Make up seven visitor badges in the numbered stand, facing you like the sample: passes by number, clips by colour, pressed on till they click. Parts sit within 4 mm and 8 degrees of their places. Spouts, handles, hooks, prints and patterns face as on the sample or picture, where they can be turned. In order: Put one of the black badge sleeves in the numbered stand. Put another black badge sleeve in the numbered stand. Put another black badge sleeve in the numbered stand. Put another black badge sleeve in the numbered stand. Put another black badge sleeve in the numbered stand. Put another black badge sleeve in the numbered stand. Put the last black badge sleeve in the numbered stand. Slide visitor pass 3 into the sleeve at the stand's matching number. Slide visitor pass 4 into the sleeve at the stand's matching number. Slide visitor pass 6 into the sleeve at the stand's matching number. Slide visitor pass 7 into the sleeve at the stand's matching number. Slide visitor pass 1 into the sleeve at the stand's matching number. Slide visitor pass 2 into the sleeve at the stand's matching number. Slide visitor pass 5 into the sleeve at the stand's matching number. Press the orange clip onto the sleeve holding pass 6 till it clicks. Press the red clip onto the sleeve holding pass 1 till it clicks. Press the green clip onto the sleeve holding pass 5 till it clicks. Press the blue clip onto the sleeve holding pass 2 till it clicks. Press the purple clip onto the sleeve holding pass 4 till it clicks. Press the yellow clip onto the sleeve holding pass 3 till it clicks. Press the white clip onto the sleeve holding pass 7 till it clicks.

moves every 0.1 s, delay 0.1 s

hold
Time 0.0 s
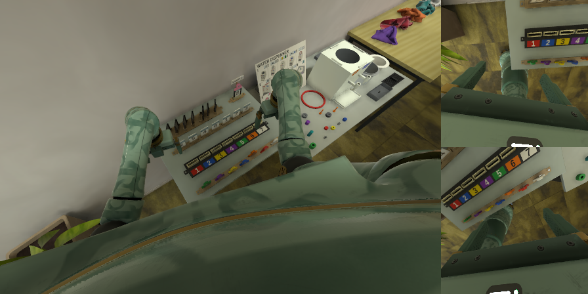C563 R551655357500600499595500530110e548606286 L446654319500600499595501530110e443607248 E482562

hold
Le491500501
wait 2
L500499499
R500499499
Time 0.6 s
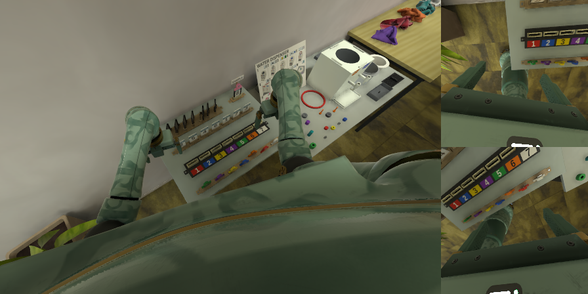C563 R551655357500600499595500530110e549606286 L446654319499600499595501530110e440607248 E482562

hold
hold
B500499500
B502495498
B504488495
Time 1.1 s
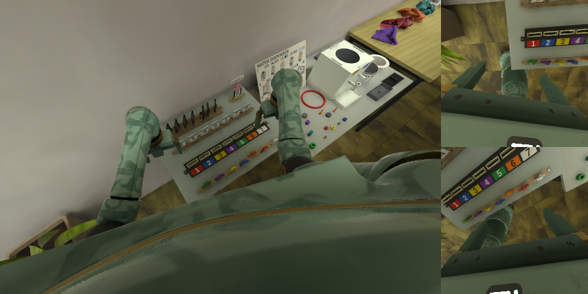C563 R551655357500600499595500530110e549606286 L446654319500600499595501530110e441607248 E482562

B507480492
B509473490
B511466488
B513459485
B515454483
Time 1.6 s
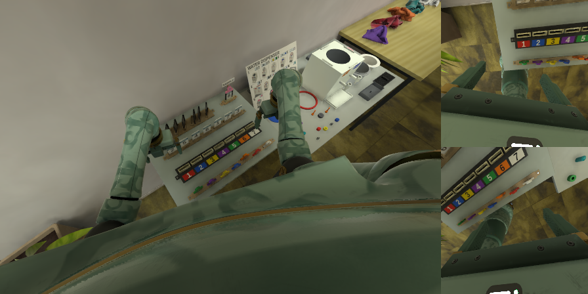C563 R551655357500600499595500530110e549606286 L446654319500600499595500530110e441607248 E482563

L501500500 B516449481
B517446479
B519442478
B520439477
B519438477
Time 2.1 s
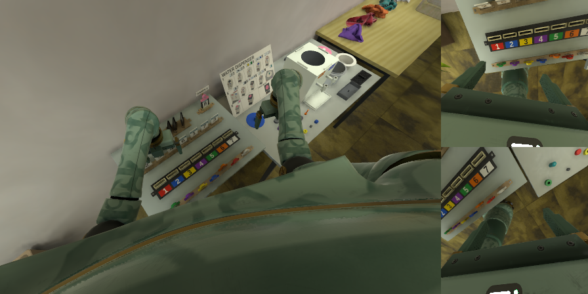C563 R551655357500600499595500530110e549606286 L446654319500600499595501530110e441607248 E482562

B519439477
B519440477
B519441478
B518444479
B516448481
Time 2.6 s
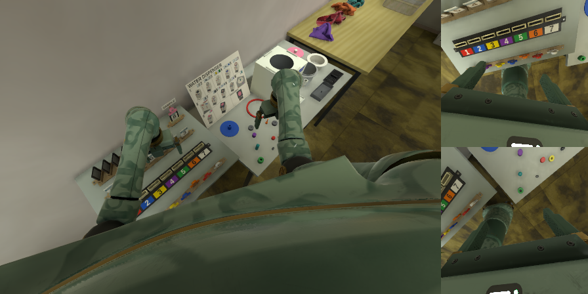C563 R550655357500600499595501530110e548606286 L446654319499600499595501530110e440607248 E482562

B515452482
B514458484
B512464486
B509471489
B507477492
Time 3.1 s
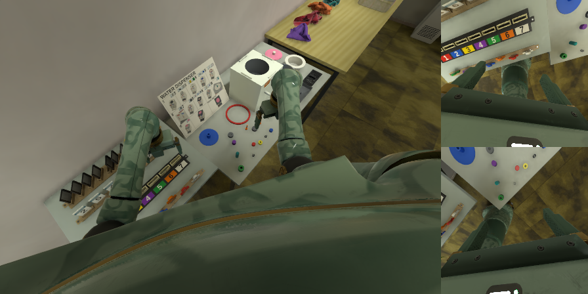C563 R550655357499600499595501530110e547606285 L446654319499600499595501530110e439607248 E482562

B505485495
B503493497
hold
hold
hold
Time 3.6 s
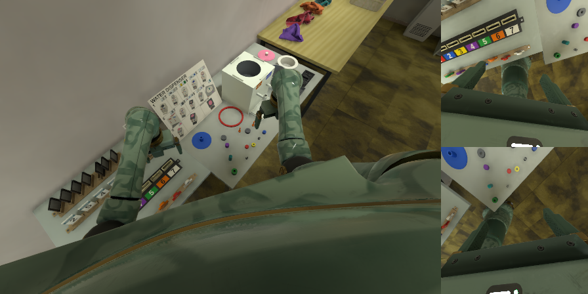C563 R550655357499600499595501530110e548606285 L446654319499600499595501530110e440607248 E482562

hold
hold
L501499500
Re498503501 Le502504500
R499498499e495508501 Le504509501
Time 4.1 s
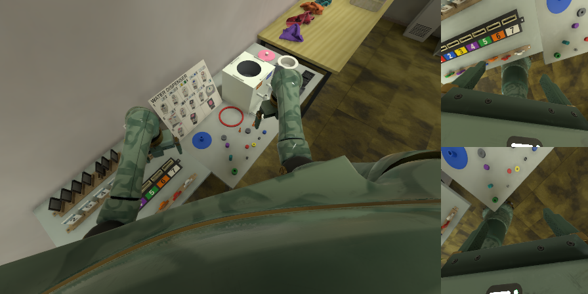C563 R550655357500600499595501530110e548606286 L446654319499600499595501530110e440607248 E482562

Re493511502 Le506512501
R500500500e493511502 Le507512502
Re494509502 L501500500e506510502
L500500500e503505501
hold
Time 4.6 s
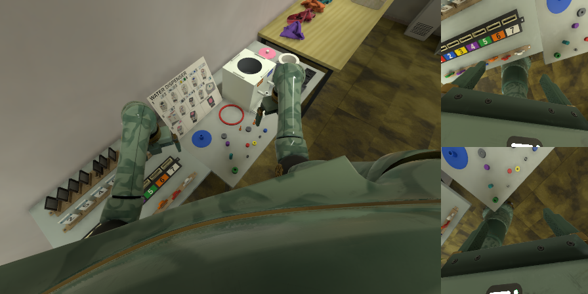C563 R550649357499600500595501530110e545605286 L446648319500600499595501530110e443606248 E482563

hold
hold
hold
hold
Le488500501
Le472499503
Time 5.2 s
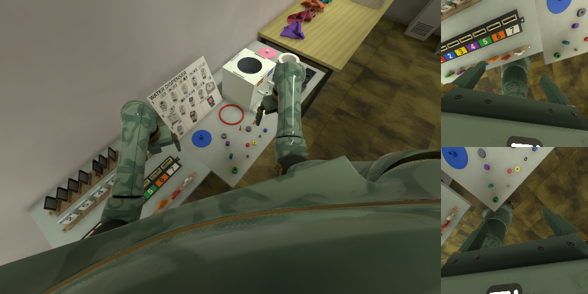C563 R550649357500600499595501530110e545605286 L446648319500600499595501530110e443606249 E482562

Le462496505
Le460492507
Le461488509
L501500499e461485511
Le463482512
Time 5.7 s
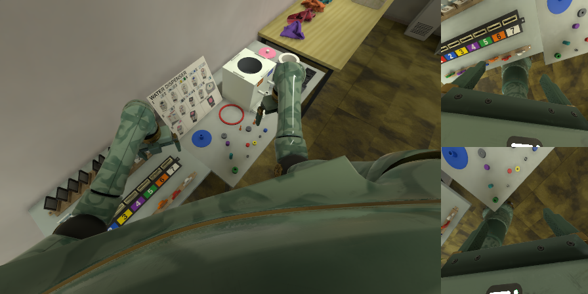C563 R550649357500600499595500530110e545605286 L446648319499600500595501530110e425603251 E482562

Le465479514
Le469477515
L500500499e472475516
Le475473517
Re510502500 L500499499e484480512
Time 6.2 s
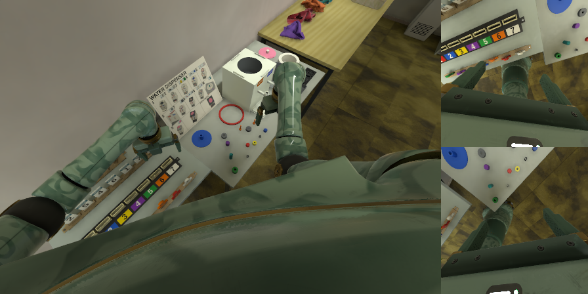C563 R550649357500600499595500530110e545605286 L446648319499600500595501530110e407592259 E482562

Re523503500
Re532503500
Re535500502
Re537497503
Re539494505 L500500500499500500500
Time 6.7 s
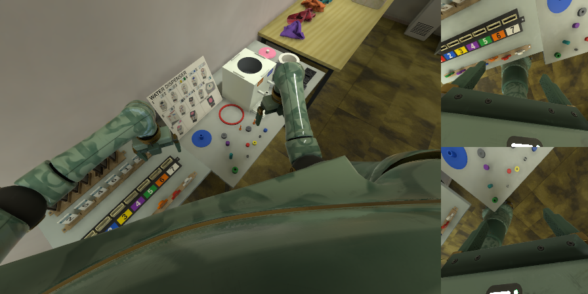C563 R550649357500600499595500530110e557606287 L446648319499600500595501530110e403587262 E482563

Re539491507
Re538488509
Re538485511
R500499500e535482513
Re532479514
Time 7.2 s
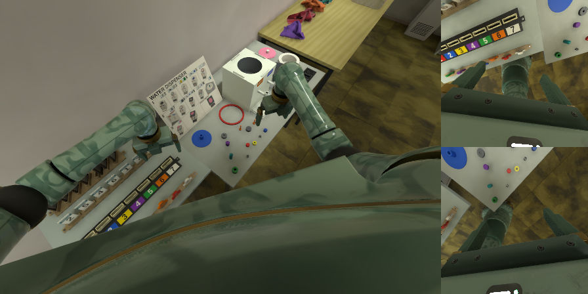C563 R550649357500600499595500530110e578600291 L446648319500600499595501530110e403587262 E482562

Re530476515
Re526475515
Re523474516
Re519474516
Re516473515
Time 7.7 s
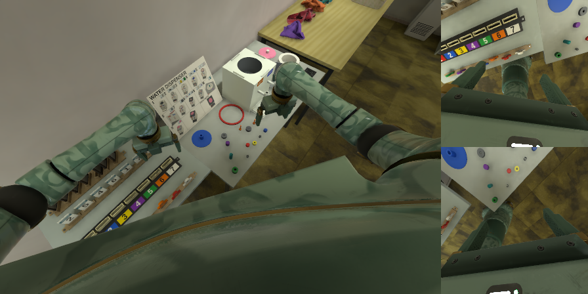C563 R550649357500600499595500530110e592588299 L446648319499600499595501530110e403587262 E482562

Re513474515 L499499500500500500460
R500492499e511479511 L493496498500500500460
R500481499e509485506 L484492495500500500460
R499467499 L472486492500500500460
R499454499 L460480489500501500461
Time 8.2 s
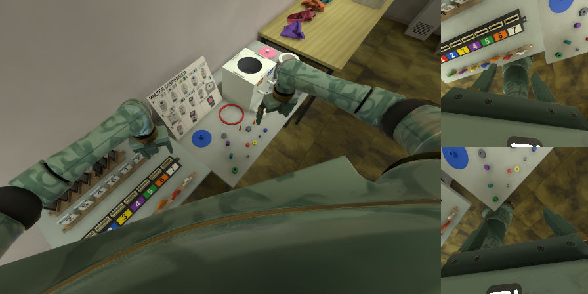C563 R550645357500600499595500530110e599576305 L443646318499600499595501530069e400586260 E482562

R500448499 L454477488
R500446500 L453476488
R500446500 L453476489
R500445500 L453476488
R500445500 L453476488
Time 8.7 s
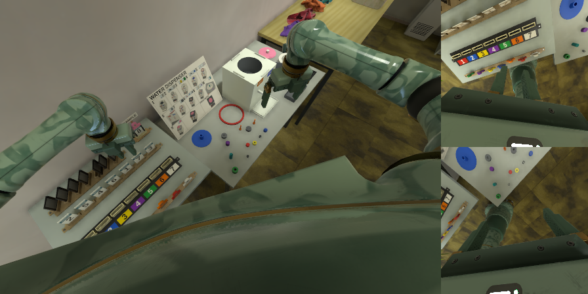C563 R551618357500600500595500530110e605564309 L420634312499600499596501529030e384577250 E482562

R500446499 L454477488
R500446500 L453476488500501500500
R500449500 L454476488
R500458500 L453476488
R500472500 L453477488
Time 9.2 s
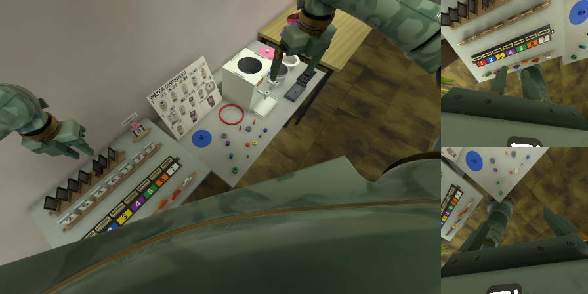C563 R551589357500600500595500530110e606549313 L394621306500600500596500529030e372565237 E482562

R500485500 L452476488
L453476488500501501500
L454476488
L452476488
L452476488
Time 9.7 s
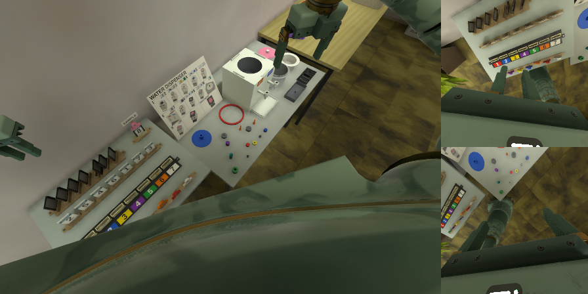C563 R551581357500600499595500530110e606545314 L368608299499600500596501528030e366554227 E482562

L453476489
L453476489
L453476488500501501500
L454476488
L453476488
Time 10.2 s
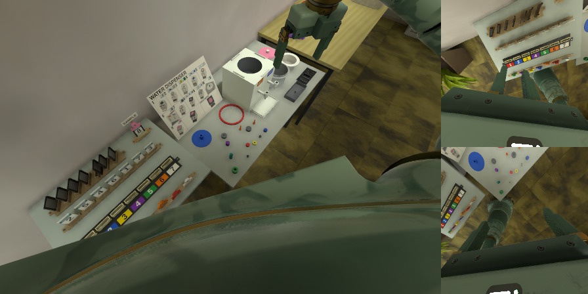C563 R551582357500600499595500530110e606545314 L343595293499600500596501527030e364548224 E482562

L454476489
L456477490
L465482492
L476488494
L487493497
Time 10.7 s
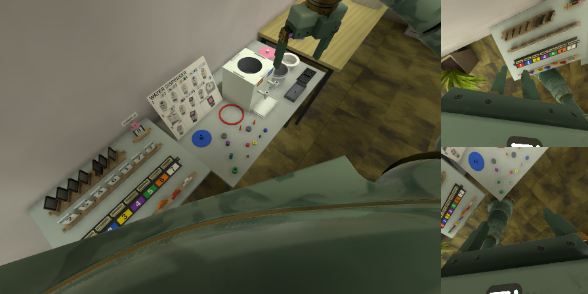C563 R551582357500600499595500530110e606545314 L320583287500600500596500527030e365543233 E482562

hold
hold
hold
R500500500 L500501500
R500503500 L500503500
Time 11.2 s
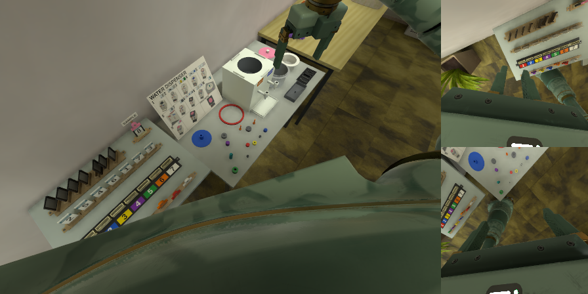C563 R550582357500600499595500530110e606545314 L316581286499600500596501527030e365542235 E482562

R500507499e502502500 L500507500e501508501
R500510499e502504500 L501510500e500513501
R501512500e502508500 L501513499e500515500
R500515500e501512500 L500515499e500516500
R500519499e501514499 L500519500e500518500
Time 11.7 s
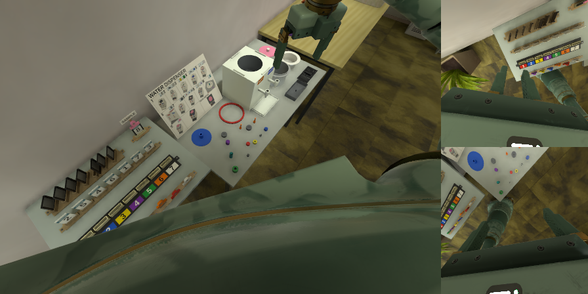C563 R550582357500600499595500530110e607543314 L316582286499600499596501527030e365543235 E482563

R500522499e502516499 L500522500e500520500
R501522500e502517499 L500522500e500520499
R501521500e501518500 L500521499e500521499
R500520500e501518500 L500519500e500521500
R500521499e500519500 L501520500e500521500
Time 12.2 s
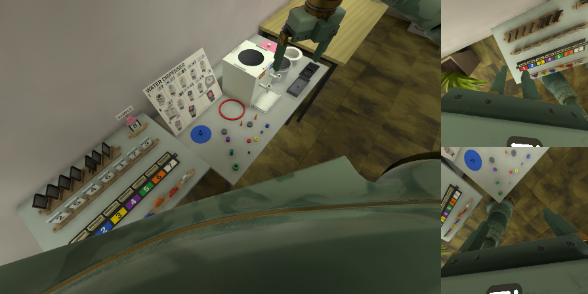C563 R551583357500600499595500530110e607542314 L316583286499600499596501527030e365543235 E482562

R500519499e501518500 L501519500e500519500
R500518500e501516500 L500518499e500518500
R500516500e500515500 L500517499e499517499
R500517500e501517500 L500518500e499518500
R501520500e501520500 L500520500e500521500
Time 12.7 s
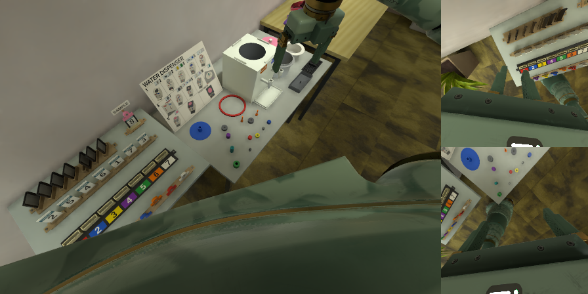C563 R551584357500600499595500530110e607541314 L316584286499600499596501527030e365544234 E482562

R501520500e501520500 L500520500e500521500
R500520500e501519500 L501520500e500521500
R500519499e501517500 L501518499e499519499
R500518499e501517500 L500517499e499519500
R500520499e501519500 L499519499e499520500
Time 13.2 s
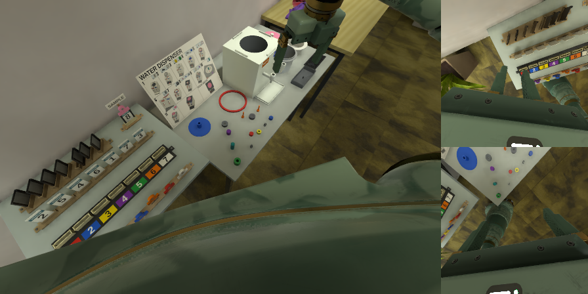C563 R551584356500600499595500530110e608540313 L317584285499600499596501527030e365544234 E482562

R500520500e500520501 L500521500e499521500
R500522500e500521501 L500522500e499522500
R501521500e501520501 L500521499e499522500
R501520499e501520501 L500520499e499521500
R500519499e500520501 L501520499e498521499
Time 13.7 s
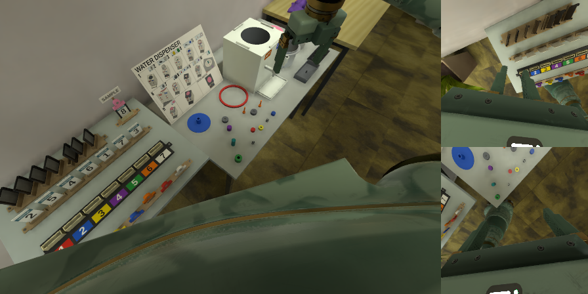C563 R551584355500600499595500530110e609539313 L317584284499600499596501527030e365544232 E482562

R500519500e500519501 L501519500e498520499
R500522500e501520501 L500522500e499521500
R500519500e501518501 L500519500e499519501
R500516500e500516501 L500516500e499517500
R500517499e501516501 L500517499e498517499
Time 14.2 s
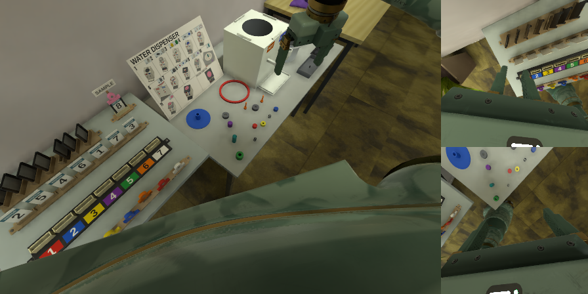C563 R551584354500600499595500530110e609539312 L317584283499600499596501527030e365544231 E482563

R500519499e501519501 L501519499e498519499
R500517500e501518501 L500517500e499518500
R500515500e501515501 L500514500e499515500
R501514500e501514501 L500514499e498514500
R501516500e501515501 L500516499e498516499
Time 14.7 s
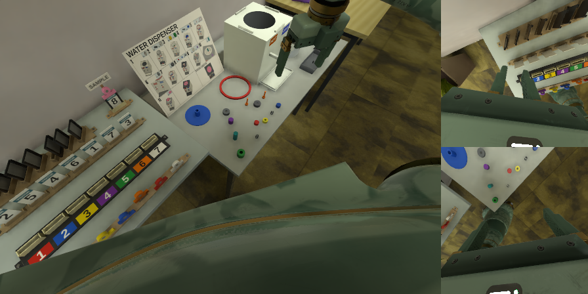C563 R552584352500600499595500530110e610539311 L318584282499600499596501527030e365545229 E482562

R500518500e501517502 L501519500e498518500
R500517500e501517502 L501517500e498518500
R500517500e501517502 L500517500e498517499
R500519499e501519502 L500518499e498518499
R500518499e501518502 L500517499e498518500
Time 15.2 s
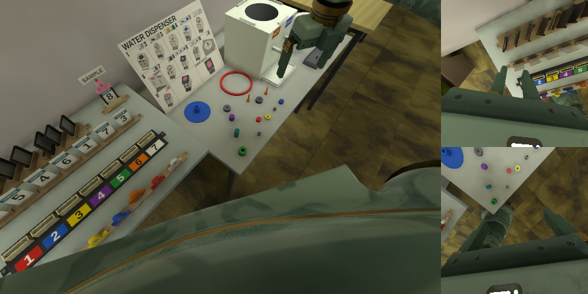C563 R553584351500600499595500530110e611538309 L318584280499600499596501527030e365544226 E482562

R500516499e501516502 L500516500e498517500
R501517500e501517502 L501518500e498517499
R501518499e501518502 L501518499e498517499
R500516499e501516502 L500516499e498515499
R500515499e501515502 L500515500e498515500
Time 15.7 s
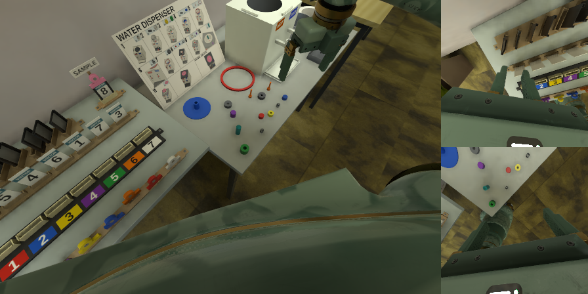C563 R553584348500600499595500530110e613538308 L319584277499600499596501527030e364544223 E482562

R500515500e501516502 L500515500e498515500
R500516500e501516502 L500515499e498515499
R500515500e501515502 L500515499e498515499
R500513499e501514502 L501513499e498514499
R501511499e501513502 L501511500e498513499
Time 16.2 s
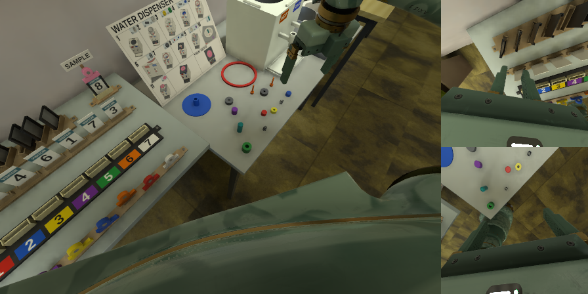C563 R554583345500600499595500530110e614538306 L320584274499600499596501527030e364544219 E482562

R501507500e501511502 L500507499e498510500
R500504500e501507501 L500504499e499506500
R500501499 Le499501500
hold
hold
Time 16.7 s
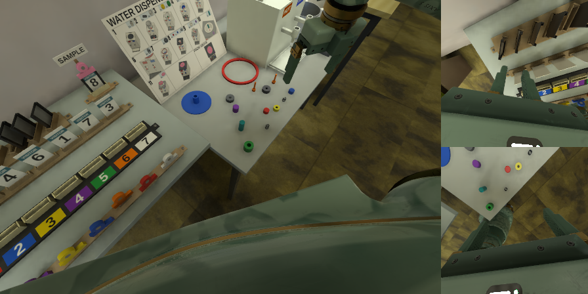C563 R555581343500600499595500530110e615537304 L320581272499600499596501527030e364542217 E482562

hold
L500500500 E505499
E523494
E552485
E585475
E615467
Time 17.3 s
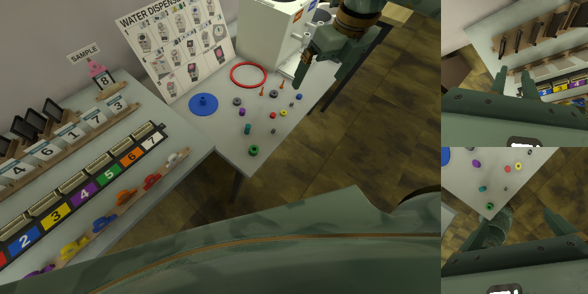C561 R564582338500600499597500522110e621537294 L324582287499600500598501519030e363543228 E487561

E635461
E646458
E642459
E628463
E601471
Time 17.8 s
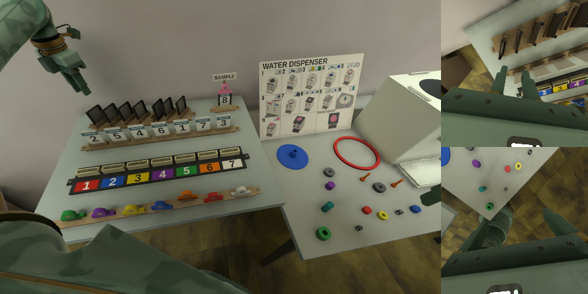C550 R616585269499600500589500455110e631541200 L399585384499600500587501451030e391546313 E527550

E567481
hold
hold
hold
hold
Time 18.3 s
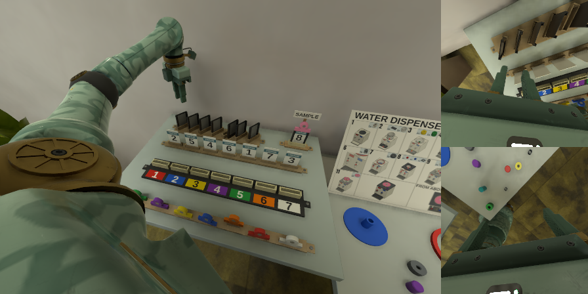C544 R622587224499600500567500426110e611543153 L461587408499600501564501423030e428548346 E548544

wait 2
L500501500
L498508502
L496516505
L493524509
L490528513500501500500
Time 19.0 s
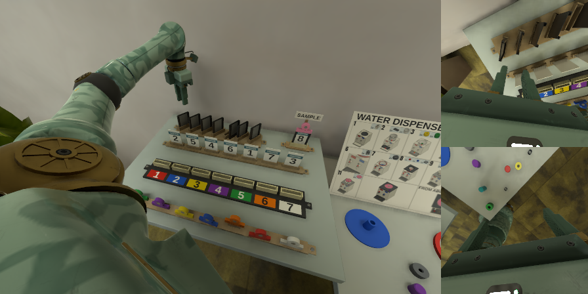C544 R622587223499600500566500425110e611543153 L461591410499600501564501423030e429549346 E548544

L487526516
L487521517
L490515512
L495510506
L498505502
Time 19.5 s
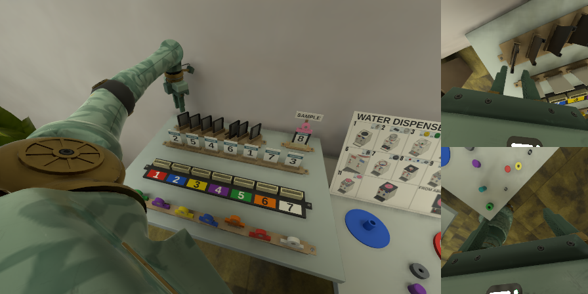C544 R622587223499600500566500425110e611543152 L455604417499600500563500422030e435554347 E548544

hold
hold
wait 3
L499498500
hold
L500499500
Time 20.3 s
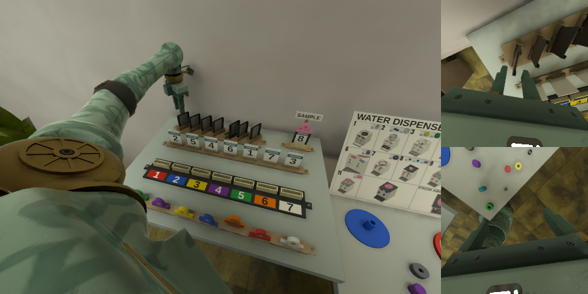C544 R622587223499600500566500425110e611543152 L454605418499600501563501422030e436554348 E548544

hold
hold
L503506502500500500495
L506512505
L506518505499499500500
L503521503
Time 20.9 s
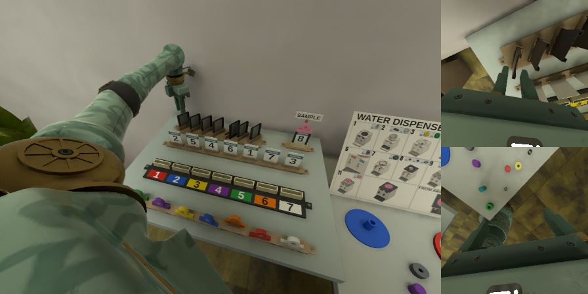C544 R622587223499600500566500425110e611543153 L456608419499600500563501422025e439555348 E548544

L500516501
L499510500
hold
L500501499
hold
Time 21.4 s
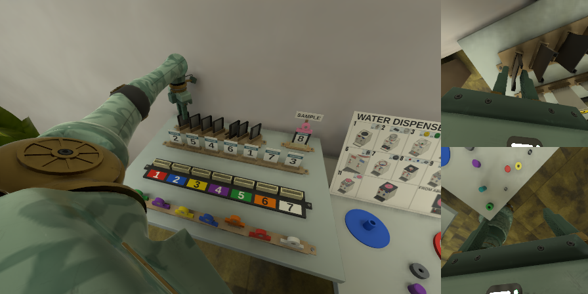C544 R622587223499600500566500425110e611543153 L456615420499600499564500423025e443557349 E548544

L500500500500500499475
hold
L500500500500500500500
hold
L499498500
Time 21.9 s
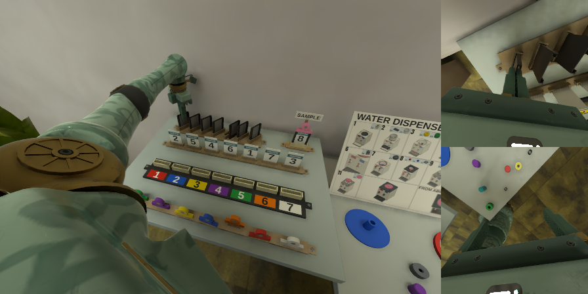C544 R622587223499600500566500425110e611543153 L456615420500600499564500423002e443557349 E548544

L499490500
L499479499
L499470495501502500500
L498464490500505500500
L495462481499510500500
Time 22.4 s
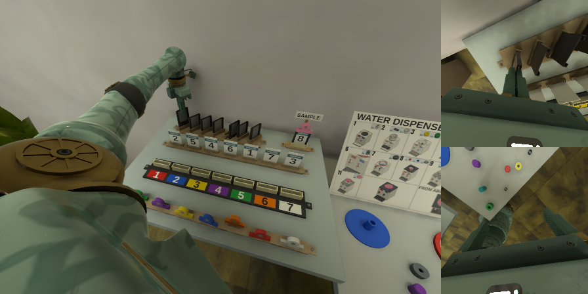C544 R622587223499600500566500425110e611543152 L456607419500600500563500422002e439555348 E548544

L493464472499514500500
L492474464499516500500
L492484461499517499500
L492492460499517499500
L492497460498518499500
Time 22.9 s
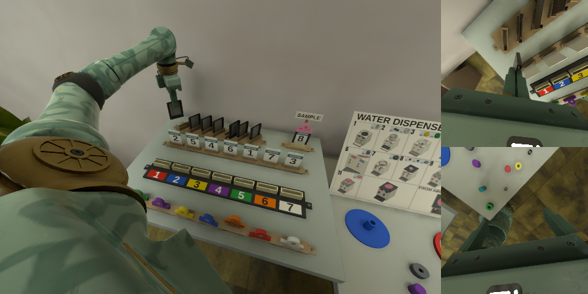C544 R622587223499600500566500425110e611543153 L453592404499600501541501409002e418546341 E548544

L492500459498518499500e470464475
L492502459499517499500
L492508459499518499500
L491513460499518500500
L491518461499517500500
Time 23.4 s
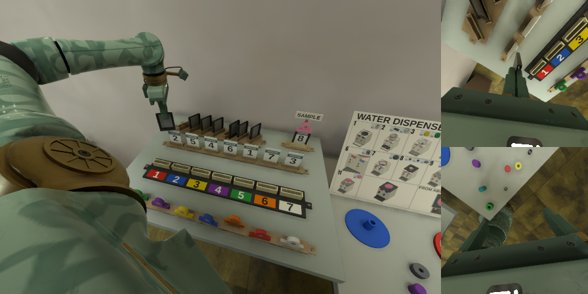C544 R622587223499600500566500425110e611543153 L449592383499600501509501400002e403528328 E548544

L492522461499517499500
L493523463499517499500
L493521467500515500500
L495517477500510500500
L497512487499506500500
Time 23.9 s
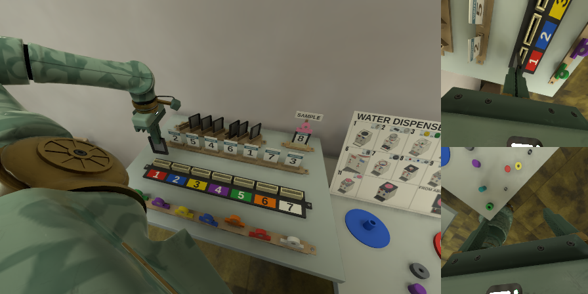C544 R622587223499600500566500425110e611543153 L445604363499600500478500402002e397520317 E548544

L499506495
L500502499500501500500
hold
L500499500
hold
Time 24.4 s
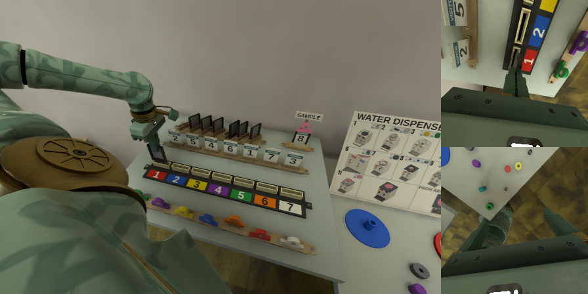C544 R622587223499600500566500425110e611543153 L444607360500600500473500404002e396520317 E548544

L502502501
L504505502
L503507502
L501508501
L500509500
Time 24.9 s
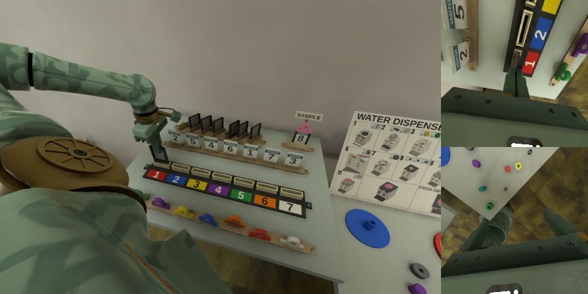C544 R622587223499600500566500425110e611543152 L445610360500600500473500404002e397521318 E548544

L500510499
L500510499
L500508500
L500504500
L500501500
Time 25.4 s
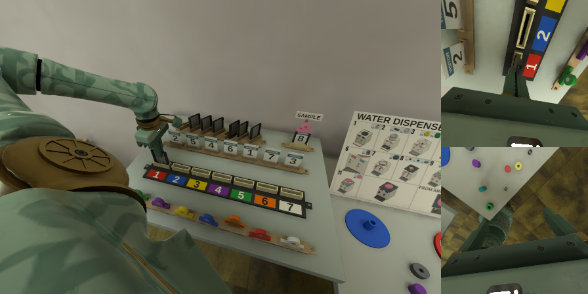C544 R622587223499600500566500425110e611543152 L445615360499600500473500404002e398523320 E548544

hold
hold
L500500500500500500528
hold
hold
hold
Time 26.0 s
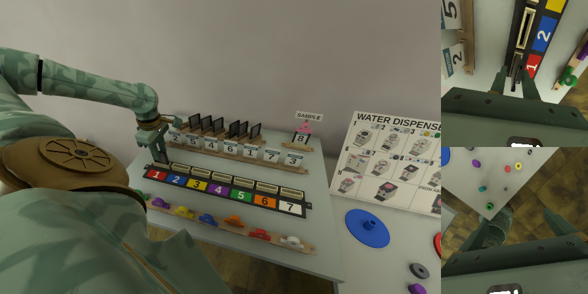C544 R622587223499600500566500425110e611543152 L446615360499600500473500404030e398523320 E548544

L500493499e498500497
L500483499e496497493
L501477504500497500500
L504478511500493500500
L508484521499489500500
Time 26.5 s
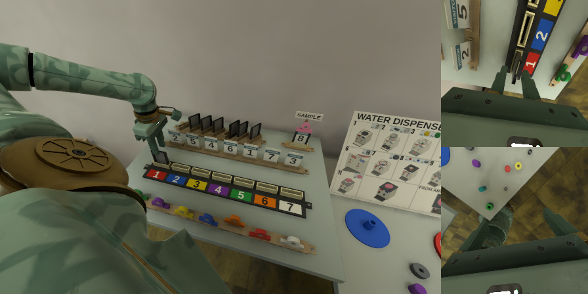C544 R622587223499600500566500425110e611543153 L446607362499600500476500403030e397522319 E548544

L512491530499485500500
L514495536500482500500
L515496537501481500500
L515497537501481500500
L515498537501481501500
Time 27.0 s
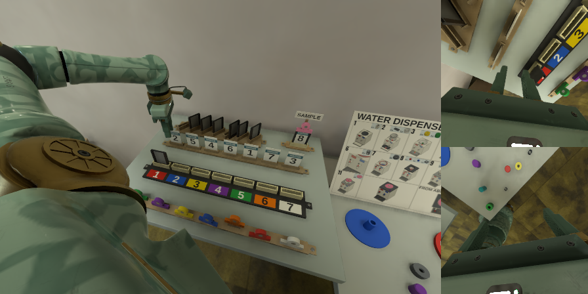C544 R622587223499600500566500425110e611543152 L453603379500600499506499400030e403529328 E548544

L515499538501481501500
L515499538501481500500
L515498538501481500500
L516498538501481500500
L515498537501482501500e540521518
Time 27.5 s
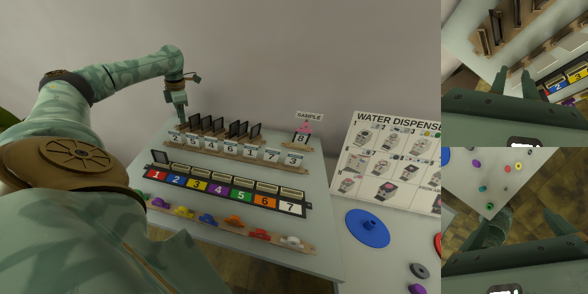C544 R622587223499600500566500425110e611543152 L461602399500600499541499409030e417546340 E548544

L515498536502482501500e543513518
L512500529502486501500
L507504518501491501500
L502505508501495501500
L500502503
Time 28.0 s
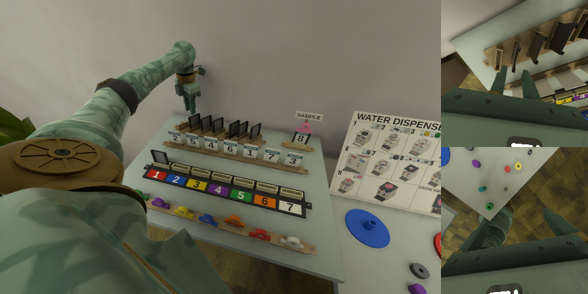C544 R622587223499600500566500425110e611543152 L467604413500600498563499422030e437553348 E548544

hold
L500499500
hold
L501503502501500500495
L505509505
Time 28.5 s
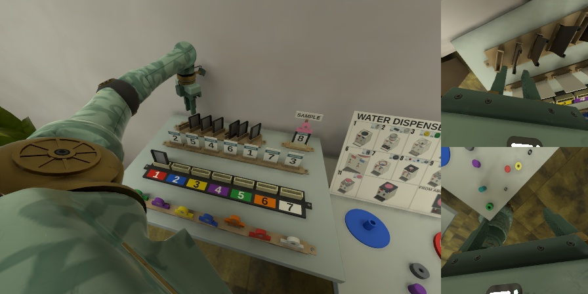C544 R622587223499600500566500425110e611543152 L467604414499600500564500423030e437554348 E548544

L507515506
L505520504
L502520502
L500515501501500499500
L500508500
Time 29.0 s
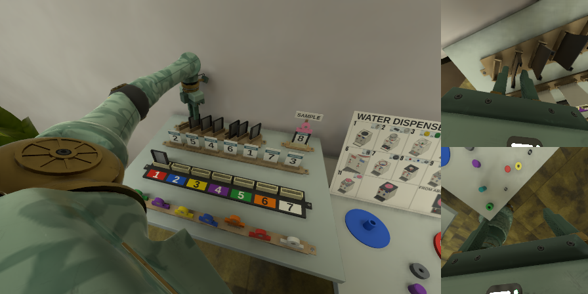C544 R622587223499600500566500425110e611543152 L469613416499600500564500423025e443557349 E548544

L500502500500500500500
hold
hold
L499500499500500500475
hold
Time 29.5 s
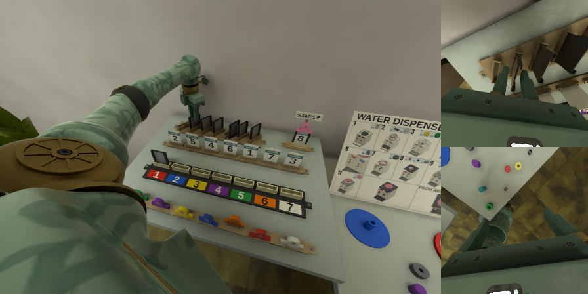C544 R622587223499600500566500425110e611543152 L469615416500600500564500423024e443558349 E548544

hold
hold
L500494500
L500484500
L499473498500501500500
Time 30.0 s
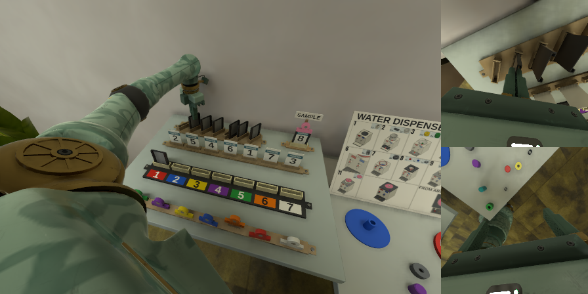C544 R622587223499600500566500425110e611543152 L469613416500600500564500423002e443558349 E548544

L498465494500504500500
L498462485500508500500
L497462475500511500500
L496469467500514500500
L496480463499517500500
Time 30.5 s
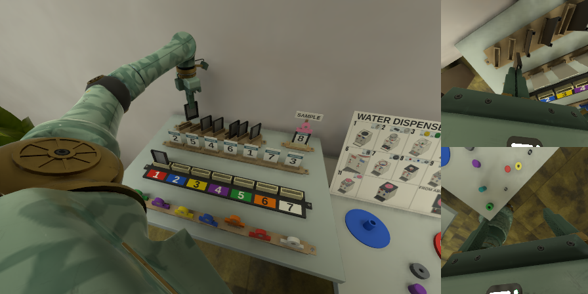C544 R622587223499600500566500425110e611543152 L468595408500600502553502415002e433551347 E548544

L496490460498518500500
L496496459498518500500
L496499459498517500500
L496501459499517500500
L496505459499518500500
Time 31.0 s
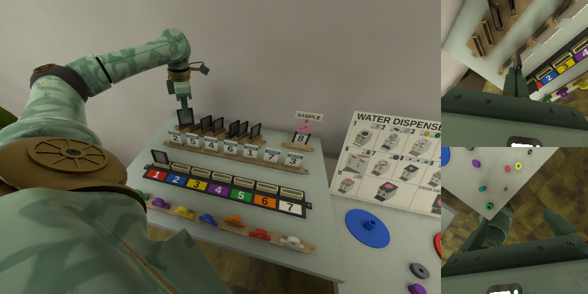C544 R622587223499600500566500425110e611543152 L467591387499600501523501403002e415543339 E548544

L496510459499518499500
L496516460499518499500
L496521460499518500500
L496523461499517500500e488491487
L496522463499516500500
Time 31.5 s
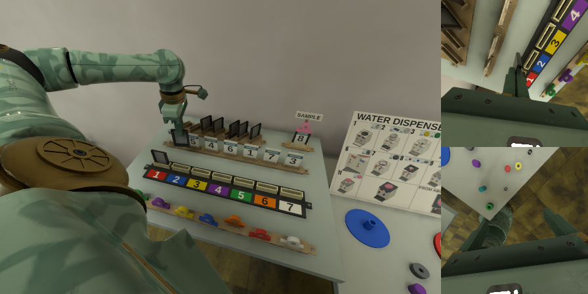C544 R622587223499600500566500425110e611543153 L465598366499600501490501401002e404532330 E548544

L497519471499513500500
L498516481499509500500
L499509492
L500503497500501500500
hold
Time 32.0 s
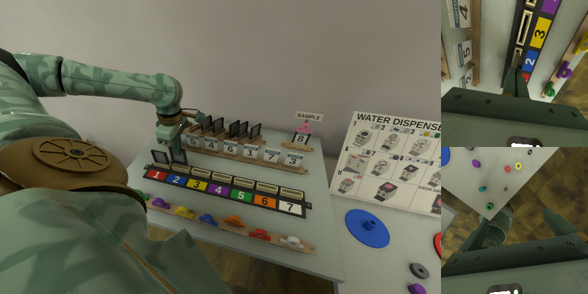C544 R622587223499600500566500425110e611543152 L464607355499600500473500404002e401530326 E548544

hold
hold
L500504500
L500508500
L500509500
L500509500500500499500
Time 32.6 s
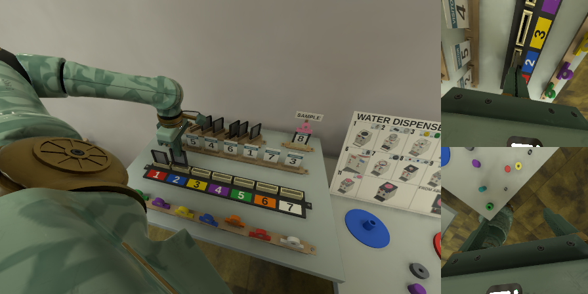C544 R622587223499600500566500425110e611543153 L464609355499600500473500404002e402530327 E548544

L500509500
L500510500
L500510500
L500508500
L499504500
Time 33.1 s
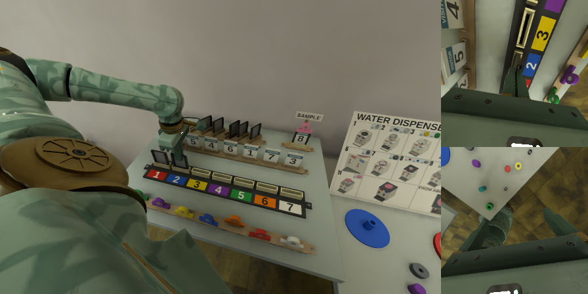C544 R622587223499600500566500425110e611543153 L464614355500600500473500404002e403532328 E548544

hold
hold
L500501500500500500528
hold
hold
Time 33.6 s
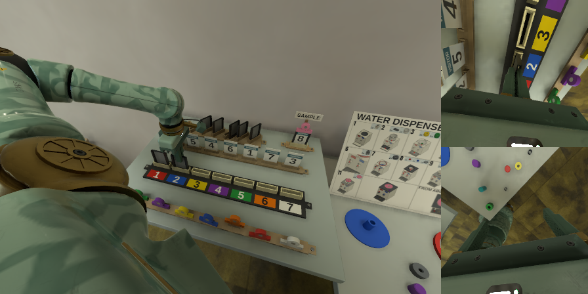C544 R622587223499600500566500425110e611543153 L464615355500600500473500404019e403532329 E548544

hold
L500493500
L500482500
L501477504500497500500
L503478511500493500500
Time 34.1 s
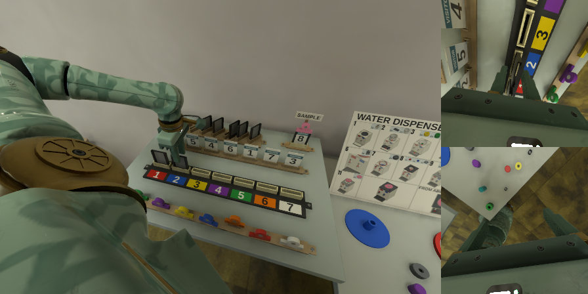C544 R622587223499600500566500425110e611543152 L464610356500600501474501404030e402531328 E548544

L506484521500489500500
L509490531500485500500
L511494536500482500500
L512496538500481500500
L512498539500481500500
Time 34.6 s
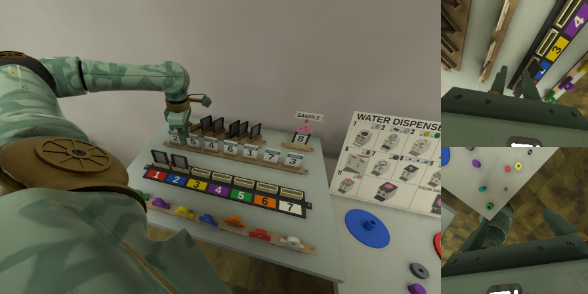C544 R622587223499600500566500425110e611543152 L468604370500600500499500400030e406535332 E548544

L512498539501481500500
L511498539501481500500
L511498538501481500500
L512498539501481501500
L512498539501481501500
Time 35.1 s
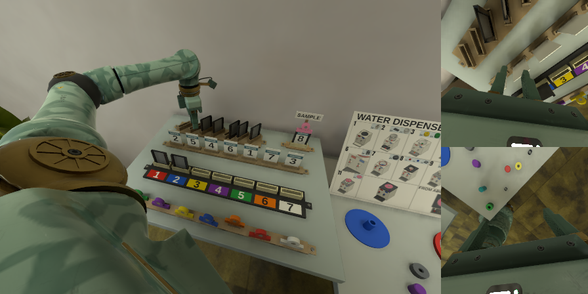C544 R622587223499600500566500425110e611543152 L474603391500600500535500406030e419547341 E548544

L512498539501482500500
L511498537501482500500
L508500529502485500500
L505504518502491501500
L502505508501496501500
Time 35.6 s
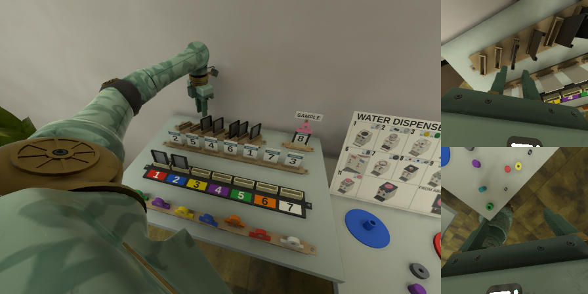C544 R622587223499600500566500425110e611543152 L480603409500600499562499421030e439554349 E548544

hold
L499500501
hold
hold
L504506503501500500495
L507514506
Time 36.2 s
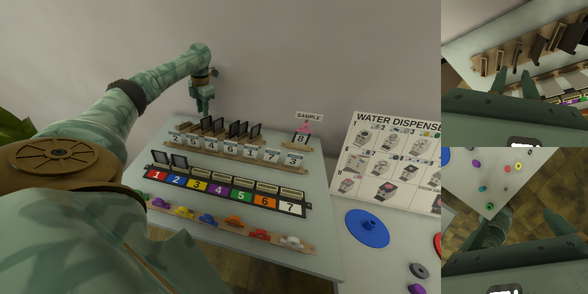C544 R622587223499600500566500425110e611543152 L480604410499600500563500423030e442554349 E548544

L506520505500499500500
L503521503
L501517501
L500511500
L500505500
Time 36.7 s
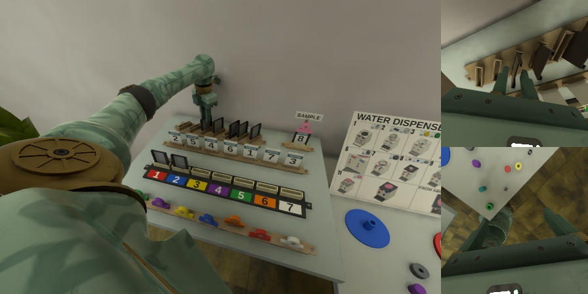C544 R622587223499600500566500425110e611543152 L482614412499600500564500423025e447558349 E548544

hold
hold
L499499500500500500475
hold
hold
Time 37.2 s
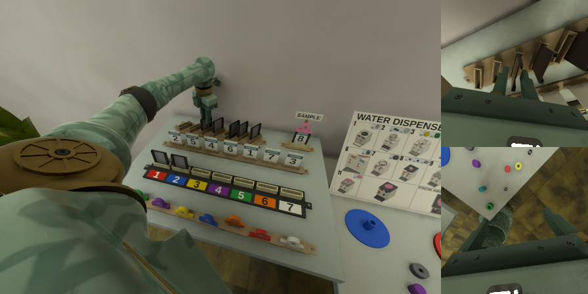C544 R622587223499600500566500425110e611543153 L482615413499600500564501423011e447559349 E548544

hold
L499498500
L499489500
L499478499501500500500
L499468496501502500500
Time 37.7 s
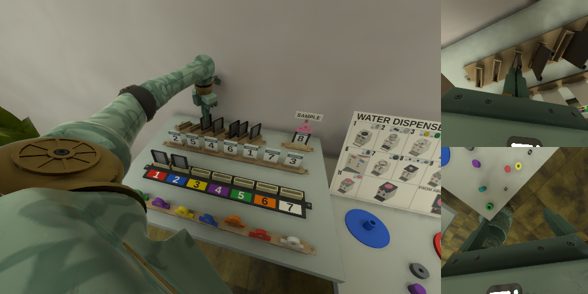C544 R622587223499600500566500425110e611543152 L482612412500600500564500423002e447558349 E548544

L500463490500505500500e487484501
L500461481500510500500
L499464471499513500500
L499475464499516500500
L499486460499517500500
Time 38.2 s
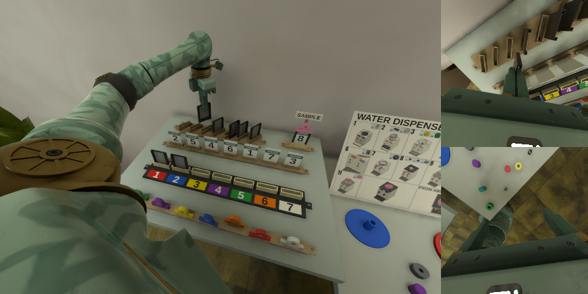C544 R622587223499600500566500425110e611543153 L482593403500600502551501414002e437550349 E548544

L499494458499518500500
L500498457498518500500
L500500457498518500500
L500503458499518500500
L499508458499518500500
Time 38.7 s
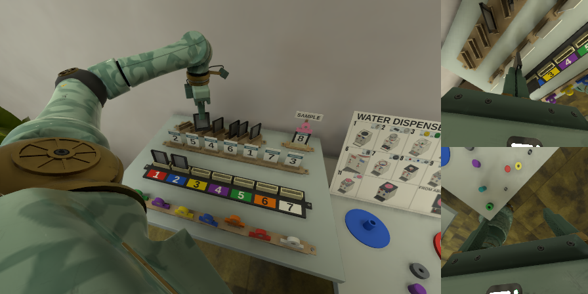C544 R622587223499600500566500425110e611543152 L482591381500600502520502402002e422546343 E548544

L499513458499518500500
L500518459499518500500
L500522459499518500500
L500523461499517500500
L500521465499515500500
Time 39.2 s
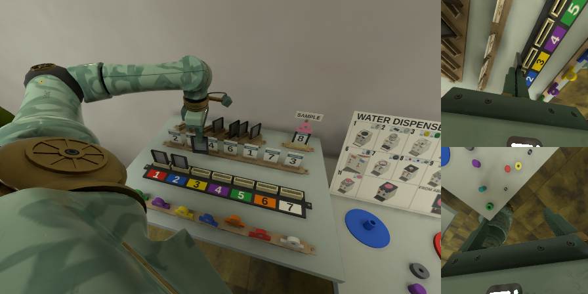C544 R622587223499600500566500425110e611543152 L482600359499600502487502401002e414542338 E548544

L500517476499511500500
L499512486499506499500
L499506494
L500502498500501500500
hold
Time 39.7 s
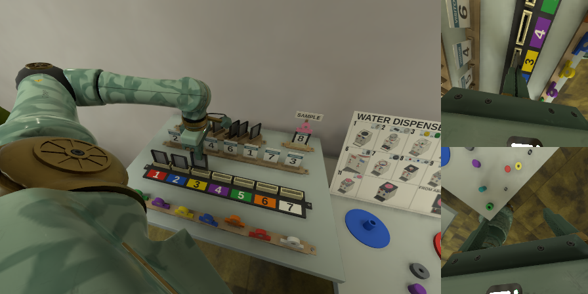C544 R622587223499600500566500425110e611543153 L482607350500600501473501404002e412541337 E548544

hold
L500503500
L500506500500499500500
L500508500
L500509500
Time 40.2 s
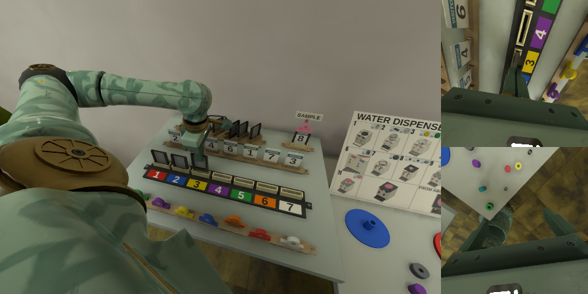C544 R622587223499600500566500425110e611543153 L482609350500600501473501404002e412542337 E548544

L500510500
L500510499
L500510500
L500508500
hold
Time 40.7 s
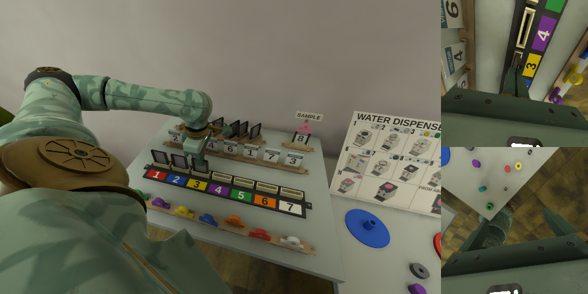C544 R622587223499600500566500425110e611543152 L482614350500600501473500404002e413543338 E548544

L500501500
hold
hold
L500500500500500500528
hold
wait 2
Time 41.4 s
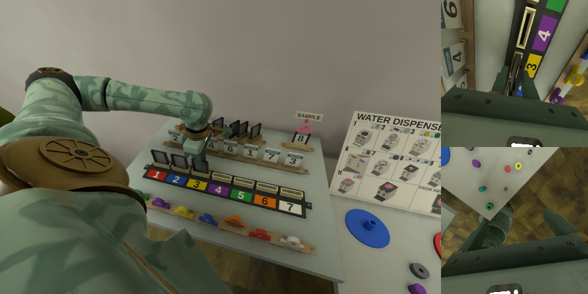C544 R622587223499600500566500425110e611543152 L482615350500600501473500404030e413544338 E548544

L499494500
L499483500
L501477504500497500500
L502478511500493500500
L504483522500489500500
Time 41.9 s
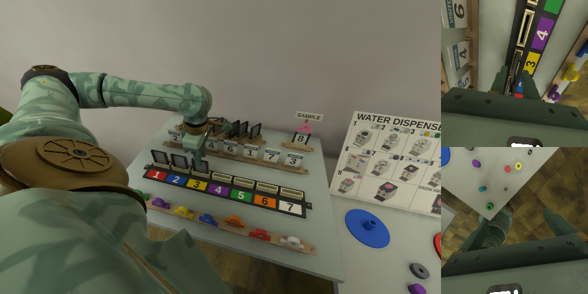C544 R622587223499600500566500425110e611543153 L483609351500600501475501403030e413542337 E548544

L506490532500485500500
L507495537500482500500
L508496540501481500500
L508497539501481500500
L508498540501481500500
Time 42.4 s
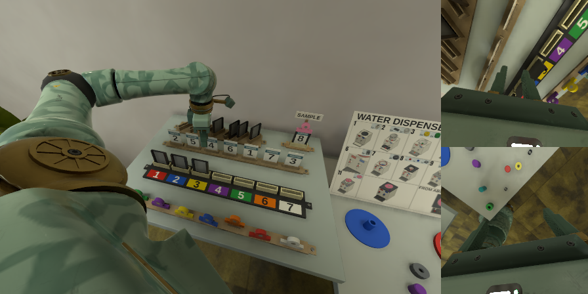C544 R622587223499600500566500425110e611543152 L486604367500600500503500400030e418547341 E548544

L507498540501481500500
L507498540501481500500
L507498539501481500500e526505510
L508498540501481500500
L508498540501481500500
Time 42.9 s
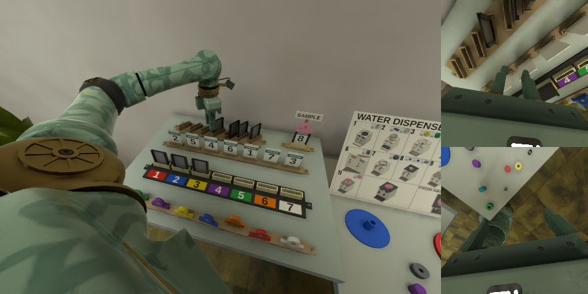C544 R622587223499600500566500425110e611543152 L490603389500600500538500408030e431552346 E548544

L508499539501482500500
L506501531502486500500
L503504518502491500500
L501505508501495500500
hold
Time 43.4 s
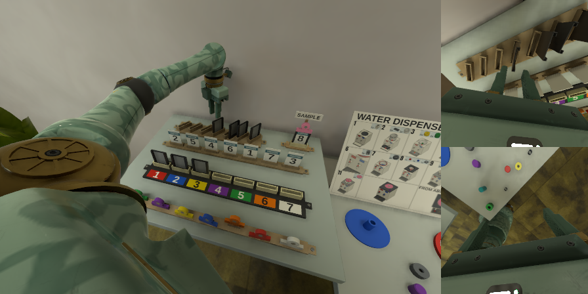C544 R622587223499600500566500425110e611543152 L493603406500600500562500422030e447554350 E548544

hold
hold
L503506503501500500495
L506514506
L506520505500500500500
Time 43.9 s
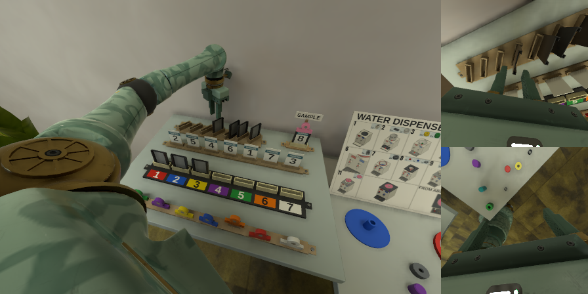C544 R622587223499600500566500425110e611543153 L494605407500600501564501423025e449555350 E548544

L503522503
L501517501
L500510500
L500505500
hold
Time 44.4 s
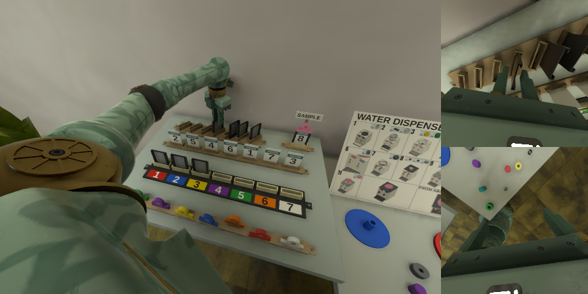C544 R622587223499600500566500425110e611543152 L495615409500600500564500423025e453558350 E548544

hold
L499499500500500500475
hold
hold
hold
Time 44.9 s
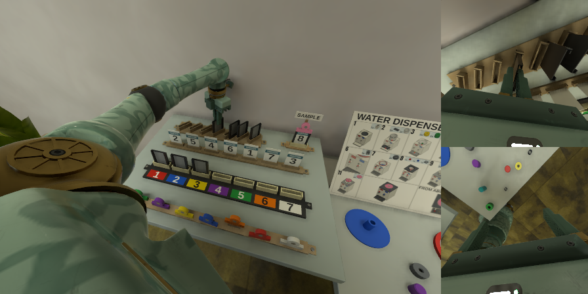C544 R622587223499600500566500425110e611543152 L495615409500600500564500423002e453558350 E548544

L499498500
L499489500
L499479499
L500473496500502500500
L501469490500505500500
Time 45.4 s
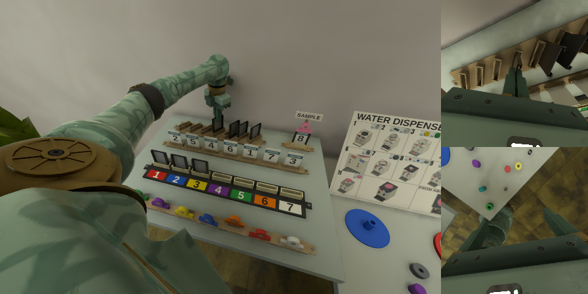C544 R622587223499600500566500425110e611543152 L495611409500600500564500423002e452557350 E548544

L501465479500510500500
L502465469500514501500
L502472462499516501500
L503482459499517500500
L503490458499517500500
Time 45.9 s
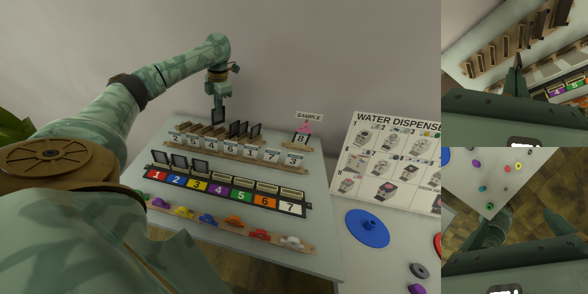C544 R622587223499600500566500425110e611543153 L496594396499600502547502412002e442551350 E548544

L503495457498518500500
L503499457498518500500
L503502457499518500500
L503508457499518500500
L503513458499518500500
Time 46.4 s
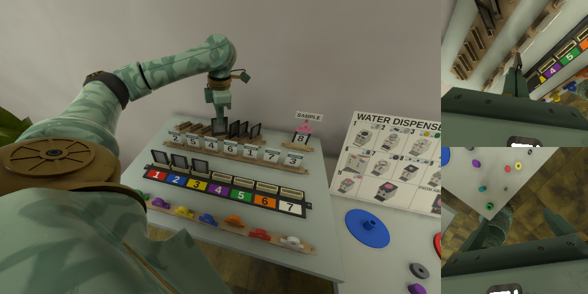C544 R622587223499600500566500425110e611543152 L498591374500600502516502401002e432549347 E548544

L503519458499518500500
L503522458499518500500
L503523460499516500500
L503521464499515500500
L502517476499511500500
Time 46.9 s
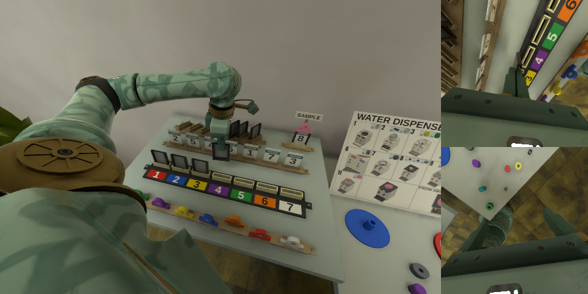C544 R622587223499600500566500425110e611543153 L500601352500600502484501401002e428552345 E548544

L501512487500506500500
L500506495
L500502498
hold
hold
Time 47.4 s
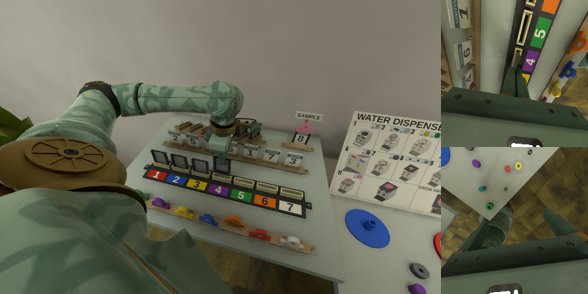C544 R622587223499600500566500425110e611543152 L501607345500600501473501404002e429554345 E548544

L500503500
L500507499
L500509499
L499509500
L499509500
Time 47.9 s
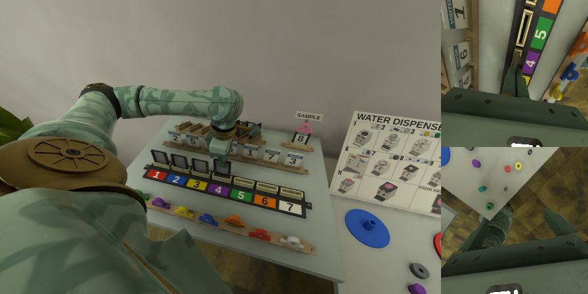C544 R622587223499600500566500425110e611543152 L501610345500600501473501404002e429555345 E548544

L500510500
L500510500
L500508500
hold
hold
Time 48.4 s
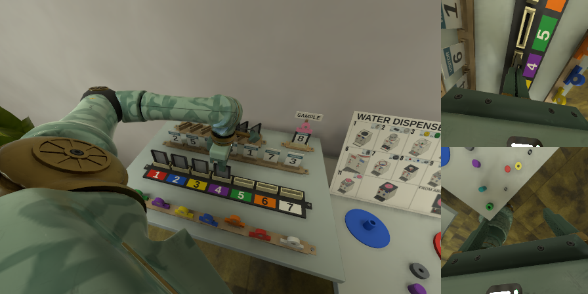C544 R622587223499600500566500425110e611543153 L501615345500600501473501404002e429557345 E548544

hold
hold
L499501500500500500528
hold
hold
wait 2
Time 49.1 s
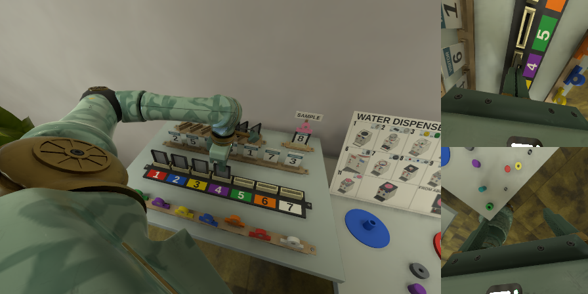C544 R622587223499600500566500425110e611543153 L501615345500600501473501404006e429557345 E548544

L500500500
hold
hold
L500494500500499500500
L500485500
L500480503500498500500
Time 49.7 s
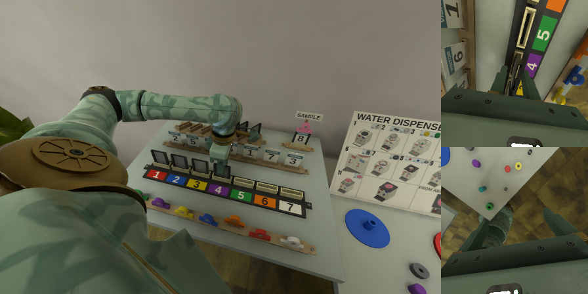C544 R622587223499600500566500425110e611543152 L501613345500600501474501404030e429557345 E548544

L501480508500495500500
L503484518500490500500
L505490527500486500500
L506494532500484500500
L506496534500483500500
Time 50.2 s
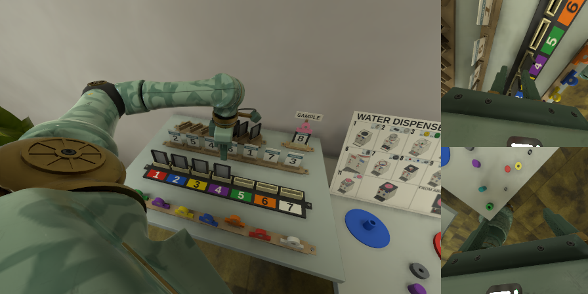C544 R622587223499600500566500425110e611543152 L502605354500600501490501400030e430554346 E548544

L506497535500482500500
L506498535500483500500
L506498534501483500500
L506497534501483500500
L505497534501483500500
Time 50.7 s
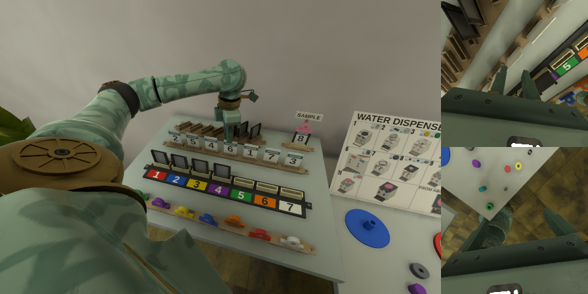C544 R622587223499600500566500425110e611543152 L506604373499600500523500403030e437555348 E548544

L506497534501483500500
L506497535501482500500
L506498535501482500500
L506498534501483499500
L506498533501484499500
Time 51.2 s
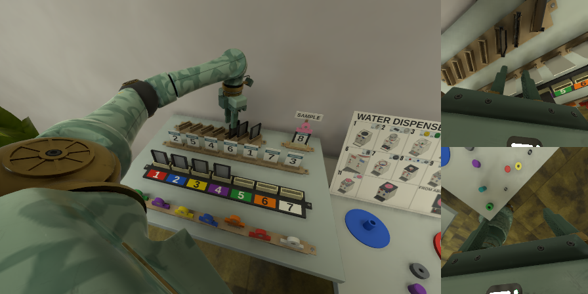C544 R622587223499600500566500425110e611543152 L509603391499600499553500415030e449555350 E548544

L505500525501488500500
L503504514502493500500
L501505506502496500500
L499503502
hold
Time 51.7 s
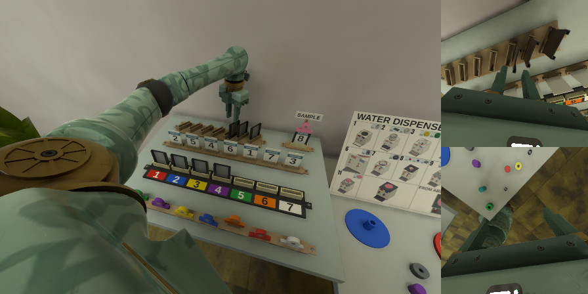C544 R622587223499600500566500425110e611543152 L510604401500600500566500425030e458555351 E548544

hold
hold
L504505503500500500495
L508512507
L507519506500499500500
L504522504
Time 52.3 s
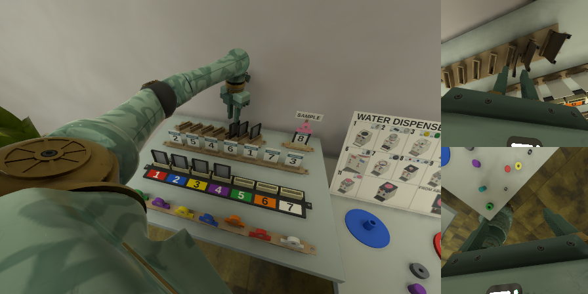C544 R622587223499600500566500425110e611543153 L512607402500600500566501425025e461556351 E548544

L501518501
L500511500500500500500
L500505500
hold
hold
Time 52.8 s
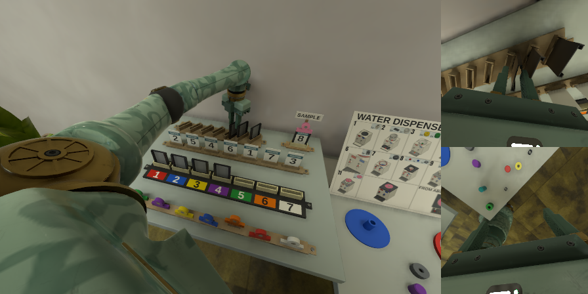C544 R622587223499600500566500425110e611543152 L513615403500600500567500426025e464559350 E548544

L499499499500500500475
hold
hold
hold
L500498500
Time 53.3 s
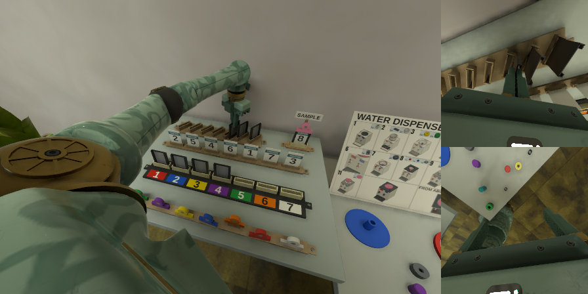C544 R622587223499600500566500425110e611543152 L513615403500600500567500426002e464559350 E548544

L500489500
L500477500
L500463499500501500500
L499455496500503500500
L500457489500506500500
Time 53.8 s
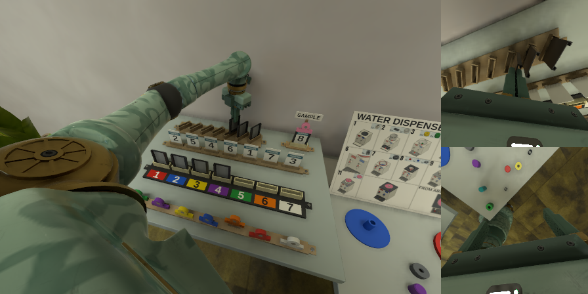C544 R622587223499600500566500425110e611543152 L513606403500600500566500425002e464556351 E548544

L501466480500510500500
L502479470500514500500
L503489461499517501500
L503496457499518501500
L503499457499518500500
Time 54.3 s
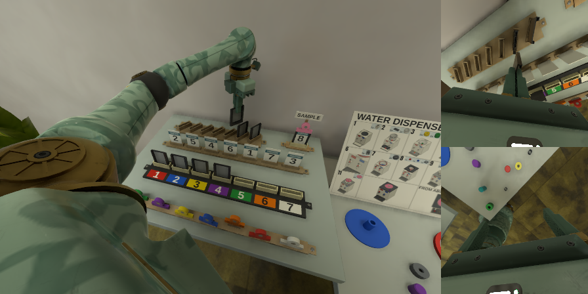C544 R622587223499600500566500425110e611543152 L514590391500600502550501413002e455550352 E548544

L504500456499519500500
L504500457499519500500
L503501457499518501500
L503502457498518501500
L503502458499518500500
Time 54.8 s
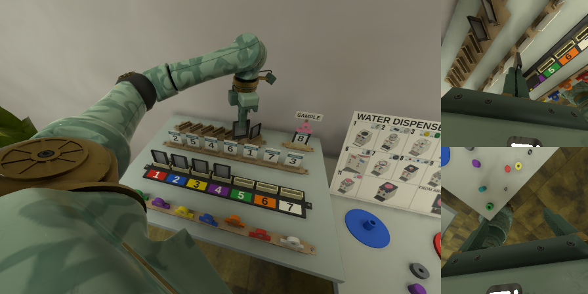C544 R622587223499600500566500425110e611543153 L516590368500600502517502402002e448551351 E548544

L504504458499518500500
L504509458499518500500
L504517460499517500500
L502527469499514500500
L502534478499511500500
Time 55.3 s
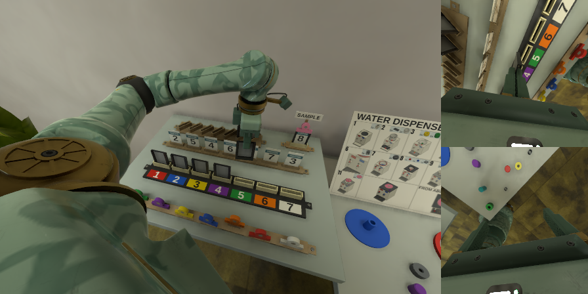C544 R622587223499600500566500425110e611543153 L519594347500600501485501401002e448554351 E548544

L501529487500507500500
L500520493500504500500
L500510497
hold
L500500500
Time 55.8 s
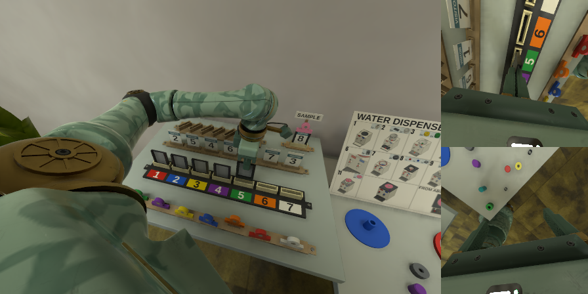C544 R622587223499600500566500425110e611543153 L519607340500600501473501404002e448561349 E548544

hold
hold
L500503499
L500507499
L500509499
L500509500
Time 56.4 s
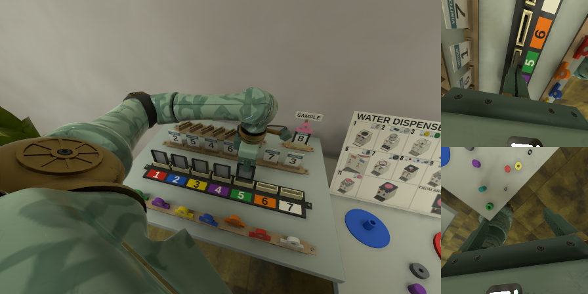C544 R622587223499600500566500425110e611543152 L519609340500600501473501404002e448562349 E548544

L499510500
L499510500
L500509500
L500508500
hold
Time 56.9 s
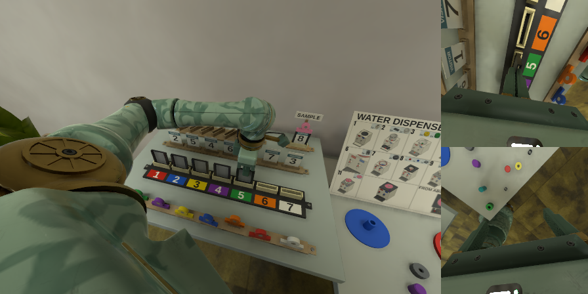C544 R622587223499600500566500425110e611543152 L519615340500600501473501404002e448565348 E548544

hold
hold
L499502500500500500528
hold
hold
hold
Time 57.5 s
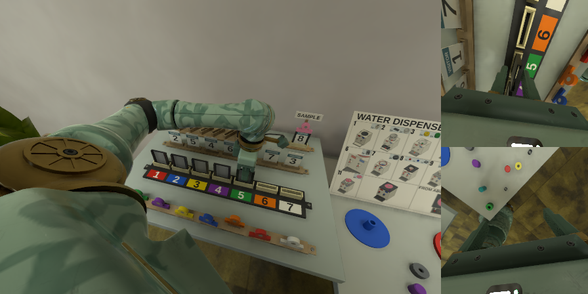C544 R622587223499600500566500425110e611543152 L519615340500600501473501404030e448565347 E548544

L500497499
L500488500
L500479501500498500500
L500476508500495500500
L500480517500492500500
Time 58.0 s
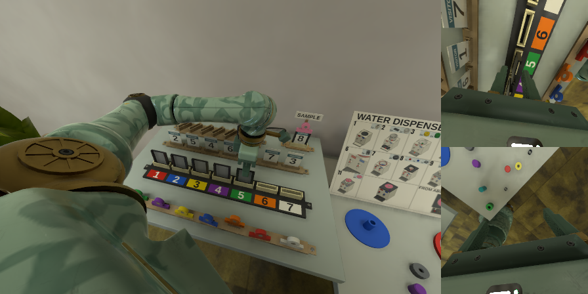C544 R622587223499600500566500425110e611543153 L519609340500600501475501403030e448563348 E548544

L500486529500487500500
L499492537500483500500e499497501
L499496541500481500500
L500497542500481500500
L501497542501481500500
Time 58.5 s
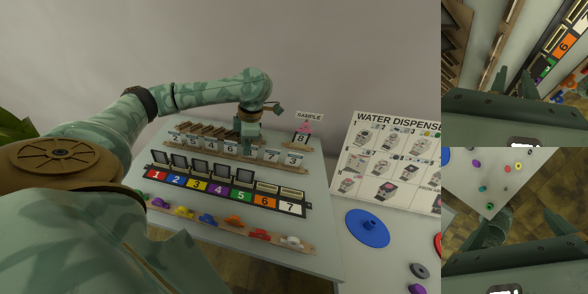C544 R622587223499600500566500425110e611543152 L519604358500600500503500400030e448559349 E548544

L500497542501481500500
L500498541501481500500
L500498542501481499500
L500498542501481500500
L501498543501481500500
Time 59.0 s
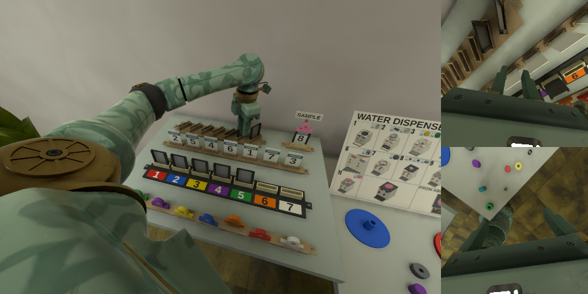C544 R622587223499600500566500425110e611543152 L519603381500600500538500408030e453557350 E548544

L501498541501482500500
L500499537501483500500
L500502525501488500500
L500506512501494500500
L500504505
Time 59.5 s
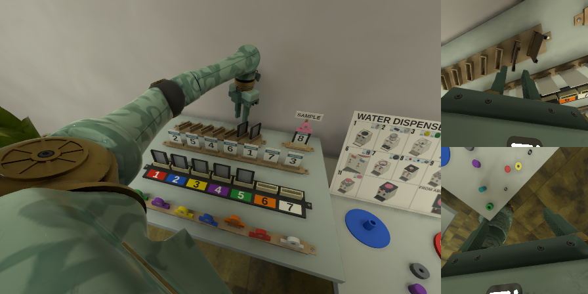C544 R622587223499600500566500425110e611543152 L519603399499600499563500422030e465555351 E548544

hold
hold
hold
L504507503500499500495
L507514505
L507520504501499499500
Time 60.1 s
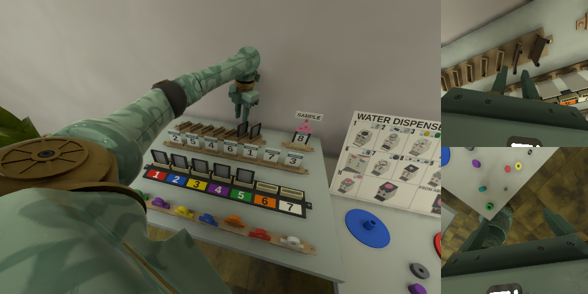C544 R622587223499600500566500425110e611543153 L520605400499600500564500423025e468556350 E548544

L503522503
L500517501
L500511500500500500500
hold
hold
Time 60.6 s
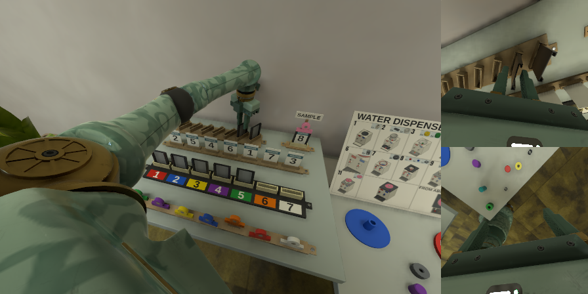C544 R622587223499600500566500425110e611543152 L522614401500600500564500423025e471559349 E548544

hold
L499500500500500500475
hold
hold
hold
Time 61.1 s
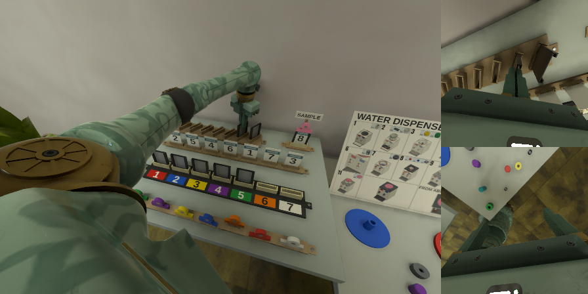C544 R622587223499600500566500425110e611543152 L521615401500600500564500423002e471559349 E548544

L499494500
L499484500
L500473498500501500500
L501464494500503500500
L502461487500506501500
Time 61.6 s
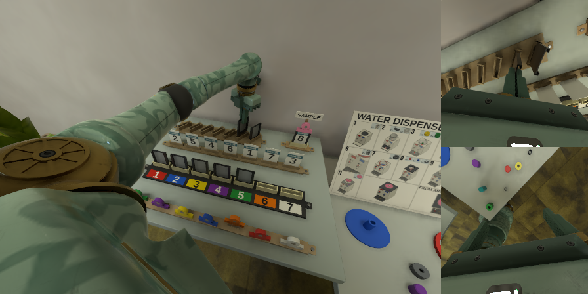C544 R622587223499600500566500425110e611543152 L522607401500600500563500423002e471557350 E548544

L505462478500510500500
L506470469500513500500
L508481461499515501500
L509491457499517501500
L510496456499518500500
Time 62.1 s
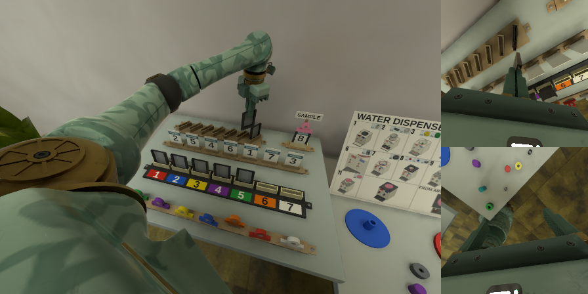C544 R622587223499600500566500425110e611543152 L525591386500600501545501411002e464552351 E548544

L510498456499518500500
L510499456499517500500
L510501455499517500500
L510502455499518500500
L510502456499518500500
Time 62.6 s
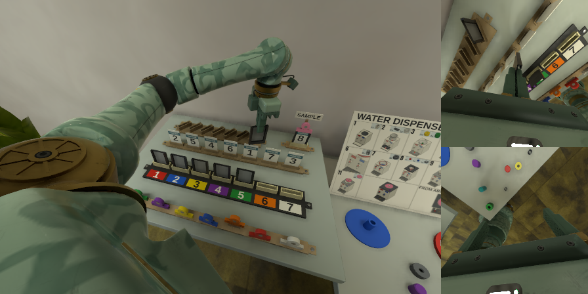C544 R622587223499600500566500425110e611543152 L531591363500600502514502401002e461553351 E548544

L510502454499518501500
L510506456499517501500e514509497
L509512460500516500500e513514496
L507520468500513500500
L506528476499510500500
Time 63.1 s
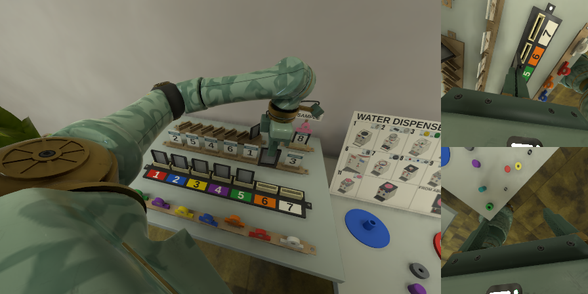C544 R622587223499600500566500425110e611543153 L536595340500600502482502402002e466556350 E548544

L504529485499507500500
L501524492500504499500
L500514496500502499500
L500505498
L500501500
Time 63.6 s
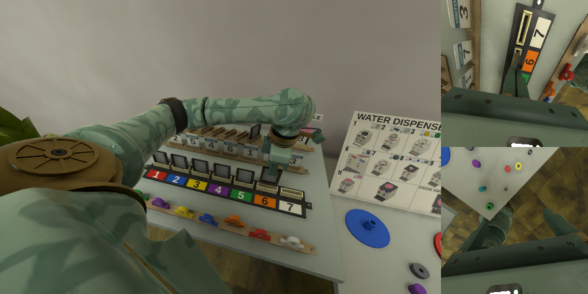C544 R622587223499600500566500425110e611543152 L538607334500600501473501404002e468565348 E548544

hold
hold
L500503500
L500506499
L500508499
L500509500
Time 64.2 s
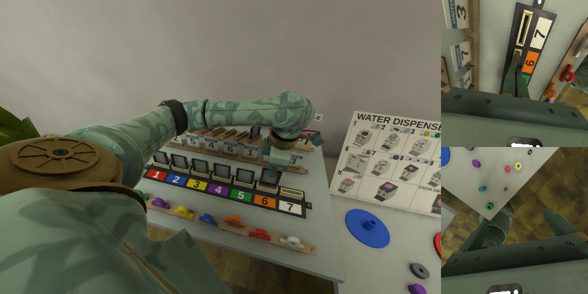C544 R622587223499600500566500425110e611543152 L538609334500600501473501404002e468567347 E548544

L499510500
L499510500
L499509500
L500508500
hold
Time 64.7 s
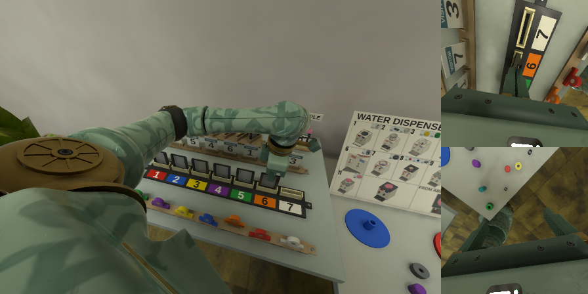C544 R622587223499600500566500425110e611543152 L538614334500600501473501404002e467570346 E548544

L500501500
hold
hold
L499501500500500500528
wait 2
L500499500
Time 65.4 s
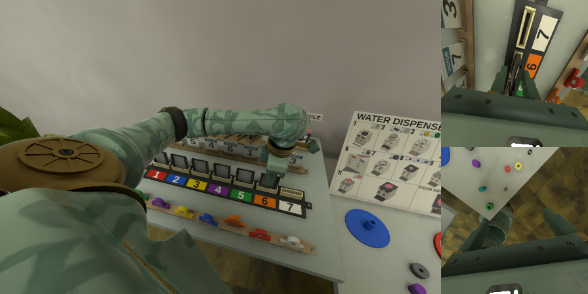C544 R622587223499600500566500425110e611543152 L538615334500600500473500404030e467571346 E548544

L500493500
L500483500e502492503
L499478505500497500500e501488504
L499480513500493500500e499487505
L498485524500488500500e496488505
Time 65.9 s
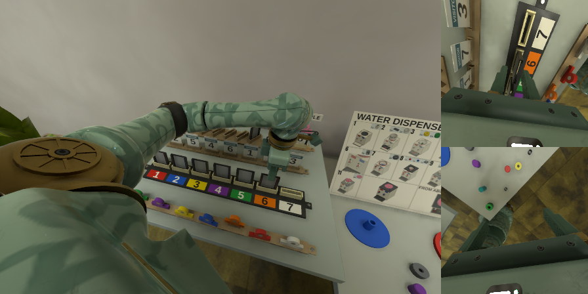C544 R622587223499600500566500425110e611543153 L538609336500600501476501403030e467568347 E548544

L497491535500484500500e494491504
L496494541500482500500e494493503
L495497543500481500500
L496497542500481500500
L497496542501481500500
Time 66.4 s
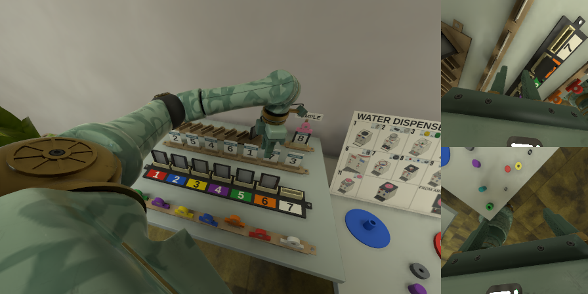C544 R622587223499600500566500425110e611543152 L536605356500600500507500400030e465563349 E548544

L497496543501481500500
L496497544501481500500
L496497543501481500500
L497497543501481499500
L497497541501482499500
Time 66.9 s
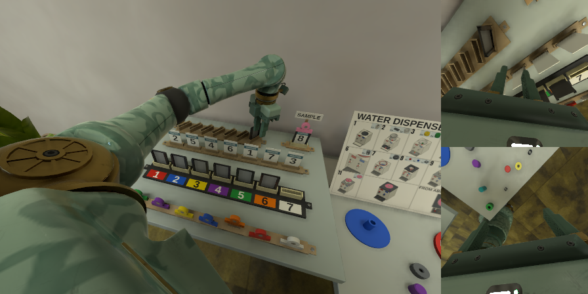C544 R622587223499600500566500425110e611543152 L534603379500600500542500409030e468559349 E548544

L497497540501482500500
L497499532501486500500
L499504519501492500500
L499505508501496500500
L500502502
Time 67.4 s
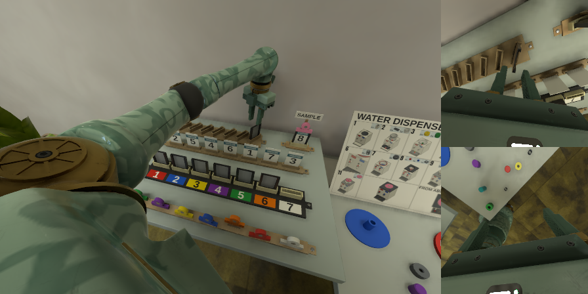C544 R622587223499600500566500425110e611543152 L532604395500600499563500422030e477555348 E548544

hold
hold
hold
L504506503500500500495
L507513506
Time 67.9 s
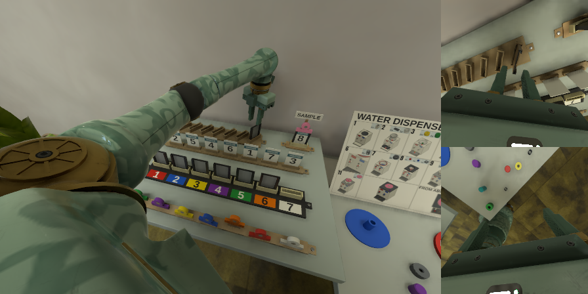C544 R622587223499600500566500425110e611543152 L532604396500600500564500423030e478556348 E548544

L506519505
L503521503501499500500
L501518501
L500512500
L500505499
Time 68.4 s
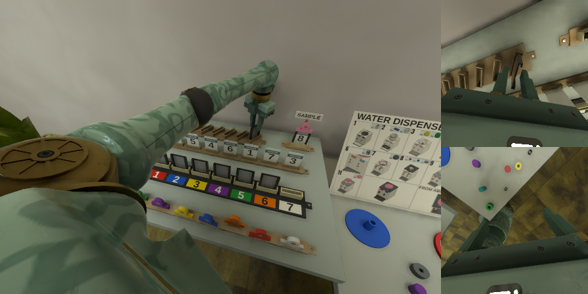C544 R622587223499600500566500425110e611543152 L535614398500600500565500424025e484558346 E548544

hold
hold
L499499500500500500475
hold
hold
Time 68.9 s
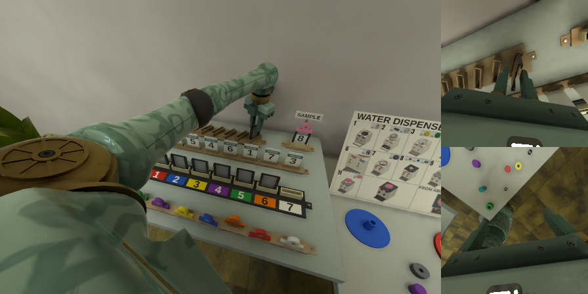C544 R622587223499600500566500425110e611543152 L534615398500600500564501424008e484559346 E548544

hold
L500498500
L500490500
L500480500
L500475497500502500500
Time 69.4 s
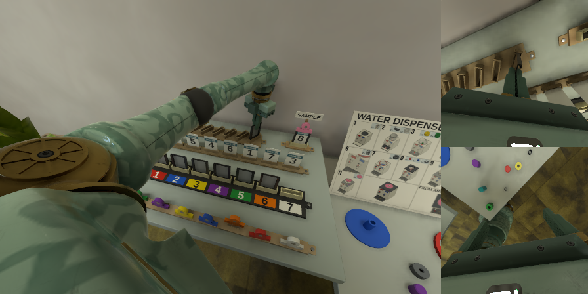C544 R622587223499600500566500425110e611543152 L535612398500600500564500424002e484558346 E548544

L501475491500504500500
L505475479500509500500
L510476467500513500500
L512476460499516500500
L512477457499517501500
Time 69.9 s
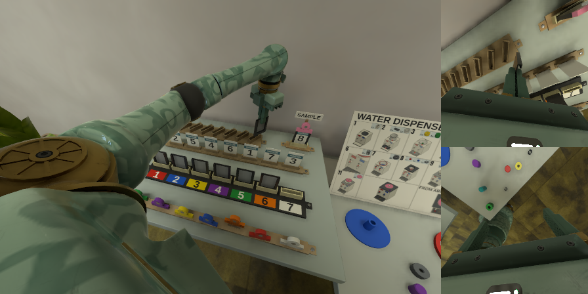C544 R622587223499600500566500425110e611543152 L538599387500600502552501415002e478556348 E548544

L513481456499517501500
L513486456499517500500
L513491455499518500500
L513496455499518500500
L514499455499518500500
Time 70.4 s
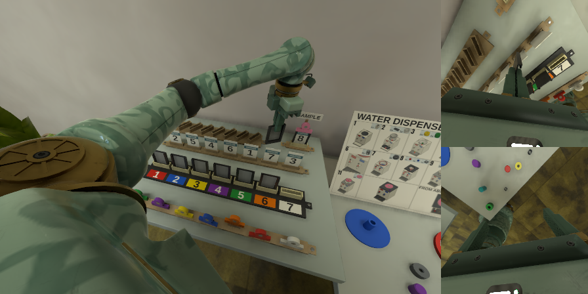C544 R622587223499600500566500425110e611543152 L545591364500600501522501402002e476554349 E548544

L513501455499517501500
L513502455499517501500e514505495
L513504456500517500500e516508493
L513509459500516500500e515511492
L511516463500515500500
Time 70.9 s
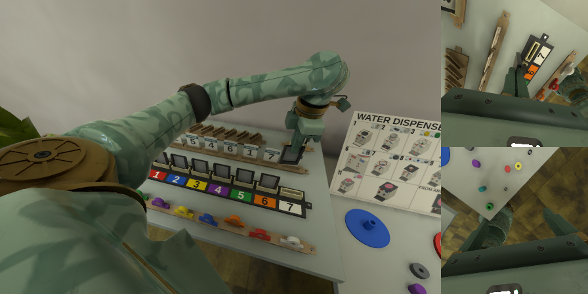C544 R622587223499600500566500425110e611543153 L553592341500600502490502401002e482556347 E548544

L508525473499512500500
L505530483499508500500
L502527491500504500500
L501518495500502499500
L500509497
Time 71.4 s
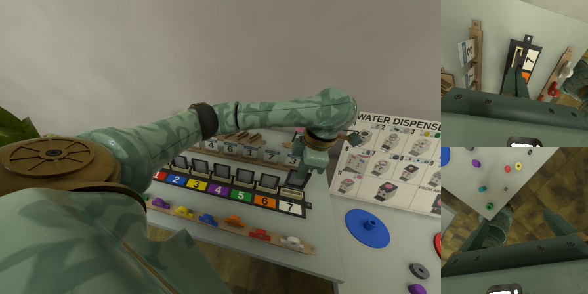C544 R622587223499600500566500425110e611543152 L556606330500600501474501403002e487566342 E548544

hold
hold
hold
L500503500
L500507500
L500509500
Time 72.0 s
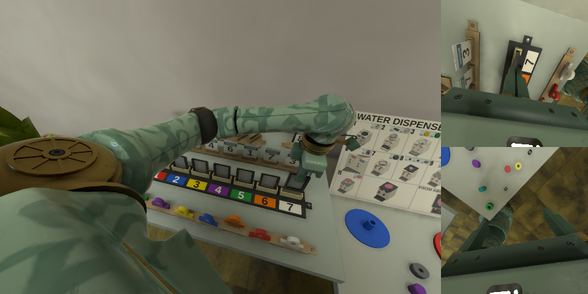C544 R622587223499600500566500425110e611543153 L556608329500600501473501404002e487568342 E548544

L500508500e500509496
L499509499
L499510500
L500511500
L500508500
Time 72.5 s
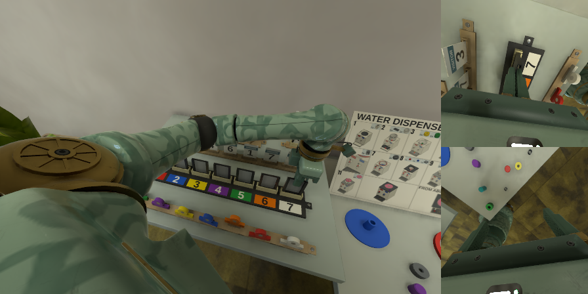C544 R622587223499600500566500425110e611543153 L556613329500600501473501404002e486573340 E548544

L500504500501500500500
L500501500
hold
hold
L500501500500500500532
hold
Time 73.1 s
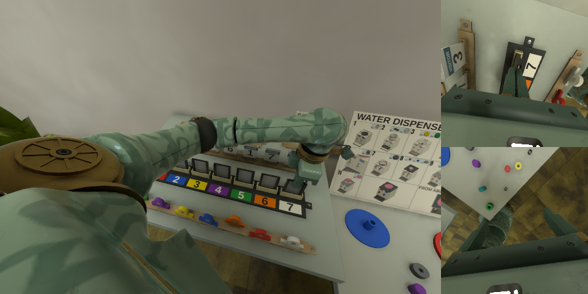C544 R622587223499600500566500425110e611543153 L556615329500600501473501404002e486574339 E548544

hold
hold
L499494500
L499486500
L500480502
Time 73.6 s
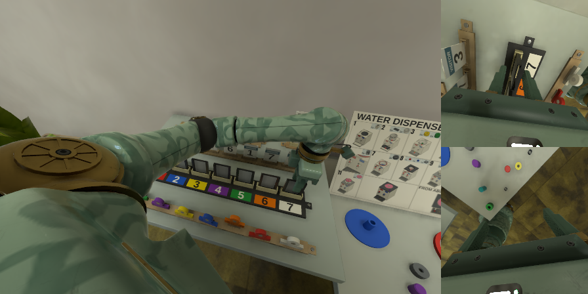C544 R622587223499600500566500425110e611543153 L556614329500600501473501404034e486574339 E548544

L501479506
L502482516
L504485529
L507488539e506494500
L508490543e509495498
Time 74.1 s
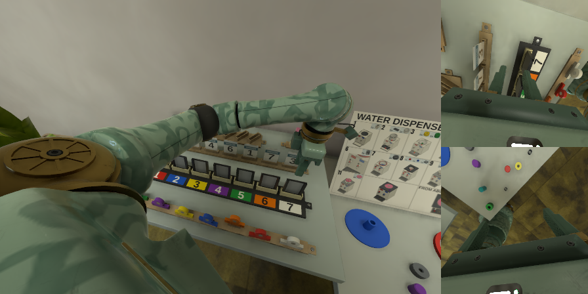C544 R622587223499600500566500425110e611543153 L558604339500600501473501404034e487566342 E548544

L507492541e510494498
L505493535501500500500e510494497
L504497525
L502503512
L501505505
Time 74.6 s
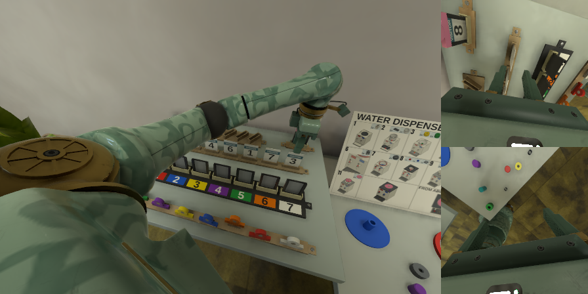C544 R622587223499600500566500425110e611543152 L561602357500600500473500404034e492564341 E548544

hold
hold
hold
L501506498
L502512497500501500500
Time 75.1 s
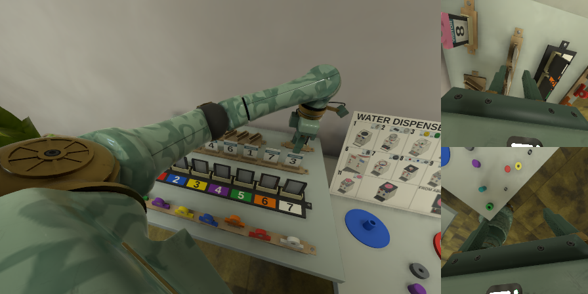C544 R622587223499600500566500425110e611543153 L561603357500600501473501404034e493564340 E548544

L501516497
L501515498
L500512499
L499507500
L499503500
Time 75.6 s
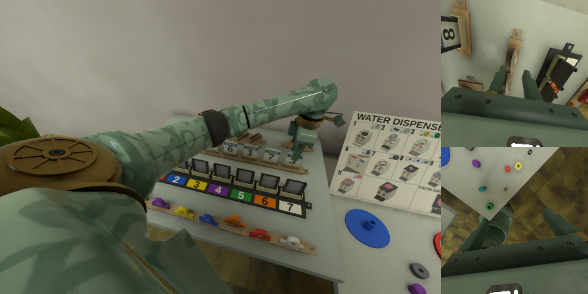C544 R622587223499600500566500425110e611543153 L562611356500600501472501404034e493568338 E548544

L500501500
L500500500
L500499500500500500466
L499499500
hold
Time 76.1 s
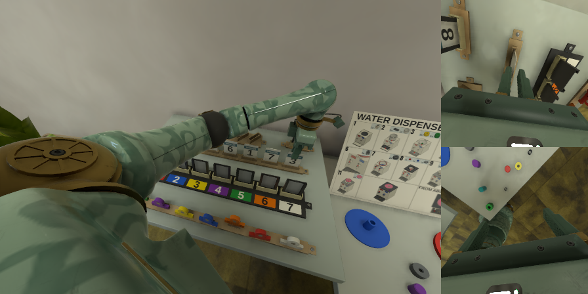C544 R622587223499600500566500425110e611543153 L562611356500600501472501404002e493569338 E548544

hold
L499498499
L499488499
L499475499
L497460499
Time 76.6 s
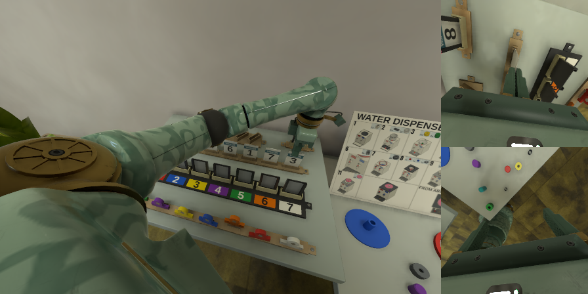C544 R622587223499600500566500425110e611543152 L562608356500600501473501404002e493568339 E548544

L494453499
L485457499
L474469498
L460482497
L449493496
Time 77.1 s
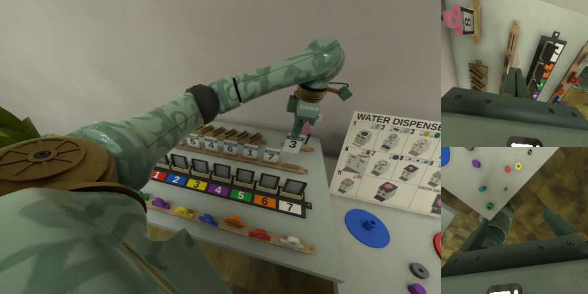C544 R622587223499600500566500425110e611543153 L554588356500600502472502404002e487556345 E548544

L443499495e444501513
L441501494e443502508
L443501495
L442500495
L443501495
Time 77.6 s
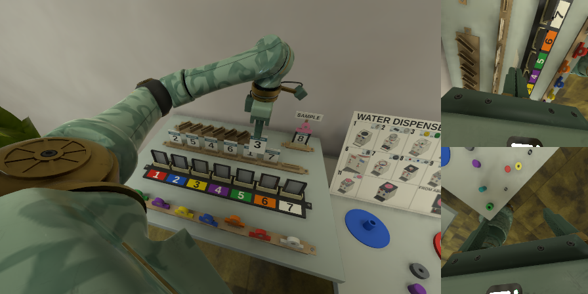C544 R622587223499600500566501425110e611543152 L524587353501600502472502404002e458555351 E548544

L443501495
L443501495499499501500
L443500495
L447500495
L454501496
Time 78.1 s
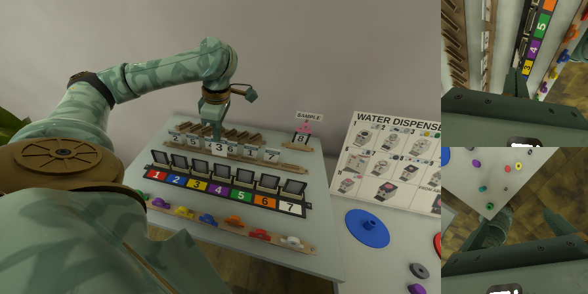C544 R622587223499600500566501425110e611543152 L494587351500600502473502404002e426548345 E548544

L469503497
L483505499
L493504500
hold
hold
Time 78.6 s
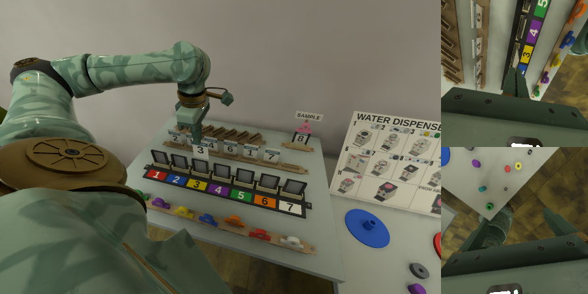C544 R622587223499600500566500425110e611543152 L482589350500600501473501404002e411539336 E548544

L497503499
L495507499500500501500
L496508500
L499508500
L500508500
L500507499
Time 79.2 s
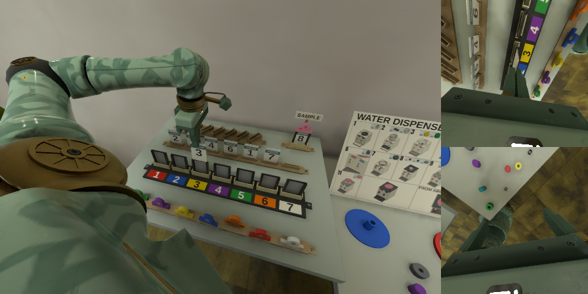C544 R622587223499600500566500425110e611543152 L481592350499600501473501404002e410538336 E548544

hold
hold
hold
L500508500
L500517500
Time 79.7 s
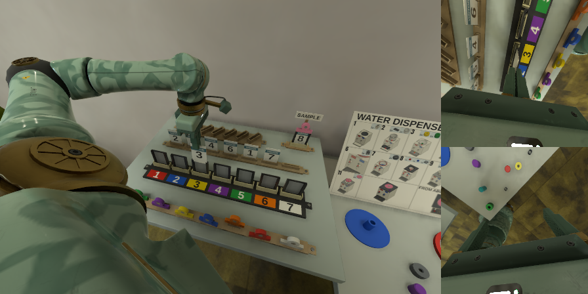C544 R622587223499600500566500425110e611543153 L481594350499600501473501404002e410538336 E548544

L500523500
L500524500
L500523499
L500519499
L500513500
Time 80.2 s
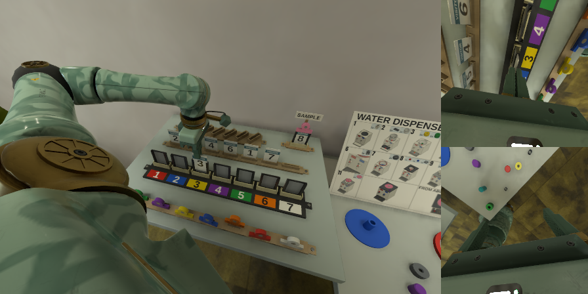C544 R622587223499600500566500425110e611543152 L481606350499600501473500404002e411541336 E548544

L499508500500500500533
L500504500
L500502499
hold
L500498500
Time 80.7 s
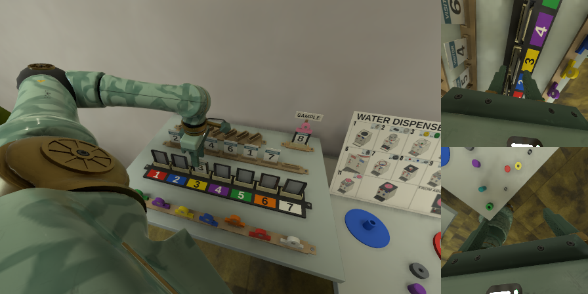C544 R622587223499600500566500425110e611543153 L481610350499600501473501404035e412542337 E548544

L500490500
L500483503
L502483514
L505488528
L508492540500500499500
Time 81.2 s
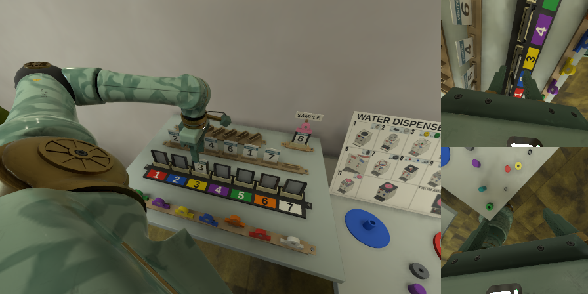C544 R622587223499600500566500425110e611543153 L481605352499600501473501404035e412541337 E548544

L510493548
L509495546
L508497539
L505501525
L502505512
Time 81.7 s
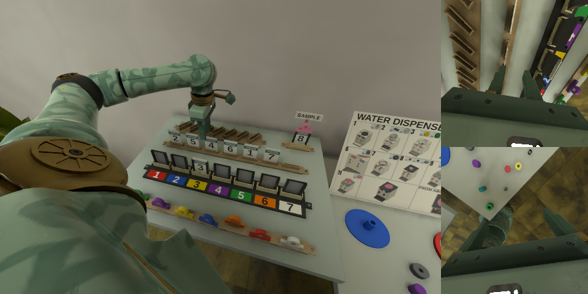C544 R622587223499600500566500425110e611543152 L486602375499600500473500404035e421549342 E548544

L500504504501500499500
hold
hold
hold
L505504501
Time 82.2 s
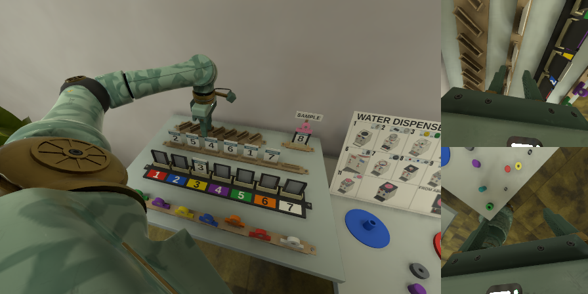C544 R622587223499600500566500425110e611543152 L486603378500600501473501404035e423550343 E548544

L509510501
L509514501
L506515501
L503513500
L501509499
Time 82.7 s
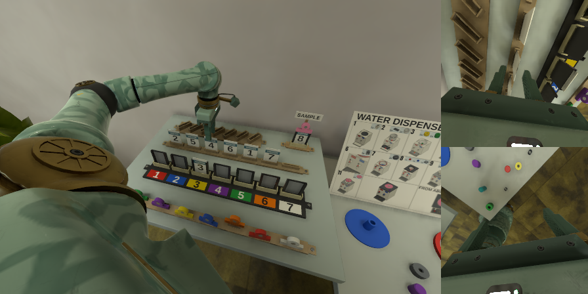C544 R622587223499600500566500425110e611543152 L490608379500600501473501404035e426553344 E548544

L500504499
hold
hold
L500499500500500500466
hold
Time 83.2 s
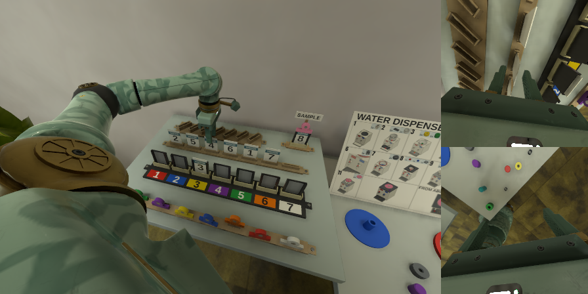C544 R622587223499600500566500425110e611543152 L490611379500600501473501404035e426554344 E548544

hold
hold
L499498500
L499489500
L500479499
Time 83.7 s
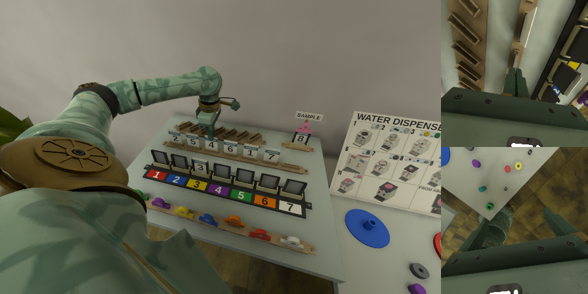C544 R622587223499600500566500425110e611543152 L490610379500600501473501404002e426554344 E548544

L502476493
L504477485
L508478471
L512478460
L514478454
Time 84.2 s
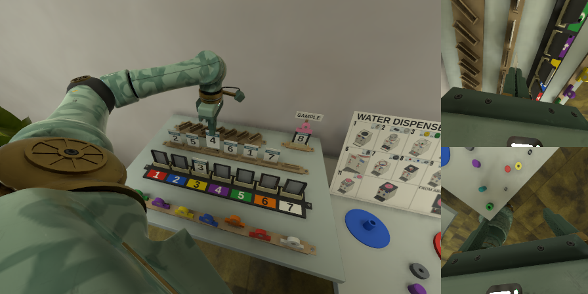C544 R622587223499600500566500425110e611543152 L493598370500600501473501404002e425550344 E548544

L514478451
L513480454
L511485460499500501500
L508494472
L505501485
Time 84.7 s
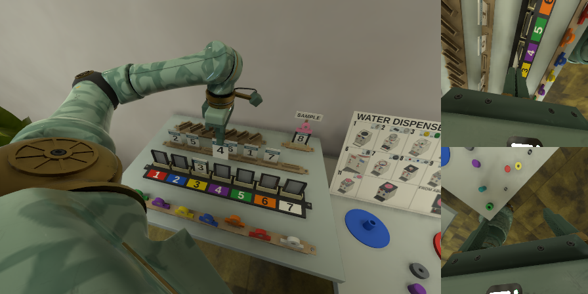C544 R622587223499600500566500425110e611543153 L500588347500600502473502404002e428548346 E548544

L502503494
hold
L500500499
hold
hold
L500503499
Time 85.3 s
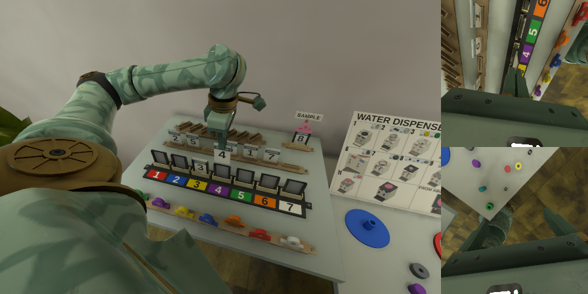C544 R622587223499600500566500425110e611543153 L501589344500600501473501404002e430549346 E548544

L500507499
L500508499
L500507499
L500506500
L499506500
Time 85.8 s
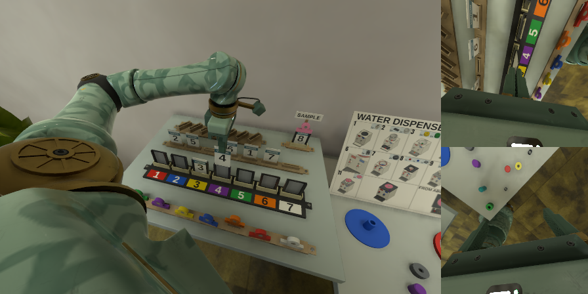C544 R622587223499600500566500425110e611543152 L501593344500600501473501404002e430550346 E548544

L499504500
hold
hold
L500508499
L500517499
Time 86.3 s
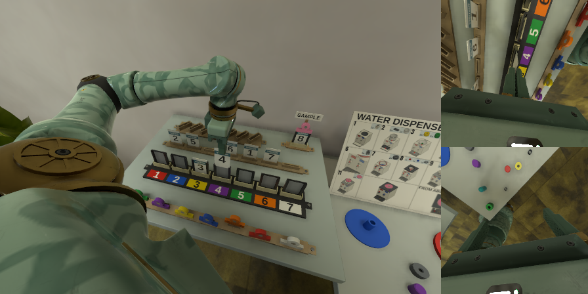C544 R622587223499600500566500425110e611543153 L501594344500600501473501404002e429551346 E548544

L500523500
L500524500
L499523500
L499519500
L500513500
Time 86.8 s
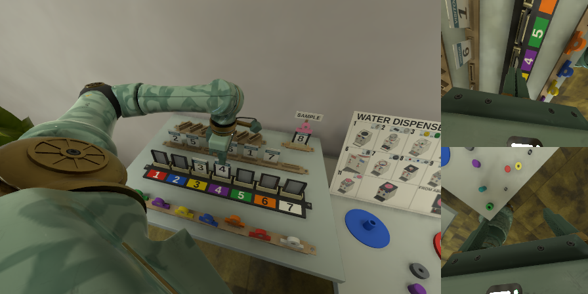C544 R622587223499600500566500425110e611543153 L501607344499600501473500404002e429555345 E548544

L500508499500499499532
L500504499
L500502499500500500500
L500501501
L499498500
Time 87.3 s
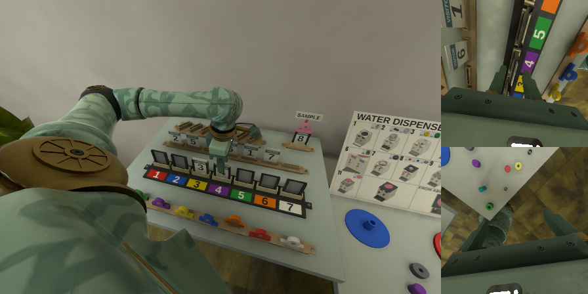C544 R622587223499600500566500425110e611543152 L501610344500600501474501404034e428556345 E548544

L499490500
L500483503
L503483515
L505487528
L507491541
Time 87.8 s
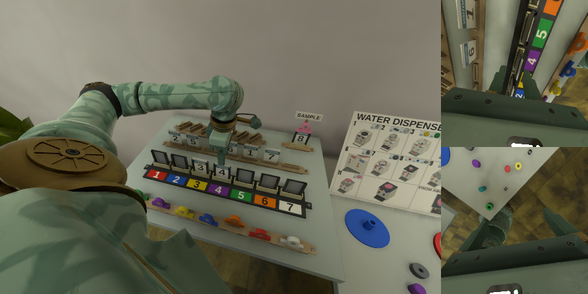C544 R622587223499600500566500425110e611543153 L501604349500600501474501404034e429554345 E548544

L508493548
L508495547
L507496540501501500500
L505500526
L502504513
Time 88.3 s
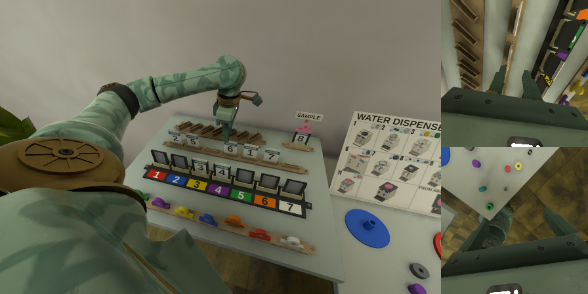C544 R622587223499600500566500425110e611543152 L505601371500600500473500404034e437556348 E548544

L500504504
hold
hold
L500500500
L500501500
L504505500
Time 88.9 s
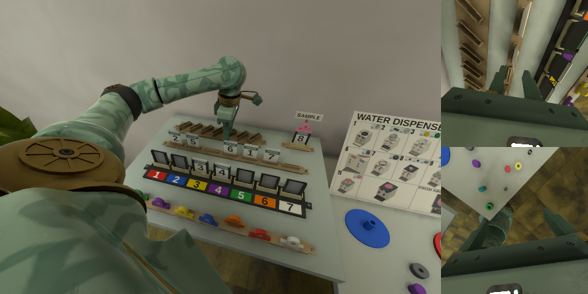C544 R622587223499600500566500425110e611543153 L505603373500600501473501404034e438557348 E548544

L508509500
L509514500
L506516500
L503514499
L500508500
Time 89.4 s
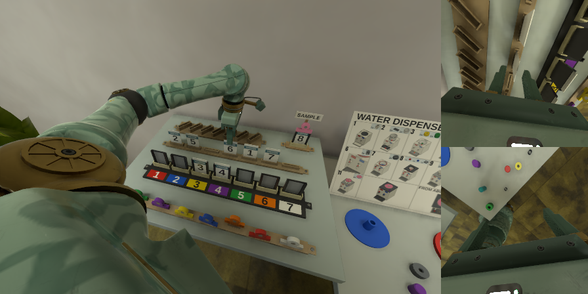C544 R622587223499600500566500425110e611543152 L509609373500600501473500404034e441560348 E548544

L500503500
L500501500
hold
L499500500500500500467
hold
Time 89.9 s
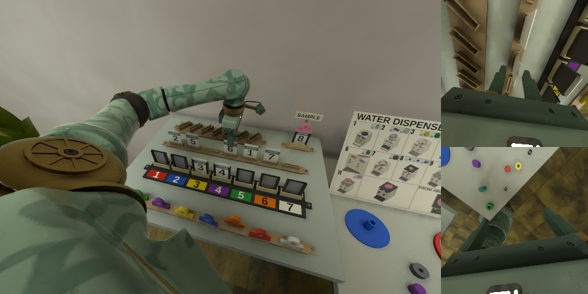C544 R622587223499600500566500425110e611543152 L509611373500600501473501404034e442561348 E548544

hold
L500499499
L500497499
L500490500
L500480500
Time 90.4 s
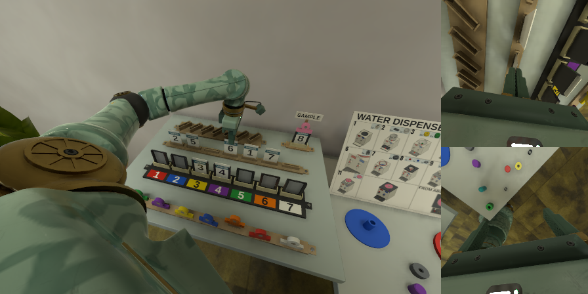C544 R622587223499600500566500425110e611543152 L509611373500600501473501404001e442561348 E548544

L501467497
L503458493
L508458488
L513464482
L519478473
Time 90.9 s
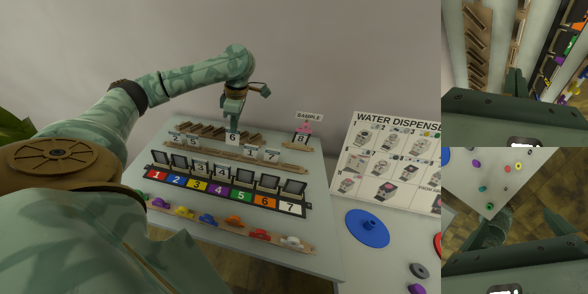C544 R622587223499600500566500425110e611543153 L511593371500600501473501404002e443553350 E548544

L525489465
L527496461
L528499460e527502502
L529501459
L529501459
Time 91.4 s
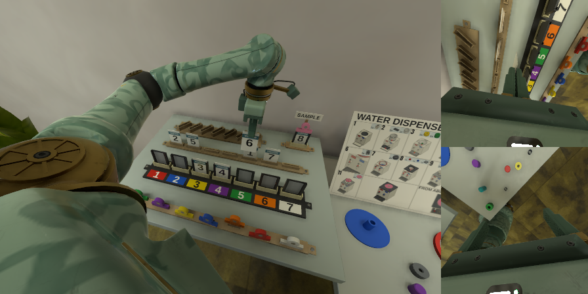C544 R622587223499600500566500425110e611543153 L524587353500600501473501404002e454550352 E548544

L526500464
L522501469
L513503480
L506505489
L502503496
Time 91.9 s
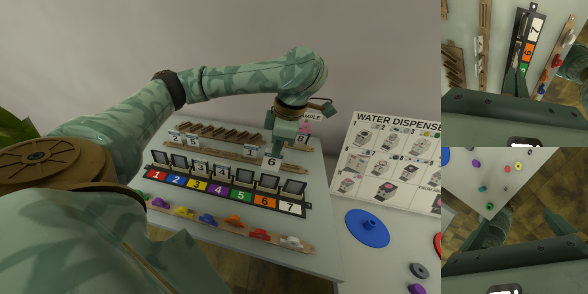C544 R622587223499600500566500425110e611543153 L537588335500600501473501404002e468550351 E548544

hold
hold
L500503499
L501507499500499500500
L501508499
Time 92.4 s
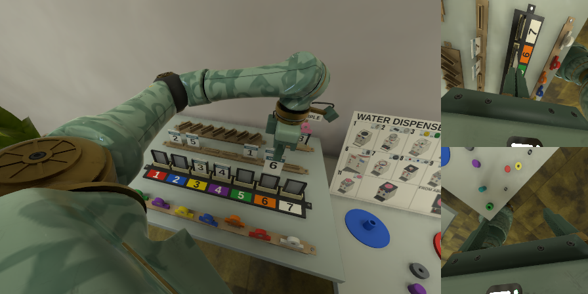C544 R622587223499600500566500425110e611543153 L538590334500600501473501404002e469551351 E548544

L500507500
L499506500
L499506500e499508499
L500504499
hold
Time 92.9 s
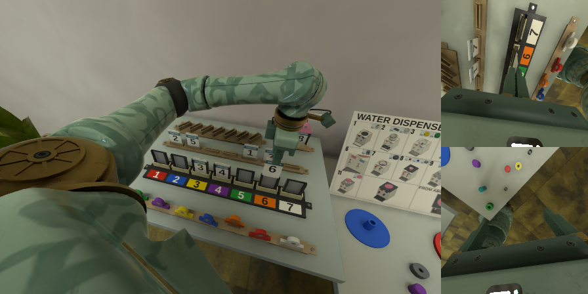C544 R622587223499600500566500425110e611543152 L538594334500600501474501404002e469554350 E548544

hold
hold
L499508500
L499517500
L500522500
L500524500
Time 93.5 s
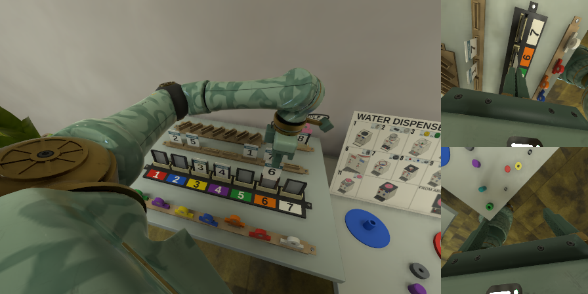C544 R622587223499600500566500425110e611543153 L538598334500600501474501403002e469557350 E548544

L500523500
L499519500
L499513499
L500509499500500500533
hold
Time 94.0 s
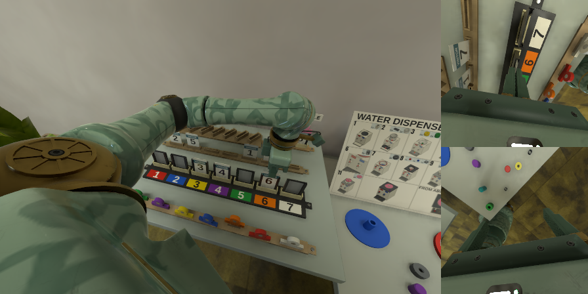C544 R622587223499600500566500425110e611543152 L538609334500600501474501404002e468564348 E548544

hold
hold
L499498500
L499491501
L500483503e501493502
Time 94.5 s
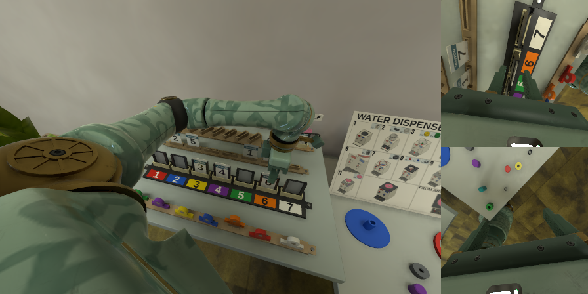C544 R622587223499600500566500425110e611543152 L538609334500600501474500403035e468565348 E548544

L502483514
L504488528
L506492541
L507493549
L507494547501501499500
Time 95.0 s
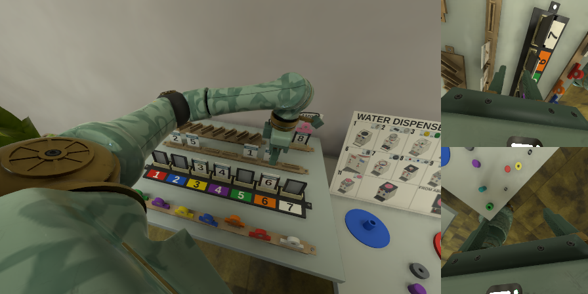C544 R622587223499600500566500425110e611543152 L540603348500600500474500403035e469561349 E548544

L506496540
L504501526
L502504513
L500504504
hold
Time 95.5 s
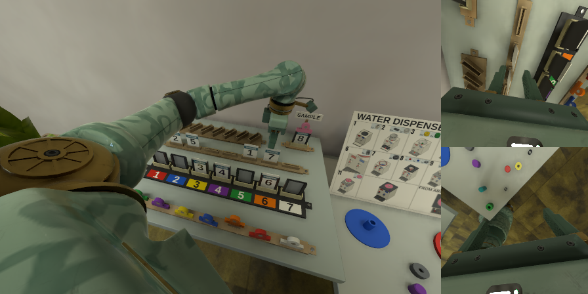C544 R622587223499600500566500425110e611543152 L542603363500600501473501404035e472561348 E548544

hold
hold
L505504500
L510510500
L509514500
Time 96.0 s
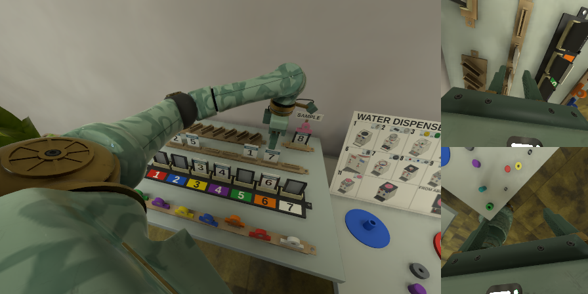C544 R622587223499600500566500425110e611543153 L543604363500600501473501404035e473562348 E548544

L506516500
L503513500499500500500
L501508499
L500504500
hold
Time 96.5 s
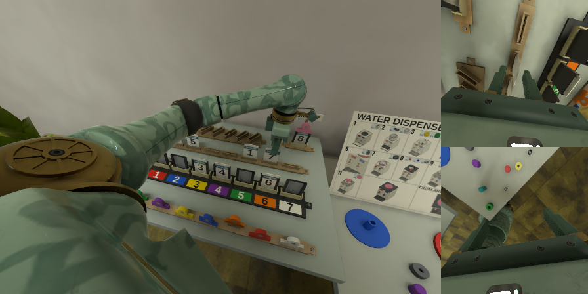C544 R622587223499600500566500425110e611543152 L546611363500600500473500404035e476565346 E548544

hold
L499499499501500500466
hold
hold
hold
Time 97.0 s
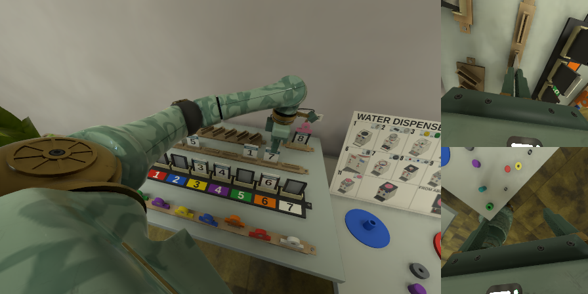C544 R622587223499600500566500425110e611543153 L546611363500600501473501404001e476566346 E548544

L500497500
L500488500
L500479499
L501477493e502491502
L503477485
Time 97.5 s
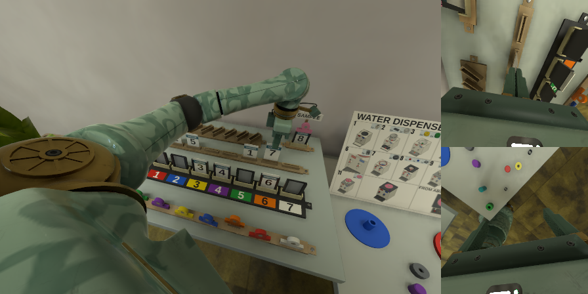C544 R622587223499600500566500425110e611543152 L546605363500600501473501404002e476563347 E548544

L508478472
L511478460
L513477453
L513477452
L512480455
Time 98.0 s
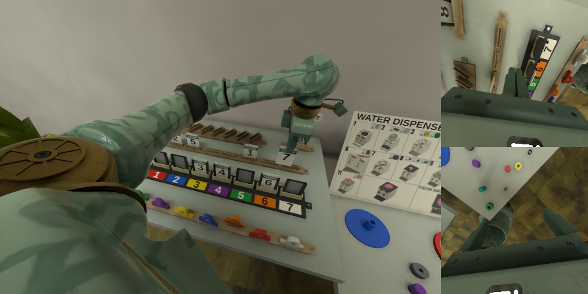C544 R622587223499600500566500425110e611543153 L551593344500600501473501404002e480556348 E548544

L511485461
L508494472
L504501484500500500500
L501502494
hold
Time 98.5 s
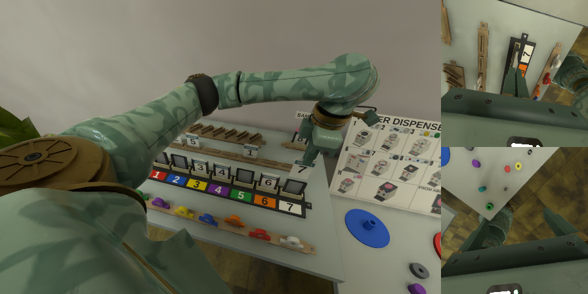C544 R622587223499600500566500425110e611543153 L556589329500600502473502404002e488550346 E548544

hold
L500503499499500501500e501505499
L501507498e503508498
L501508498500499500500e502507498
L500506499e500506499
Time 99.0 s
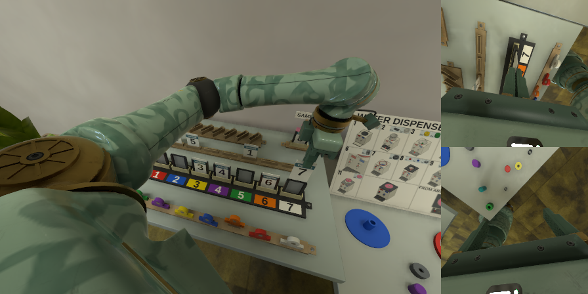C544 R622587223499600500566500425110e611543152 L556591328499600501473500404002e488552345 E548544

L500506500
L500507500
L500504500
hold
hold
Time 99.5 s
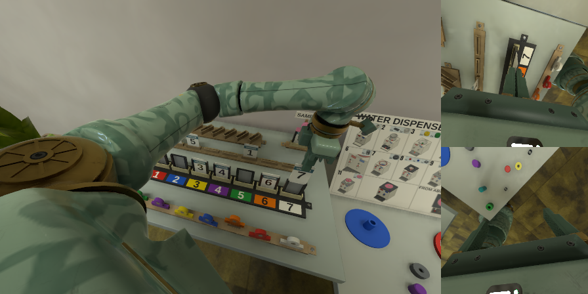C544 R622587223499600500566500425110e611543152 L556594328499600501474501403002e488554345 E548544

L499508500
L499517500
L499523499
L500524499
L500523500
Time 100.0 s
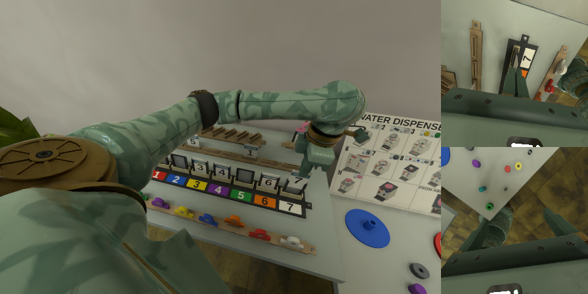C544 R622587223499600500566500425110e611543152 L556602328499600501474501403002e488559344 E548544

L500519500
L500514500
L499508500500500500533
L499503499
hold
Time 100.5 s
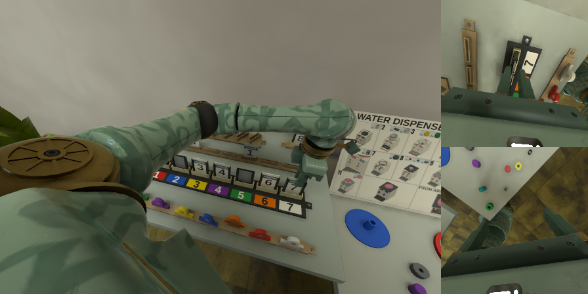C544 R622587223499600500566500425110e611543152 L556610328499600501474501403031e487565343 E548544

hold
L500498500
L500491500
L498484502
L490484511e491493506
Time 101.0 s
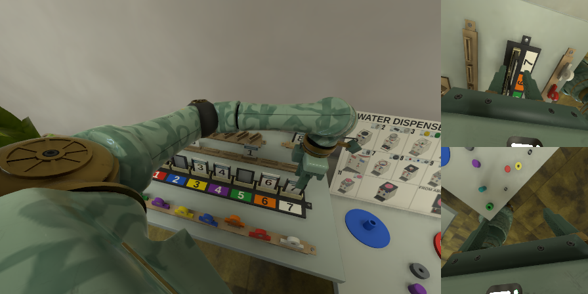C544 R622587223499600500566500425110e611543152 L556607328499600501474501404035e487564343 E548544

L482489521
L474493531
L469495538
L467496541
L466497541500501500500
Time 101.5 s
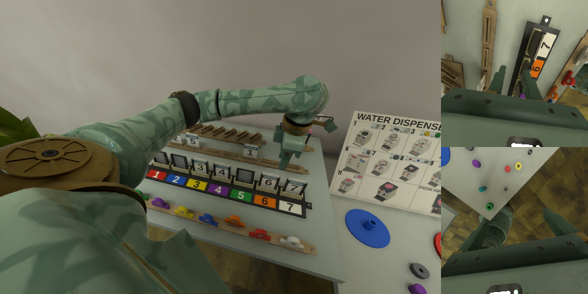C544 R622587223499600500566500425110e611543152 L544602343499600501474501403035e476561348 E548544

L467497540e467501503
L467497541500500500500
L470498537
L475499530500500500500
L484502519
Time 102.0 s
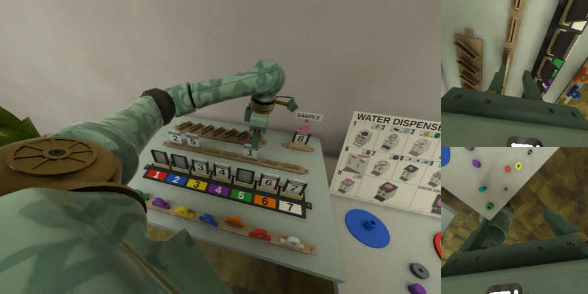C544 R622587223499600500566500425110e611543152 L527602364500600500473500404035e459560350 E548544

L492505509
L497504503
hold
hold
hold
L505504499
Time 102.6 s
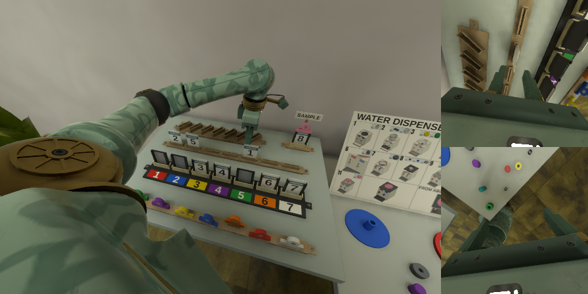C544 R622587223499600500566500425110e611543152 L524603368500600500473500404035e455561350 E548544

L509510499
L508514499
L505515500
L502513499
L500508499
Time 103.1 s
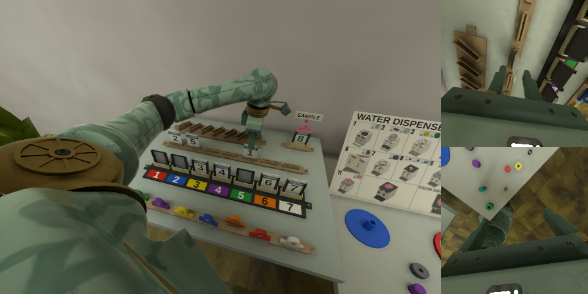C544 R622587223499600500566500425110e611543152 L527609368499600500473500404035e458564349 E548544

L500504500
hold
hold
L499499500500500500466
hold
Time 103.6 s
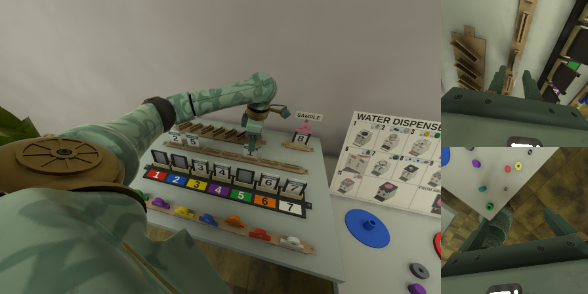C544 R622587223499600500566500425110e611543152 L527611368500600500473500404035e458565348 E548544

hold
hold
L500497499
L500489499
L499480500
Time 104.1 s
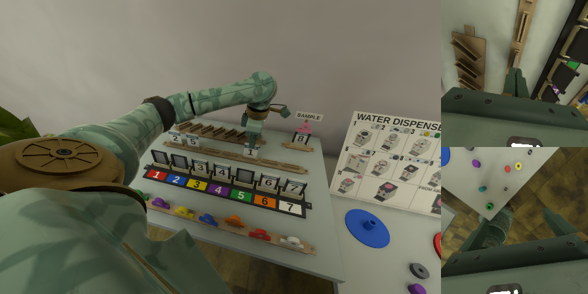C544 R622587223499600500566500425110e611543152 L527610368500600500473500404002e458565348 E548544

L494478499
L486482498
L472485497
L458488496
L450489495
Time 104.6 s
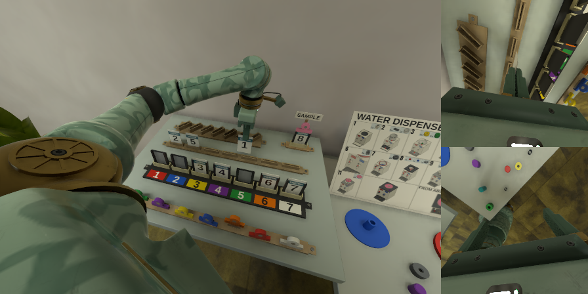C544 R622587223499600500566500425110e611543152 L518600367500600501473501404002e452559350 E548544

L446489494
L446489494
L446490494
L446489495
L446489495
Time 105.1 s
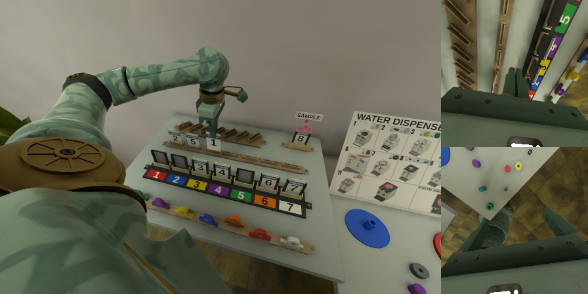C544 R622587223499600500566501425110e611543152 L490595364500600501473501404002e424549344 E548544

L446489494
L446489494
L446490495
L448491495
L452493495
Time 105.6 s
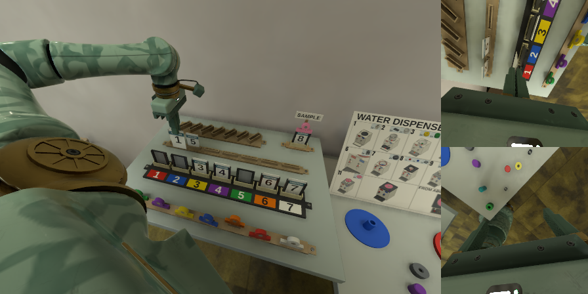C544 R622587223499600500566500425110e611543153 L461589362500600501473501404002e401529326 E548544

L457496496
L472500497
L485503498
L494503500
hold
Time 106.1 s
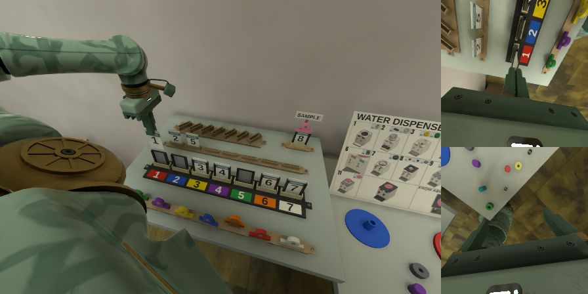C544 R622587223499600500566500425110e611543152 L445589360500600501473500404002e393520312 E548544

L500500500
hold
L500501499
L500504499500499500500
L501507499
L501508499e500506502
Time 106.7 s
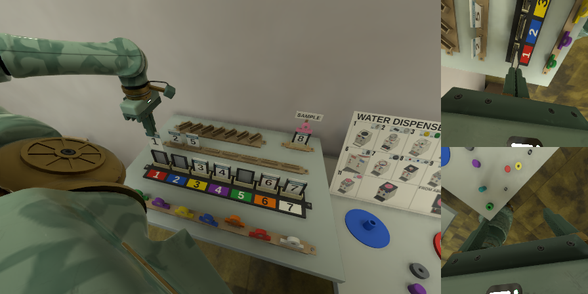C544 R622587223499600500566500425110e611543153 L445590360499600501474500404002e393521312 E548544

L500507499
L500506500
L500506500
L500504500
hold
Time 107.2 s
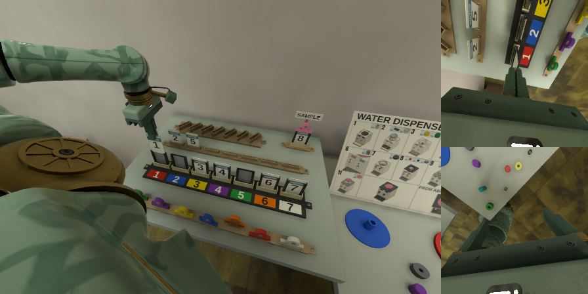C544 R622587223499600500566500425110e611543152 L445593360499600500474500404002e393522312 E548544

hold
L499508499
L499517500
L500522500
L500524500
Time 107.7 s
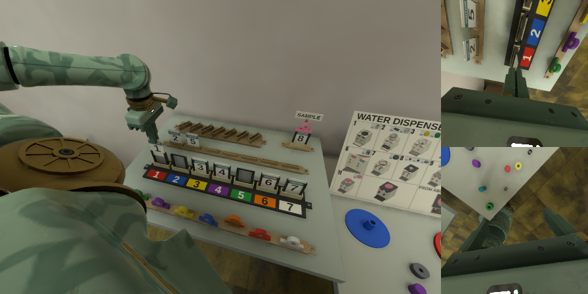C544 R622587223499600500566500425110e611543152 L445599360499600500474500404002e393523313 E548544

L500523499
L500520499
L500514500
L500508500500500500532
L500503500
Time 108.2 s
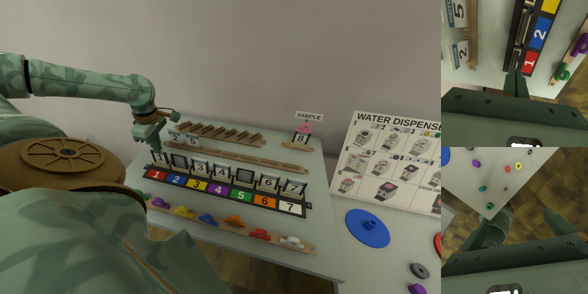C544 R622587223499600500566500425110e611543152 L445609360499600500474500404002e394526316 E548544

hold
L499501500
L499498500
L500490500
L501483503e498500497
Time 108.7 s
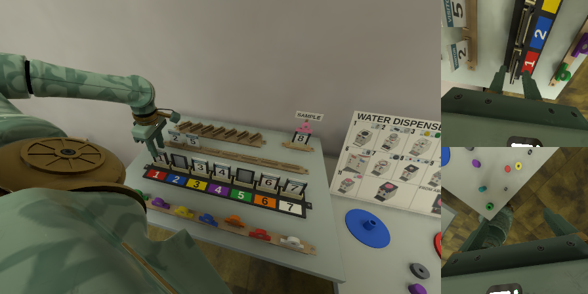C544 R622587223499600500566500425110e611543152 L445609360499600500474500404034e395526317 E548544

L503484514
L505488528
L507492541
L508494549
L508495548
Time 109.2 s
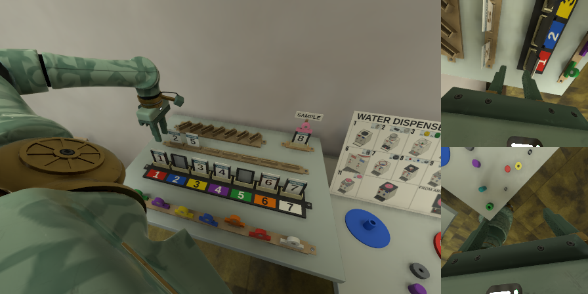C544 R622587223499600500566500425110e611543152 L447602374500600500474500404034e398529322 E548544

L507496541501501500500
L505501526
L502505513
hold
L500501501
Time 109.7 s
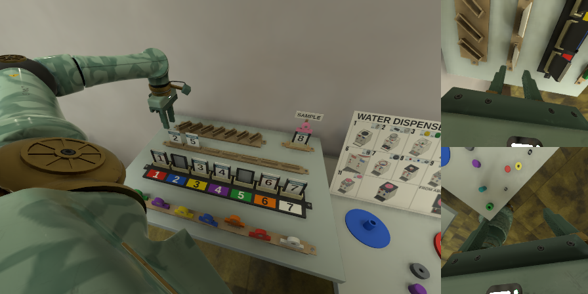C544 R622587223499600500566500425110e611543152 L450602389500600500473500404034e406536332 E548544

hold
hold
L503505499
L507510499
L507514499
L505515500
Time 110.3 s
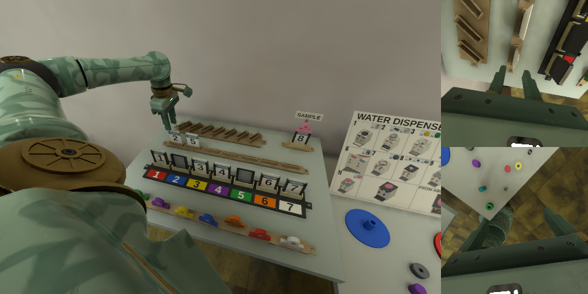C544 R622587223499600500566500425110e611543153 L452605389500600500473500404034e407537333 E548544

L502512500
L500508500
L500504500
hold
hold
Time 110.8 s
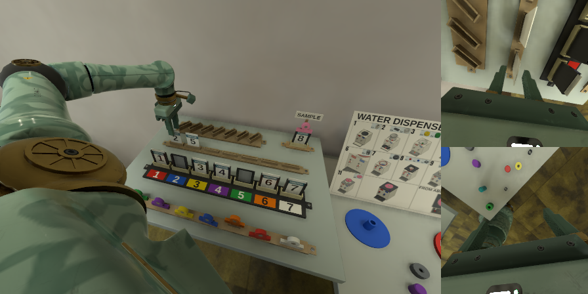C544 R622587223499600500566500425110e611543152 L453610389500600501473500404034e408539334 E548544

L500499499500500500467
hold
hold
hold
L499498500
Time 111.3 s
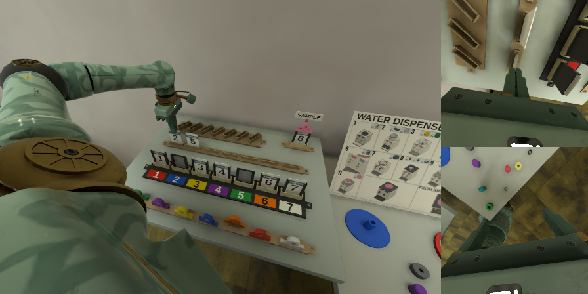C544 R622587223499600500566500425110e611543152 L453610389499600500473500404001e408539334 E548544

L499489500
L500479499
L502476493
L504478485
L508478472
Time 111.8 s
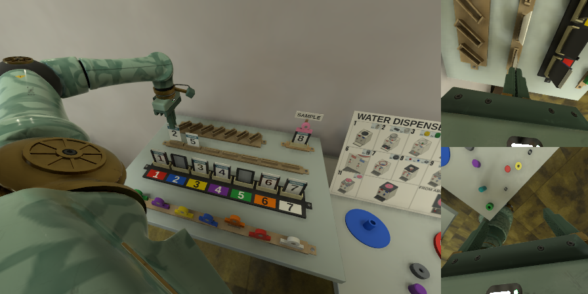C544 R622587223499600500566500425110e611543152 L453603388500600501473501404002e407537333 E548544

L512477460
L513477453e485490484
L514478452e488492486
L513481455
L512486460
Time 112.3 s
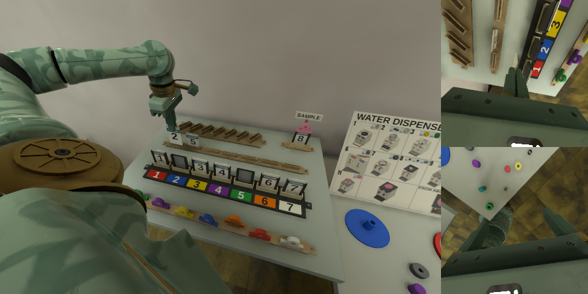C544 R622587223499600500566500425110e611543153 L460591368500600502473502404002e400531326 E548544

L508494473
L504502485
L502503493
hold
hold
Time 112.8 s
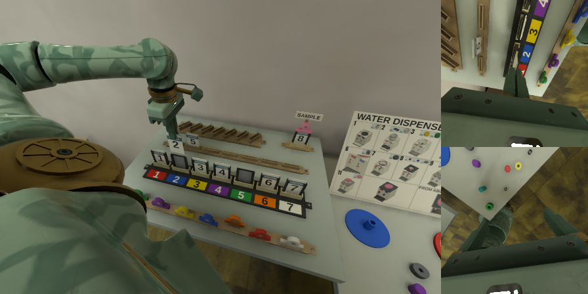C544 R622587223499600500566500425110e611543152 L463589355500600501473501404002e399529323 E548544

hold
L500504499
L500508499500499500500
L500509499
L500507499
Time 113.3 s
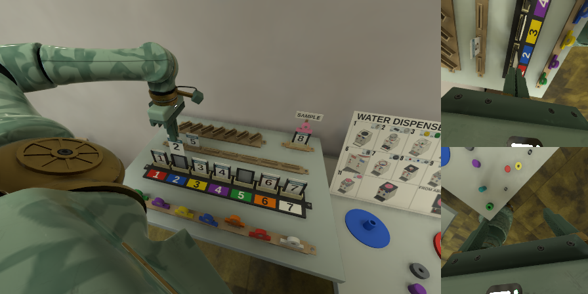C544 R622587223499600500566500425110e611543152 L463591355500600501474501404002e399529323 E548544

L500507500
L499507500
hold
hold
L500500499
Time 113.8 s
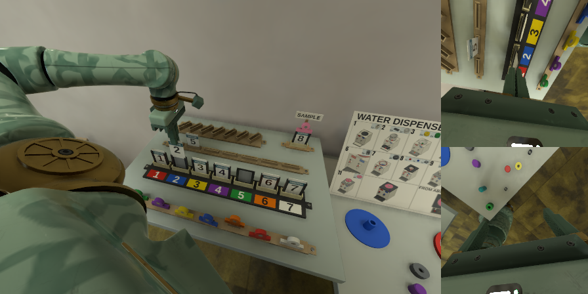C544 R622587223499600500566500425110e611543153 L463594355500600501474501404002e399529323 E548544

hold
L500501500
L500508500
L500516500
L500521500
L500524500
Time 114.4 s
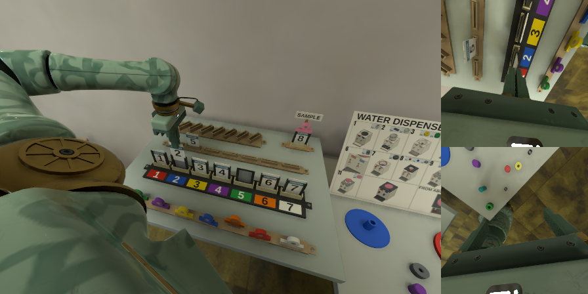C544 R622587223499600500566500425110e611543153 L464599355499600501474500404002e399530324 E548544

L499523499
L499519499
L500513500
L500508500500500500532
L500504500
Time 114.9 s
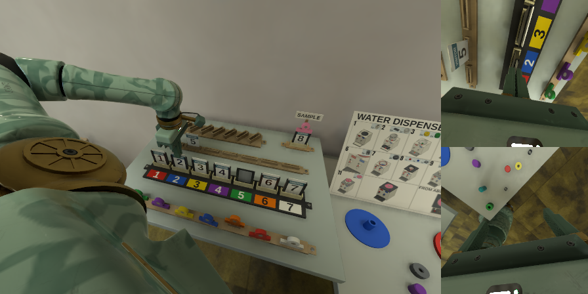C544 R622587223499600500566500425110e611543152 L464609355500600501474500404004e401532326 E548544

hold
hold
L500497499
L500490500
L500483503
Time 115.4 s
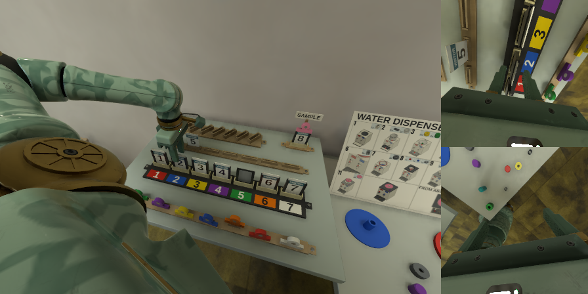C544 R622587223499600500566500425110e611543152 L464609354499600501474500404034e401532326 E548544

L502483515
L505487529
L508492541
L509494548
L508495547501501500500
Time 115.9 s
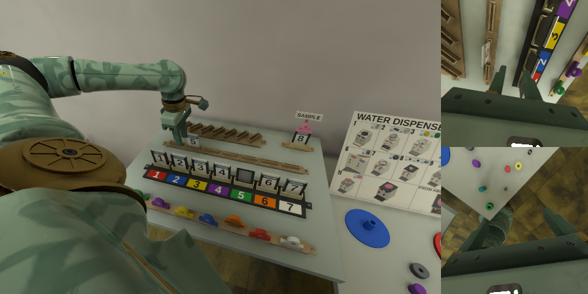C544 R622587223499600500566500425110e611543152 L466602368499600500474500404034e404534330 E548544

L507496540
L504500526
L502504513
L500504504
hold
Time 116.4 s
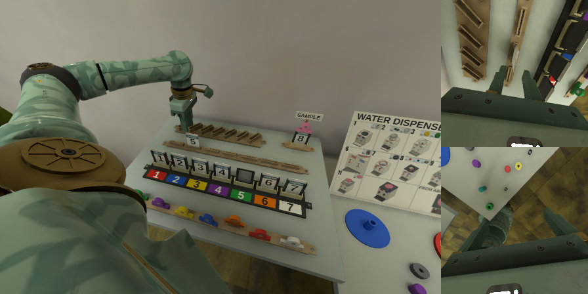C544 R622587223499600500566500425110e611543152 L468602384500600500473500404034e413541337 E548544

hold
L500499500
L501500500
L505505500
L508510500
L508514500
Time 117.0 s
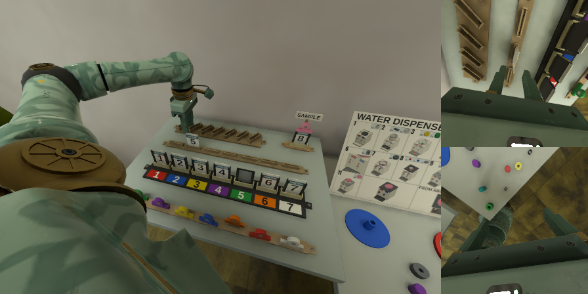C544 R622587223499600500566500425110e611543153 L469603384499600501473501404034e413542338 E548544

L505515500
L502512499500500499500
L500508499
L499504500
hold
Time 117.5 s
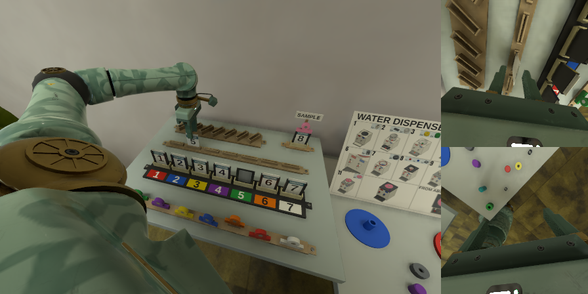C544 R622587223499600500566500425110e611543152 L472610384500600501473501404034e415544339 E548544

hold
L500500499500500500467
hold
L500499500
L500499500
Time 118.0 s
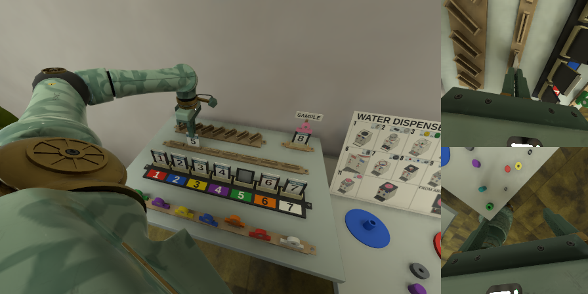C544 R622587223499600500566500425110e611543152 L472611384500600501473501404001e415544339 E548544

L500498500
L500490500
L500481499
L503478496
L507480493
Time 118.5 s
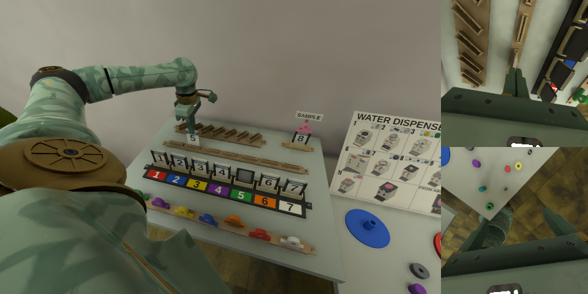C544 R622587223499600500566500425110e611543152 L472605383500600501473501404002e415544339 E548544

L517484484
L526486474
L532486469
L535485467e517504510
L535486466e520504511
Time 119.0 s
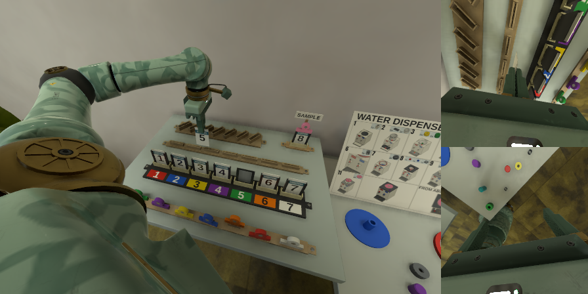C544 R622587223499600500566500425110e611543153 L484597372500600501473501404002e418544341 E548544

L535486465e524503512
L535486465e529504513
L535486466
L535487466
L535488467
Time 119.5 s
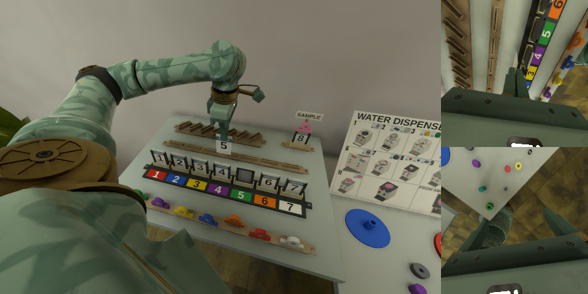C544 R621587223499600500566500425110e611543152 L504589353500600501473501404002e431546347 E548544

L532492469
L528498472500500500500
L519504481
L510507490
L503506497
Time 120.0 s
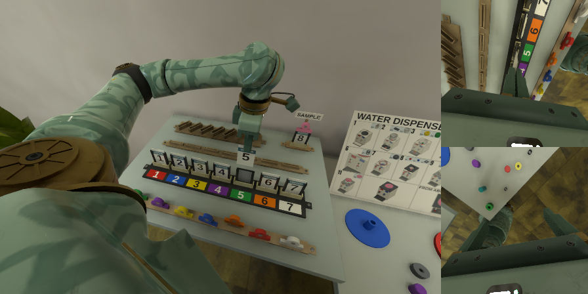C544 R621587223499600500566500425110e610543153 L518587339500600501473501404002e448546352 E548544

hold
hold
hold
L500503499
L500507499500499500500
L500508499
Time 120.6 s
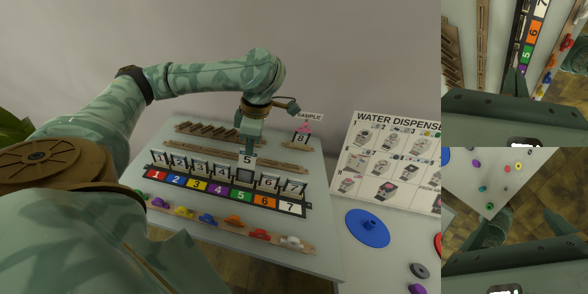C544 R621587223499600500566500425110e611543152 L519590339500600501473501404002e449547351 E548544

L500507499
L499506499
L499506500
L500505500
hold
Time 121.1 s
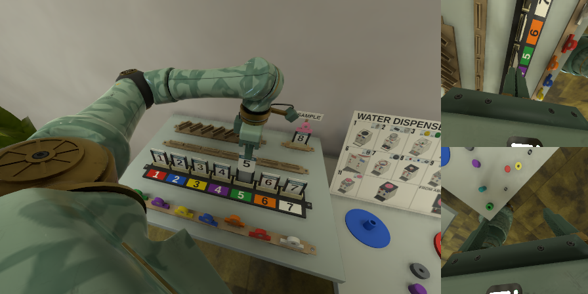C544 R621587223499600500566500425110e611543152 L519594339500600501474501403002e449549351 E548544

hold
L499499500
L499500500
L500507500
L500516500
L499522499
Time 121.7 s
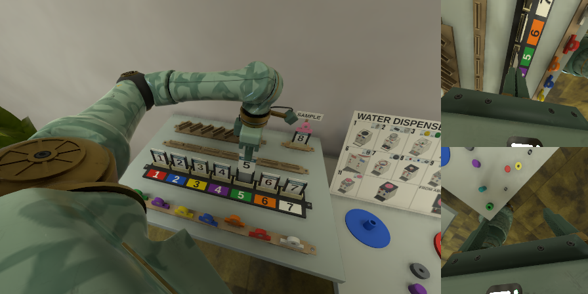C544 R621587223499600500566500425110e611543152 L519596339500600501474501403002e449550351 E548544

L499524499
L500523499
L500520500e499514496
L500514500
L500508500500500500532
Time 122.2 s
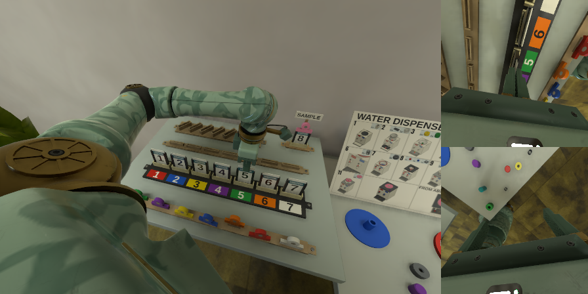C544 R622587223499600500566500425110e611543152 L519609339500600501474501404002e448558350 E548544

hold
L499502500
hold
L499498500
L500490499
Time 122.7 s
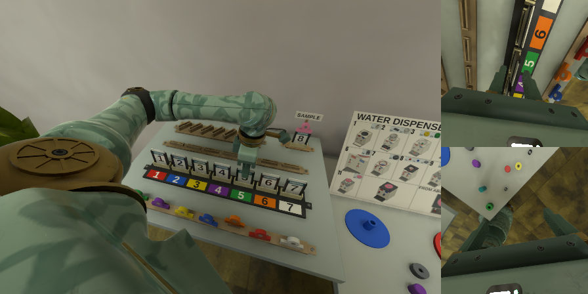C544 R622587223499600500566500425110e611543152 L519610339500600501474501403034e448559349 E548544

L500480500
L500469500
L500462500
L499463499
L499470500
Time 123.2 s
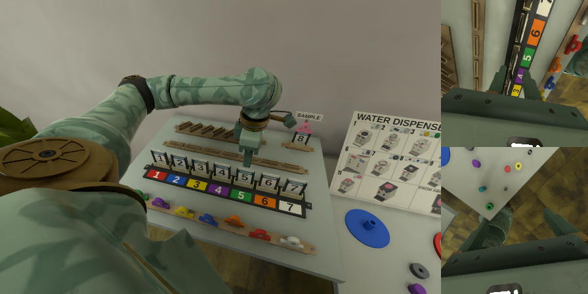C544 R622587223499600500566500425110e611543153 L519596339500600501474501403034e449553351 E548544

L500484500
hold
hold
hold
hold
B494496500
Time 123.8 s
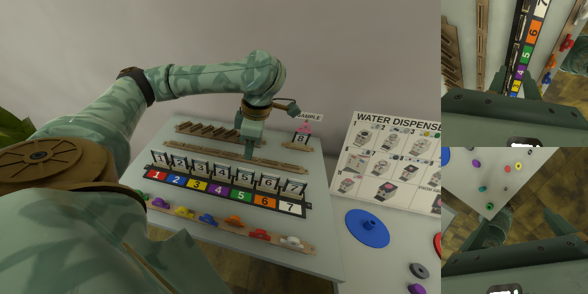C544 R622587223499600500566500425110e611543153 L519590339500600501474501403034e449548351 E548544

B484490500
B474484500
B467479500
B462476501
B462476501
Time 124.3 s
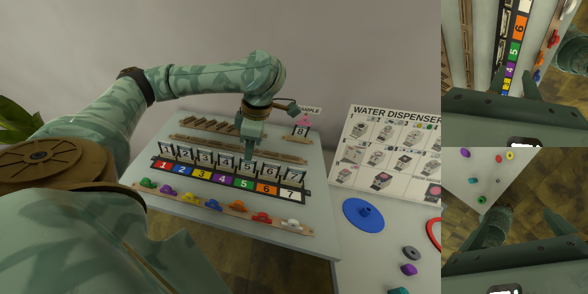C544 R622587223499600500566500425110e611543155 L519590339500600501474501403034e450548354 E548544

B466478500
B472482500
B481488500
B492495500
hold
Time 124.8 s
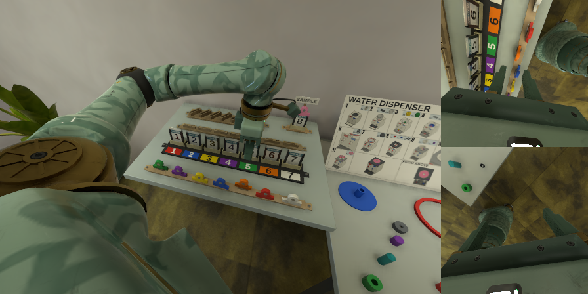C544 R622587224499600500566501425110e611543154 L519590339500600501474501404034e450548353 E548544

hold
L499507500500500500503 B500500500
L498515497
L497527497
L496535499499500500500
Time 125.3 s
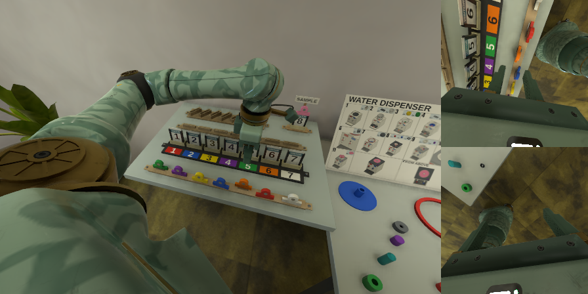C544 R622587223499600500566500425110e611543153 L519595339500600501474501404037e449550352 E548544

L494536499
L493533497
L494524497
L496515498
L498507499
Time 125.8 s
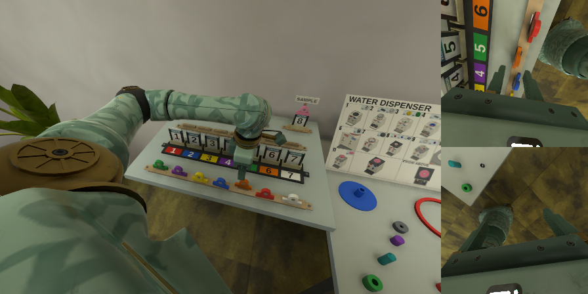C544 R622587223499600500566500425110e611543153 L516612338500600500474500404037e445559349 E548544

hold
hold
hold
L505506498500502499500
L509513496500504499500
L507520496500504500500
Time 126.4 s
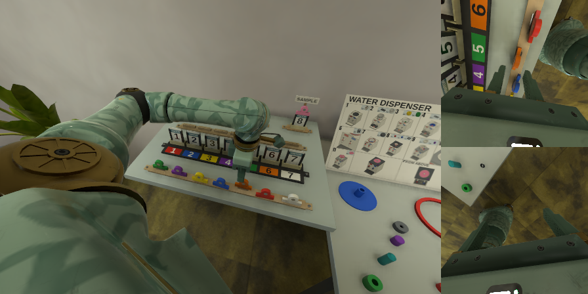C544 R622587223499600500566500425110e611543153 L517614337500600500473500404037e445560349 E548544

L503523498500503500500
L500519499
L500511500
L500505500
hold
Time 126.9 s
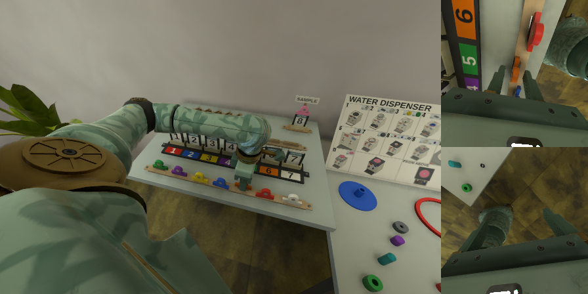C544 R622587223499600500566500425110e611543152 L519624336500600500468500405037e447565347 E548544

hold
L499499499500500500464
hold
L500500500
L500500500
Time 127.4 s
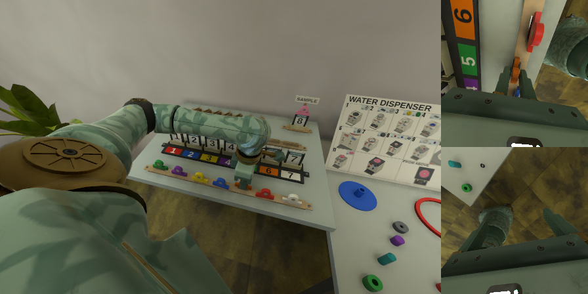C544 R622587223499600500566500425110e611543153 L518624336500600500468500405010e447566347 E548544

L500498500
L500490500
L500480500
L502471503
L506467507
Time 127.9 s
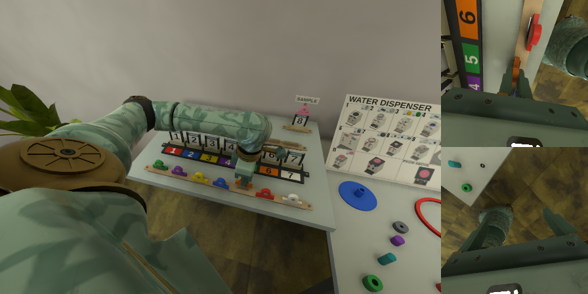C544 R622587223499600500566500425110e611543152 L519620336501600500468500405010e447564348 E548544

L513471513
L521477520500499500500
L528482527500498500500
L532484532
L535485535501499499500
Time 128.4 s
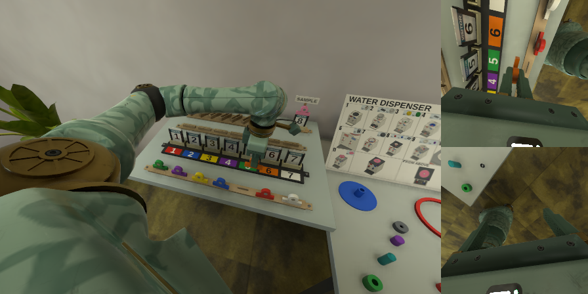C544 R622587223499600500566500425110e611543153 L527606345500600500470500405010e456557350 E548544

L535485535501498499500e536498498
L531488531
L527491526
L517498518
L509503509501499500500
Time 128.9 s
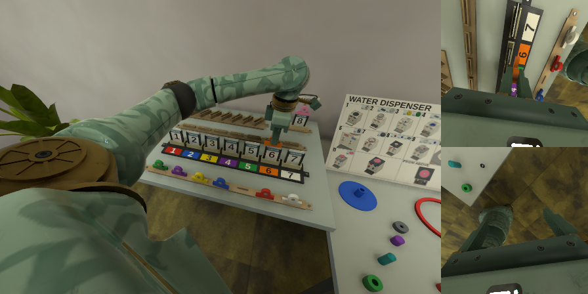C544 R622587223499600500566500425110e611543152 L544599362500600499472499404010e474555349 E548544

L503504503
L500501501
hold
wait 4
L499500499
hold
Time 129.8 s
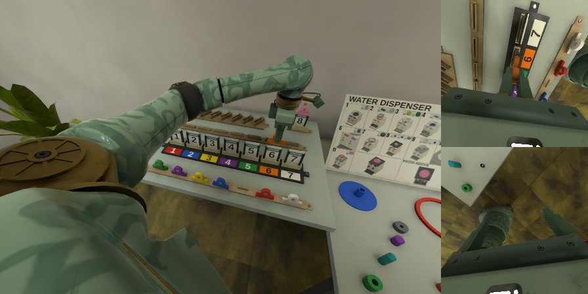C544 R622587223499600500566500425110e611543152 L547600365500600500473500404010e477555349 E548544

hold
hold
L499503499
L499506498501499499500
L499508499
L499508499
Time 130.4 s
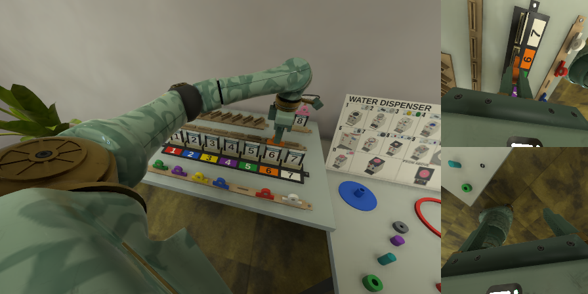C544 R622587223499600500566500425110e611543152 L547602364501600500473501404010e476557349 E548544

L499510500
L500511500
L500512500
L500514499
L500515500
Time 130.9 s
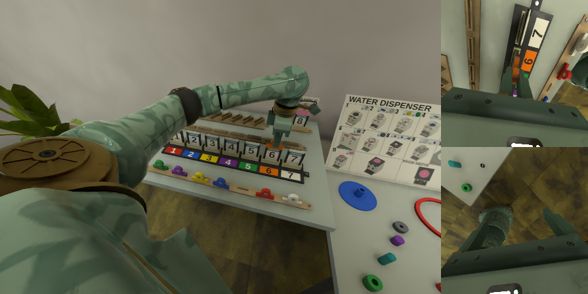C544 R622587223499600500566500425110e611543153 L547606365501600501473501404010e476559348 E548544

L500515500
hold
hold
L500503500
L500494500
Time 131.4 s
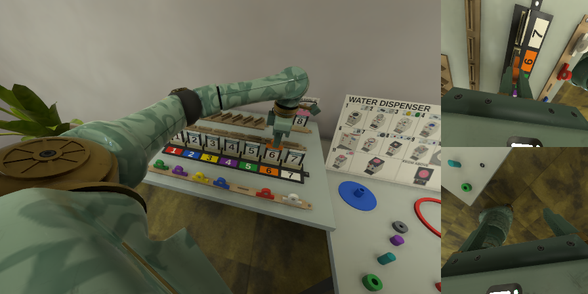C544 R622587224499600500566501425110e611543153 L547606365501600502473502404010e477559349 E548544

L500492500
hold
L499496499
hold
hold
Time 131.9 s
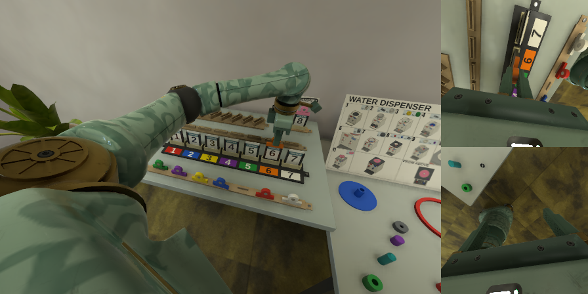C544 R622587223499600500566500425110e611543153 L546603364501600501473501404010e476558349 E548544

hold
hold
hold
L500504500
L500508500500500500526
L500506500
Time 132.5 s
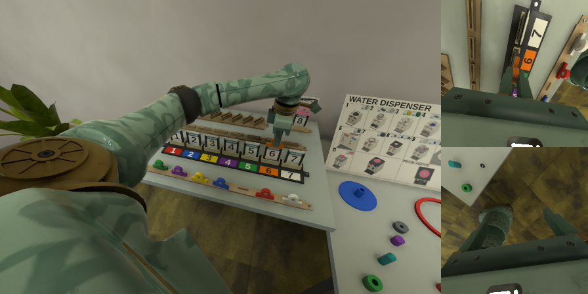C544 R622587223499600500566500425110e611543152 L546605364501600501473501404010e476558348 E548544

hold
hold
L499498499
L499490499
L499482499
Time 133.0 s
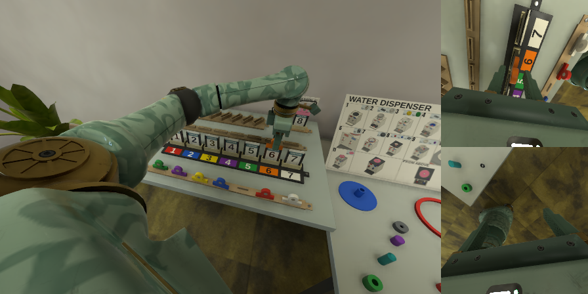C544 R622587223499600500566500425110e611543152 L546605364501600501473501404036e476559348 E548544

L498478496
L496480490
L492488479
L487497469
L484507462499500501500
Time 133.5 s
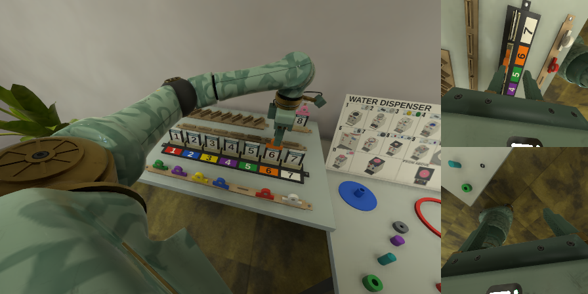C544 R622587223499600500566500425110e611543152 L544596358501600501473502404036e473553350 E548544

L482515458
L482520457e485513499
L482523457499501500500
L484522461
L487520467
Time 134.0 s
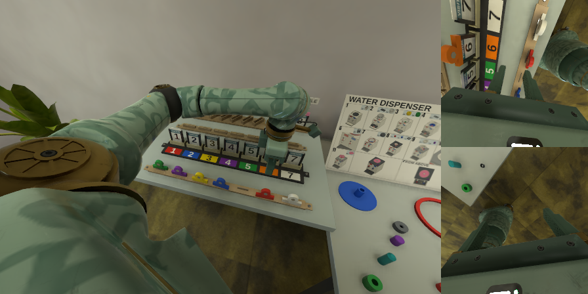C544 R622587223499600500566500425110e611543153 L535606336501600501473501404036e465558350 E548544

L491517478
L495512489
L498507496
hold
hold
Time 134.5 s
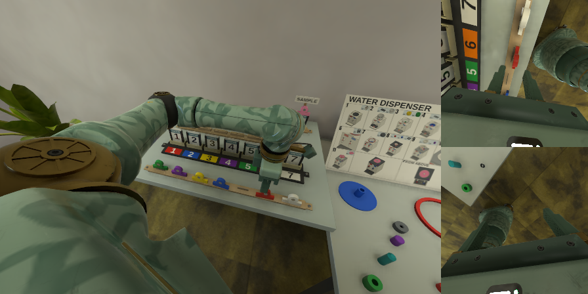C544 R622587223499600500566500425110e611543153 L532612328501600501473501404036e463562349 E548544

hold
L504507498500499500500
L508515498500497500500
L507522498
L504524499501498500500
L501520499
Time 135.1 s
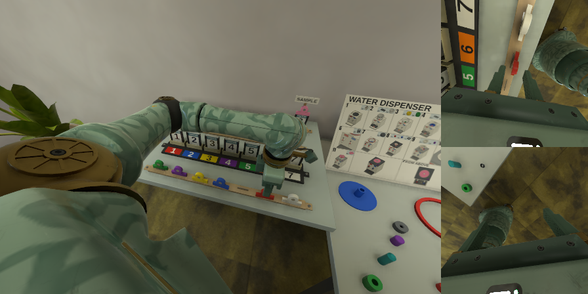C544 R622587223499600500566500425110e611543153 L534618327500600500475500403036e465566348 E548544

L500513499
hold
L500501500
hold
L499500500500500500464
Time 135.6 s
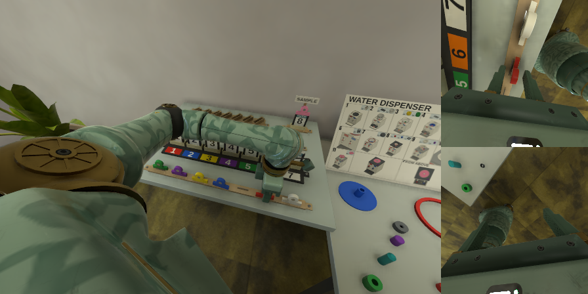C544 R622587223499600500566500425110e611543153 L535624327500600501476501403036e465569347 E548544

hold
hold
hold
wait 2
L500495500
L500487500
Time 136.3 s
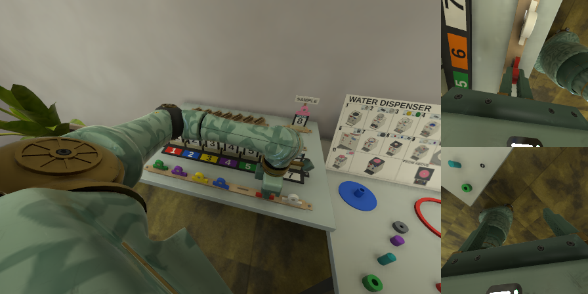C544 R622587223499600500566500425110e611543153 L535625327500600501476501403010e465569347 E548544

L496483503
L489485508
L479489516
L469490524
L463489529
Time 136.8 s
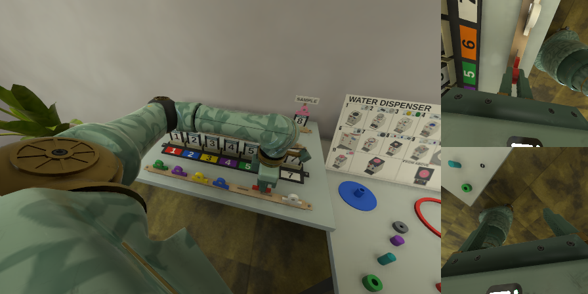C544 R622587223499600500566500425110e611543153 L530618331501600501476501403010e460564349 E548544

L460489531499501500500
L460489531
L460489531
L460489531
L460489532
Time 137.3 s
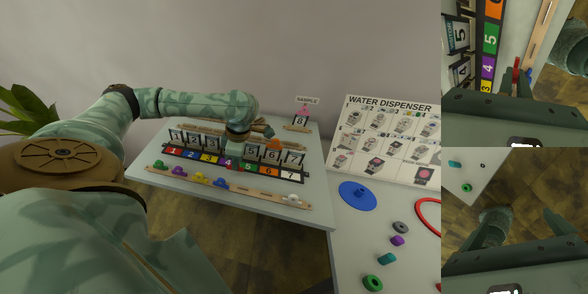C544 R622587223499600500566500425110e611543152 L509612347501600500475500403010e436556347 E548544

L461489531
L460489532501501501500
L460489531
L460489531
L460489532500500500500
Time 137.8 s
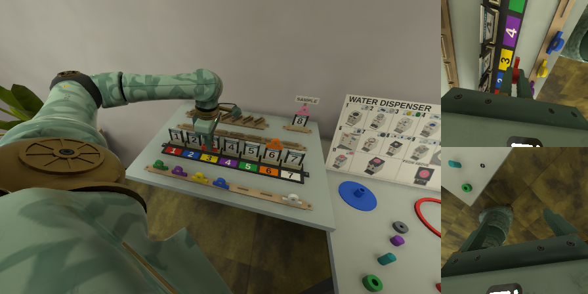C544 R622587223499600500566500425110e611543152 L487606364500600501474501403010e419546341 E548544

L460489532500501500500
L460489532
L459490532
L462492530
L466495527
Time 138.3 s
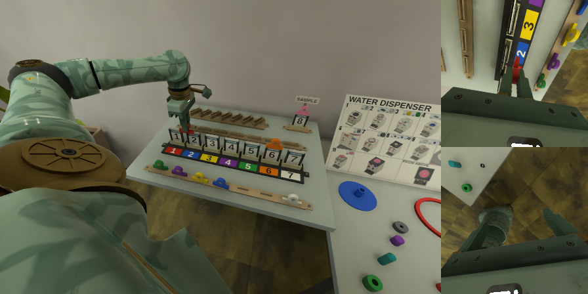C544 R622587223499600500566500425110e611543153 L465600382500600500473500404010e410539335 E548544

L474499520501501500500
L485503512
L494504505
L499502501
hold
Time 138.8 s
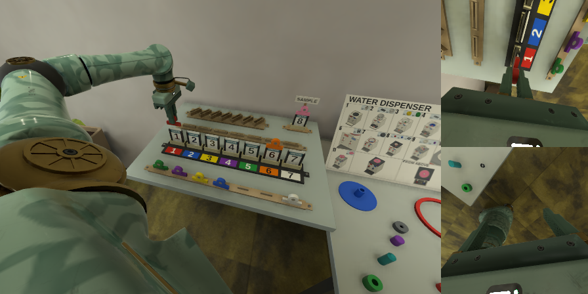C544 R622587223499600500566500425110e611543152 L454600391501600501473501404010e409538334 E548544

hold
L500502498500499501500
L501505497
L502507498
L501508499
L500510499
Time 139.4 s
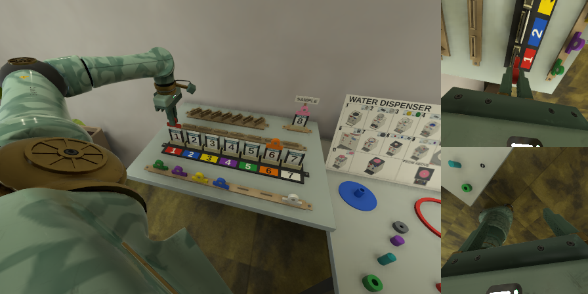C544 R622587223499600500566500425110e611543153 L454602390500600501473501404010e409538334 E548544

L500511499
L500512500
L499513500
L500514500
L500514500
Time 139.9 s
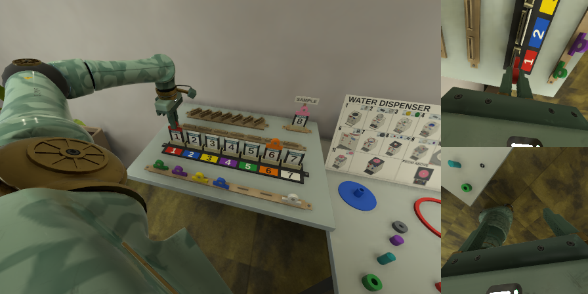C544 R622588224499600500566501425110e611543153 L454606391500600502474502404010e409539336 E548544

hold
hold
L500502500
L499493500
L499491501499500500500
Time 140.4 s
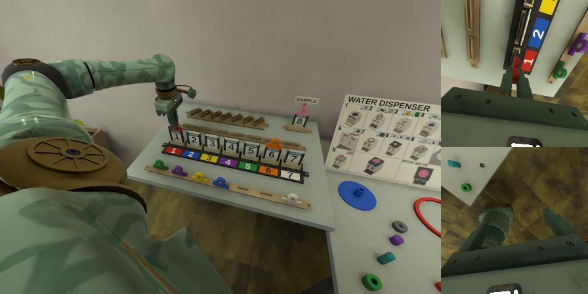C544 R622588223499600500566501425110e611543153 L454606391500600501473501404010e409539335 E548544

L500493499
L500497499
hold
hold
hold
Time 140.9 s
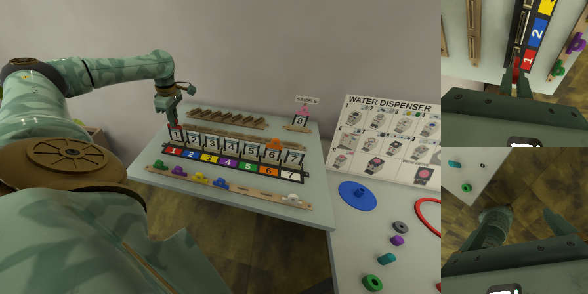C544 R622587223499600500566500425110e611543153 L454603390500600501473500404010e409538334 E548544

hold
L500504499
L500508500500500500526
L500506500
hold
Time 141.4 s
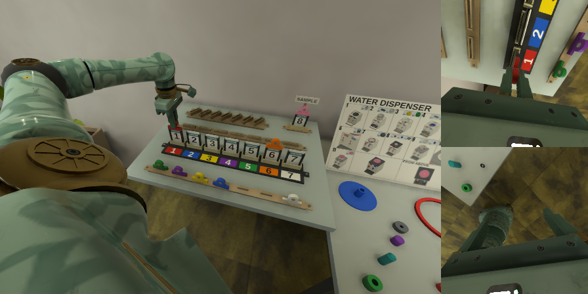C544 R622587223499600500566500425110e611543152 L454606390500600500473500404025e409539335 E548544

hold
L500498500
L500489500
L499479498
L497477492
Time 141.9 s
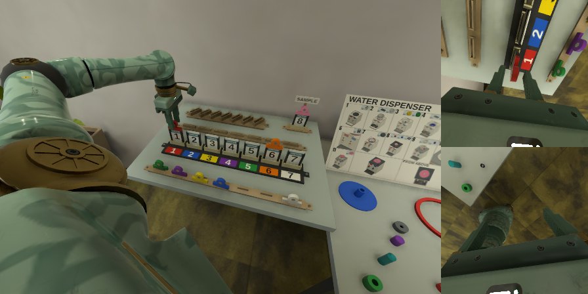C544 R622587223499600500566500425110e611543152 L454602390500600501474500404036e409538334 E548544

L494481485
L488492473
L484503462e477480474
L482515456e477482471
L482524455499501499500
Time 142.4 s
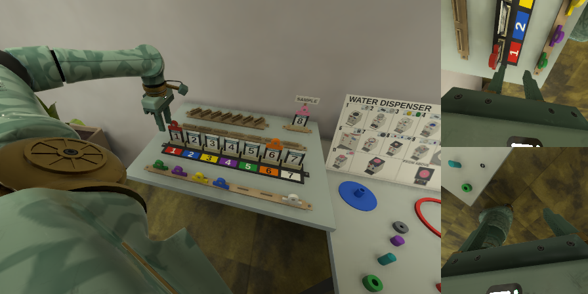C544 R622587223499600500566500425110e611543153 L449598377500600501473501404036e401531326 E548544

L482527456
L484525462
L490521474
L495516486
L498508495
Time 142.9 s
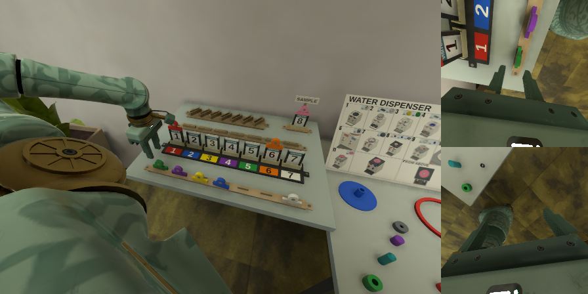C544 R622587223499600500566500425110e611543153 L441611358500600501472501404036e394524314 E548544

hold
hold
L504506498500498500500
L508515497500496500500
L507522497500496500500
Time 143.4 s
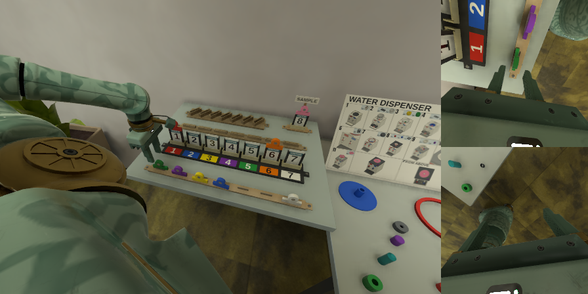C544 R622587223499600500566500425110e611543153 L442614357500600500474500403036e394524315 E548544

L503524498e504511510
L502519499501499500500e503510507
L501512500
L500506500
L499501500
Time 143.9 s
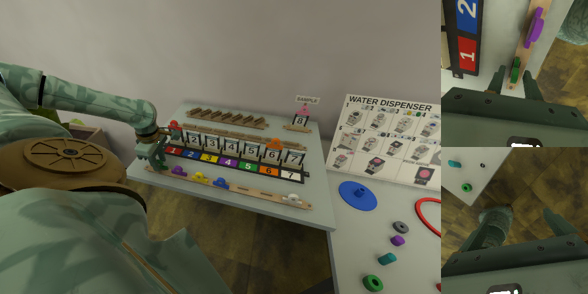C544 R622587223499600500566500425110e611543152 L444624356500600501478501403036e396528319 E548544

hold
L499499499500500500464
hold
L500500500
hold
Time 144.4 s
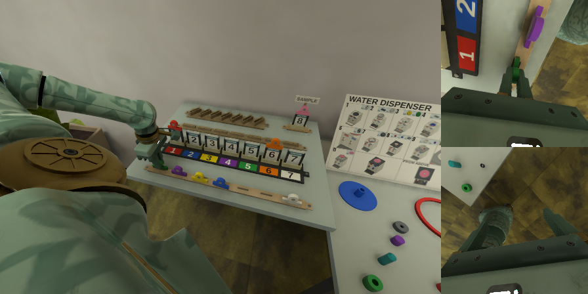C544 R622587223499600500566500425110e611543152 L444624356500600501478501403010e396528319 E548544

L500498500
L500488500
L501477500
L508470501
L516468502
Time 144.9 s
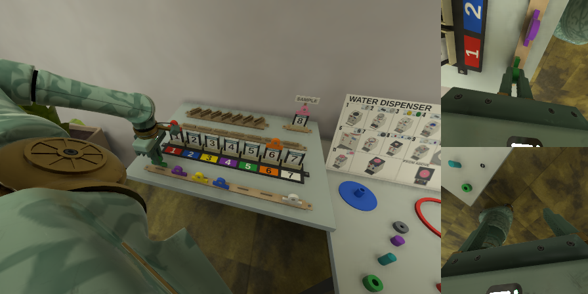C544 R622587223499600500566500425110e611543152 L444617356500600501478501403010e395526318 E548544

L527475504
L539482506499501500500
L547489508
L552491508500501500500
L555491508
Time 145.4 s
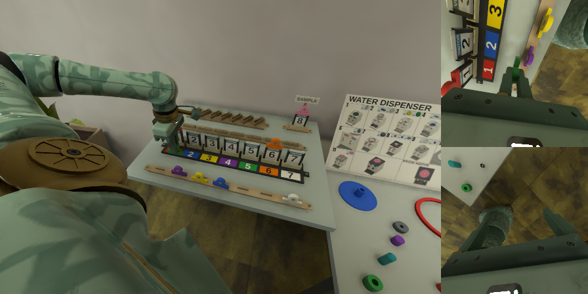C544 R622587223499600500566500425110e611543152 L463606360500600500477500403010e400530325 E548544

L554492508501501499500
L555492508
L554492508500501500500e545528527
L554491508500502500500
L554491509
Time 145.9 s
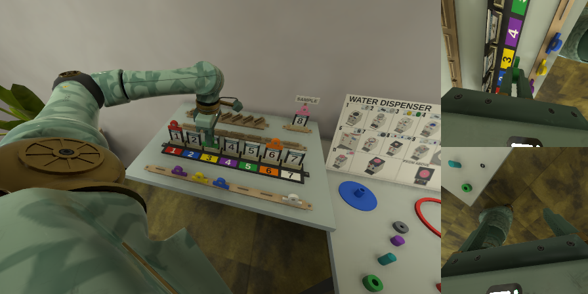C544 R622587223499600500566500425110e611543152 L493602364500600500475500403010e421547342 E548544

L554493508
L554493508501501500500
L550494507
L543497506501501499500
L529502504
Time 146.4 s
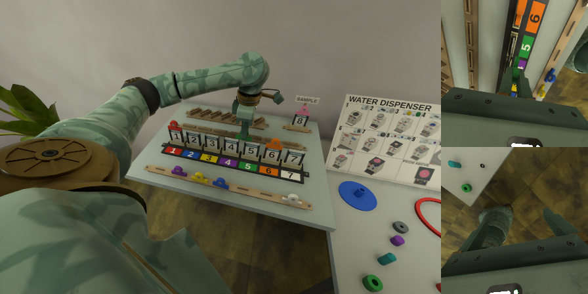C544 R622587223499600500566500425110e611543152 L521599369500600500473500404010e450554351 E548544

L515505502
L504504501
hold
L499500500
hold
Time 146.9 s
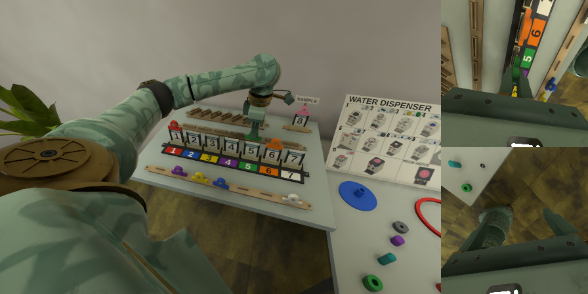C544 R622587223499600500566500425110e611543153 L528600370501600501473501404010e458555351 E548544

hold
L499503500
L500507500500499500500
L500508499
L500508499
L499510500
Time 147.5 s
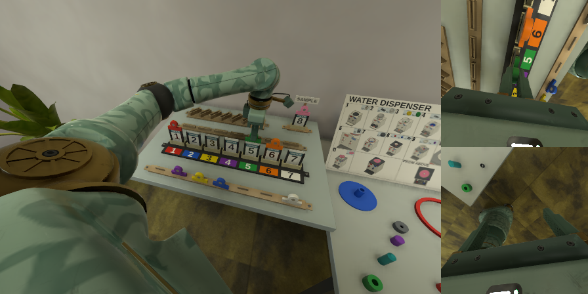C544 R622587223499600500566500425110e611543152 L528603369501600501474501404010e458557351 E548544

L499512500
L500512499
L499515499
L500515500499500501500
hold
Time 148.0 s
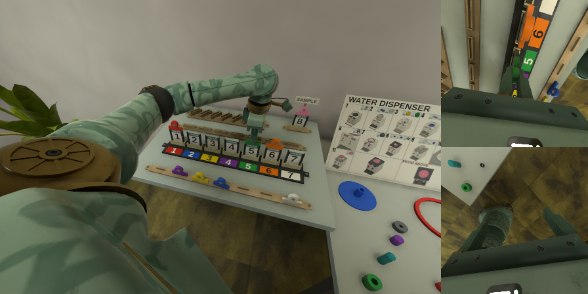C544 R622587224499600500566501425110e611543154 L528606370501600502474502404010e459559351 E548544

hold
L499515500
L499514500
L499504500
L499494500
L499492500
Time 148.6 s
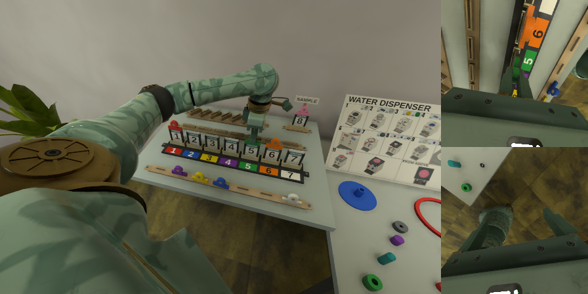C544 R622587223499600500566500425110e611543153 L528606370500600501474501404010e458558350 E548544

hold
hold
L500499500
L500500500
L500504500
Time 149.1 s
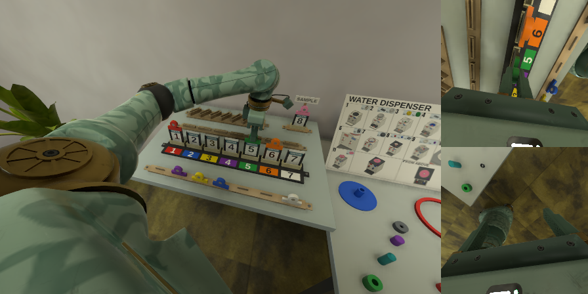C544 R622587223499600500566500425110e611543152 L528604369500600500474500404010e458557350 E548544

L500508499500500500526
hold
hold
L499500500
L499498500
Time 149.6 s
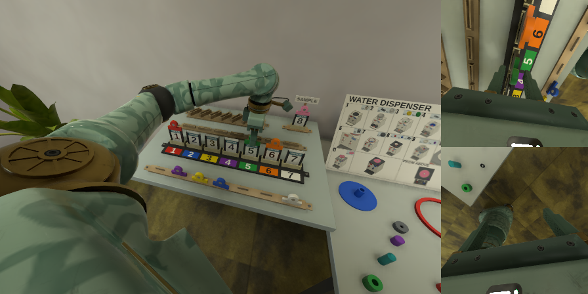C544 R622587223499600500566500425110e611543152 L528606369500600500474500404036e459558350 E548544

L499489500
L499480499
L496477495
L490480490
L481488481
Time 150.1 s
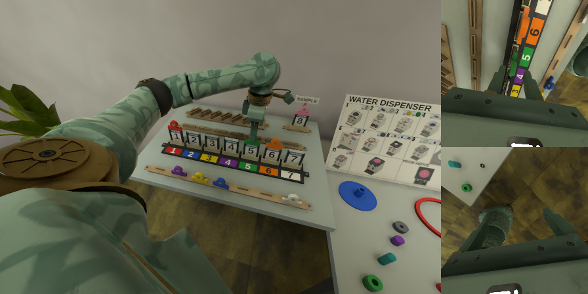C544 R622587223499600500566500425110e611543153 L527598368500600500474500404036e458555351 E548544

L473497473
L466508467
L464516464499501500500
L465521464
L465522465
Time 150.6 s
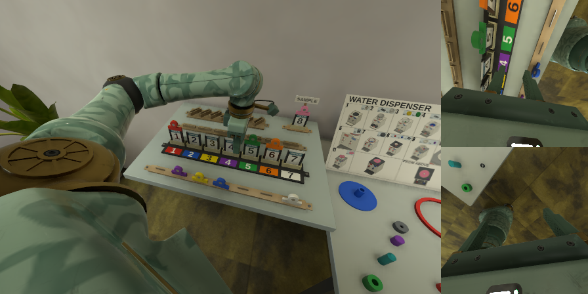C544 R622587223499600500566500425110e611543153 L511601353501600501473501404036e441552349 E548544

L467522467
L472520471
L481516481
L490512490
L497507496
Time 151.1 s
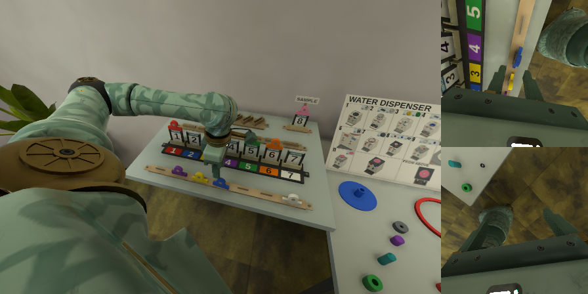C544 R622587223499600500566500425110e611543153 L497611339500600501473501404036e426551344 E548544

hold
hold
hold
L504507499500504500500
L508515497500507500500
L507522497501506500500
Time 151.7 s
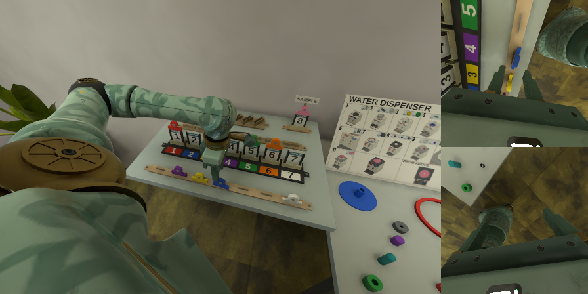C544 R622587223499600500566500425110e611543153 L498613338500600500471500404036e426552344 E548544

L504524498501505500500
L501519499
L500512500
L500506500
hold
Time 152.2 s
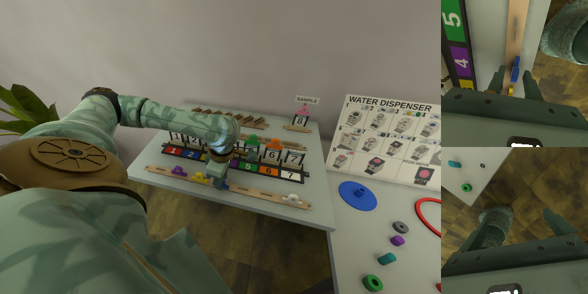C544 R622587223499600500566500425110e611543152 L500624337500600501463501407036e429558344 E548544

hold
L500499500500500500464
hold
hold
hold
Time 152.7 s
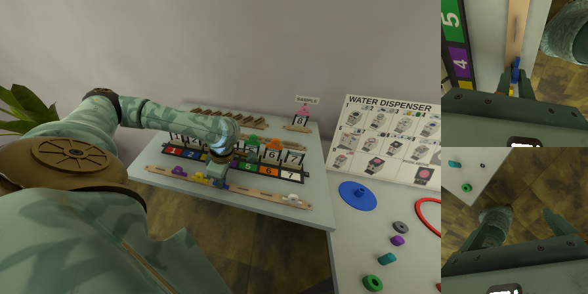C544 R622587223499600500566500425110e611543153 L500624337500600501464501407010e429558344 E548544

L500498500
L499489500
L499479501
L496471505
L493468511500499500500
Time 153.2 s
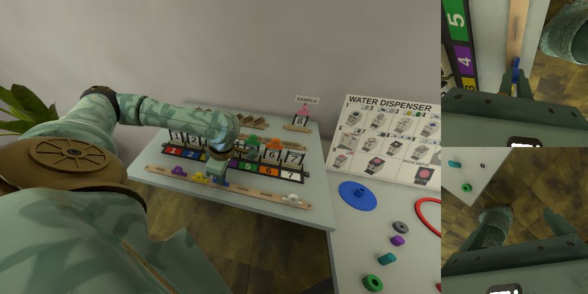C544 R622587223499600500566500425110e611543152 L500620337500600501464501407010e428556345 E548544

L488473520
L484480529500498500500
L479485537500498500500
L476487543500498500500
L475488545500497500500
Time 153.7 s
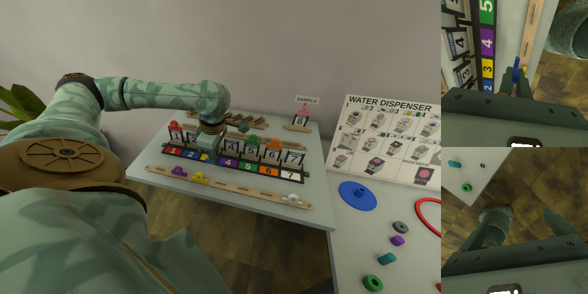C544 R622587223499600500566500425110e611543153 L492607350500600501466501406010e420547342 E548544

L475489545500497501500
L474488546500497501500
L475489545501497500500
L477491540501498500500
L481493534501498501500
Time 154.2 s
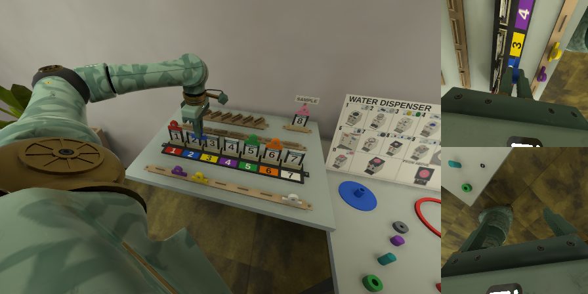C544 R622587223499600500566500425110e611543152 L479601374500600500471500404010e415543339 E548544

L488498523
L494503511
L497504504
hold
hold
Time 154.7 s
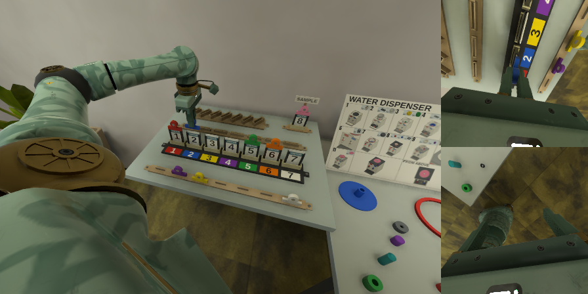C544 R622587223499600500566500425110e611543152 L472600385499600500473500404010e416544340 E548544

hold
hold
L500503499
L500507500500499499500
L500508500
L499508500
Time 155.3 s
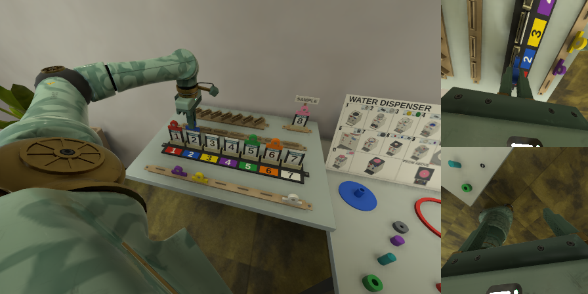C544 R622587223499600500566500425110e611543153 L472602385500600500473500404010e416544340 E548544

L500509499
L500511499
L500513500
L499514500
L500515500
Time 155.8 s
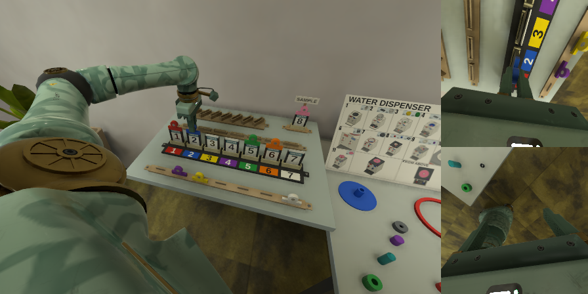C544 R622587224499600500566501425110e611543153 L472606386500600501474501404010e416545341 E548544

hold
hold
L500503500
L499493500
L500491500
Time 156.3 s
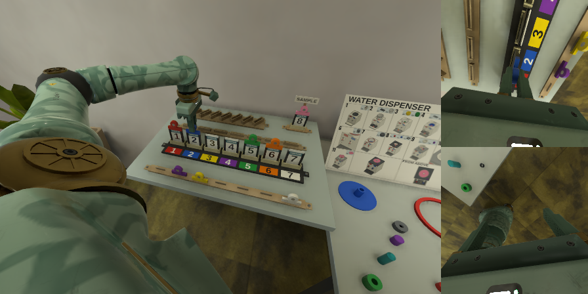C544 R622587223499600500566500425110e611543153 L472605385500600501473501404010e416544340 E548544

hold
L500497499
hold
hold
hold
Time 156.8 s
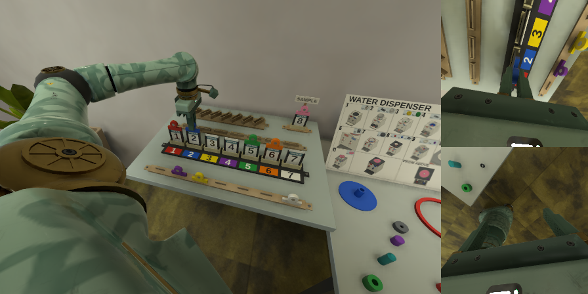C544 R622587223499600500566500425110e611543152 L472603385500600500473500404010e416544340 E548544

hold
L500504500
L500508500500500500526
L500506500
hold
hold
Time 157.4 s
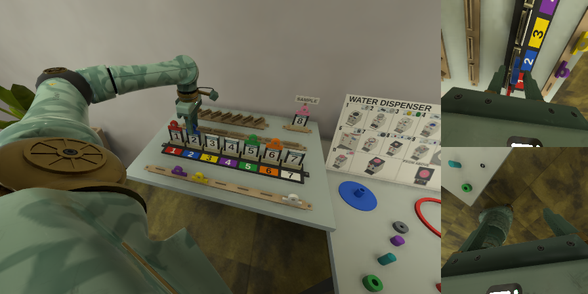C544 R622587223499600500566500425110e611543153 L472606385500600500474500404036e416545340 E548544

L500499499
L500491500
L499482499
L498478496
L497479491
L492487481
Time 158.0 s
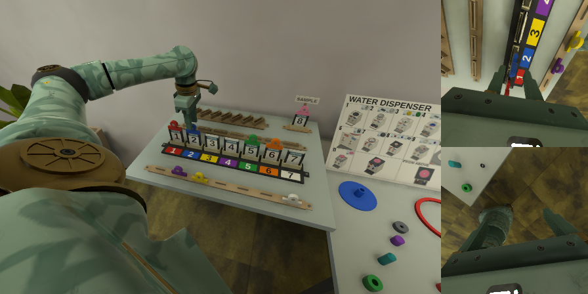C544 R622587223499600500566500425110e611543153 L472598384500600501474501404036e415543339 E548544

L488496470
L485506462
L484515459
L484521458e480484479
L484523460e482488480
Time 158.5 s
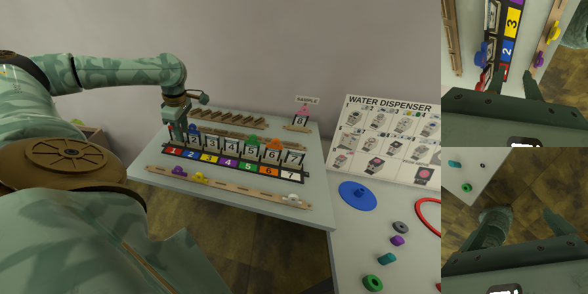C544 R622587223499600500566500425110e611543153 L465600366500600501474501404036e405534331 E548544

L486522463
L488519468
L492516479500501500500
L496512490
hold
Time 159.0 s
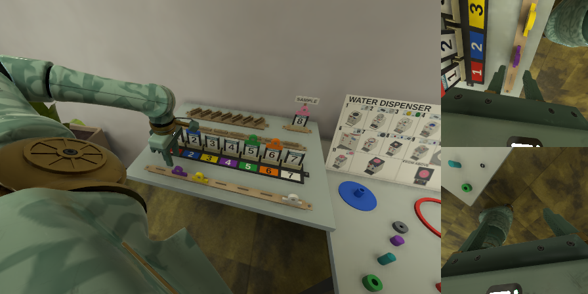C544 R622587223499600500566500425110e611543153 L459611351500600502473502404036e398529323 E548544

L499502499
hold
hold
L506507499
L510515499
L508522499
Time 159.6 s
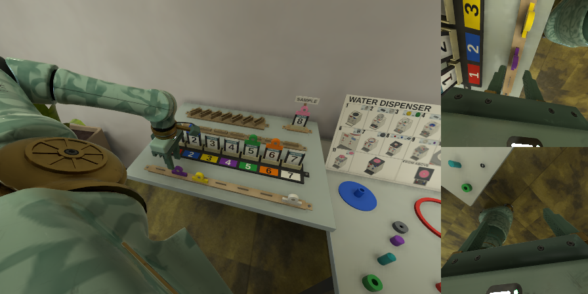C544 R622587223499600500566500425110e611543153 L461614350500600501473501404036e399530324 E548544

L504525499
L501520499
L500512500
L500505500
hold
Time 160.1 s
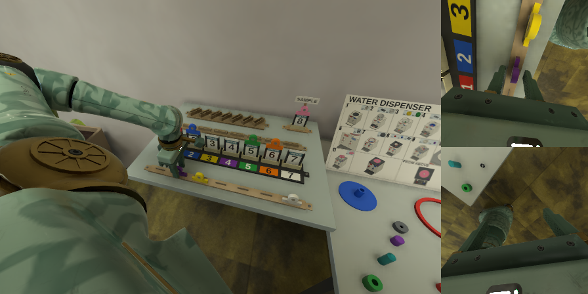C544 R622587223499600500566500425110e611543153 L462624350500600501473501404036e403534328 E548544

hold
L500500500500500500464
hold
hold
hold
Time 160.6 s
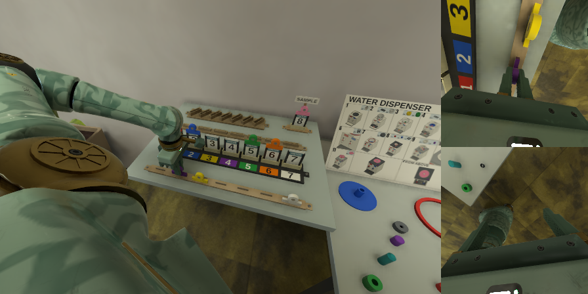C544 R622587223499600500566500425110e611543153 L463625350500600501473501404011e403534329 E548544

L499498500
L499490500
L501480500
L506472503
L513469507
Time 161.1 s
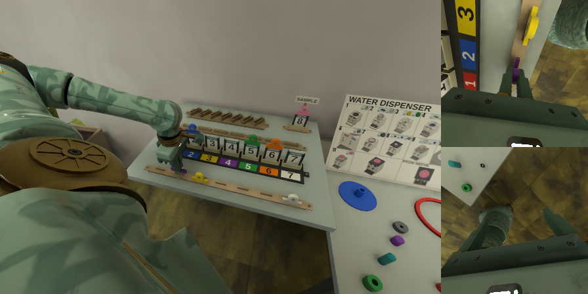C544 R622587223499600500566500425110e611543153 L463619350500600501473501404011e402533327 E548544

L522472512
L529479516
L536484520
L542486522
L544487523500500500500
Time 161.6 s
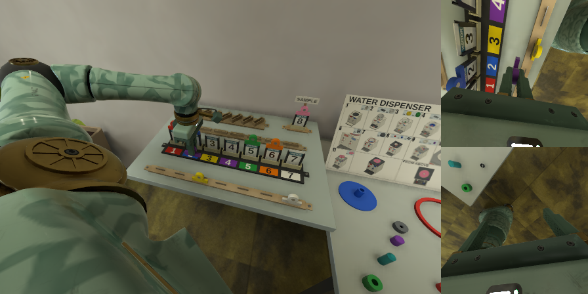C544 R622587223499600500566500425110e611543153 L478606358500600501473501404010e408538334 E548544

L543488523
L543489523e542518521
L543489523e545512519
L539490521
L532494517
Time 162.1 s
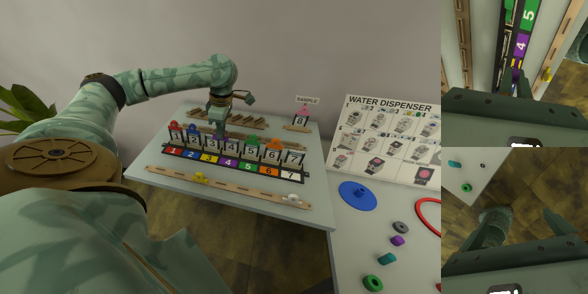C544 R622587223499600500566500425110e611543152 L501600371500600500473500404010e431550347 E548544

L521499511
L510504506
hold
hold
L499500500
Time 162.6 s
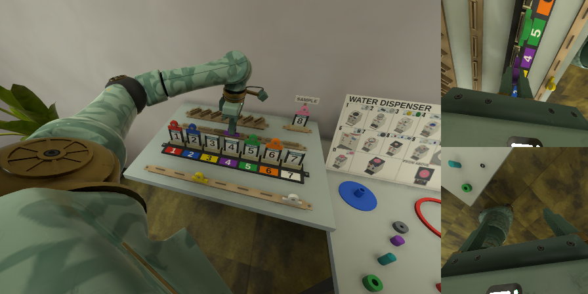C544 R622587223499600500566500425110e611543152 L509600375500600500473500404010e442552350 E548544

hold
hold
L500503499
L500506499500499500500
L500508499
L500508499
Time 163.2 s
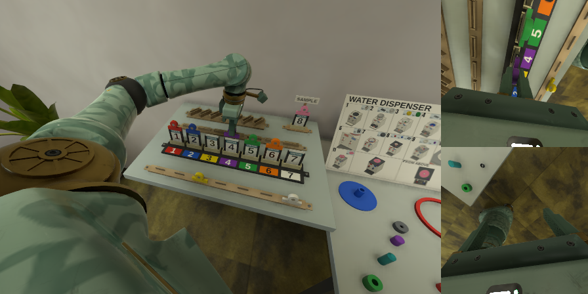C544 R622587223499600500566500425110e611543152 L509602375500600500474500404010e442553350 E548544

L500509499
L500511500
L500513500
L499514499
L499514500
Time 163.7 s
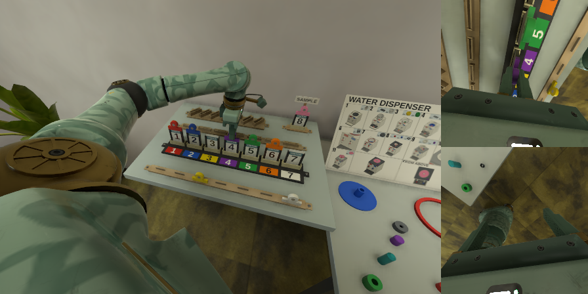C544 R622587223499600500566501425110e611543153 L510606375500600501474501404010e442555350 E548544

hold
hold
L499514500
L499512500
L499502500
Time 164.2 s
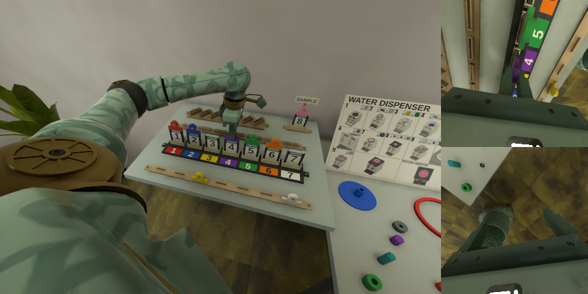C544 R622587224499600500566501425110e611543153 L510606376500600501474501404010e442555350 E548544

L499493500
L499491500
L499493499
hold
L500499500
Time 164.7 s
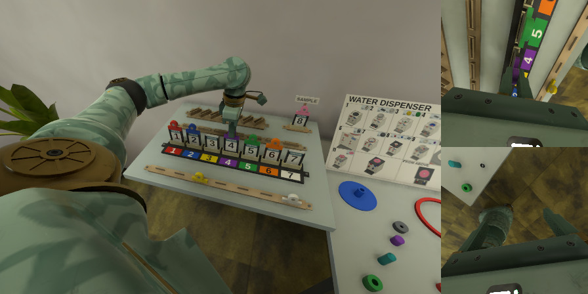C544 R622587223499600500566500425110e611543153 L509603375500600501474501404010e442554350 E548544

L500500500
L500504500
L500508499500500500526
hold
hold
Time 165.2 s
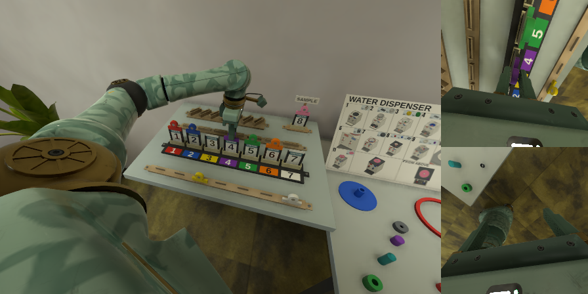C544 R622587223499600500566500425110e611543153 L509606375500600500474500404033e442554349 E548544

L500500500
L499498500
L499489500
L499480499
L496478495
L490481490
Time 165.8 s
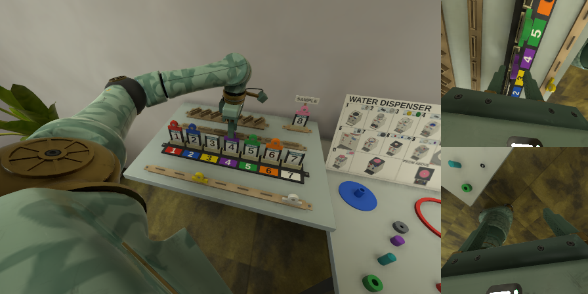C544 R622587223499600500566500425110e611543152 L509600374500600500474500404036e442553349 E548544

L481489481
L472498473
L467508467
L465515464
L465520464
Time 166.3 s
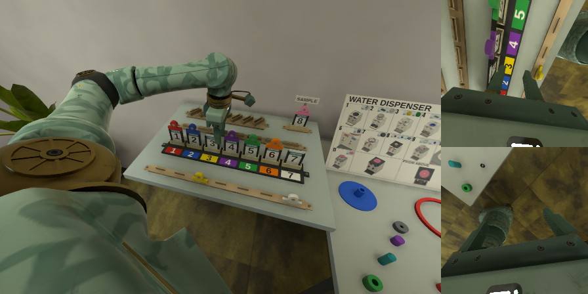C544 R622587223499600500566500425110e611543153 L496599361500600501474501404036e428548346 E548544

L465522465499501500500
L468521467
L472519471
L482516481
L491513490
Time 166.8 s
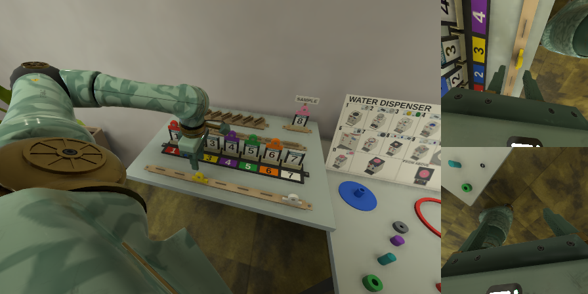C544 R622587223499600500566500425110e611543153 L480610345500600501473501404036e410541336 E548544

L497507497
hold
hold
L504507499
L509515498500501500500
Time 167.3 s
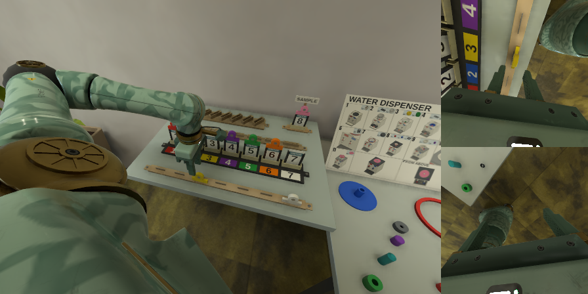C544 R622587223499600500566500425110e611543153 L479612343500600501473501404036e409540335 E548544

L507522499
L504524499
L501519499
L500512500
L500506499
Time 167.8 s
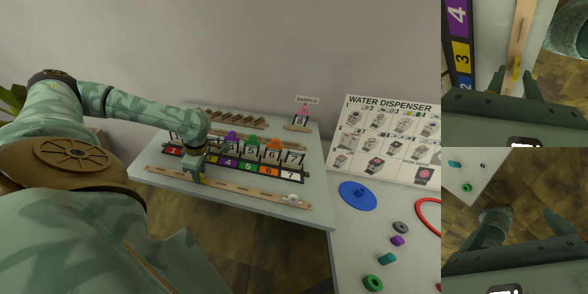C544 R622587223499600500566500425110e611543153 L481623343500600500472500404036e413545338 E548544

hold
hold
L499499500501500500464
hold
hold
hold
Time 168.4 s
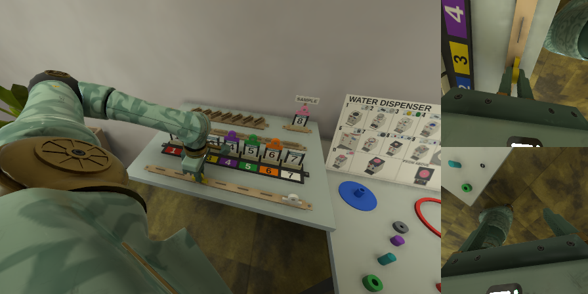C544 R622587223499600500566500425110e611543153 L481624343500600501472501404011e413545338 E548544

L500498500
L500490500
L501482502
L503479512
L506479524
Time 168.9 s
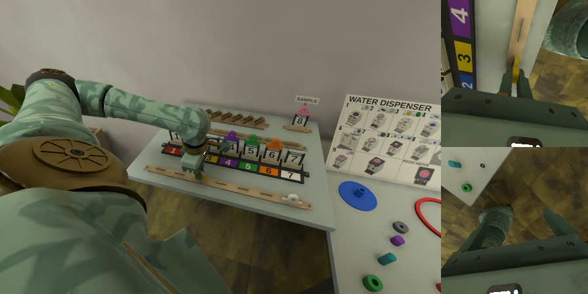C544 R622587223499600500566500425110e611543153 L482620343500600501472501404010e413544337 E548544

L509477536
L511474544
L512472547
L512473547500499500500
L511476544
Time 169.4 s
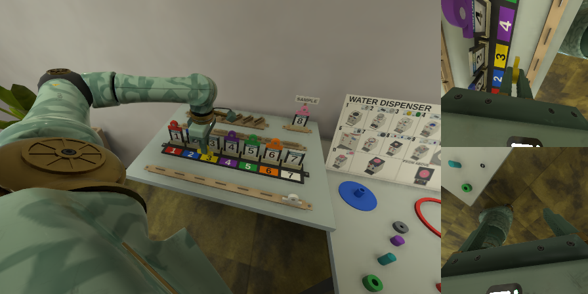C544 R622587223499600500566500425110e611543153 L486607362500600500472500404010e418546341 E548544

L510481539
L507492527
L504501515e509500504
hold
hold
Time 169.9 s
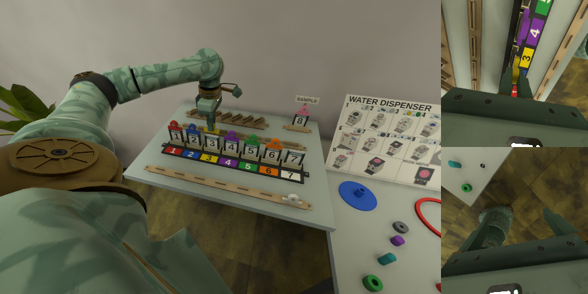C544 R622587223499600500566500425110e611543152 L491600380500600500473500404010e427548345 E548544

hold
L499500500
L499501500
L500503499
L500506499500499500500
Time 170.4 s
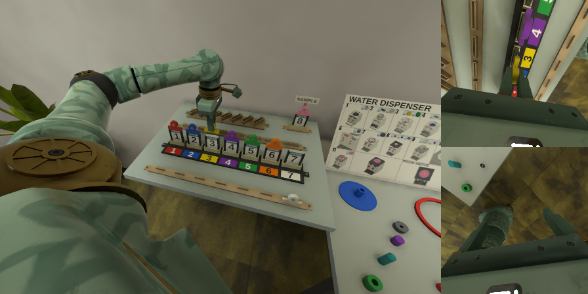C544 R622587223499600500566500425110e611543153 L491601380500600500473500404010e427548345 E548544

L500508499
L500508500
L500509500
L499511500
L500513499
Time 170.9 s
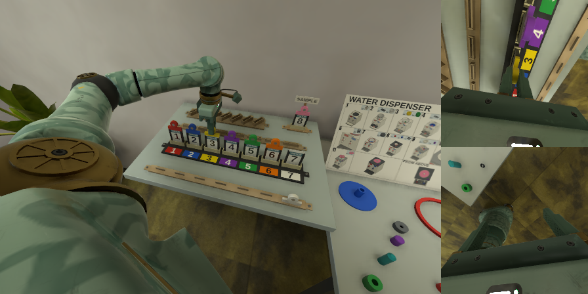C544 R622587223499600500566500425110e611543153 L491605380500600500474500404010e427549345 E548544

L499514499
L499515500
hold
hold
hold
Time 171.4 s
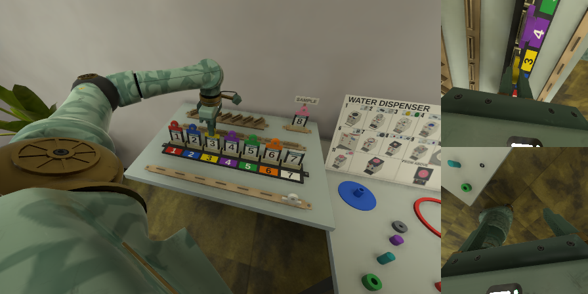C544 R622588224499600500566501425110e611543153 L491606381500600501474501404010e427550346 E548544

L499503500
L499494500
L500492500
L500493499
hold
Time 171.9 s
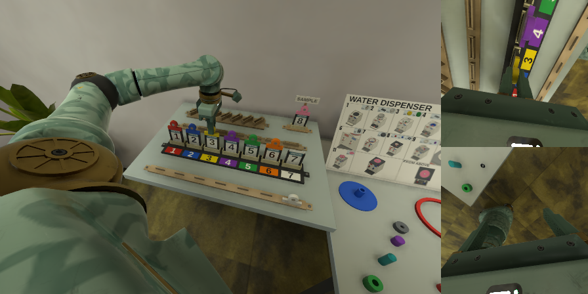C544 R622587223499600500566500425110e611543152 L491604380500600500474500404010e427549345 E548544

hold
hold
hold
hold
hold
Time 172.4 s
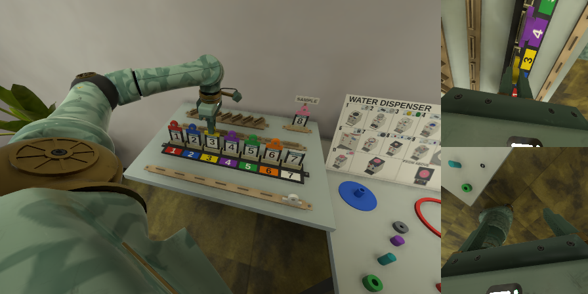C544 R622587223499600500566500425110e611543153 L491604380500600500474500404010e427549345 E548544

hold
L500504500
L500508500500500500526
hold
hold
hold
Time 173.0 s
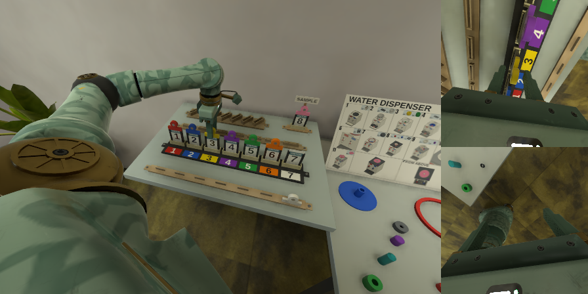C544 R622587223499600500566500425110e611543152 L491606380500600500474500404036e427550345 E548544

L499498499
L499489500
L501479499
L505477495
L511480489
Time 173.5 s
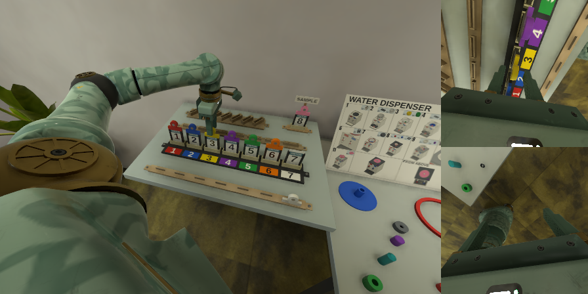C544 R622587223499600500566500425110e611543152 L491601380500600501474501404036e427548345 E548544

L521487480
L530494471
L536499465
L538502463
L539506462
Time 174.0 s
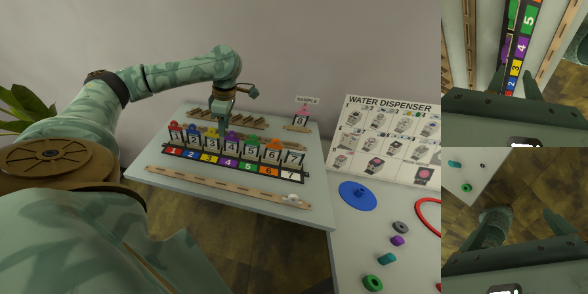C544 R622587223499600500566500425110e611543153 L504596368500600501474501404036e435549348 E548544

L539510463
L539512462500501500500
L539513462
L539513462
L538513463
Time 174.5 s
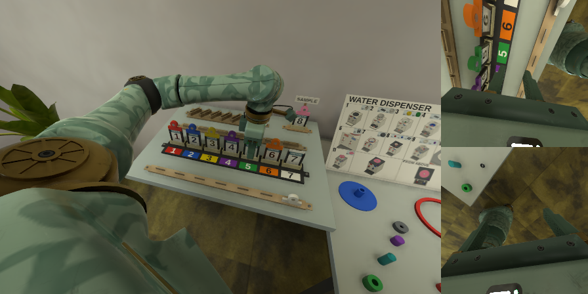C544 R622587223499600500566500425110e611543153 L525601348499600501473501404036e454554351 E548544

L538513463
L537513464
L535512466
L530511470500500499500
L520511480
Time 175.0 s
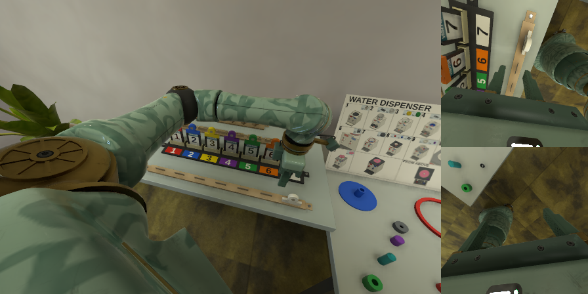C544 R622587223499600500566500425110e611543153 L546608328499600501473501404036e477558348 E548544

L510510490
L503506497
L500501500
hold
hold
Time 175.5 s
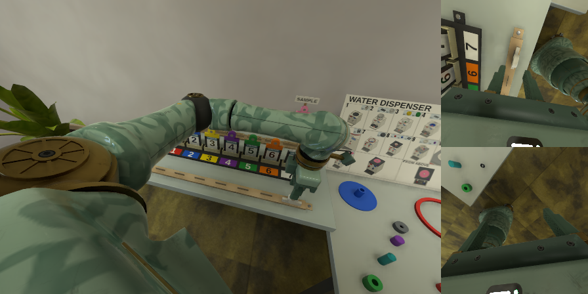C544 R622587223499600500566500425110e611543153 L552613322500600501473501404036e484561345 E548544

L504507499500501500500
L508515499500502500500
L507522499500503500500
L503524499
L500520499
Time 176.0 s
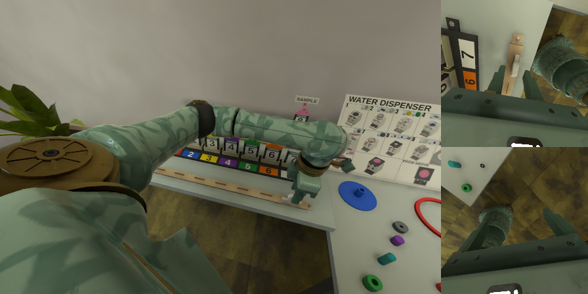C544 R622587223499600500566500425110e611543153 L555620322500600501470501405036e485565343 E548544

L500511500500500499500e498511496
L500505500
hold
hold
L499500500500500500464
hold
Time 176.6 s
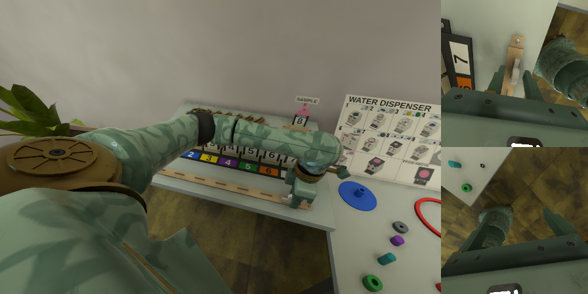C544 R622587223499600500566500425110e611543153 L555625322500600501470501405036e485570342 E548544

hold
L500499500
L500497500
L500490500
L500482502
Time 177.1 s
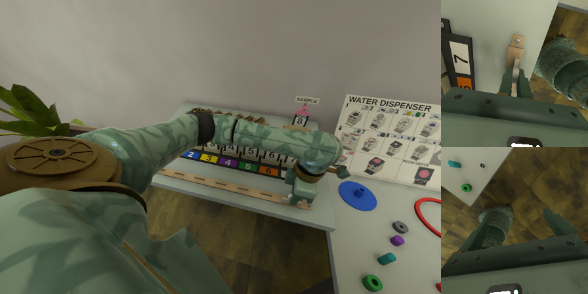C544 R622588223499600500566500425110e611543153 L555624322500600501470501405010e485570342 E548544

L503479512
L506478523
L510476535500499500500
L512473543
L513471546501499500500
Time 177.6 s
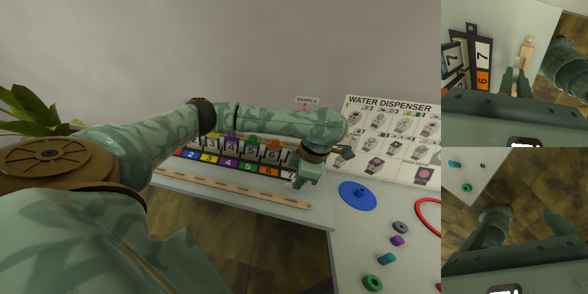C544 R622587223499600500566500425110e611543153 L557614332500600500471500404010e486562344 E548544

L513472546501499500500
L512476543
L511481539501499499500
L507491527
L504500515
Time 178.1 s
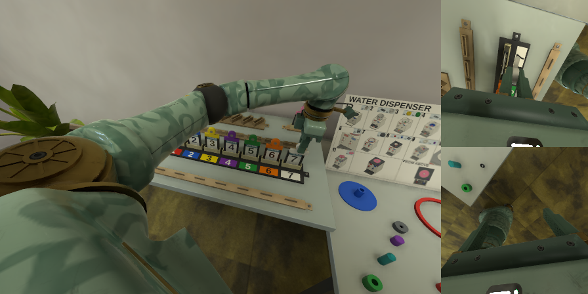C544 R622588223499600500566500425110e611543153 L564600355500600500472500404010e493553343 E548544

hold
hold
hold
L499504500500499500500
L499507500
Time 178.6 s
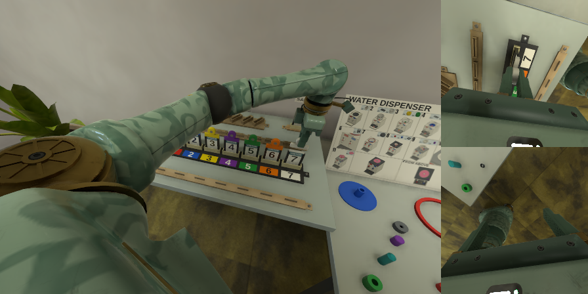C544 R622587223499600500566500425110e611543153 L565600359501600501472501404010e494553342 E548544

L499508500
L500508500
L500509500
L500511499
L499513499
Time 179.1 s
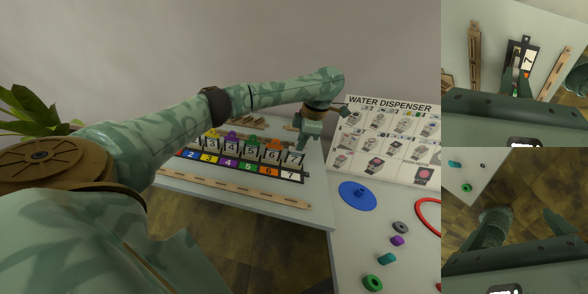C544 R622587223499600500566500425110e611543153 L565605359501600501473501404010e494556342 E548544

L499513500
L500514500
hold
L499514501
hold
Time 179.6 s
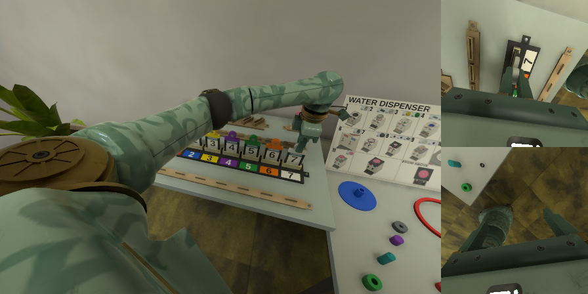C544 R622588224499600500566500425110e611543153 L565607360501600502473502404010e495557342 E548544

L499512501
L499503501
L499493501
L500491500
hold
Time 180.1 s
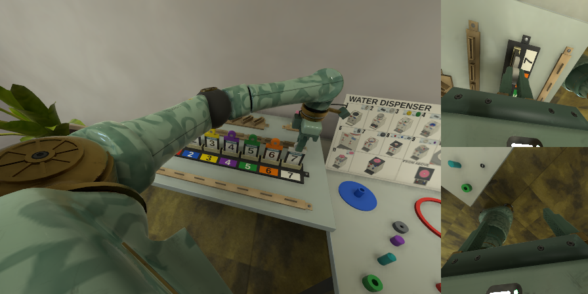C544 R622587223499600500567500425110e610543152 L565605359500600500473500404010e494556342 E548544

L499497499
hold
hold
hold
hold
L500504500
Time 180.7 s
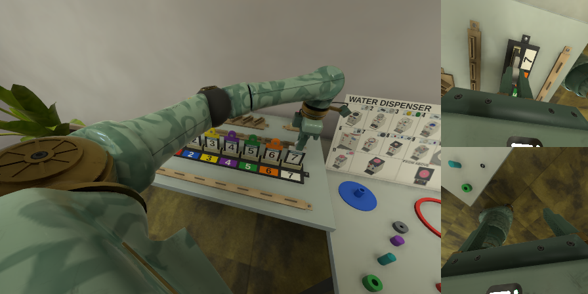C544 R622587223499600500566500425110e611543152 L565604359501600501473501404010e494555342 E548544

L500508500500499500526
L500506500
hold
hold
L499498499
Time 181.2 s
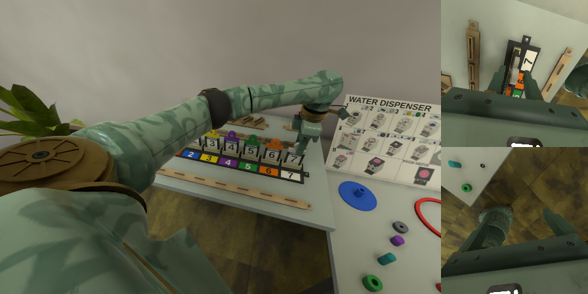C544 R622587223499600500566500425110e611543153 L565606359501600501474501403036e494556342 E548544

L499489500
L499480499
L498474493
L496471486
L493471476
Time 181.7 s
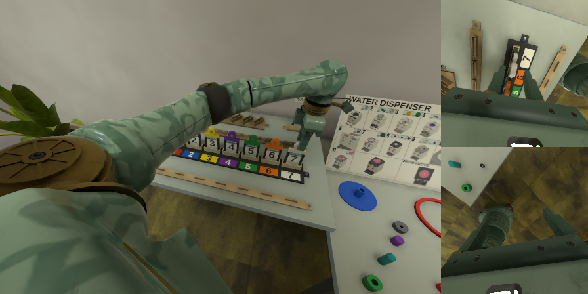C544 R622587223499600500566500425110e611543153 L564599358501600501474501403036e494553343 E548544

L490473466
L489478465
L491483470
L494493481499501501500
L497501490
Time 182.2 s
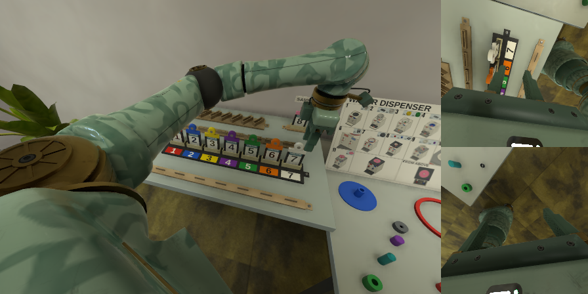C544 R622587223499600500566500425110e611543153 L560586343501600502474502403036e489545346 E548544

L499503496499500500500
hold
hold
hold
hold
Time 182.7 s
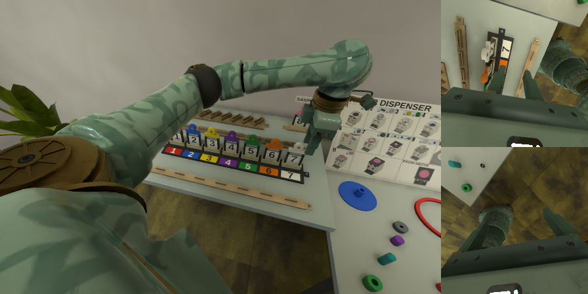C544 R622587223499600500566500425110e611543153 L560586340501600501474501404036e489545346 E548544

hold
hold
hold
hold
hold
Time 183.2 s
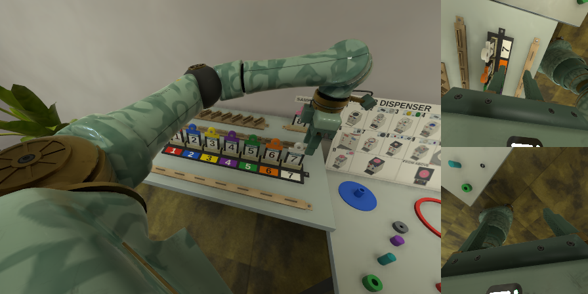C544 R622587223499600500566500425110e611543153 L560586340501600501474501404036e489545346 E548544

done
